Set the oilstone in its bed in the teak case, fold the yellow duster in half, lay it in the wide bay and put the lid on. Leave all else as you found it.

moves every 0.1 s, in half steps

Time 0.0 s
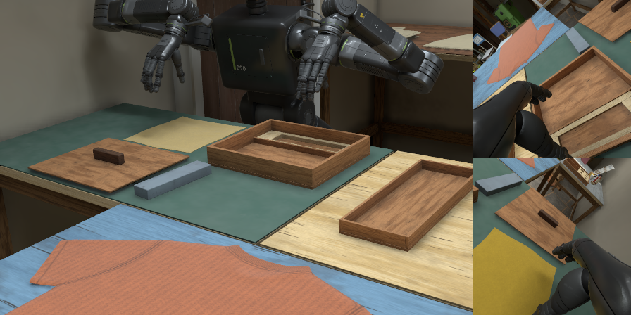C520 R445608703500600500440500420096t515488623i521606624m504606625r487607622l472604602e395565769 L542603648500600500560500580096t515512623i521394624m504394625r487393622l472396602e618602681

R500498502 L500498502
hold
Li501500500r500511501l500502501
Li502500500m501500500r500542494l502524507
L498496504i502500500m502500500r502563467l506554496
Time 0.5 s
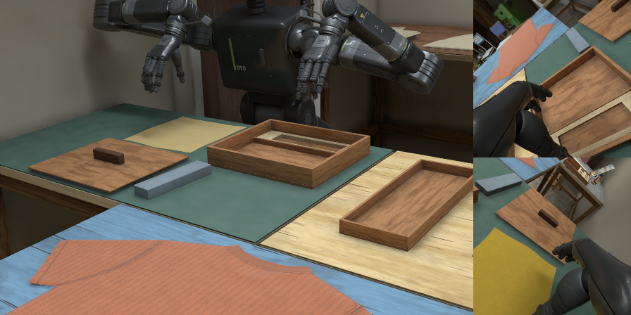C520 R445608703500600500440500420096t515488623i521606624m504606625r487607622l472604602e395565769 L542603648500600500560500580096t515512623i523395624m505394625r487425619l473413608e618602681

Lr503549448l507560468
Lr502521458l505536455
Ll501510466
hold
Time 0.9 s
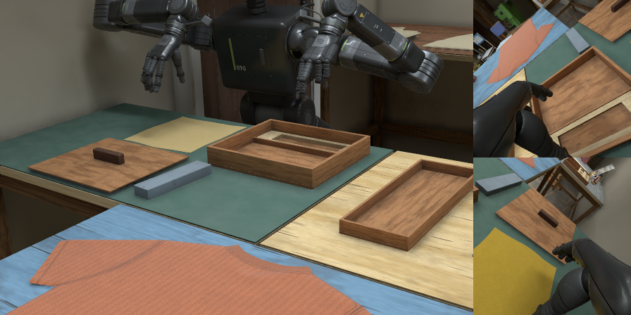C520 R445608703500600500440500420096t515488623i521606624m504606625r487607622l472604602e395565769 L542603648500600500560500580096t515512623i523394624m506394625r490461570l478462564e618602681

Lr500500498l500498495
Lr500500498l500499497
Ri501500500r500489501l500498501 Lr500500498l501500498
Ri502500500m501500500r500458494l502476507 Lr500500498
Rm502500500r502437467l506446496
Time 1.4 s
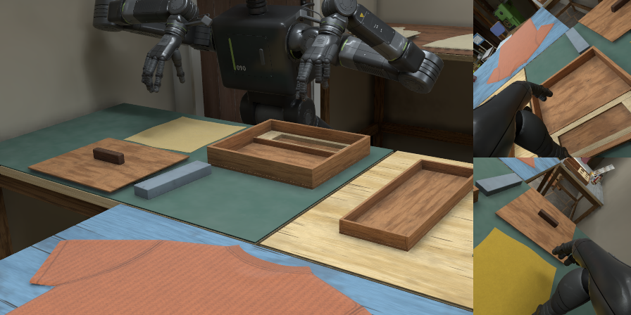C520 R445608703500600500440500420096t515488623i522605624m504606625r487588622l472596606e395565769 L542603648500600500560500580096t515512623i523394624m506394625r490461568l479461560e618602681

Rm502500500r503451448l507440468 Lr500499499
Ri501500500l505464455 Lr500499499
Rl501490466
Rl500501485
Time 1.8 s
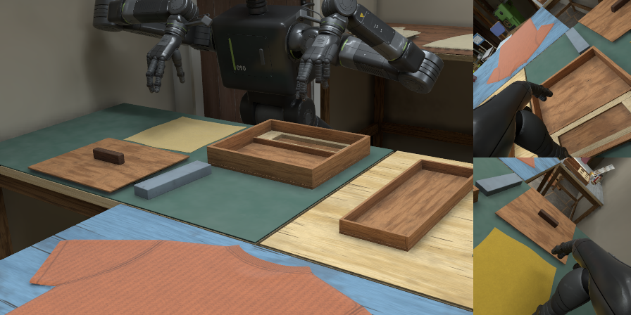C520 R445608703500600500440500420096t515488623i524605624m506606625r490539571l479538566e395565769 L542603648500600500560500580096t515512623i523394624m506394625r490460567l479461560e618602681

Rr500500498
Rr500501496l500501497 B500504496
Rr500501496 B500514484
Rr500500498 B500527469
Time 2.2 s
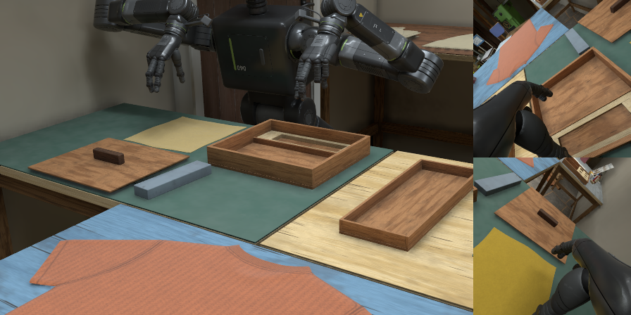C520 R444608703500600500439500421096t515488623i524605624m506606625r490540567l478539560e396565770 L541603647500600500561500579096t515512623i523394624m506394625r490460566l479461560e618602678

Rr500500499 B501539455
B502549444
L504500498 B503556435
B503558433
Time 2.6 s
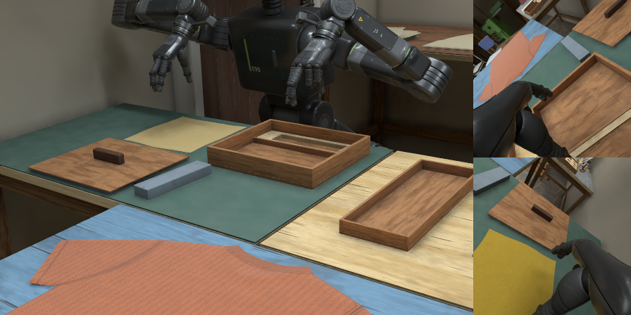C520 R449607703500600500427500431096t515488623i524605624m506606625r490540566l478539559e411565777 L535603633500600500572500569096t515512623i523394624m506394625r490460566l479461560e616602651

B503557435
B503553439
B502545448
B501534461
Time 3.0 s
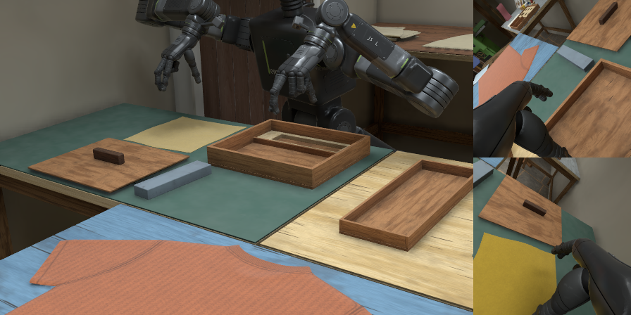C520 R453607702500600500416500445096t515488623i524605624m506606625r490540566l478539559e429565782 L526603617500600501583500555096t515512623i523394624m506394625r490460566l479461560e608601622

B500520476
hold
hold
hold
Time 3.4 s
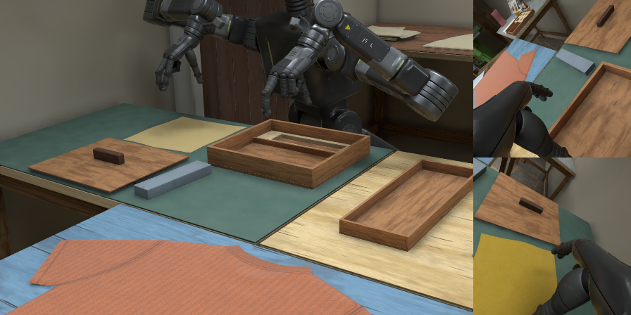C520 R454608703500600500414500449096t515488623i524605624m506606625r490540566l478539559e433565784 L523603615500600500586500551096t515512623i523394624m506394625r490460566l479461560e606601616

R502498500
hold
hold
hold
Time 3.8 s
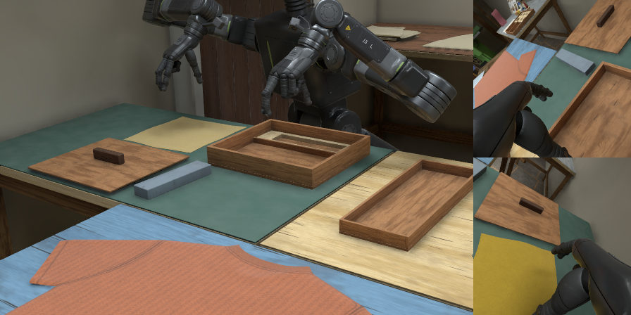C520 R454608702500600500414500449096t515488623i524605624m506606625r490540566l478539559e433565783 L523603614500600501586500551096t515512623i523394624m506394625r490460566l479461560e605602616

hold
R500500502 L500498504
L500500502
Re502492502 Le503500506
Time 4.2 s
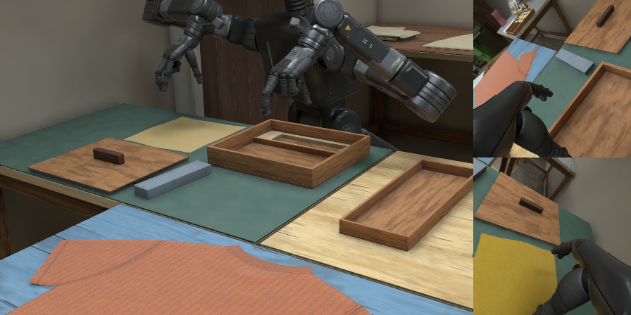C520 R454608703500600500414500449096t515488623i524605624m506606625r490540566l478539559e433565783 L523603615500600500586500551096t515512623i523394624m506394625r490460566l479461560e605602616

R500500502e507486505 L500500502e507496509
Re507480507 Le509492511
Re507484505 Le507496511
Re509480505 Le508492513
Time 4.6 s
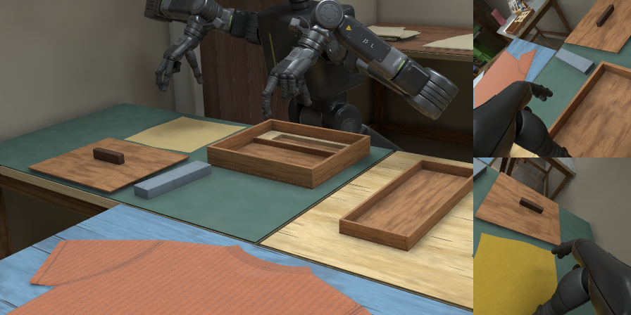C520 R454608703500600500414500448096t515488623i524605624m506606625r490540566l478539559e434562784 L523604615500600500586500551096t515512623i523394624m506394625r490460566l479461560e607601618

Re509478505 Le510490517
R500500504e509476505 L500498502e510490519
R502498504e509476505 Le510488519
R502498504e508480503 Le510490515
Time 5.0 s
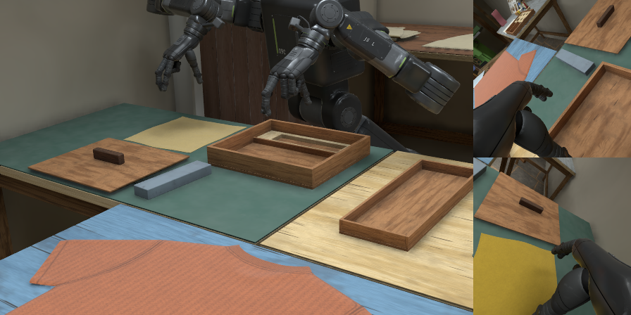C520 R454608703500600500414500449096t515488623i524605624m506606625r490540566l478539559e436557785 L523603615500600500586500551096t515512623i523394624m506394625r490460566l479461560e609598622

R500498502e506484501 L500498504e508492513
Re504488502 L500496502e505494507
R500496502 L500494502e502496504
hold
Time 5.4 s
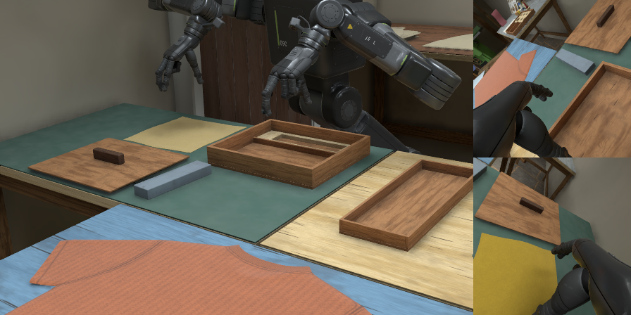C520 R454608703500600500414500449096t515488623i524605624m506606625r490540566l478539559e437554785 L523604615500600500586500551096t515512623i523394624m506394625r490460566l479461560e610597623

hold
hold
L488498501500504500500t500497501i500506501m500503500
L474502499500510500500t500492501i500511501m500508500
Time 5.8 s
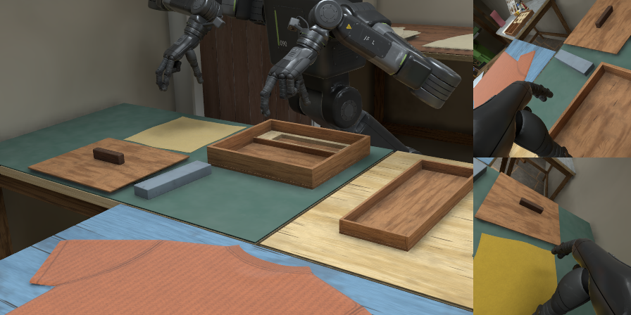C520 R454608703500600500414500449096t515488623i524605624m506606625r490540566l478539559e437554785 L521604615500600501587499550096t515511624i523399625m506396625r490460566l479461560e610596623

R498498502 L455506495500520500500t500488501i500514500m500512500
L443510491500526500500t500488500i501510500m500512500
L434512490500532502500t500494500m500505500e459480479
L432510490500536502500t500495500i500502500m500505500e442516483
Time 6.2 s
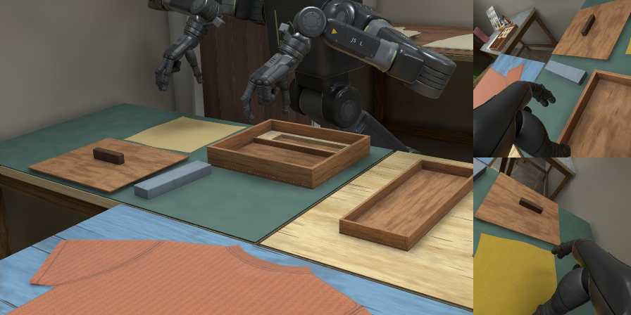C520 R454608703500600500414500449096t515488623i524605624m506606625r490540566l478539559e437554785 L510606612501600501595499531073t515498624i524411625m506408625r490460566l479461560e605589619

L433510492500538502500t500495500i500503500m500502500r500500499e430538488
L437510493498538502500t500491500i500505500m500504500r500500497l500499498e429538492
L441510495498538502500t500498500i500501500m500501500r500500499l500499500e429534496
L443508495498538502500t500502500i500498500m500501500r500500501l500500501
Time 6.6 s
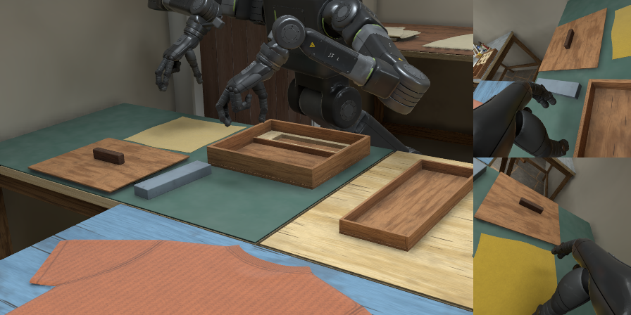C520 R454608703500600500414500449096t515488623i524605624m506606625r490540566l478539559e437554785 L497609610501600500600499504064t515492624i524414625m506411625r490460565l479461559e590596616

L445508492500538502500
L445510492500538500500
L445510492498538500500
L445508494498538502500
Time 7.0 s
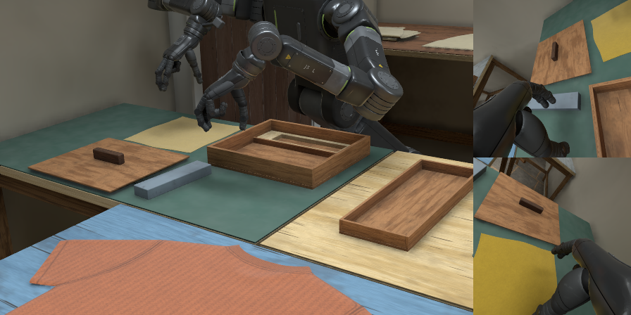C520 R454608703500600500414500449096t515488623i524605624m506606625r490540566l478539559e437554785 L485612608501600500597499476068t515494624i524412625m506411625r490460566l479461560e575599616

L443508495500538502500
L443508495500538502500
L439510493498538500500
L437512491498538500500
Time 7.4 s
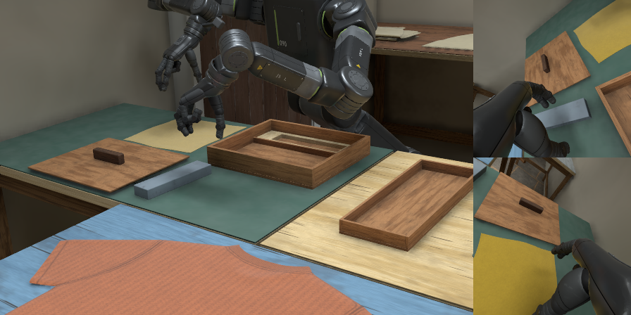C520 R454608703500600500414500449096t515488623i524605624m506606625r490540566l478539559e437554785 L472614606500600500587500450068t515494624i524412625m506411625r490460566l479461560e558598618

L433516492498536500500
L431522492498536502500
L439536493498526502500
L451548494498514500500
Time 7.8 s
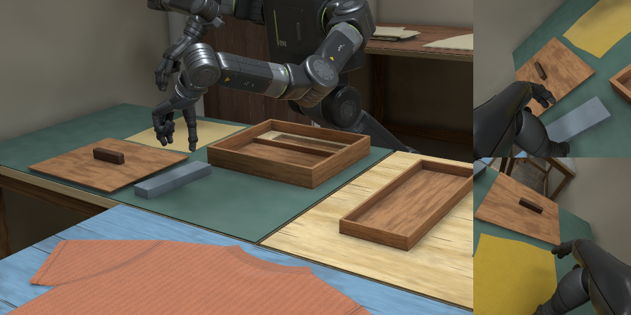C520 R454608703500600500414500449096t515488623i524605624m506606625r490540566l478539559e437554785 L458621603500600501574500432068t515494624i524412625m506411625r490460566l479461560e539591622

L467546496
L484532498
L496516498
hold
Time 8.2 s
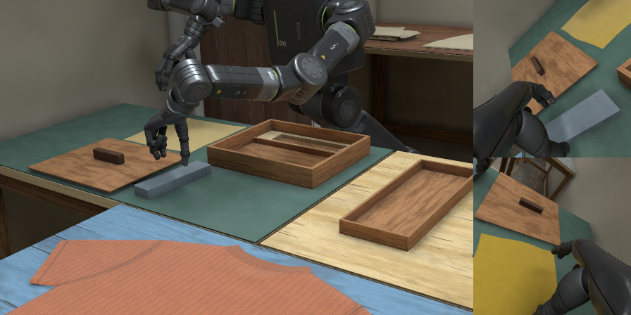C520 R454608703500600500414500449096t515488623i524605624m506606625r490540566l478539559e437554785 L455628602500600500573500432068t515494624i524412625m506411625r490460566l479461560e533590625

hold
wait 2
L502496504
L503494506
hold
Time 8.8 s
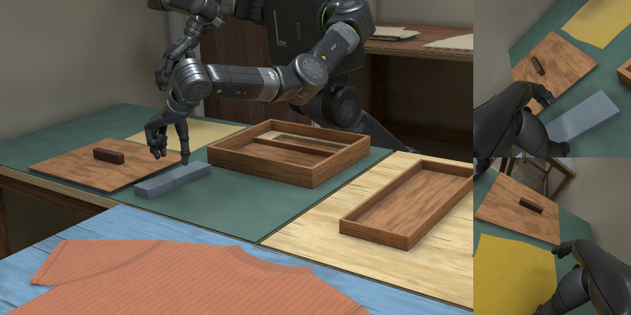C520 R454608703500600500414500449096t515488623i524605624m506606625r490540566l478539559e437554785 L455627603500600500573500432068t515494624i524412625m506411625r490460566l479461560e533591625

hold
hold
L502508502
L502520502
L502536502
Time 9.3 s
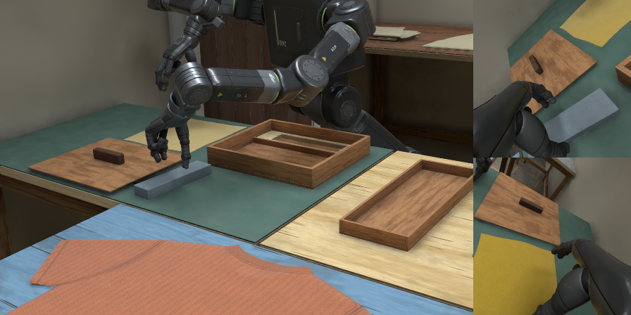C520 R454608703500600500414500449096t515488623i524605624m506606625r490540566l478539559e437554785 L455630603500600500573500432068t515494624i524412625m506411625r490460566l479461560e533592625

L500542500500502502500
L500538500
L500526502
L502514502500500500500
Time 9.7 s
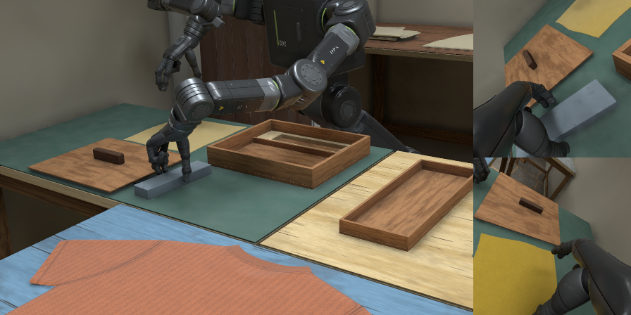C520 R454608703500600500414500449096t515488623i524605624m506606625r490540566l478539559e437554785 L455638602500600500572500431068t515494624i524412625m506411625r490460566l479461560e533594627

hold
hold
Lt500497500i500503500m501503500
Lt500495500i500505500m501505500
Lt500495500i500505500m500505500
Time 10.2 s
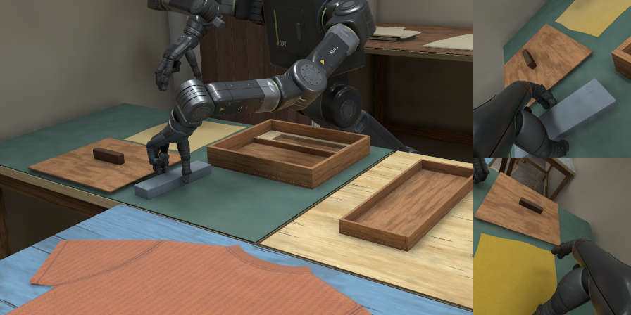C520 R454608703500600500414500449096t515488623i524605624m506606625r490540566l478539559e437554785 L455638602500600500573500431061t515491624i524416625m507415625r490460566l479461560e533594627

Lt500495500i500505500m500505500
Lt500496500i500505500m500505500
Lt500496500i500505500m500505500
Lt500496500i500505500m500505500
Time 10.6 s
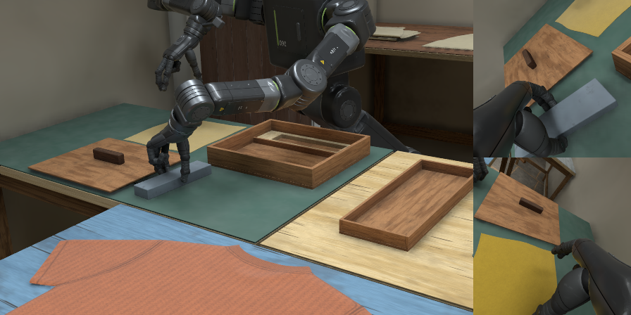C520 R454608703500600500414500449096t515488623i524605624m506606625r490540566l478539559e437554785 L455638602500600500573500431050t515486624i524421625m506421625r490460566l479461560e533594627

Lt500496500i499500500m500505500
Lt500496500i500499500m500500499
Li500503500m500502500l500500499
Lt501487498i500508499m500508498r500500497l500500498
Lt501478495i499513498m499513497l501500497
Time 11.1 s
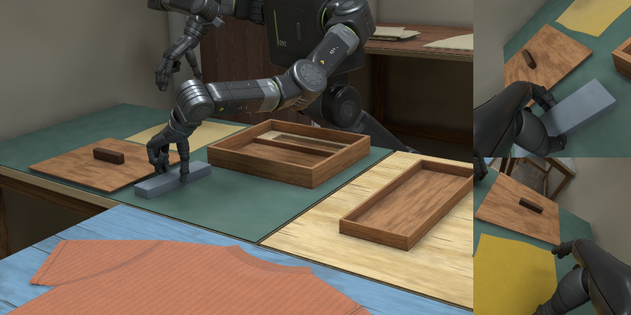C520 R454608703500600500414500449096t515488623i524605624m506606625r490540566l478539559e437554785 L455638602500600500573500431046t515483624i524422625m507422625r490460565l478461558e533594627

Lt502475494i499514498m499514496r500500497
Lt502475494i499515498m499515496r500500497l501499497
Lt502475494r500500497
Lr500500497l500500498
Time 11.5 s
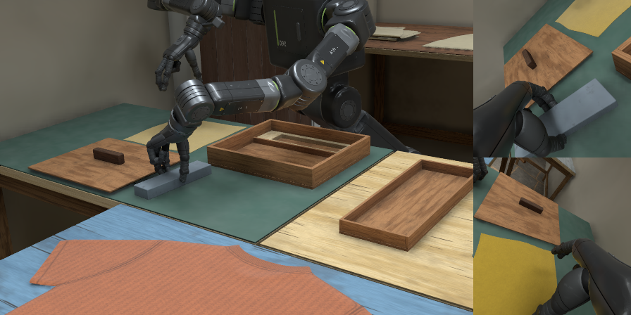C520 R454608703500600500414500449096t515488623i524605624m506606625r490540566l478539559e437554785 L455638602500600500572501431044t515482624i524423626m506423625r490460561l479460555e533594627

Lr500500497l500500498
L502496502
L502486502i498514497r500499497l500499498
L502474502
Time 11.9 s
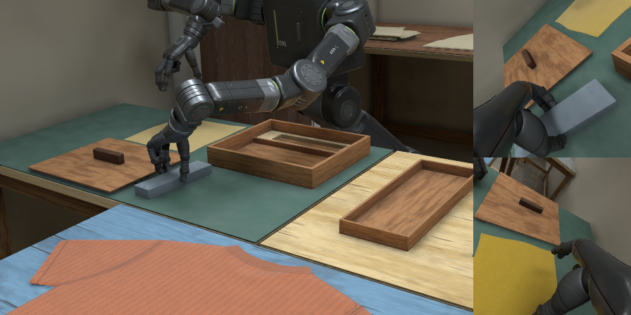C520 R454608703500600500414500449096t515488623i524605624m506606625r490540566l478539559e437554785 L455637602500600500573500431044t515483624i523423625m506424625r490459557l478460552e533594627

L500450502
L498430504t502474494r500499499l500499499
L501412506
L503412508500498500500
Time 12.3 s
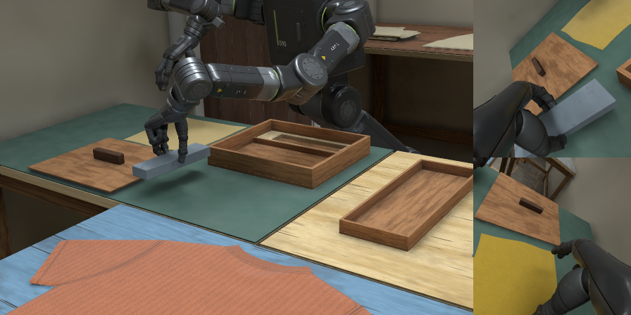C520 R454607703500600500414500449096t515488623i524605624m506606625r490540566l478539559e437554785 L455624602500600500573500431044t516483624i523424625m506424625r490459557l478459551e533590625

L510424519500494500500r499498499
L518438532500488500500
L523460542500478500500e550530482
L526474549500470500500e558536483
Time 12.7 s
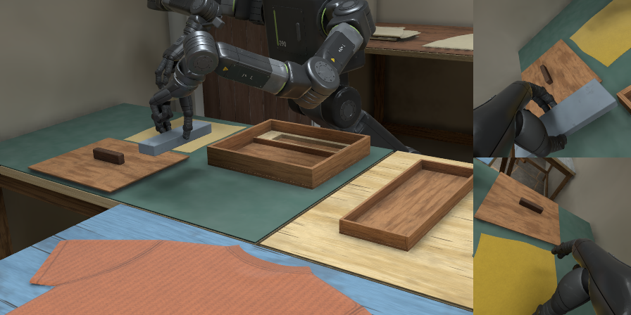C520 R454608703500600500414500449096t515488623i524605624m506606625r490540566l478539559e437554785 L458614609500600500580500441044t516483624i523424625m506424625r490457556l478458551e540592622

L526490549502470500500
L523490546502474500500
L518494536502482500500
L513494527500490500500
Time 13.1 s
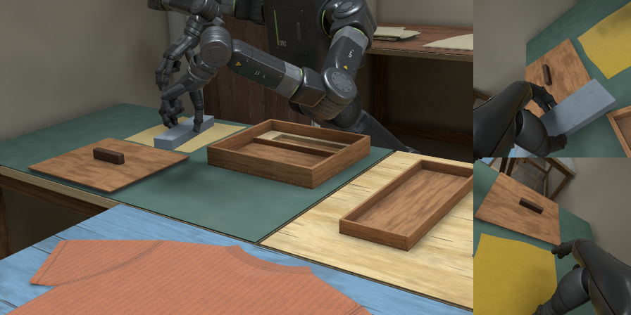C520 R454608703500600500414500449096t515488623i524605624m506606625r490540566l478539559e437554785 L463614617500600501589501455044t516483624i523424625m506424625r490457556l478458551e549599621

L508494515500494500500t500474494m500513497
hold
hold
hold
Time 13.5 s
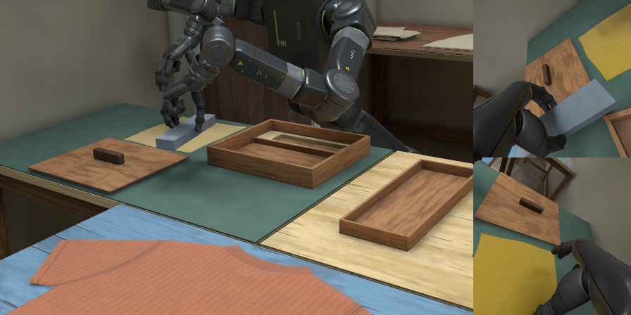C520 R454608703500600500414500449096t515488623i524605624m506606625r490540566l478539559e437554785 L463614618500600501590501456044t514483624i523424625m506424626r490457556l478458551e551600620

B499500504
B497500514
B494499530
B492498545
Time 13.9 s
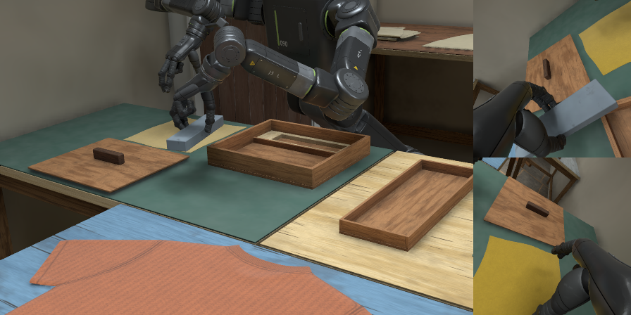C520 R457608698500600500417500444096t515488623i524605624m506606625r490540566l478539559e437554781 L472614614500600501592500461044t514483624i523424625m506423626r490457556l478458551e557600621

B489498557
B487497567
B486497573
B486497574
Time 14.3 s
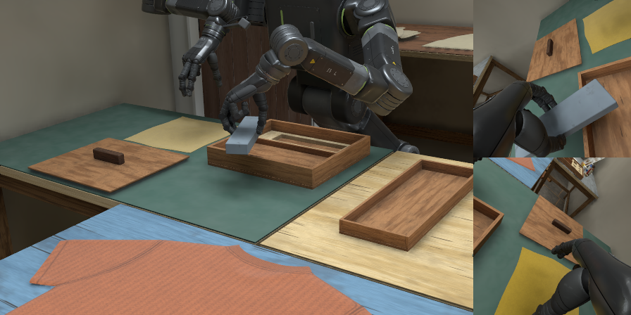C520 R473607684500600500430500429096t515488623i524605624m506606625r490540566l478539559e435553763 L503613604499600500598501480044t514483624i523424625m506423626r490457556l478458551e583600627

B486497572
Lt503474494m500514496 B487497566
B489498557
L498494504 B492499544
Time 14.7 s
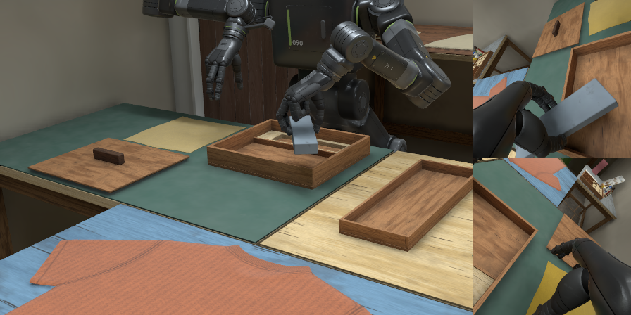C520 R490607673500600500445500416096t515488623i524605624m506606625r490540566l478539559e439554740 L535613601499600500600501499044t515483624i523424625m506424626r490457556l478458551e613600641

B494499529
B497499514
hold
hold
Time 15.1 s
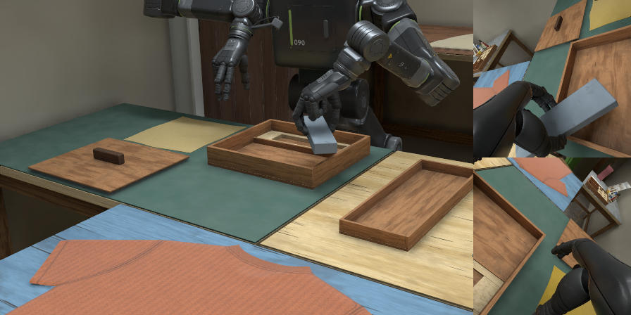C520 R492608672500600500447500415096t515488623i524605624m506606625r490540566l478539559e440554738 L539614601499600500600501502044t515483624i523424625m506424626r490457556l478458551e616600643

hold
hold
hold
hold
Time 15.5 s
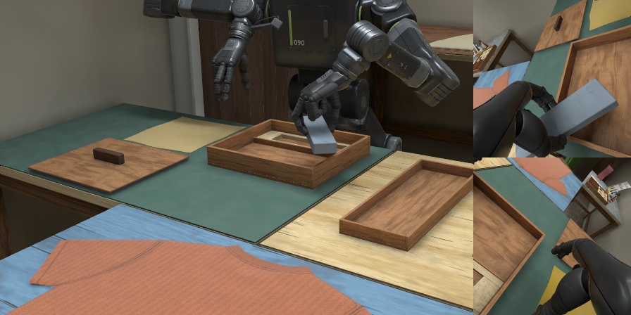C520 R492608672500600500447500415096t515488623i524605624m506606625r490540566l478539559e440554738 L539614601499600500600501502044t515483624i523424625m506424626r490457556l478458551e616600643

hold
R493498507t500502501i500495501m500498500 L500494514500496500500
R486500514t500505501i500492501m500495500 L499496526500492498500
R473502525t500504501i500493501m500495500 L499496544500486498500
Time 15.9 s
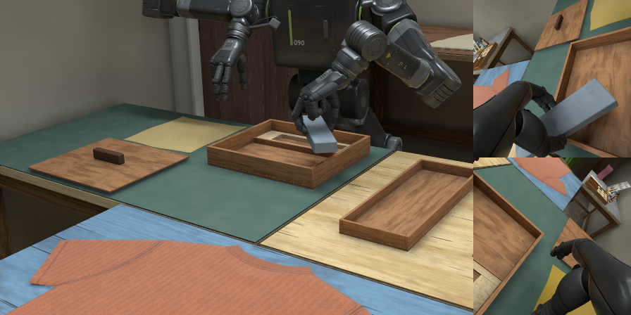C520 R489608674500600500447500415093t515492624i524598626m506602625r490540566l478539559e438554741 L539614605500600500600500507044t515483624i523424625m506424626r490457556l478458551e618602644

R460504535t500506501m500495500 L499496559502478498500
R443506545t500505500m500495500 L500498568502470496500
R434506554t500504501m500499500 L498500571503466494500
R426508559t500510501i500494500m500495500r500501498l501500499 L498500571503464494500
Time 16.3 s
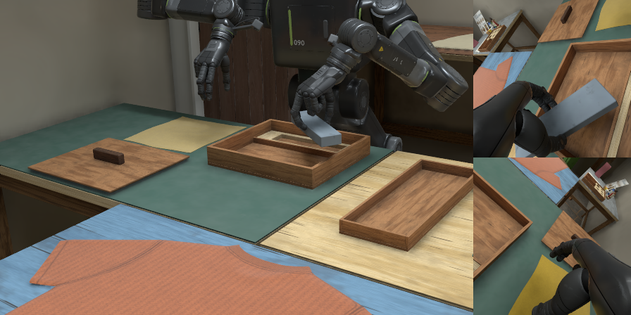C520 R478609682500600500447500415086t515497625i524597626m506598625r490540566l478539559e432556754 L539615618503600502596497527044t515483624i523424625m506424626r490457556l478458551e622604646

R428508557t500503500i500500499m500498500r500501500l501500500 L498498569504464496500
R426508557t500508500i500498500m500495500r500500499l500500499 L500500566504462496500
R428508557t500495499i500503500m500501500r500500501l500500501 L500500564501462494500
R426508559m500501500 L500500564503464494500
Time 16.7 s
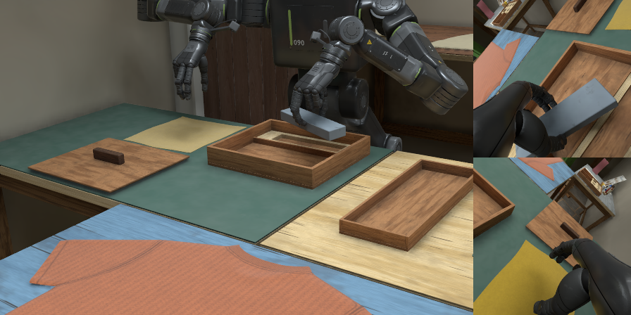C520 R462611694500600500447500415080t515501625i524596626m506595625r490540566l479539559e429561777 L539616632506600505585493552044t515483624i523424625m506424626r490457556l478458551e623607648

R426508559r500500501 L500498568504464496500
R426508559 L500500570504464496500e479498494
R428508557 L500502572501464494500e480482484
R430506555 L502508564502470496500e482478484
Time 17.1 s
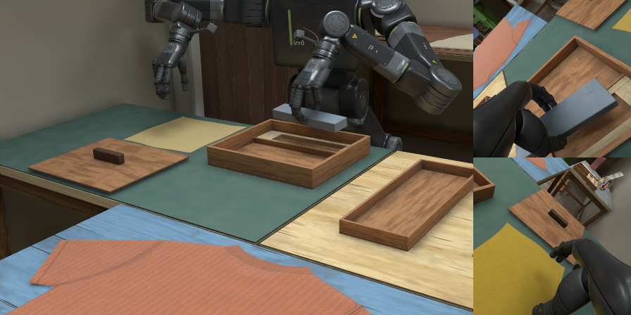C520 R445614707500600500447500415084t515497624i524596626m506596625r490540566l479539560e433566803 L538618648507599508567489573044t515483624i523424625m506424626r490457556l478458551e618606646

R432506552 L500518552502478496500e487484489
R441506547 L502532532502488498500t501473494i499513498e502492496
R454504538 L502540516e515502504
R469504526 L503538506e515510508
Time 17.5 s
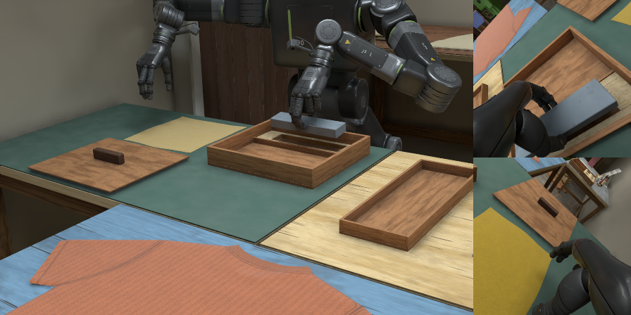C520 R434615714500600500447500415084t515497624i524596626m506596625r490540566l479539560e437568813 L538625652508599509563488577044t515483625i523424626m506424626r490457556l478458551e619606646

R482498516 L502524502502500500500e511510507
L502510500e504506504
R498498502 L502502500e502502502
Le500498500
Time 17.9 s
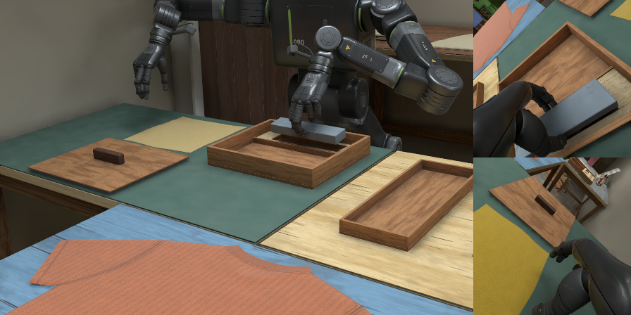C520 R432615716500600500447500415084t515497624i524596626m506596625r490540566l479539560e438568815 L538628652508599510563487577044t515483625i523424626m506424626r490457556l478458551e621607647

hold
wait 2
R504496500 L504494498
R506494499
hold
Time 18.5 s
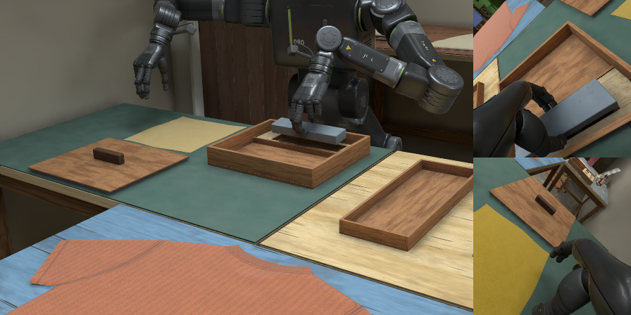C520 R433615716500600500447500415084t515497624i524596626m506596625r490540566l479539560e438568815 L538628652508599510563487577044t515483625i523424626m506424626r490457556l478458551e621607647

hold
hold
L502498500498500500500
L502500500
L502504500496498502500
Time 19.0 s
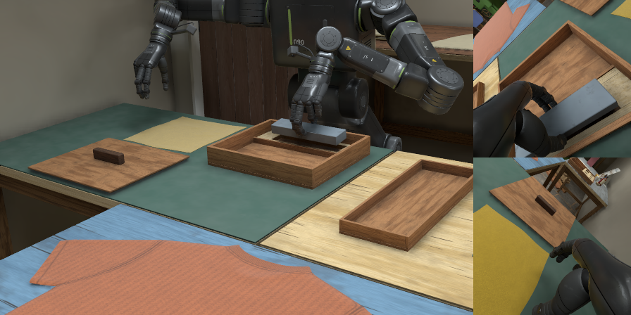C520 R433615716500600500447500415084t515497624i524596626m506596625r490540566l479539560e438568815 L538629652508599509563488577044t515483625i523424626m506424626r490457556l478458551e621607648

L502506502
L502506502496500502500
L502504502
L502506500498500502500
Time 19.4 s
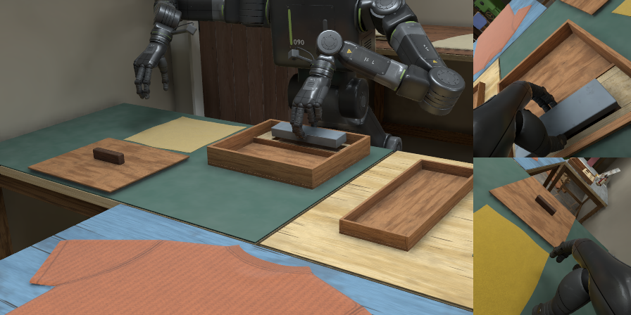C520 R433615716500600500447500415084t515497624i524596626m506596625r490540566l479539560e438568815 L538631652506600507563491577044t515483625i523424626m506424626r490457556l478458551e623608649

L502506500
L502506500
L500506500
L502506500
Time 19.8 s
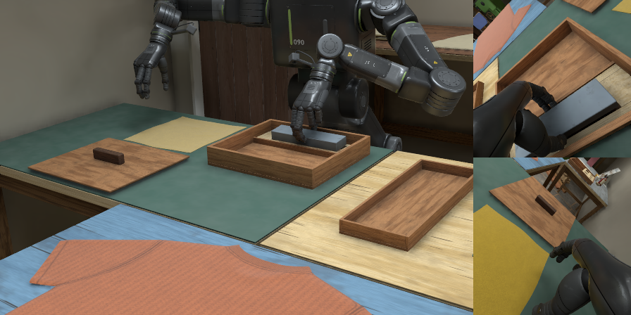C520 R433615716500600500447500415084t515497624i524596626m506596625r490540566l479539560e438568815 L538633652506600506563491578044t515483625i523424626m506424626r490457556l478458551e624609649

L502506502
L502506500
L502506500
L502504500
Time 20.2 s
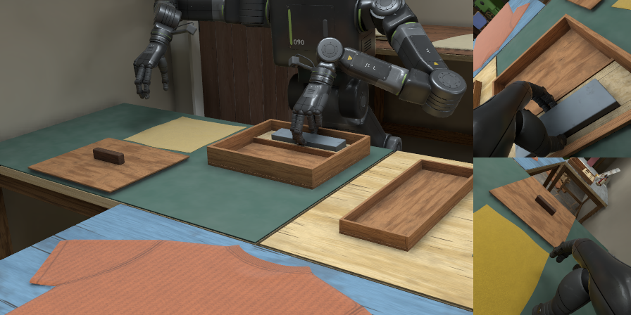C520 R433615716500600500447500415084t515497624i524596626m506596625r490540566l479539560e438568815 L538635652506600507563491578044t515483625i523424626m506424626r490457556l478458551e624610650

L502504500
L502506502
L502496500
hold
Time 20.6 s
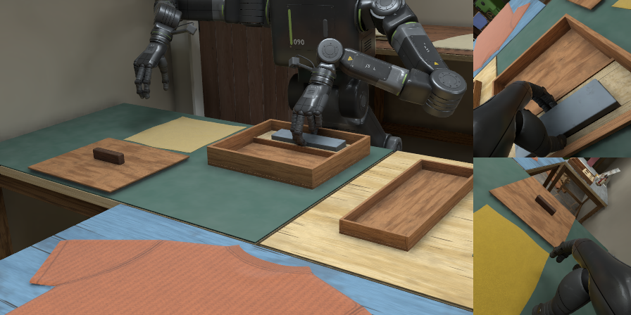C520 R433615716500600500447500415084t515497624i524596626m506596625r490540566l479539560e438568815 L538636652506600507562491578044t515483625i523424626m506424626r490457556l478458551e624610650

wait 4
L502498502t501478495i499510498m500511497
Lt500492499i500504500m500504499
Lt500501500i500499500m500499500
Li500499500m500499500
Lt500502500i500498500m500498500
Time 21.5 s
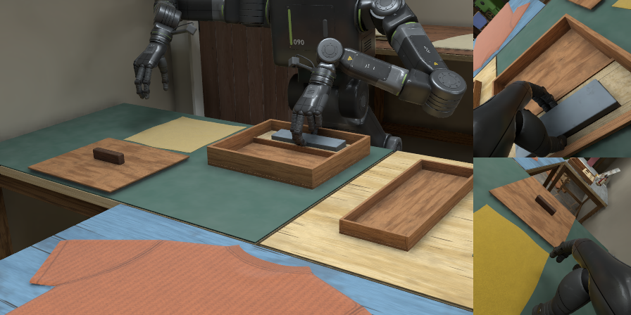C520 R433615716500600500447500415084t515497624i524596626m506596625r490540566l479539560e438568815 L538635652506600507562491578047t515484625i524422626m506422626r490457556l478458551e624610650

L502500502t500503500i500498500m500498500
Lt500505500i500496500m500496500
Li500498500
Lt501506499m500495500
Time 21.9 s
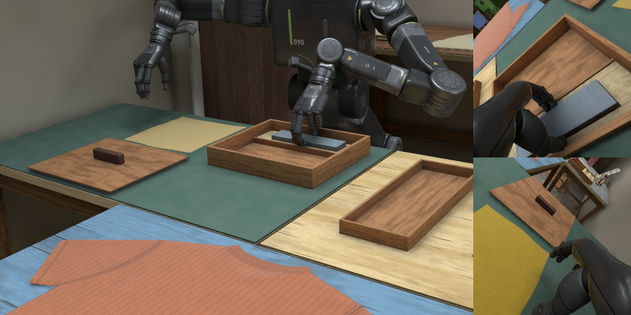C520 R433615716500600500447500415084t515497624i524596626m506596625r490540566l479539560e438568815 L538635652506600507562491578049t515485625i523421626m506422625r490457556l478458551e624610650

Li500497500m500494500
Lt501507499
Lt501508500m500493501
Lt501509500i500496500
Lt501510499m500492501
Li500495500m500491501
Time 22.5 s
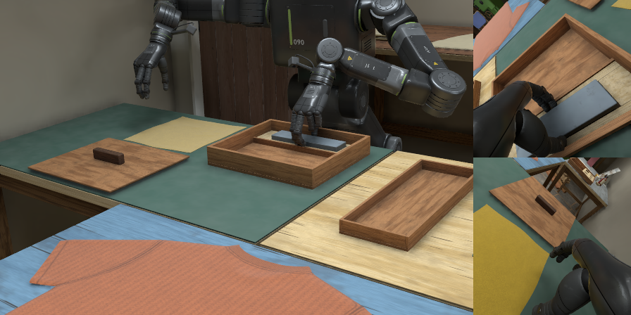C520 R433615716500600500447500415084t515497624i524596626m506596625r490540566l479539560e438568815 L538635652506600507563491577049t515485625i523421625m506421625r490457556l478458551e624610650

Lt501511499
Lt501512499m500490501
Lt502513499i500494500
Lt502514499m501489501
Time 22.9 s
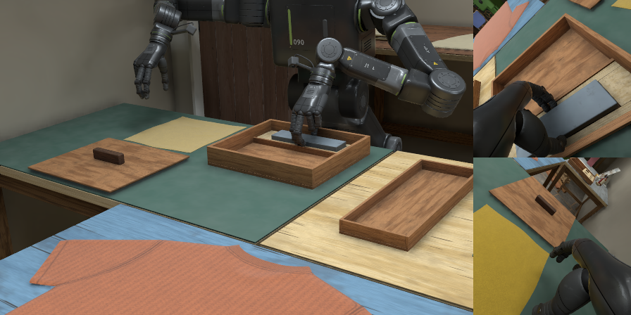C520 R433615716500600500447500415084t515497624i524596626m506596625r490540566l479539560e438568815 L538635652507600507562490577048t515484624i523421625m506422625r490457556l478458551e624610650

Lt502515499m501488501
Lt502516499i500493500m501487501
L504500504t501512500i501497500m500494501r500503510l501502508
L504492504t500501500i501502500m500502500r500503509
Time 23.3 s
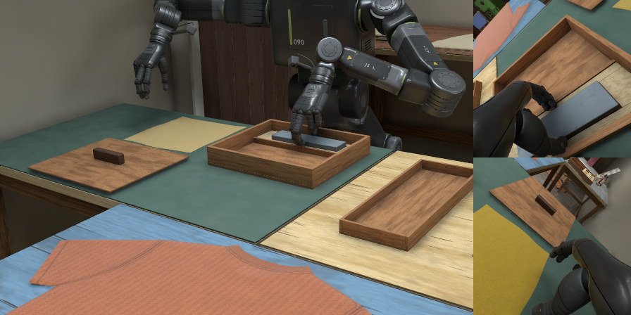C520 R433615716500600500447500415084t515497624i524596626m506596625r490540566l479539560e438568815 L538635652506600507562491578052t515486624i523420625m507418625r490460561l479460556e624610650

R502500500 L502480502t500498500i500504500m500505500r500501506l501501505
R502502500 L500460500t500501500i500500501m500501500
R502504500 L498442498t500510501i500489501m500490501r500500501
R502506500 L485430506498500500500t500516500i500483500m500483500l500500501e459464473
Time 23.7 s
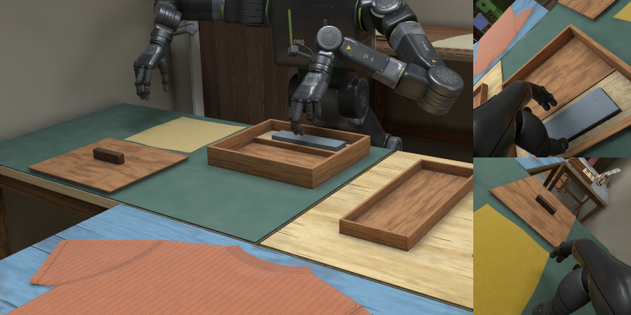C520 R433616716500600500447500415084t515497624i524596626m506596625r490540566l479539560e438568815 L537626652506600506563492578062t515492625i524415626m507414626r490460565l479460559e621607648

R502508500 L468424518498500502500t500514499i500486499m500486499e441438461
R502510500 L441446533498502502500t500508499r500500501e423430461
R500514502 L419478546498502502500e404436471
R500516500 L405496551496502502500e394450486
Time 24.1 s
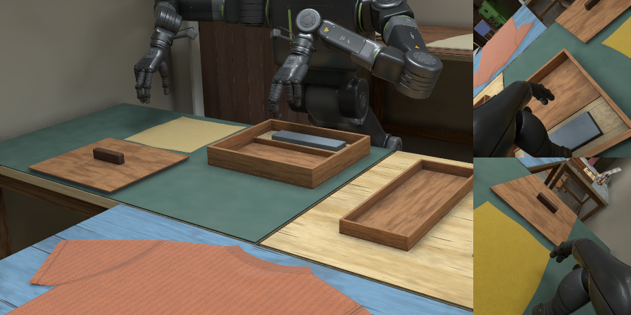C520 R433619716500600500447500415084t515497624i524596626m506596625r490540566l479539560e438568815 L523617659505600504563494577084t515503624i524404625m507404625r490460566l479461559e605595640

R502518500 L403500552496502502500e391454497
R502518500 L402500554496502504500e388466509
R502518502 L406502553498502504500e394486523
R502516500 L406498553498502504500e397482530
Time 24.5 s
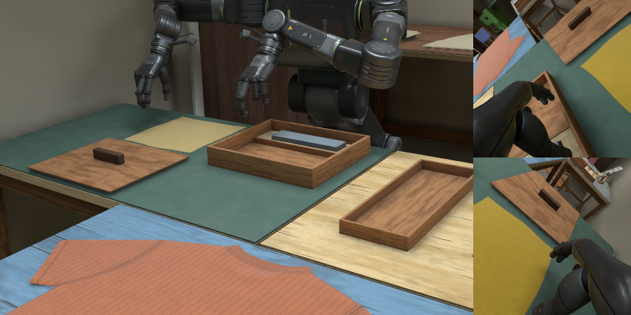C520 R433624716500600500447500415084t515497624i524596626m506596625r490540566l479539560e438568815 L499618671503600502565497576084t515503624i524404625m507404625r490460566l479461560e577587643

R504514500 L406498553498502504500e403454530
R504512500 L406502553496502504500e405444533
R502510500 L407506551e409466545
R502508502 L419524546e425500549
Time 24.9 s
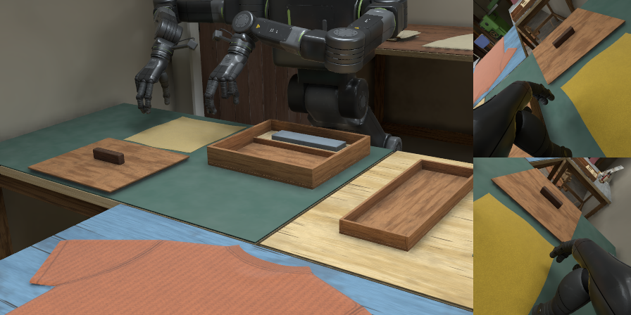C520 R433627716500600500447500415084t515497624i524596626m506596625r490540566l479539560e438568815 L480620681502600500565499576084t515503624i524404625m507404625r490460566l479461560e558580652

R502504500 L436542538e446506541
R504502500 L462544523498502504500e469496524
L485534510e485498512
L498518502500500502500
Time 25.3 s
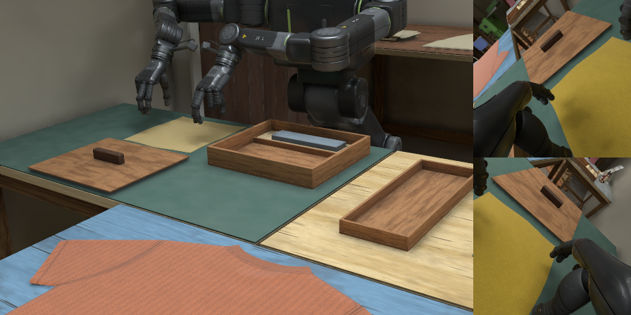C520 R433627716500600500447500415084t515497624i524596626m506596625r490540566l479539560e437568814 L474627684501600499566500575084t515503624i524404625m507404625r490460566l479461560e554579655

hold
hold
hold
R500508500 L500508498
R500520498 L500518496
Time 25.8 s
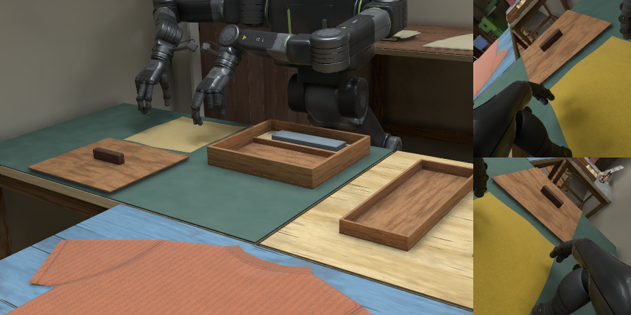C520 R433628716500600500447500415084t515497624i524596626m506596625r490540566l479539560e437568814 L474628684500600500566500576084t515503624i524404625m507404625r490460566l479461560e554580655

R499536494498500500500 L500534496498502502500
R497546492 L499544494
R497546494498502502500 L500544496e505536505
R500540498 L500538498e505544509
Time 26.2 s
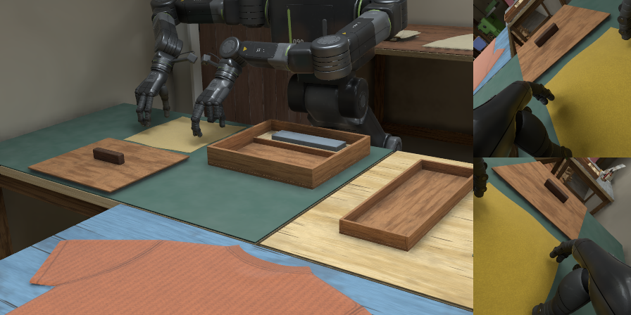C520 R432637714500600499447499415084t515497624i524596626m506596625r490540566l479539560e436569812 L473637683500600499566501575084t515503624i524404625m507404625r490460566l479461560e555586655

R502530500 L502530500
R504522500 L502522500
R504512502 L502512500
hold
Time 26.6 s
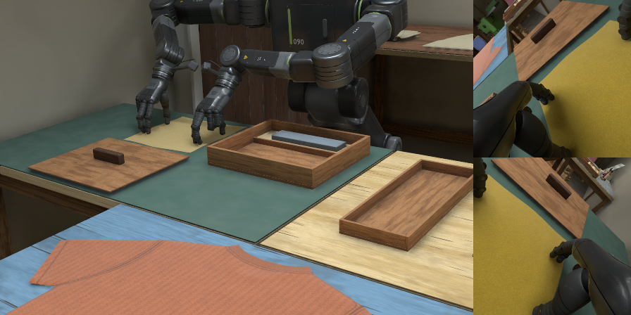C520 R432641714499600499446498416084t514497624i524596626m505596625r490540566l479539560e435570810 L473641683499600499566501575084t515503624i524404625m507404625r490460566l479461560e556590657

Lm500500501
Rm501500500
Lt500499501
R502506502
R500504502500500498500m502500501 Lm500499501
Lt500499500
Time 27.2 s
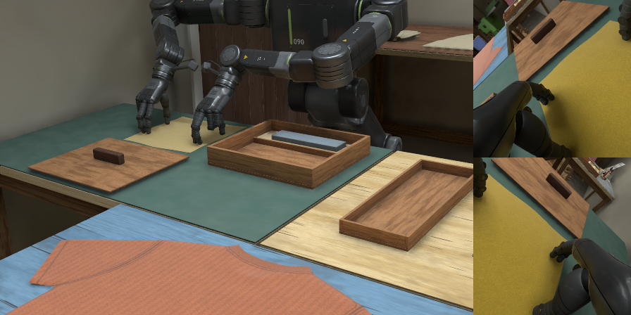C520 R432641714500600499446499416084t515498624i524596626m506597625r490540566l479539560e435570810 L473641683499600499566501575084t515503625i524404625m506404625r490460566l479461560e556590657

R502504500
hold
R504506500502498500500
Lm500499500
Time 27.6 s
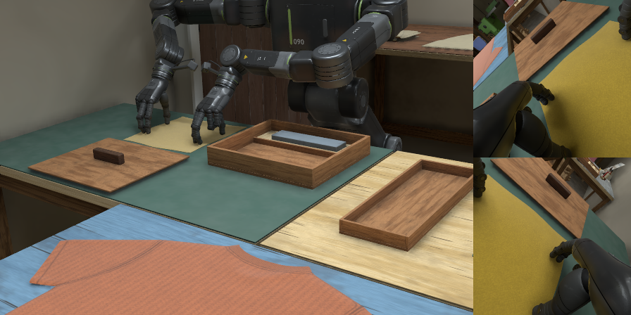C520 R432641714499600499446499416084t515497624i524596626m506596625r490540566l479539560e436570810 L473641683499600499566502575084t515503624i524404625m506404626r490460566l479461560e556590657

hold
Rt500503500i500498500m501498500 Lt501497500i500503500m500502500
Rt500506500i500496500m500495500 Lt500495500i500505500m500505500
Ri500496500 Li500505500
Rt500507500i500496500 Lt500494500i500505500
R502504502t500508501i500496500 Lt500493500i500505500m500505500
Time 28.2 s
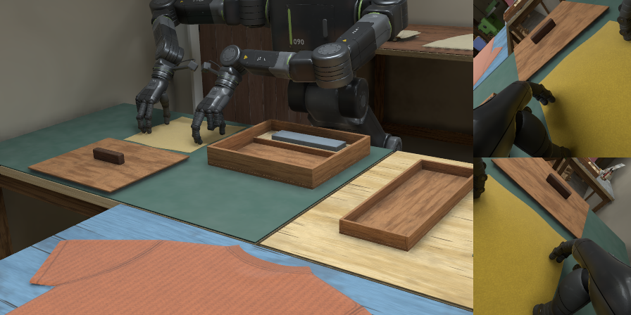C520 R432641714499600499447498416080t515499624i524592626m506596625r490540566l479539560e435570810 L473641683499600499566502575080t514502624i524410625m506404625r490460566l479461560e556590657

Ri500496500 Lt501493500i500505500
Rt500503501i500496500m501499501 Lt500496501i500505500m500501500
Rt500502500i500496500m500499500 Lt500498500i500505500
Rt500501500i500496500 Li500505500
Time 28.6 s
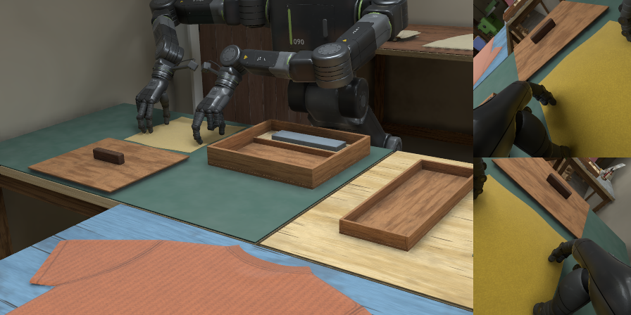C520 R432641714499600499447499415076t515500624i524585626m506596625r490540566l479539560e436570810 L473641683499600499566501575074t515500624i524417625m506405625r490460566l479461560e556590657

Ri500496500m501500500 Li500505500
Ri500495500 Lt500498501i500505500
L504506500i500505500
Ri500495500 Li500505500
Lt500499500i500505500
Ri500495500 Li500505500
Li500505500
Li500505500
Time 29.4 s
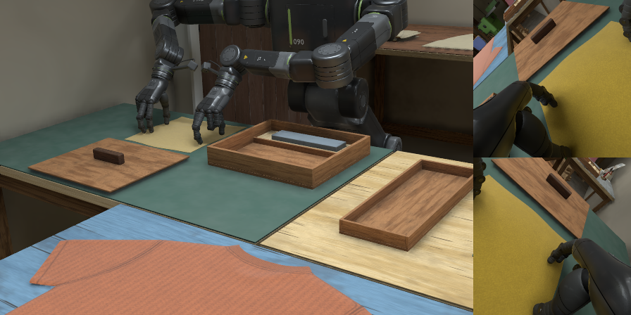C520 R432641714499600499447499416074t515500624i524582626m506595625r490540566l479539560e436570810 L473641683499600499566502575073t515501624i524421626m506405625r490460566l479461560e556590657

hold
Li500502499
Rt500507501i500498500m500497501 Lt500491501i499504499m500504500r500500499
Rt500514501i499495499m500494500r500500497l500500498 Lt501484501i499507499m500507500r500500497l500500497
Rt501520500i499492499m500491500 Lt501479500i499508499m500510500
Rt501520500i499493499m500490500r500500497l501500497 Lt501479500i499507499m500510500r500500497l501500497
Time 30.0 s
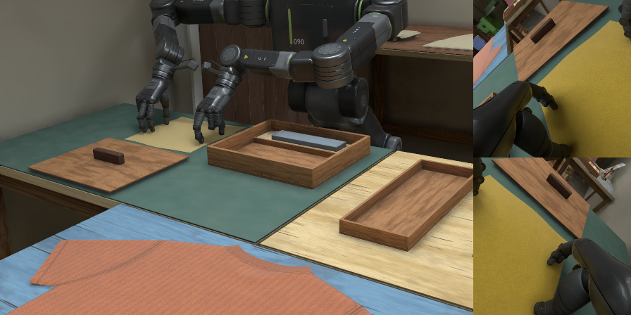C520 R432641715500600499447499415066t515504625i523577625m506592625r490540564l479539558e436570810 L473641684499600499566501575062t515496625i523428624m506410625r490460564l478460557e556590657

Rt501520499i500494499m500491499r500500497 Lt501481499i500506499m500508499r500500497l501499498
Rt501518498i500493499m500491499r500500497l501501497 Lt501482498i500506499m500508499l501499498
Rt501518498i500494500m500492499r500500497 Lt502482498i500506500m500507500r500500497l500500498
Rt501518498i500493500m500492500r500500497l500500498 Lt502482498i500506500m500507500l500500498
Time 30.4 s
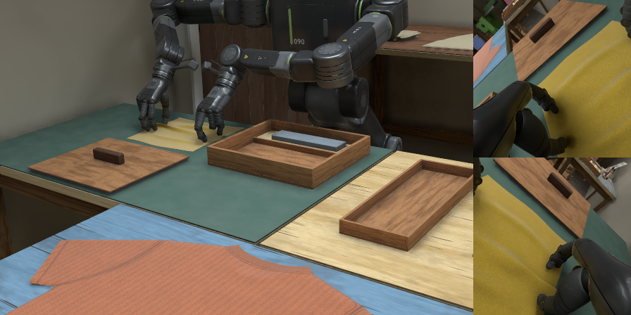C520 R433641715500600500447500415044t515516624i523568624m506581624r491540560l479540555e436570810 L474641684500600500566500575041t515484624i523436624m506421624r490460560l479460554e556591657

Rt501517498i500494500m500492500l500500498 Lt502483498i500506500m500507500r500499497l500500498
Rt501517497i500494499m500493499r500501497l500500498 Lt501484497i500507499m500507499l500499498
Rt501514497i500494499m500493499l500501498 Lt501485497i499506499m500507499r500499498l500499498
Rt501510498i500494499m500492499r499501498 L502504496t501488498i499506499m500507499r500499498
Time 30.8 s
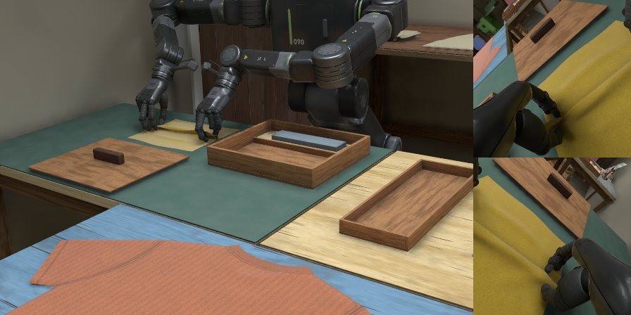C520 R432641714500600499447499415022t516531622i523561623m506575623r491541557l479540552e435570810 L473642683499600499566501575019t516470622i523444623m506427624r490459557l478459552e556591657

Rt501507499i500495500r499501499l500501499 Lt501493499i500505500m500506500r500499499l500499499
Ri499495500m500493500 Lt500495500i500505500m500506500r500498499
Rt500506499i499495500m500493500r500502499l500501499 Lt500495499i500505499m500507499
Rt500506499i499494499m500494500 Lt500494499i499506499m500508499
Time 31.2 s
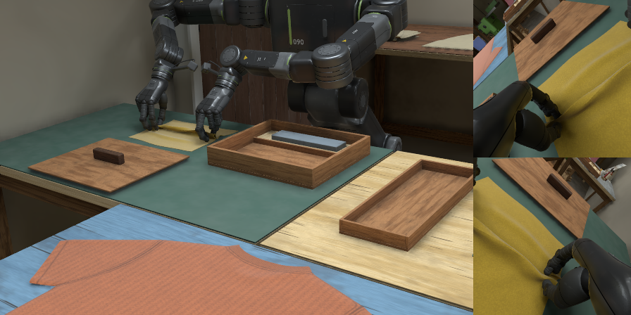C520 R432641714500600499447499415011t517537621i523557624m506568623r490542556l478542551e435570810 L473642683499600499566502575008t516463622i523447624m506433623r490457556l478458551e556590656

Rt500506498i500493498m499495499 Lt500494498i499507498m500506499
Rt500506499i500492498m499495499 Lt500493498i499508498
Rt500505499 Li499508498m500503500
Rm500496500 Lt501493498i498508498
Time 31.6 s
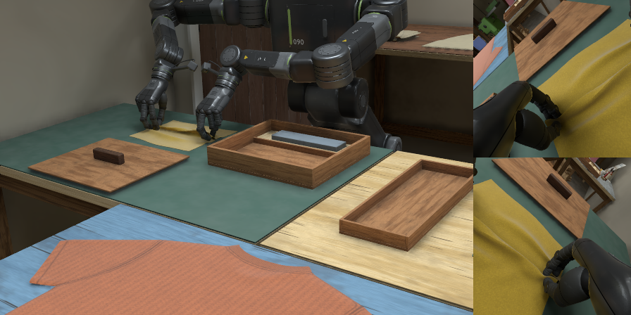C520 R432641714500600499447499415004t517540621i523554624m506563623r490543556l478542551e435570810 L473641683499600499566502575003t516462621i524449625m506439623r490457556l478458551e556590656

Rt500507498i498493498m500496500 Lt501492498i498509498m500503500
Rm500496499 Lt501491498i498510497
Rt500508498i498492498m500496499 Lt501490497m499503499
Rm500496499 Lt501489497i497510496m499503500
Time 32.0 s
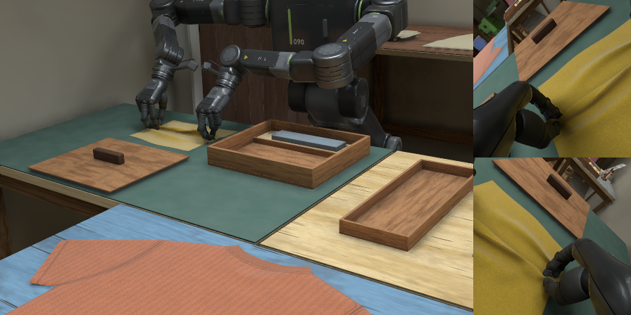C520 R432641714500600499447499415002t516539622i523553625m506560623r490543556l478542551e436570810 L473641683499600499566502575000t516461622i525450626m506442622r490457556l478458551e556590656

Rt500509497i499491497m500496499
Rt500510497i499490497m500496499 L502506504i496511496m500503500
Lt501489496m500503499
Rm500496499 Lt501488496
Rt500512496i497491497m500495499 Lm500503499
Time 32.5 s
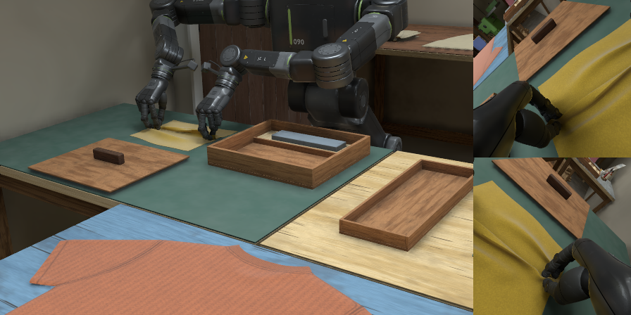C520 R432641714500600499447499415001t516539623i524551625m506559624r490543556l478542551e436570810 L473641683499600499566502575000t515461623i525450626m506444623r490457556l478458551e556590656

hold
Ri497490496m500495498
Rt501513495m500495498 Lt502487496
R500504504
R500496504 L504498504
R500486504 L504486504
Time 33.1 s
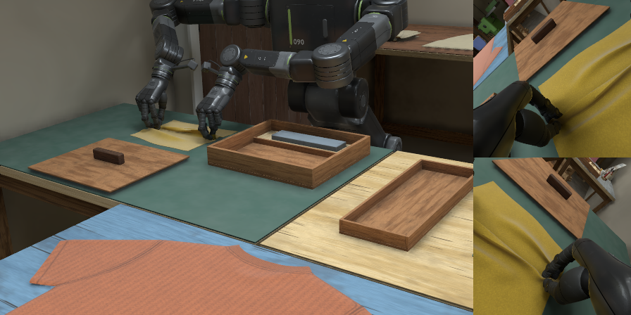C520 R432641714500600499447499415000t515539623i523551626m506557624r490543556l478542551e436570810 L473641683499600499566501575000t515460623i525450626m506444623r490457556l478458551e556590656

R502466502 L502468502
R504450500i498490496 L502452500m500503499
R504452500 L504454500t502487495
R502468502t502512496 L504468500
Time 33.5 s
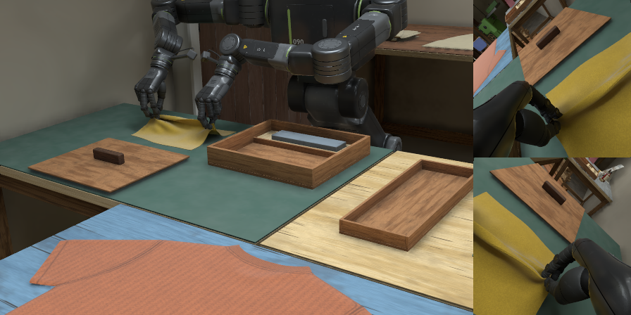C520 R432632714500600499447499415000t514541622i524550625m506555623r490543556l478542551e436569812 L473633683499600499566501575000t515460623i525450626m506446623r490457556l478458551e555587656

R502484500 L502484500
R502492500m500498499
Ri497490496
hold
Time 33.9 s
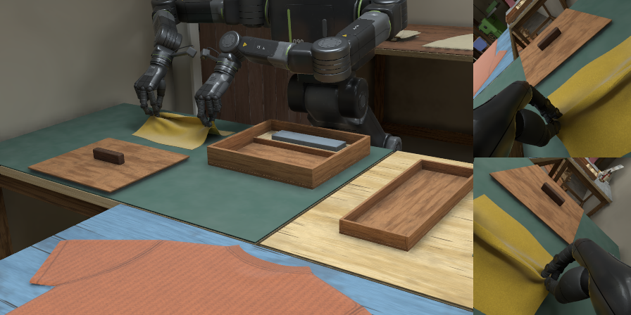C520 R432631714500600499447499415000t514542622i525550625m506555623r490543556l478542551e437569813 L473632683499600499566501575000t515460623i525450626m506446623r490457556l478458551e555586656

Rt503511496i496490496
hold
Rt503511496
Rm500498499
R502496500i497489496
R502488500 L502488502
R502476500m499497499 L502476502
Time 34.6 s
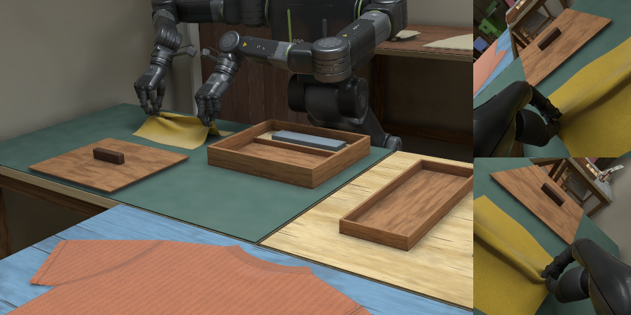C520 R432630714500600499447499415000t513543622i524550626m506555623r490543556l478542551e437569813 L473631683499600499566501575000t515460623i525450626m506446623r490457556l478458551e555586656

R502456500 L502456500e494472497
R502438502t503511496 L504438500e493446493
R504420500 L502420500e491412493
R504412498t504512496 L504412498e495402495
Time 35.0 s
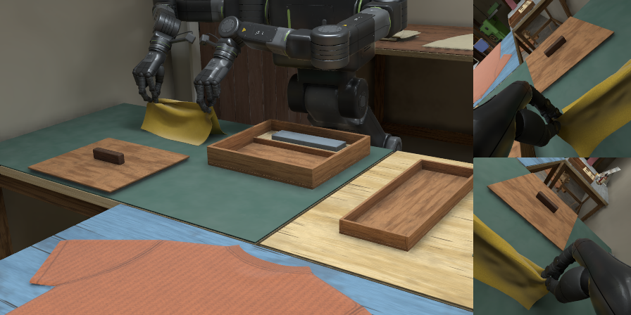C520 R432619714500600499447499415000t513543622i524549625m505554623r490543556l478542551e437568814 L473619683499600499566501575000t515460623i525450626m506446623r490457556l478458551e554575654

R507412489 L507412489e504404496
R513416476 L513416476e521420487
R524432451498500502500i496490496m500498500 L524430451498500502500e536450478
R536452427496502502500 L534450428e554474465
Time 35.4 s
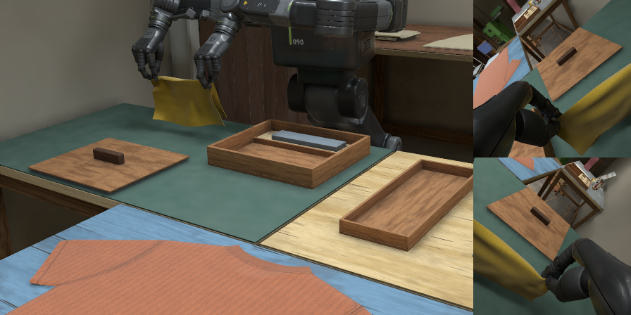C520 R434602709499600498447498415000t513543622i524549625m505553622r490543556l478542551e434565808 L475602678499600498566502575000t515460623i525450626m506446623r490457556l478458551e558559651

R542472410496502504500i497489496 L542472409496502502500
R545488406496502504500e474476400 L543488404495502505500
R547498404495500505500e482478397 L545498402495502505500
R545498404493500505500t504511496m500497499e490478396 L547500402495500505500e576522465
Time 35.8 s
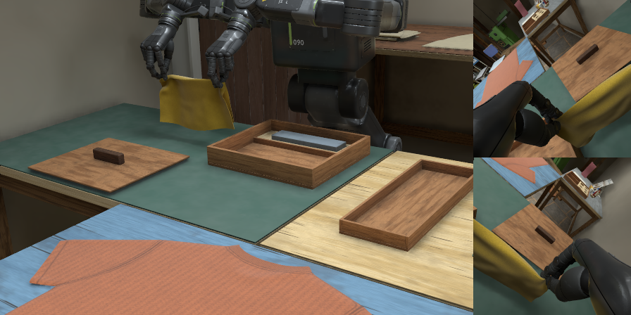C520 R443599690497600496446495416000t513545622i526548625m505553623r490543556l478542551e429560786 L484599658496600495567506574000t515460623i525450626m506446623r490457556l478458551e573559643

R547498404493500505500t504511496 L547498402493500505500
R547496406493502505500 L547498404493500505500
R547498406493502505500 L545496404493502505500
R547498406493502507500t504511496 L547498404495502505500
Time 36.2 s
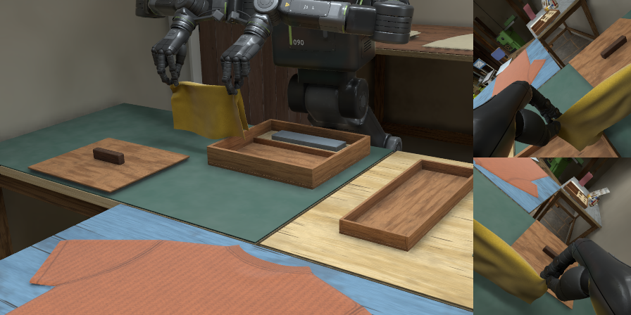C520 R453599669494599491445489417000t513545622i526548625m505553623r490543556l478542551e430557763 L493599638493599490567512573000t515460623i525450626m506446623r490457556l478458551e590562637

R547498406493500507500 L545500404495502507500e571508490
R547498406493500505500 L547498402493500507500
R547498406493502505500 L547496402493500505500
R545500406493502505500 L545498404493500505500
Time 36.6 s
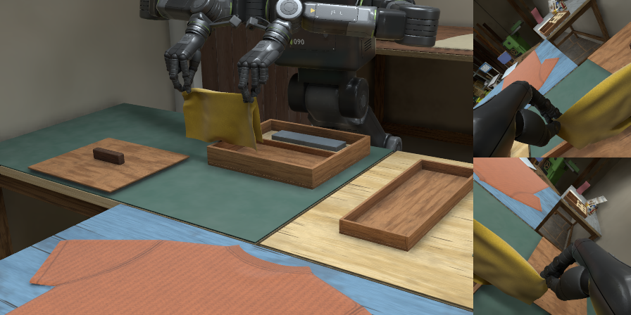C520 R462599649490599487445483418000t513546622i526548625m505553624r490543556l478542551e437556742 L503599617489598486567517572000t515460623i525450626m506446623r490457556l478458551e604564636

R545498404493500505500 L545498402495500505500
R543498406495500505500 L545498404495502505500
R543498406495500505500 L543496406495502505500e536504502
R542502410495500505500 L542500410495500505500e530504502
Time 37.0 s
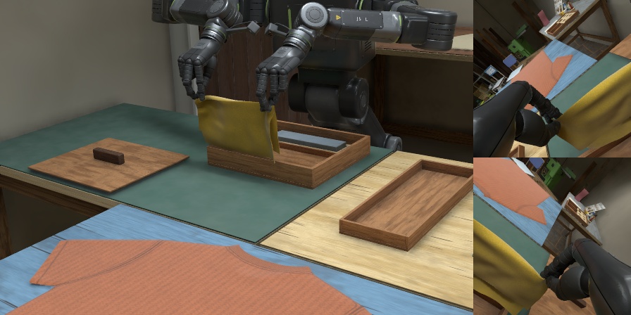C520 R472599628487598483446479419000t513546622i526548625m505553624r490543556l478542551e449556724 L512599596486597483567522570000t515460623i525450626m506446623r490457556l478458551e613566636

R534516432493502505500 L536514429495500505500e522512501
R527532453493502505500 L527532453495500505500
R514548480493500505500 L516548480495500505500
R506554499 L506552499493500505500
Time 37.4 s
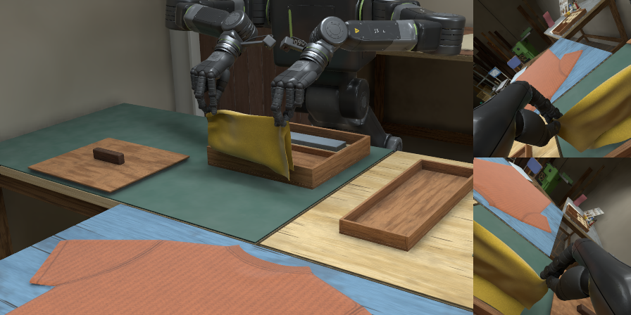C520 R478605617483596479446474420000t513546622i526548625m505553624r490543556l478542551e457560715 L518605584483596479567527570000t515460623i525450626m506446623r490457556l478458551e618570637

R501544510494500503500 L503544508
R501528508 L501528508
R500512504 L500510504498500500500
L500502504
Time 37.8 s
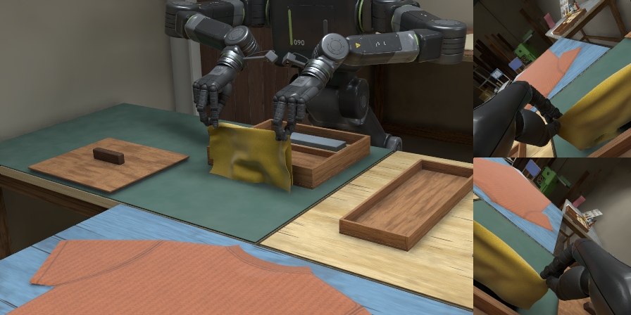C520 R479612617482596477446471421000t513546622i526548625m505553624r490543556l478542551e457564715 L519613585482596477566529569000t515460623i525450626m506446623r490457556l478458551e619574637

hold
hold
hold
hold
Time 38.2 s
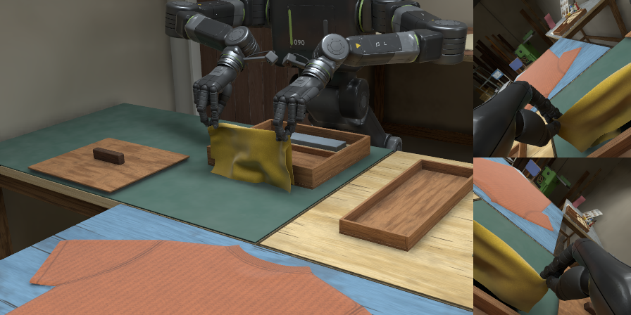C520 R479612617482596477446471421000t513546622i526548625m505553624r490543556l478542551e457564715 L519613585482596477566529569000t515460623i525450626m506446623r490457556l478458551e620574637

R496498504
R495496507 L496496504
hold
L498496504
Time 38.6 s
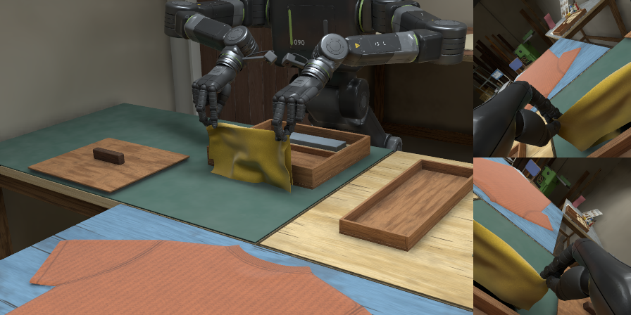C520 R478612618482596477446471421000t513546622i526548625m505553624r490543556l478542551e456564715 L518613586482596477566529569000t515460623i525450626m506446623r490457556l478458551e619574637

hold
hold
hold
hold
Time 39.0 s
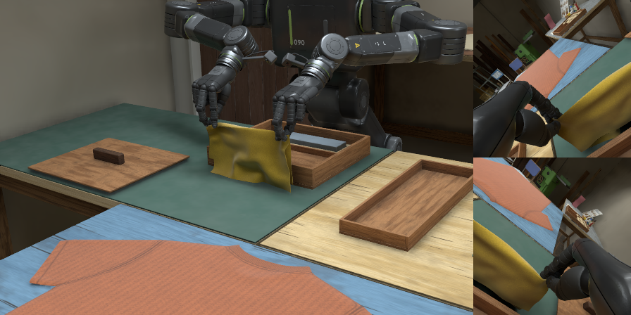C520 R478612618482596477446471421000t513546622i526548625m505553624r490543556l478542551e456564715 L518612586482596477566529569000t515460623i525450626m506446623r490457556l478458551e619574637

hold
R505502509 L505500509
R512506519 L512504519
R524512533 L524510531498500502500
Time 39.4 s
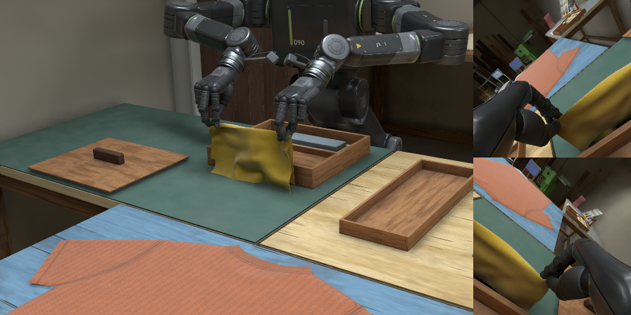C520 R480613620482596477446471421000t513546622i526548625m505553624r490543556l478542551e456564715 L520613588482595477566530569000t515460623i525450626m506446623r490457556l478458551e621575638

R531514543498500502500 L533516542
R538520550 L540520552e548506512
R541522554498500502500 L541522554498500500500e548506514
R538526552 L538524552e544510515
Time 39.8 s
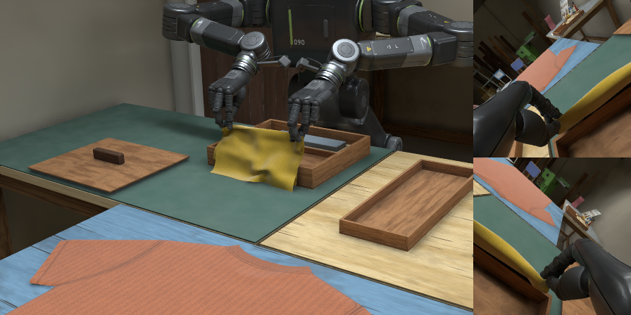C520 R488618630481595475447469421000t513546622i526548625m505553624r490543556l478542551e454566717 L528618598480595475566532568000t515460623i525450626m506446623r490457556l478458551e631577640

R536528550 L536528548e540514515
R534530546500500500500 L533530544500500500500e538512516
R533530542498500500500 L533530544
R531532543 L533532542498500502500
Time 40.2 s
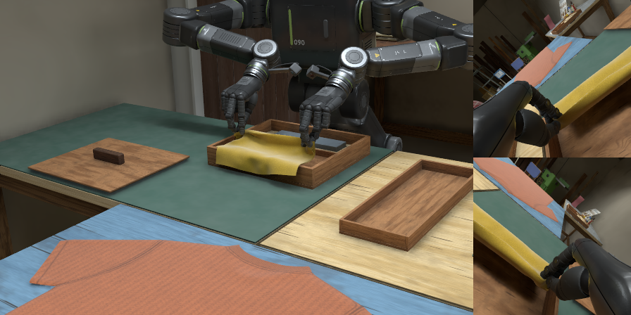C520 R495625639481595474447468422000t513546622i526548625m505553624r490543556l478542551e454569717 L535625607480595475565532568000t515460623i525450626m506446623r490457556l478458551e639579644

R531532543498500502500 L531532541
R531532543 L531534543
R533534540 L531532543498500500500
R531532541 L531532541
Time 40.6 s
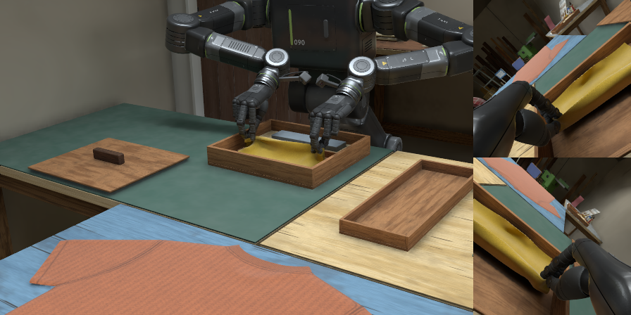C520 R501632648480594474447467422000t513546622i526548625m505553624r490543556l478542551e456574716 L542632615479594473565534568000t515460623i525450626m506446623r490457556l478458551e646583648

R529530539 L529530539
R522522532498500502500 L524522531
R514514520 L514514520500500500500
R507506511500500500500 L507506511
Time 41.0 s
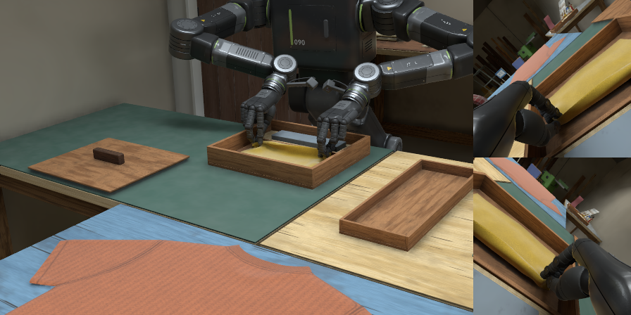C520 R506636653479594473447466422000t513546622i526548625m505553624r490543556l478542551e458578714 L546637621479594473565534568000t515460623i525450626m506446623r490457556l478458551e650584651

R501502506
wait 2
Rt504510496i495491496 Lm500502499
Rt503502499i498498499m501502500r500499502l500499501 Lt502495498i498504498m500498500r500501502l500501501
Rt503488502i499511501m501511501r500499503l501499503 Lt501508501i501488502m500489502r500501504l501501503
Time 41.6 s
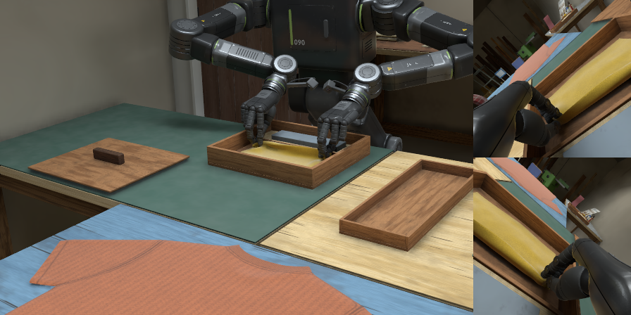C520 R506637653479594474447466422000t513546622i525550625m506556624r490542557l478541551e458578714 L546637621479594473565534568000t515460623i525449626m506444623r490458557l478459552e650584652

Rt502477502i499518500m501515501r500498508l501498507 Lt500517502i500484500m500484503r500503507l501502507
Rt503476502i499519500m500514501r500499505l500499504 Lt500519502i499485499m500487502r500502507l501502506
Ri499514500 Lt500511501i499488499
Rt500495500r500500502l500500502 Ll500500502
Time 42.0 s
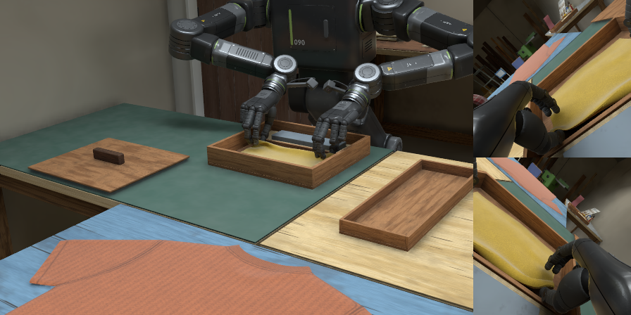C520 R506637653479594474447466422031t515524624i524569626m506570625r490541563l478540556e458578714 L546637621479594473565534568031t515477625i524433625m506430626r490460564l479461558e650584652

Ri500502500 Lr500500502
Rr500500502 Ll500500501
Rt500498501r500500502l500500501 Lt500501500
Rt500497501
Rr500499501
Rl501499501
Rt499496501 Lt500502500
hold
R500498504
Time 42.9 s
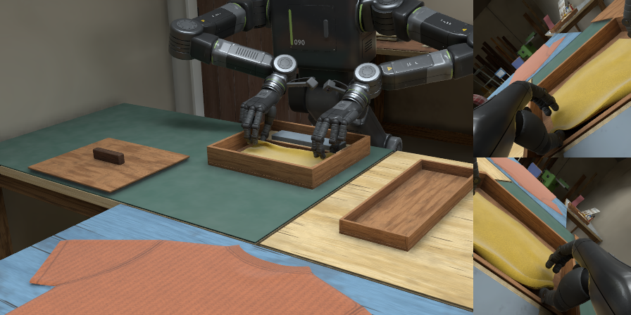C520 R506636653479594474447466422033t515523625i524571626m506571625r490540566l479539560e458578714 L546637621479594473565534568033t515477624i524429626m506429626r490460566l479461559e650584652

R503488506 L500494504
R503474508t500496500 L500488504t500503500
R505454509t500496500 L503478506
R505440509i500501500m500502500e498458498 L503468508t500501500
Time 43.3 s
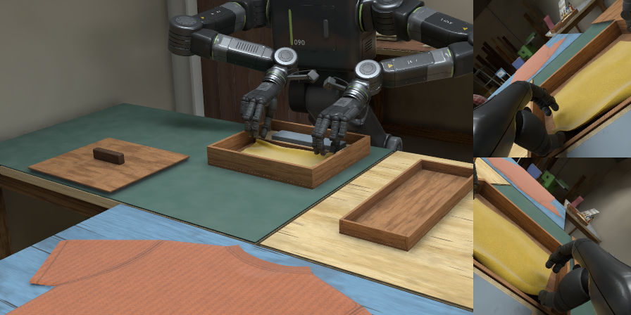C520 R507630654479594474447466422037t515519625i524571626m506571625r490540566l479539560e458576714 L547634621479594473565534568035t515479624i524429626m506429626r490460566l479461559e651583652

R499426506502500498500t500500499i500502500e494444503 L505462509t500499500
R484420502504500496500e487426512 L503456508
R449444496505502495500t500501500e468432532 L503454508
R414470490507502495500 L502448504504498498500t500499500
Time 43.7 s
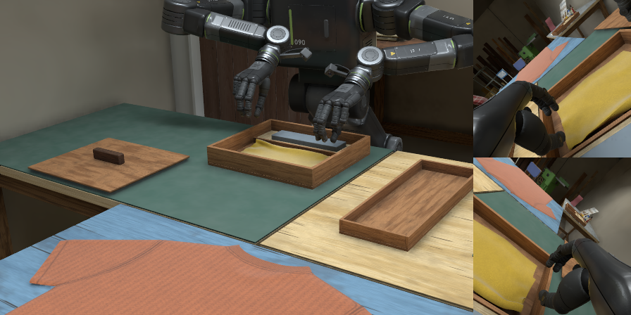C520 R500617654481595477446470421038t515520624i524573626m506573625r490540566l479539560e454562717 L548625623479594473565534568034t515478624i524429626m506429626r490460566l479461559e653580652

R396492488507502493500 L508446497507496495500
R392496487507502493500 L517446488509494493500
R394498486507502493500 L534460478509492493500e519468510
R396498486509502493500 L549478468511492493500
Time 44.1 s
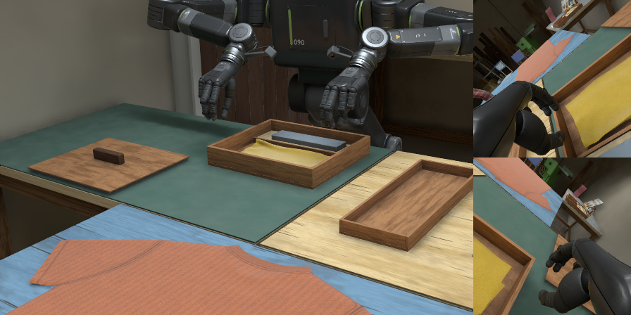C520 R478617650486598483444478420038t515520625i524573626m506573625r490540566l479539560e443560731 L553616619484596479563526573034t515478624i524429626m506429626r490460566l479461559e655575653

R396498486509502493500 L554486463511492493500
R396496486507502491500 L552488466511492493500
R391496485507502491500 L554488465511492493500
R394498486507502493500e484510532 L552490466511492493500
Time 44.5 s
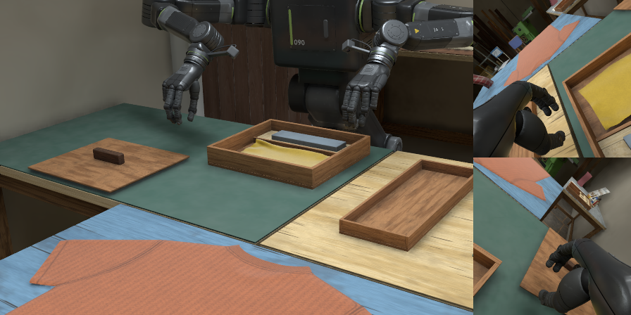C520 R456617647492599490441487420038t515520625i524573626m506573625r490540566l479539560e437560740 L565614612490599487560516579034t515478624i524429626m506429626r490460566l479461559e660571657

R394498486507502493500 L554490463511492493500
R396500488509502493500 L554490463509492491500
R394498486507502493500 L554488463509492493500
R394498486505502495500 L554490463509492493500
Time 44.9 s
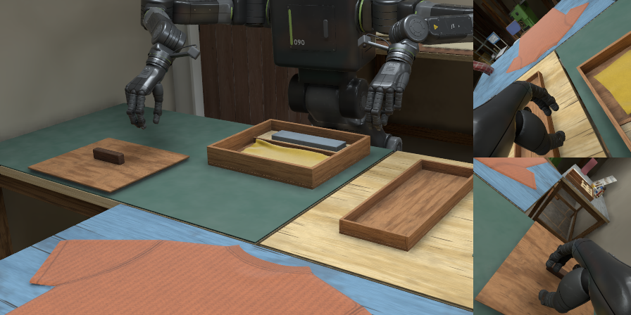C520 R434617643497600496440495420038t515520625i524573626m506573625r490540566l479539560e436561743 L577613604496600494556507583034t515478624i524429626m506429626r490460566l479461559e664570660

R396500486505500495500 L551490468509494493500
R400504488505500495500 L545490471507494495500
R412520490504502498500 L537492475505496495500
R433534492502502500500 L530494482
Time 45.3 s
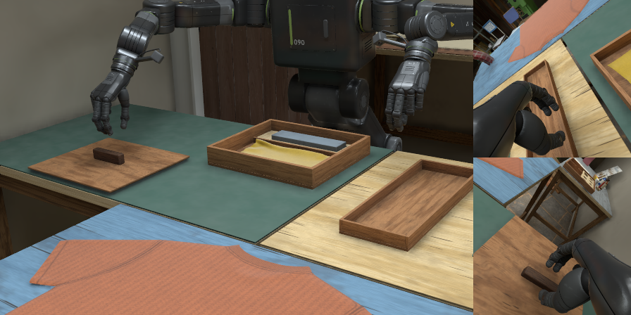C520 R414620640500600500439500421038t515520625i524573626m506573625r490540566l479539560e438564739 L586612598500600499553501585034t515478624i524429626m506429626r490460566l479461559e665569662

R459538497500500500500 L521494489502498498500
R480528500 L513494494
R492514503
hold
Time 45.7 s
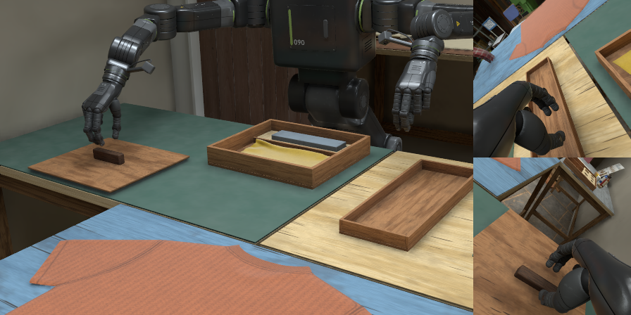C520 R410626640500600500439500420038t515520625i524573626m506573625r490540566l479539560e439568737 L588611597500600500552500585034t515478624i524429626m506429626r490460566l479461559e666569663

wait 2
R500498502
L500498502
R502498500
hold
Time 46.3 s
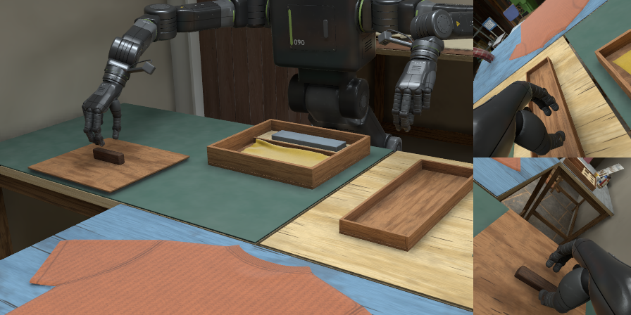C520 R410626639500600500439500420038t515520625i524573626m506573625r490540566l479539560e439568737 L588611597500600500552500585034t515478624i524429626m506429626r490460566l479461559e666569663

hold
hold
L489496507t500505500i500495500m500495500
L476498515t500511500i500489500m500489500
L453498528502502498500t500515500i500485500m500485500
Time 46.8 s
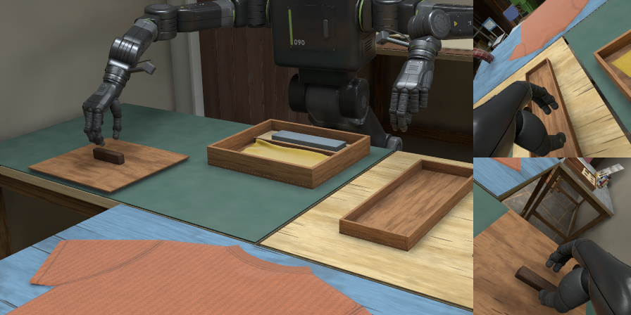C520 R411626639500600500439500421038t515520625i524573626m506573625r490540566l479539560e439568737 L586611598500600500552500585044t515482624i524424626m506424626r490460566l479461559e665569662

L434498536504502498500t500517500i499483500m500483500
L415498544504502498500t500518500i499483500m500483500e453498457
L407498549505504495500t500517499i500484499m500483499
L405496551505504495500t500513498i500488498m500487499
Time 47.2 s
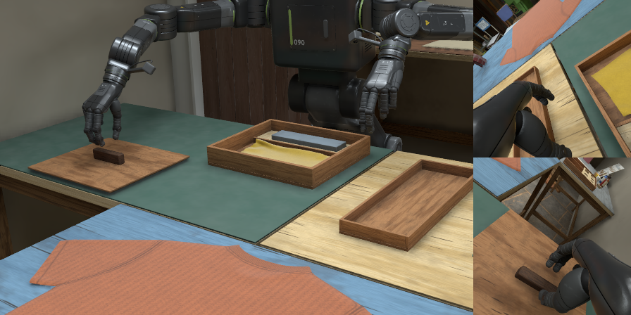C520 R410626639500600500439500421038t515520625i524573626m506573625r490540566l479539560e439568736 L570612606503600503554496584089t515505624i524401626m506401626r490460566l479461559e656569653

L406498553505504495500
L407498551505504495500
L405498551505506495500
L407500549505504495500e413496462
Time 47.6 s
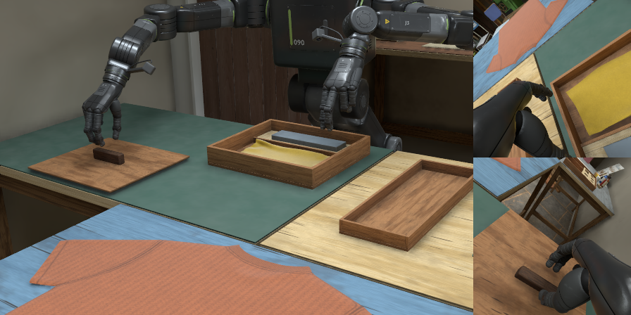C520 R410626639500600500439500420038t515520625i524573626m506573625r490540566l479539560e439568737 L550612616506600507556490582096t515512623i524394624m506394625r490460566l479461559e639570643

L407500551505504495500
L405498551508504497500
L407498549508504497500
L407500549505504495500
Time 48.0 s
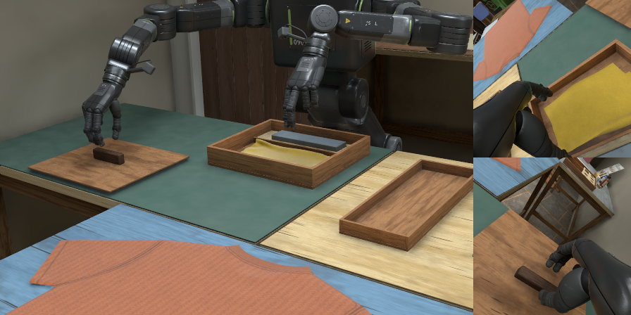C520 R410626639500600500439500421038t515520625i524573626m506573625r490540566l479539560e439568737 L530612626509599512558485580096t515512623i524394624m506394625r490460566l479461559e620570637

L405500551504504496500e396494492
L409506549504504498500e401496498
L419514544504504500500e412504504
L434532536e428516506
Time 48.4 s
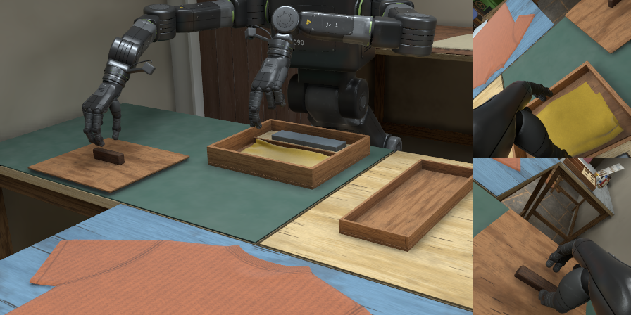C520 R410626640500600500439500420038t515520625i524573626m506573625r490540566l479539560e439568737 L511614636513598515560480577096t515512623i524394624m506394625r490460566l479461559e599569636

L451540526
L472540515500500500500
R502496502 L485526508
L496514504
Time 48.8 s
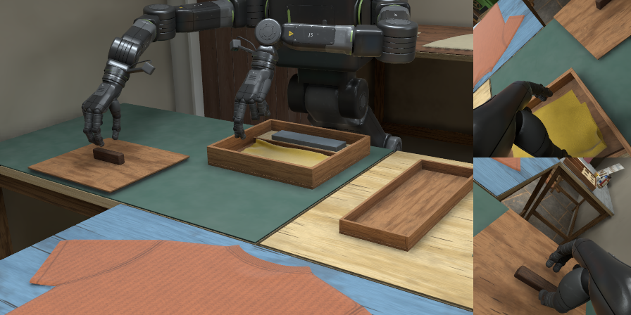C520 R410626639500600500439500420038t515520625i524573626m506573625r490540566l479539560e439568737 L503621639513598516560480577096t515512623i524394624m506394625r490460566l479461559e591573637

hold
L502498502
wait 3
L504498500
L504498498
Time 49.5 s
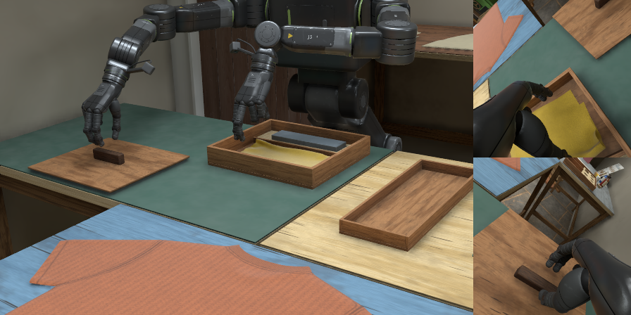C520 R410626640500600500439500421038t515520625i524573626m506573625r490540566l479539560e439568737 L503622640513598516560480577096t515512623i524394624m506394625r490460566l479461559e591573637

hold
hold
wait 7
L502508502
L502518502
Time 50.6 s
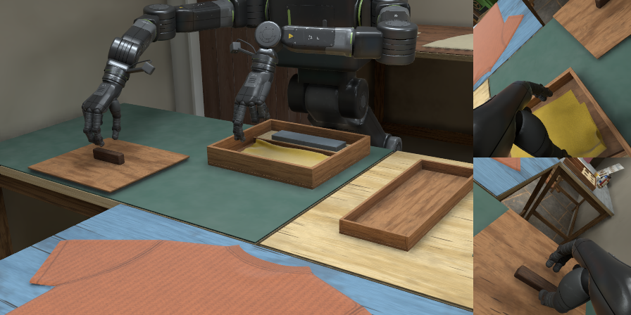C520 R410626640500600500439500420038t515520625i524573626m506573625r490540566l479539560e439568737 L503623639513598516560480577096t515512623i524394624m506394625r490460566l479461559e591574637

L502534502
L500544502
L500544502
L500538500500502502500
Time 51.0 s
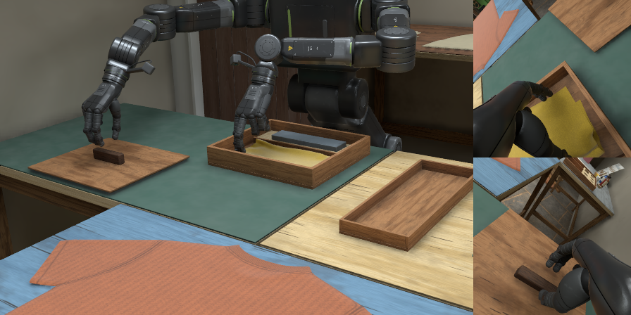C520 R410626640500600500439500421038t515520625i524573626m506573625r490540566l479539560e439568737 L503631639513598516560480577096t515512623i524394624m506394625r490460566l479461559e591579638

L502528500
L504522502
L505510505
L505502509
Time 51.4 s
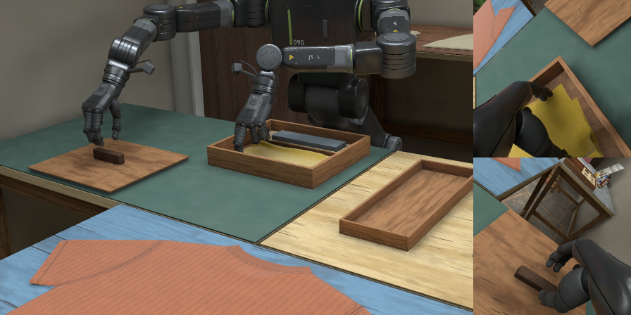C520 R410626640500600500439500420038t515520625i524573626m506573625r490540566l479539560e439568737 L503636640512598516561480577096t515512623i524394624m506394625r490460566l479461559e591581638

L506500513
L506500517e498496500
L508500519m501500501
L508500519
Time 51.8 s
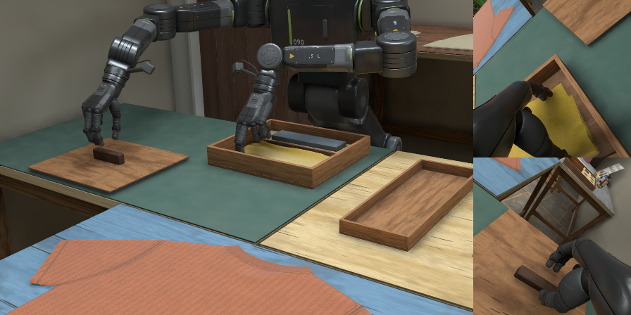C520 R410626640500600500439500421038t515520625i524573626m506573625r490540566l479539560e439568737 L504636643512598515561481577096t515512623i524394624m506393625r490460566l479461559e592581638

L508500517m501501501
L508500519
L508500515m500503501
L506498513
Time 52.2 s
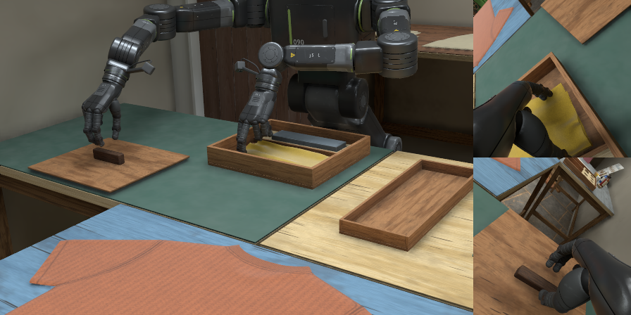C520 R410626640500600500439500421038t515520625i524573626m506573625r490540566l479539560e439568737 L505636646512598515561481577096t515512623i524394624m507392625r490460566l479461559e592581638

L505488507
L502474504m500502500
L502452500
L500436500m500499499
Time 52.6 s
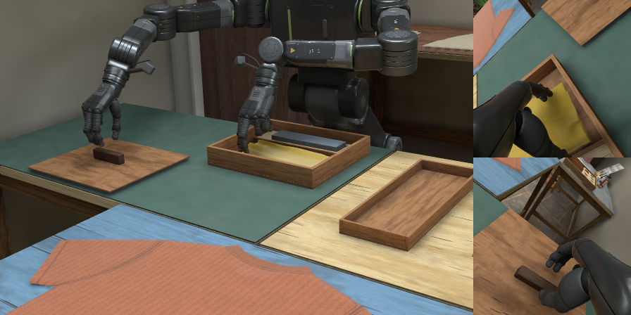C520 R410626639500600500439500420038t515520625i524573626m506573625r490540566l479539560e439568737 L505632647512598516561480577096t515512623i524394624m507395626r490460566l479461559e592579638

L502442502
L502460502e496476498
L502480502
hold
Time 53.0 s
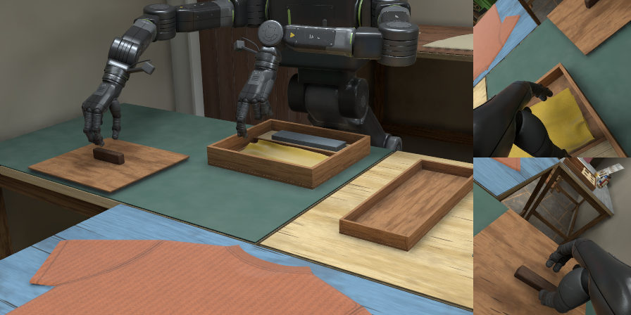C520 R410626640500600500439500421038t515520625i524573626m506573625r490540566l479539560e439568737 L505623647512598515561480577096t515512623i524394624m507394625r490460566l479461559e592574637

hold
L502498500
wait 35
R502506502 L504484500
R502518500 L510472497498498500500
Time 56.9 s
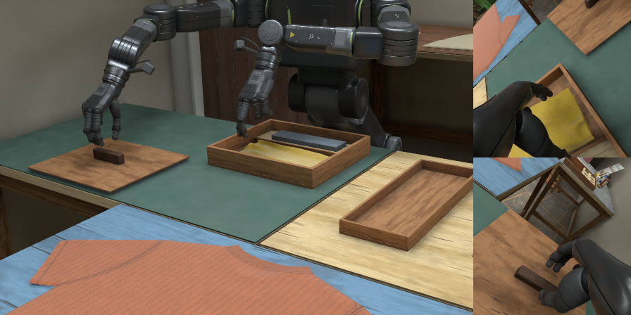C520 R410626640500600500439500420038t515520625i524573626m506573625r490540566l479539560e439568737 L505622647512598516561480577096t515512623i524394624m507394625r490460566l479461559e592574637

R502534500 L534466482496498502500
R502542500 L564470464496496502500
R502538502500502500500 L587478450496496504500
R504526502 L596486444496496504500e606492498
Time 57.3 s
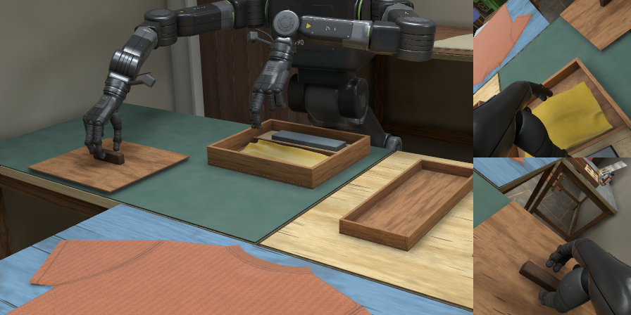C520 R410635639500600500439500421038t515520625i524573626m506573625r490540566l479539560e440572736 L516616640510599513560483579096t515512623i524394624m507394625r490460566l479461559e604572636

R502512502 L600492442494496503500e609492505
Rt500504500i500496500m500497500 L598490444494496503500
Rt500506500i500494500m500495500 L598490442494496503500
Rt500506500i500494500m500495500 L598492442495496505500
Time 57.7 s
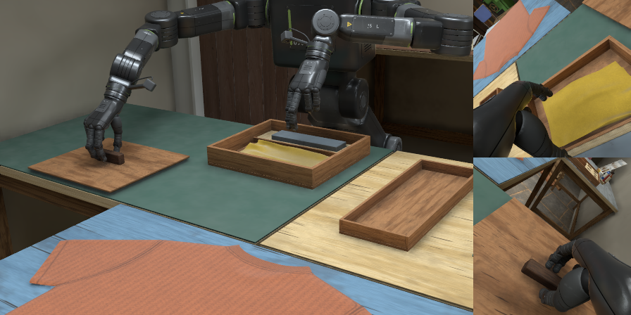C520 R410636639500600500439500421032t515524625i524570626m506570625r490540566l479539560e440573735 L537615628507599509558488581096t515512623i524394624m507394625r490460566l479461559e627571639

Rt500505500i500494500m500495500 L598492444493496505500
Rt500505500i500494500m500495500 L600492442492494503500
Rt500505500i500494500m500495500 L598490444494494503500e586488544
Rt500505500i500493500m500495500 L598492444494496503500
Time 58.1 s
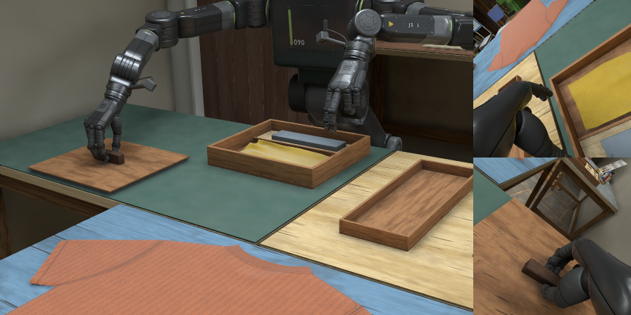C520 R410636639500600500439500421019t515530625i524563626m506564625r490540566l479539560e440573735 L557614616504600505555494583096t515512623i524394624m507394625r490460566l479461559e647570648

Rt500505500i500499499m500495500 L598490442495496505500
Rt500506498i499495498m500498499 L596492444495496505500
Rt501514495i498491497m500495497r500500498l500500498 L590490447494496503500
Rt502521492i498486496m499490495r500500497 L581492452
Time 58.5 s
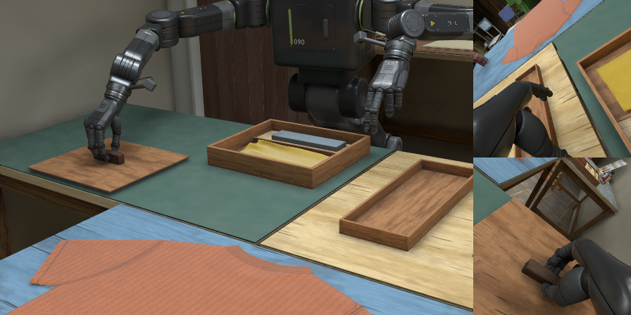C520 R410636639500600500439500421016t515532624i524563626m506563625r490540566l479539559e440573735 L578612604501600501553499585096t515512623i524394624m507394625r490460566l479461559e662569658

Rt503522491i497486495m499489495r500500497l501500497 L559494467498498500500
Rt502521492r500500497 L538494479
Rr500500497l501501497 L517494492
Rm500490496r500500497
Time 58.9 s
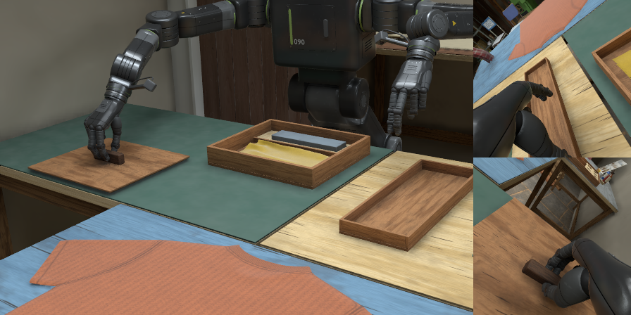C520 R410636639500600500439500421015t514532624i523562626m506562625r490540562l479539556e440573735 L587611598501600500552499585096t515512623i524394624m507394625r490460566l479461559e665569662

Rr500500497l500500498
Rr500500497l500500498
hold
L500498502
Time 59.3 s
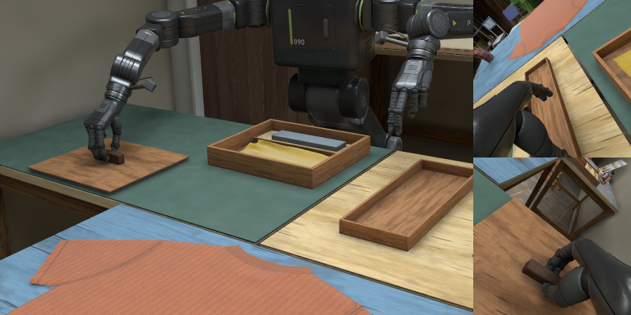C520 R410636639500600500439500421015t514532624i523562626m506562625r491540558l479540553e440573735 L587611598501600500552499585096t515512623i524394624m507394625r490460566l479461559e665569662

Rr499501499l500501499
R500492502
R500482502
R500466502i499487496r500501499l500501499
R500440502
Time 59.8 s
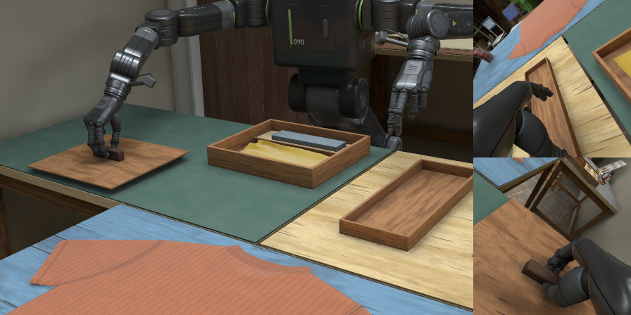C520 R410633639500600500439500421015t514532624i524562626m506562625r490541557l478541552e440572736 L587611598501600500552499585096t515512623i524394624m507394625r490460566l479461559e665569662

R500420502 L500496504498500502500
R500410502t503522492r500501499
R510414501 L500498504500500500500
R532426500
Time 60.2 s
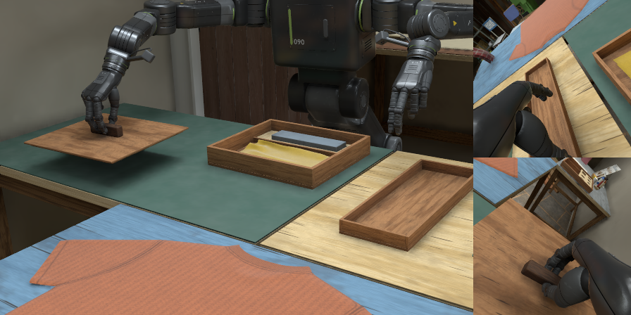C520 R412616639500600500439500421015t514532624i525561626m506562625r490542556l478542551e439565737 L587611598500600500552500585096t515512623i524394624m507394625r490460566l479461559e666568663

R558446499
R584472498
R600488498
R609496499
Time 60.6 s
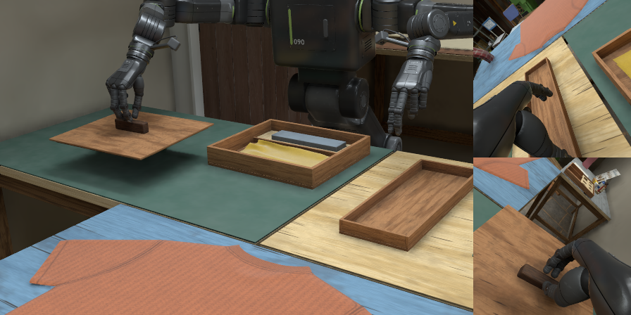C520 R430611638500600499439499421000t516544621i523554624m506556623r490542556l478542551e439560738 L587611598500600500552500585096t515512623i524394624m507394625r490460566l479461559e666569663

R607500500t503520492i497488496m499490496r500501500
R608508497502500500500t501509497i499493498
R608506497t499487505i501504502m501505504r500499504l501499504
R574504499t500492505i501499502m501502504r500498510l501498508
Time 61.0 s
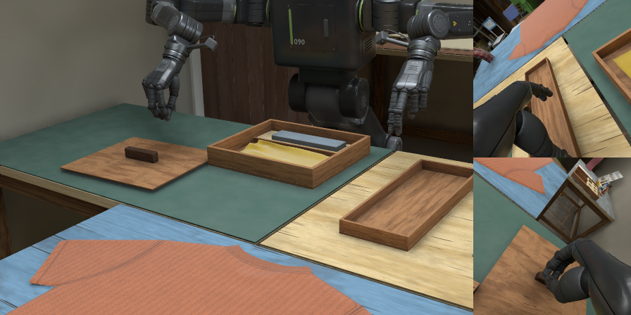C520 R452612638499600500439500421000t515542622i524555625m506556624r490541559l479541554e441558734 L587612598500600500552500585096t515512623i524394624m507394625r490460566l479461559e665569662

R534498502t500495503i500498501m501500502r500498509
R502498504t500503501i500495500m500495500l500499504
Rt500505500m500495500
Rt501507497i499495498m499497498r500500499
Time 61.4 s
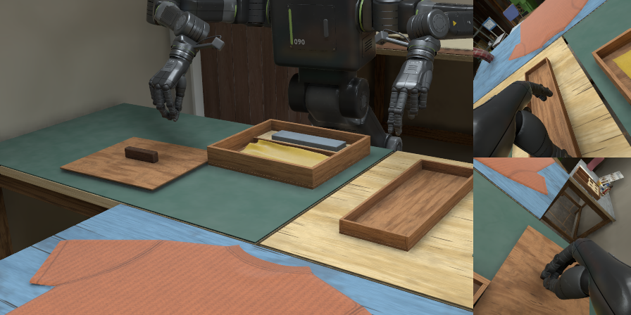C520 R454612638500600500439500421000t515541625i524551626m506552625r490540566l479539559e442558733 L587611598500600500552500585096t515512623i524394624m507394625r490460566l479461559e665569662

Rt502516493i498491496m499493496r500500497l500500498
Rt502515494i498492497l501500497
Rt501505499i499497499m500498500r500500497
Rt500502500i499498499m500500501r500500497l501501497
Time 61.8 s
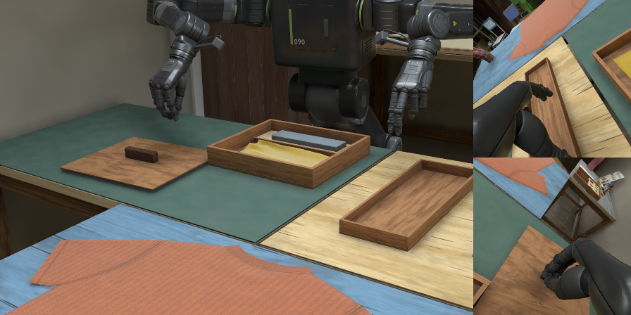C520 R454612638500600500439500421000t515543624i524550625m506551625r490540562l479539556e442558733 L587611598500600500552500585096t515512623i524394624m507394625r490460566l479461559e665569662

Ri499498499m500499500r500500497l500500498
Rr500501498l500501498
hold
Rl500501500
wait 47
R496500502t501502499i499498499m500500499r499500501
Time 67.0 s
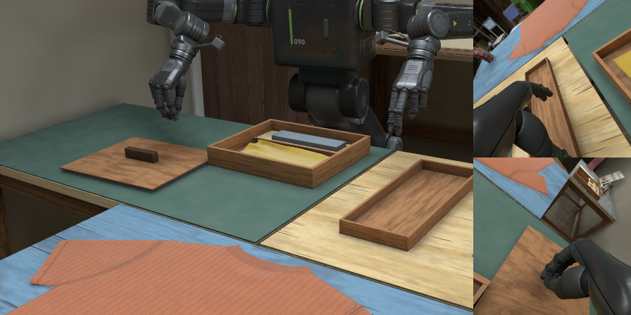C520 R454612638500600500439500421000t515543624i524551625m506552625r490541560l479541554e442558733 L587611598500600500552500585096t515512623i524394624m507394625r490460566l479461559e665569662

R490502503t500495500i501505501m501506500r500500502l500500502
R482508504t500484501i501515501m501516501r500499504
R474512505500498500500t500478501i500519501m500519501r500499505
R466518506m500515500r500499503l500500502
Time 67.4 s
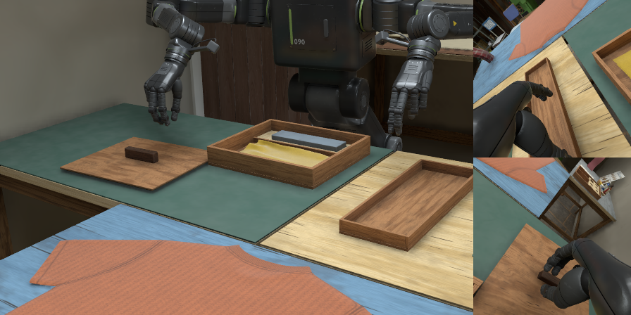C520 R450615638500600500439500421028t515525625i524567626m506569625r490540565l479541556e441559733 L587611598500600500552500585096t515512623i524394624m507394625r490460566l479461559e665569662

R459524507500496500500i499509499r500500502
R450528506498496500500
R446528506498494500500l500499501
R448526506
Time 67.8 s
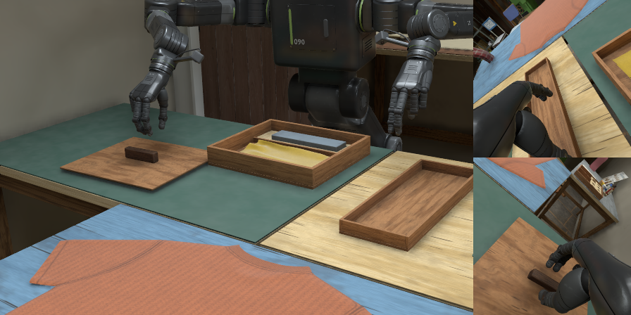C520 R439621639500600500442500418038t515520625i524573625m507574625r490540566l478540558e439563736 L587611598500600500552500585096t515512623i524394624m507394625r490460566l479461559e665569662

R454524505500496500500
R464520504l501499501
R470516505500498500500
R478508505
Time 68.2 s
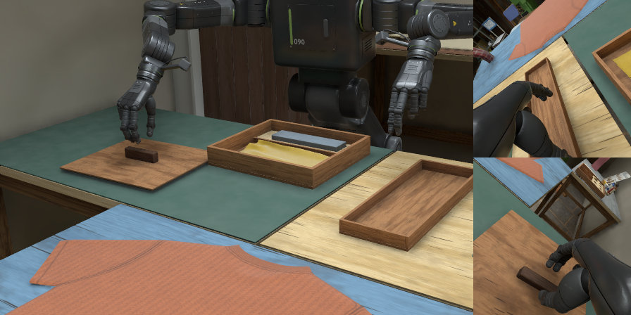C520 R432625639500600501444500417038t515520625i524573625m507574625r490540566l479539559e438565738 L587611598500600500552500585096t515512623i524394624m507394625r490460566l479461559e666569662

R486504504
hold
R498500502
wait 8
R500508502
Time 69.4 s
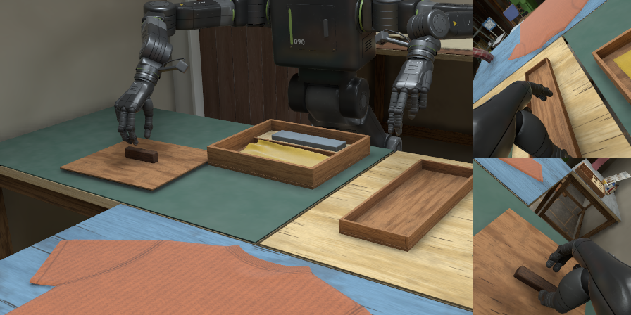C520 R431626639500600500444500417038t515520625i524573625m507574625r490540566l479539559e438566738 L587611598500600500552500585096t515512623i524394624m507394625r490460566l479461559e665569662

R500518502
R498534502498498498500
R498542502
R498540504
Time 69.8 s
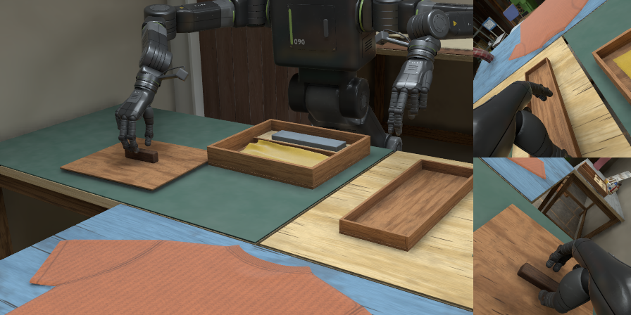C520 R431633639500600500444500417038t515520625i524573625m507574625r490540566l479539559e438570738 L587611598500600500552500585096t515512623i524394624m507394625r490460566l479461559e665569662

R500526502
R500512502
hold
hold
Rt500504500i500498500m500498500
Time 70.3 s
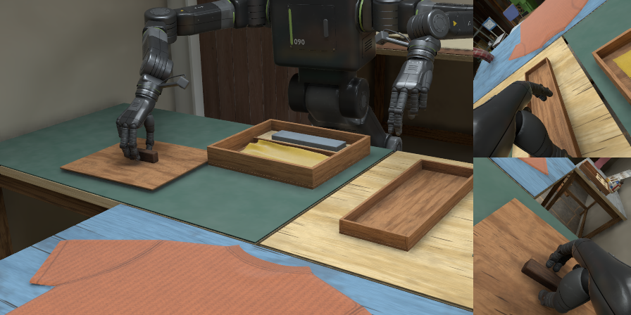C520 R431636639500600500444500417038t515520625i524573625m507574625r490540566l479539559e439571737 L587611598500600500552500585096t515512623i524394624m507394625r490460566l479461559e666569662

Rt500506500i500496500m500495500
Rt500506499i500496500
Rt500506500i500496500m500495500
Ri500496500m500495500
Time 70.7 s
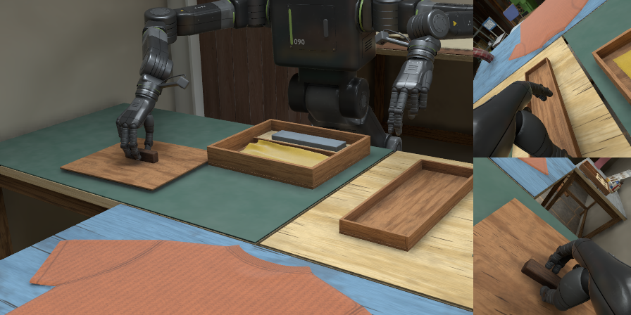C520 R431636639500600500444500417027t515527624i524568625m507568625r490540566l479539559e439571737 L587611598500600500552500585096t515512623i524394624m507394625r490460566l479461559e666569662

Rt500504500i500496500m500495500
Rt500505500i500495500m500495500
Ri500495500m500495500
Rt500499500i500495500m500498500
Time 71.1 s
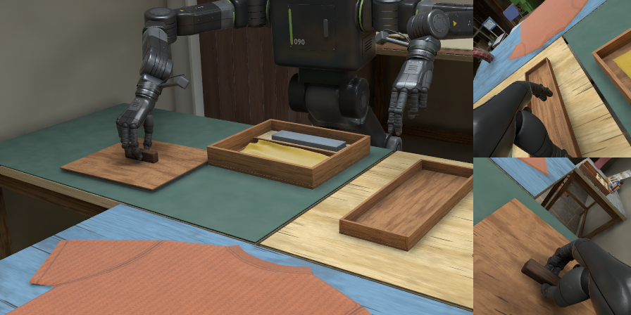C520 R431636639500600500444500417018t515530625i524563625m507563626r490540566l479539559e439571737 L587611598500600500552500585096t515512623i524394624m507394625r490460566l479461559e665569662

Rt500505498i500498499m500498499
Rt501514495i499495498m499494497r500501498l500501498
Rt502523493i498492497m499491496r500500497l500500497
Rt502524492i498490497m499490496r500500497
Rt502522492r500500497l501500498
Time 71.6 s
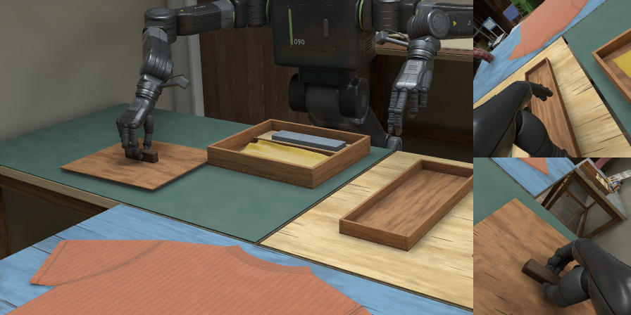C520 R431636639500600500444500417015t515533624i523562625m506562625r490540563l479539557e439571737 L587611598500600500552500585096t515512623i524394624m507394625r490460566l479461559e665569662

Rm500489495r500500497l501501498
Rr500500497l501501498
Rr500500497l500500498
hold
Rr500501497l500500498
hold
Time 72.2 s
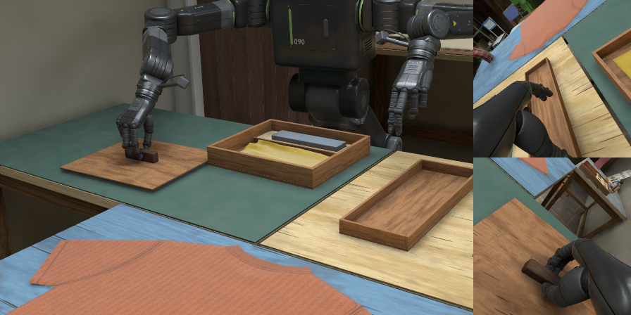C520 R431636639500600500444500417015t515532624i523562625m507562625r491540559l479540553e439571737 L587611598500600500552500585096t515512623i524394624m507394625r490460566l479461559e665569662

R496494504
R495484507r499501499l500501499
R489468509
R489444511
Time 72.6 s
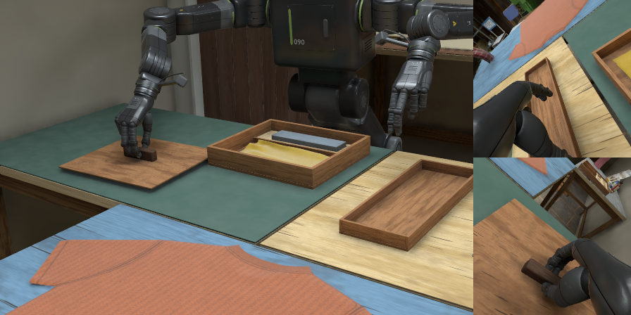C520 R430634640500600500444500417015t515533624i524562625m507562625r490541557l479541552e438570739 L587612598500600500552500585096t515512623i524394624m507394625r490460566l479461559e665569662

R491424511i498489496r500501499l500501499
R497412506
R508414503
R530426498
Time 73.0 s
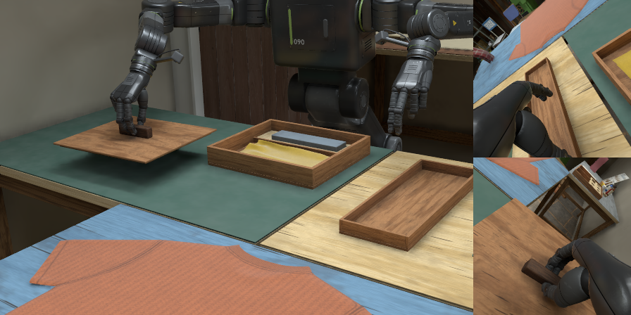C520 R429619641500600499444500417015t515533624i523562625m507562625r490542556l478542551e437563741 L587611598500600500552500585096t515512623i524394624m507394625r490460566l479461559e666569663

R558444497
R588466496500502500500
R606488496
R614498493500502500500
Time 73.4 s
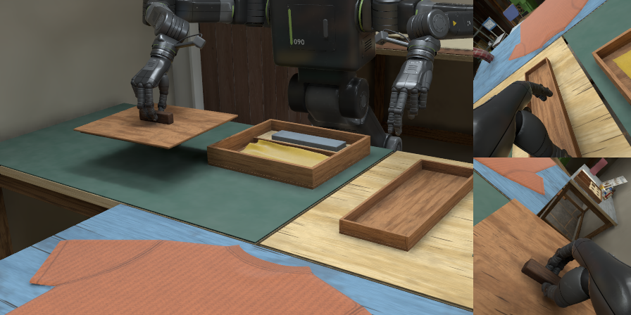C520 R446612640500600499443500417015t515533624i523562625m507562625r490542556l478542551e439559738 L587611598500600500552500585096t515512623i524394624m507394625r490460566l479461559e666569662

R610498493500502500500e525486459
R610496495500502500500e531482454
R612496495502504500500
R612498495
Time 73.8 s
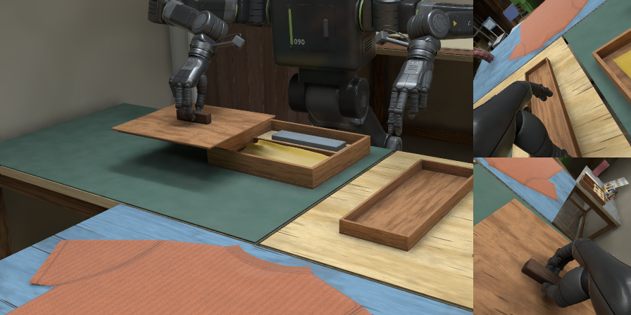C520 R469612639500600500442500419015t515533624i523562625m507562625r490542556l478542551e445556729 L587611598500600500552500585096t515512623i524394624m507394625r490460566l479461559e666568662

R614498495500502500500
R612498495500502500500
R612496495500502500500
R610496495500502500500
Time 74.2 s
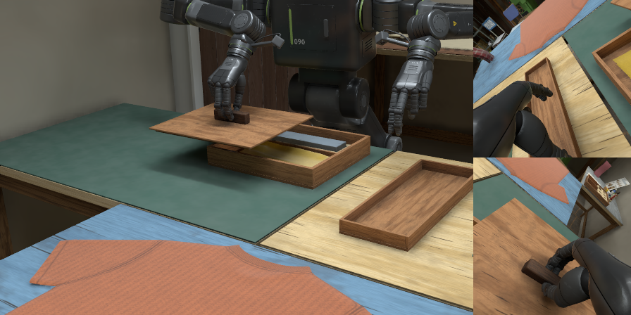C520 R493613637500600500440500420015t515533624i523562625m507562625r490542556l478542551e455555717 L587611598500600500552500585096t515512623i524394624m507394625r490460566l479461559e665568662

R610496495500504498500
R610498495
R604500496500502500500
R590504495e566522458
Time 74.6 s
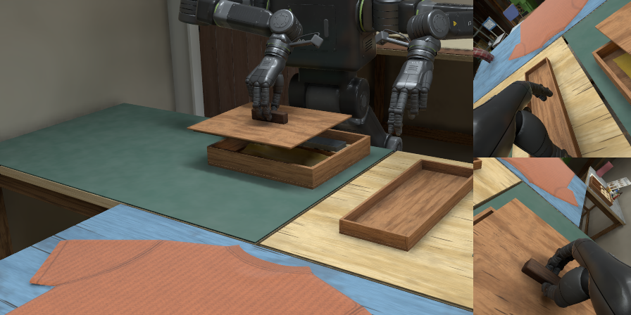C520 R516614636500600500439500421015t515533624i523562625m507562625r490542556l478542551e470555706 L587611598500600500552500585096t515512623i524394624m507394625r490460566l479461559e665568662

R566510498e549540468
R532518500e524542483
R508516503e509530493
R500508504
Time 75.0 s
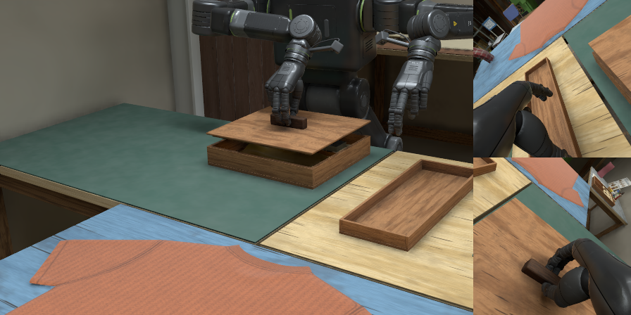C520 R525618635500600500439500421015t515533624i523562625m507562625r490542556l478542551e476563702 L587611598500600500552500585096t515512623i524394624m507394625r490460566l479461559e665569662

hold
hold
hold
hold
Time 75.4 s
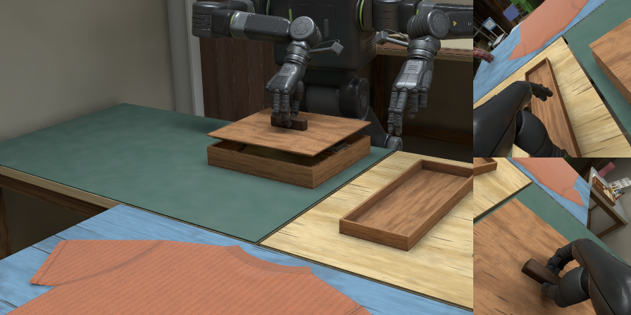C520 R525618635500600500439500421015t515533624i523562625m507562625r490542556l478542551e476564702 L587611598500600500552500585096t515512623i524394624m507394625r490460566l479461559e665569662

hold
hold
hold
hold
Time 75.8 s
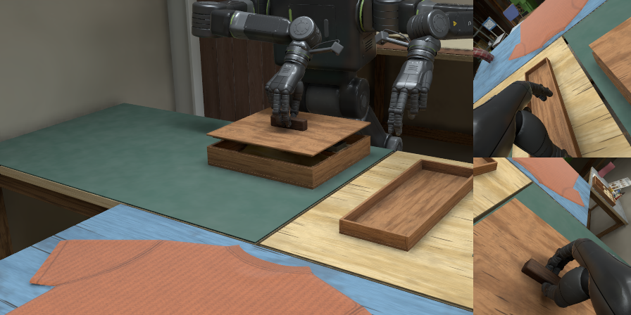C520 R525618635500600500439500421015t515533624i523562625m507562625r490542556l478542551e476564702 L587611598500600500552500585096t515512623i524394624m507394625r490460566l479461559e665569662

hold
hold
hold
hold
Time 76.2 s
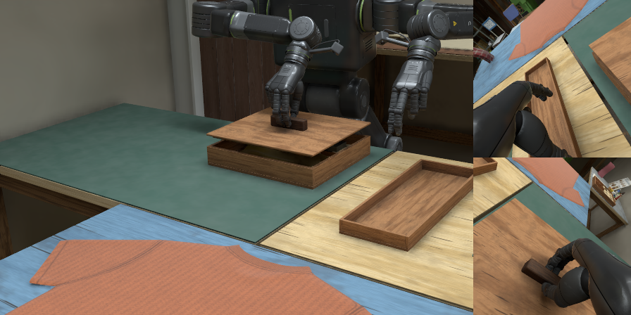C520 R525618635500600500439500421015t515533624i523562625m507562625r490542556l478542551e476563702 L587611598500600500552500585096t515512623i524394624m507394625r490460566l479461559e665569662

hold
hold
hold
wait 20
R498498502e504512498
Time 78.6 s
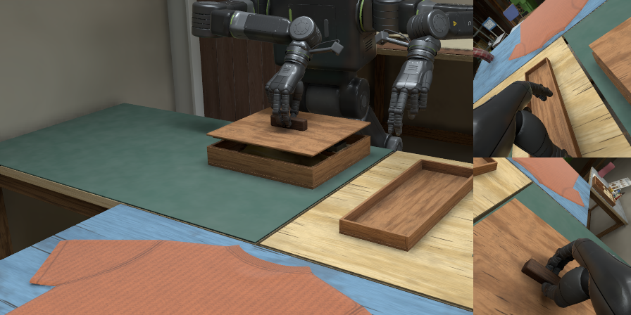C520 R525618635500600500439500421015t515533624i523562625m507562625r490542556l478542551e476564702 L587611598500600500552500585096t515512623i524394624m507394625r490460566l479461559e665569662

R498502502e504522498
R498506502e504524498
R500506502498502500500e504518498
R500506504
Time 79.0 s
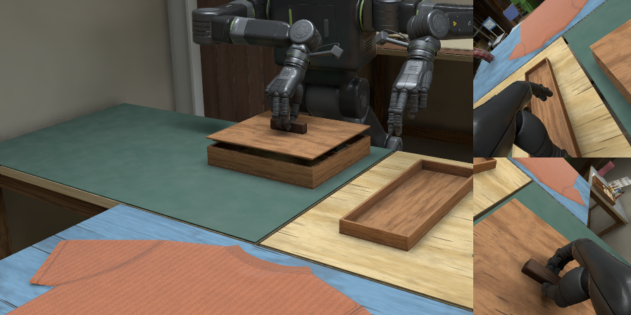C520 R525621635500600499438500422015t515533624i523562625m507562625r490542556l478542551e476568702 L587612598500600500552500585096t515512623i524394624m507394625r490460566l479461559e665569662

R500506504t502521493i500490497m498488495r500501500
R498504504
R498504502
R500504502
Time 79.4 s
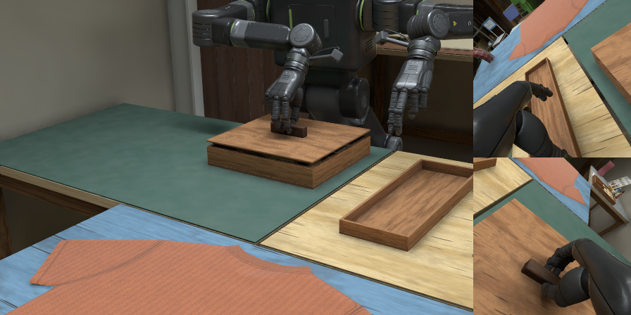C520 R525623635500600499438499422015t515532624i525562625m505562625r490543556l478542551e476569702 L587611598500600500552500585096t515512623i524394624m507394625r490460566l479461559e665569662

R500506502
R500506504
R498504504
R498504504
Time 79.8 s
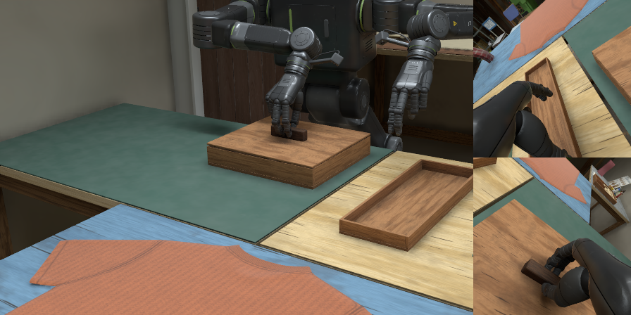C520 R525625635500600499438499422015t515532624i525562625m505562625r490543556l478542551e476570702 L587611598500600500552500585096t515512623i524394624m507394625r490460566l479461559e665569662

R500506502
R500506502
hold
R500506502
hold
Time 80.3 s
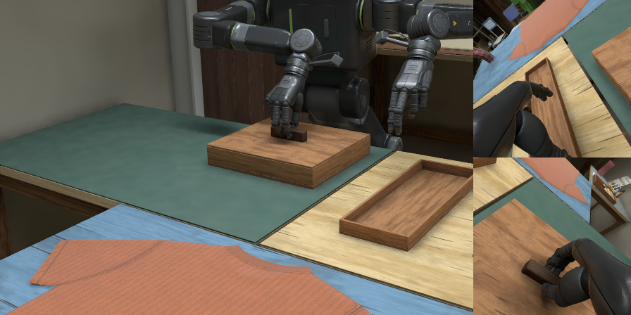C520 R525626635500600499438499422015t514532624i525561625m505561625r490543556l478542551e476571702 L587611598500600500552500585096t515512623i524394624m507394625r490460566l479461559e665569662

R498494502
hold
R500496502
hold
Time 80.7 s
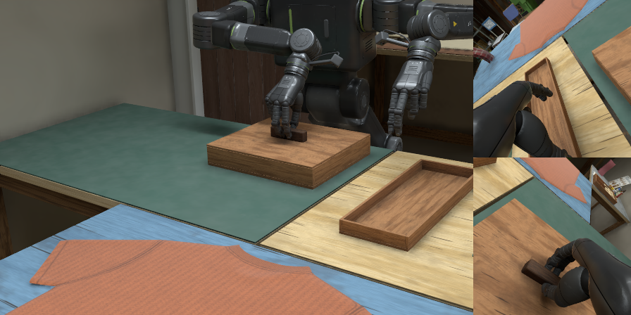C520 R525626635500600499438499422015t514532624i525562625m505562625r490543556l478542551e476571702 L587612598500600500552500585096t515512623i524394624m507394625r490460566l479461559e665569662

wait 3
R500500504t502518494i498492497m500492496
Rt501507498i499497499m500497499
Rt500499500i500501500m500501500
hold
Rt500498500i500501500m500501500
Rt500498500i500502500m500502500
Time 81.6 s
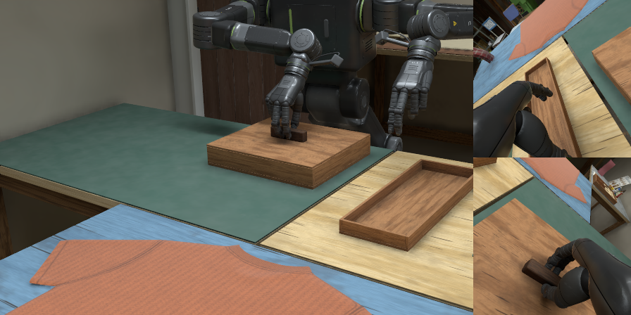C520 R525626635500600499438499422019t514530625i525564625m505564625r490543556l478542551e476571702 L587611598500600500552500585096t515512623i524394624m507394625r490460566l479461559e665569662

Rt500494500i500505500m500505500r500500501l500500501
Rt500493500i500507500m500507500r500497503l500498504
Rt501495500i499504500m501504500r500498506l500499503
Rm501502500r500500505l501498505
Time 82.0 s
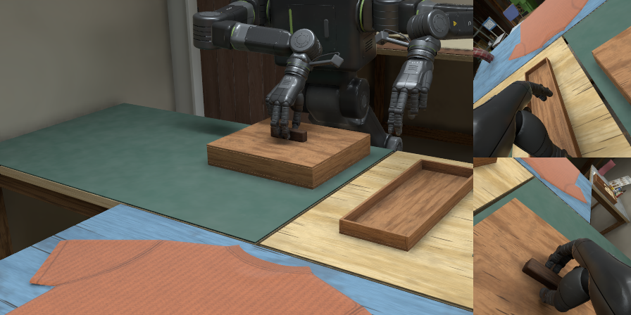C520 R525626635500600499438499422032t515523625i524570625m506570625r490541561l478540554e476571702 L587611598500600500552500585096t515512623i524394624m507394625r490460566l479461559e665569662

R498496502i499501500r500500503l500500503
R498486502t500495500i500505500m500505500r500500502l500500503
R500476502r500500502l500500502
R500460504r500500502
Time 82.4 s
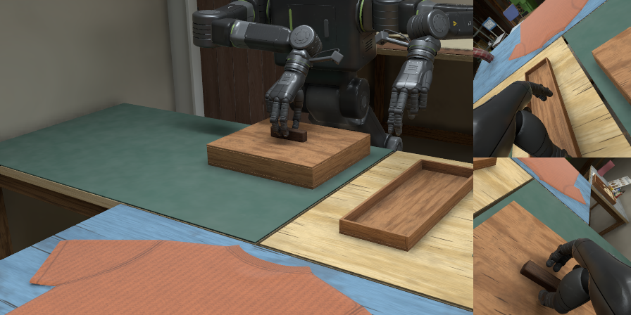C520 R525623635500600499438499422041t515519625i524575625m506575626r490541564l478540558e476570702 L587611598500600500552500585096t515512623i524394624m507394625r490460566l479461559e665569662

R503446508r500500502
R505430511l501500501
R508422517r500499501
R511420521e508442501
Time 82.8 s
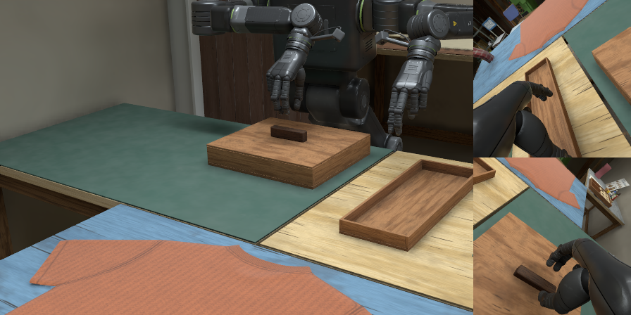C520 R527609638500600499438499422042t515518625i524575625m506575626r490540566l479540559e476562702 L587611598500600500552500585096t515512623i524394624m507394625r490460566l479461559e665569662

R513424523502500502500e509434505
R510440519e509446505
R506464513e506468503
R501482508e504484502
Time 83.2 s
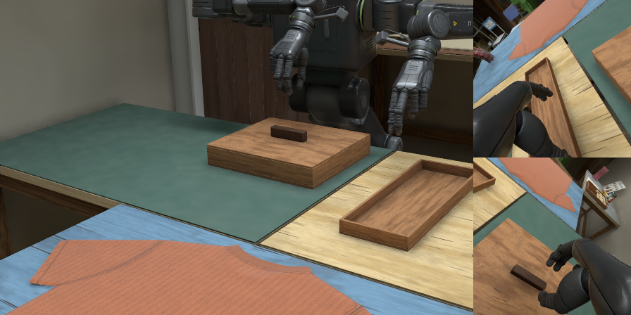C520 R529598641499600500438499422042t515518625i524575625m506575626r490540566l479540559e477551704 L587612598500600500552500585096t515512623i524394624m507394625r490460566l479461559e665569662

Re506490499
hold
R500498502
hold
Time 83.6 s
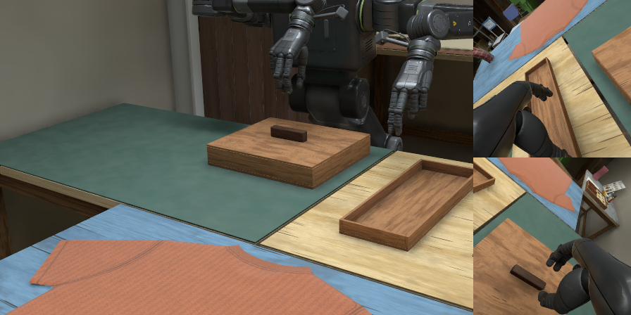C520 R529598641499600500438500422042t515518625i524575625m506575626r490540566l479540559e477550704 L587611598500600500552500585096t515512623i524394624m507394625r490460566l479461559e665569662

hold
hold
hold
hold
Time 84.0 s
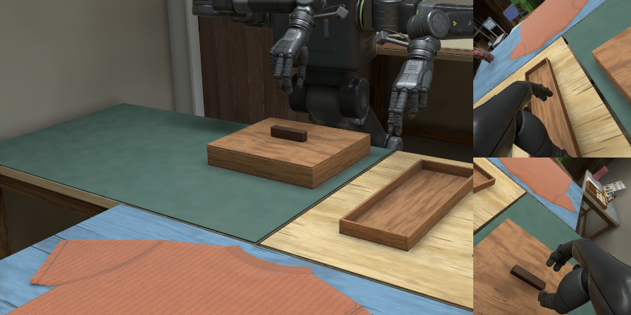C520 R529598641499600500438500422042t515518625i524575625m506575626r490540566l479540559e477550704 L587611598500600500552500585096t515512623i524394624m507394625r490460566l479461559e665569662

hold
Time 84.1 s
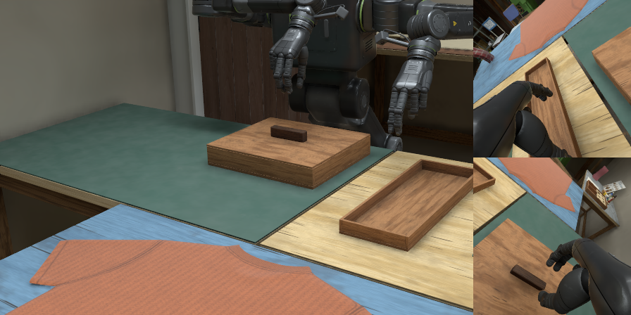C520 R529598641499600500438500422042t515518625i524575625m506575626r490540566l479540559e477550704 L587611598500600500552500585096t515512623i524394624m507394625r490460566l479461559e665569662

hold
hold
hold
hold
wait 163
done
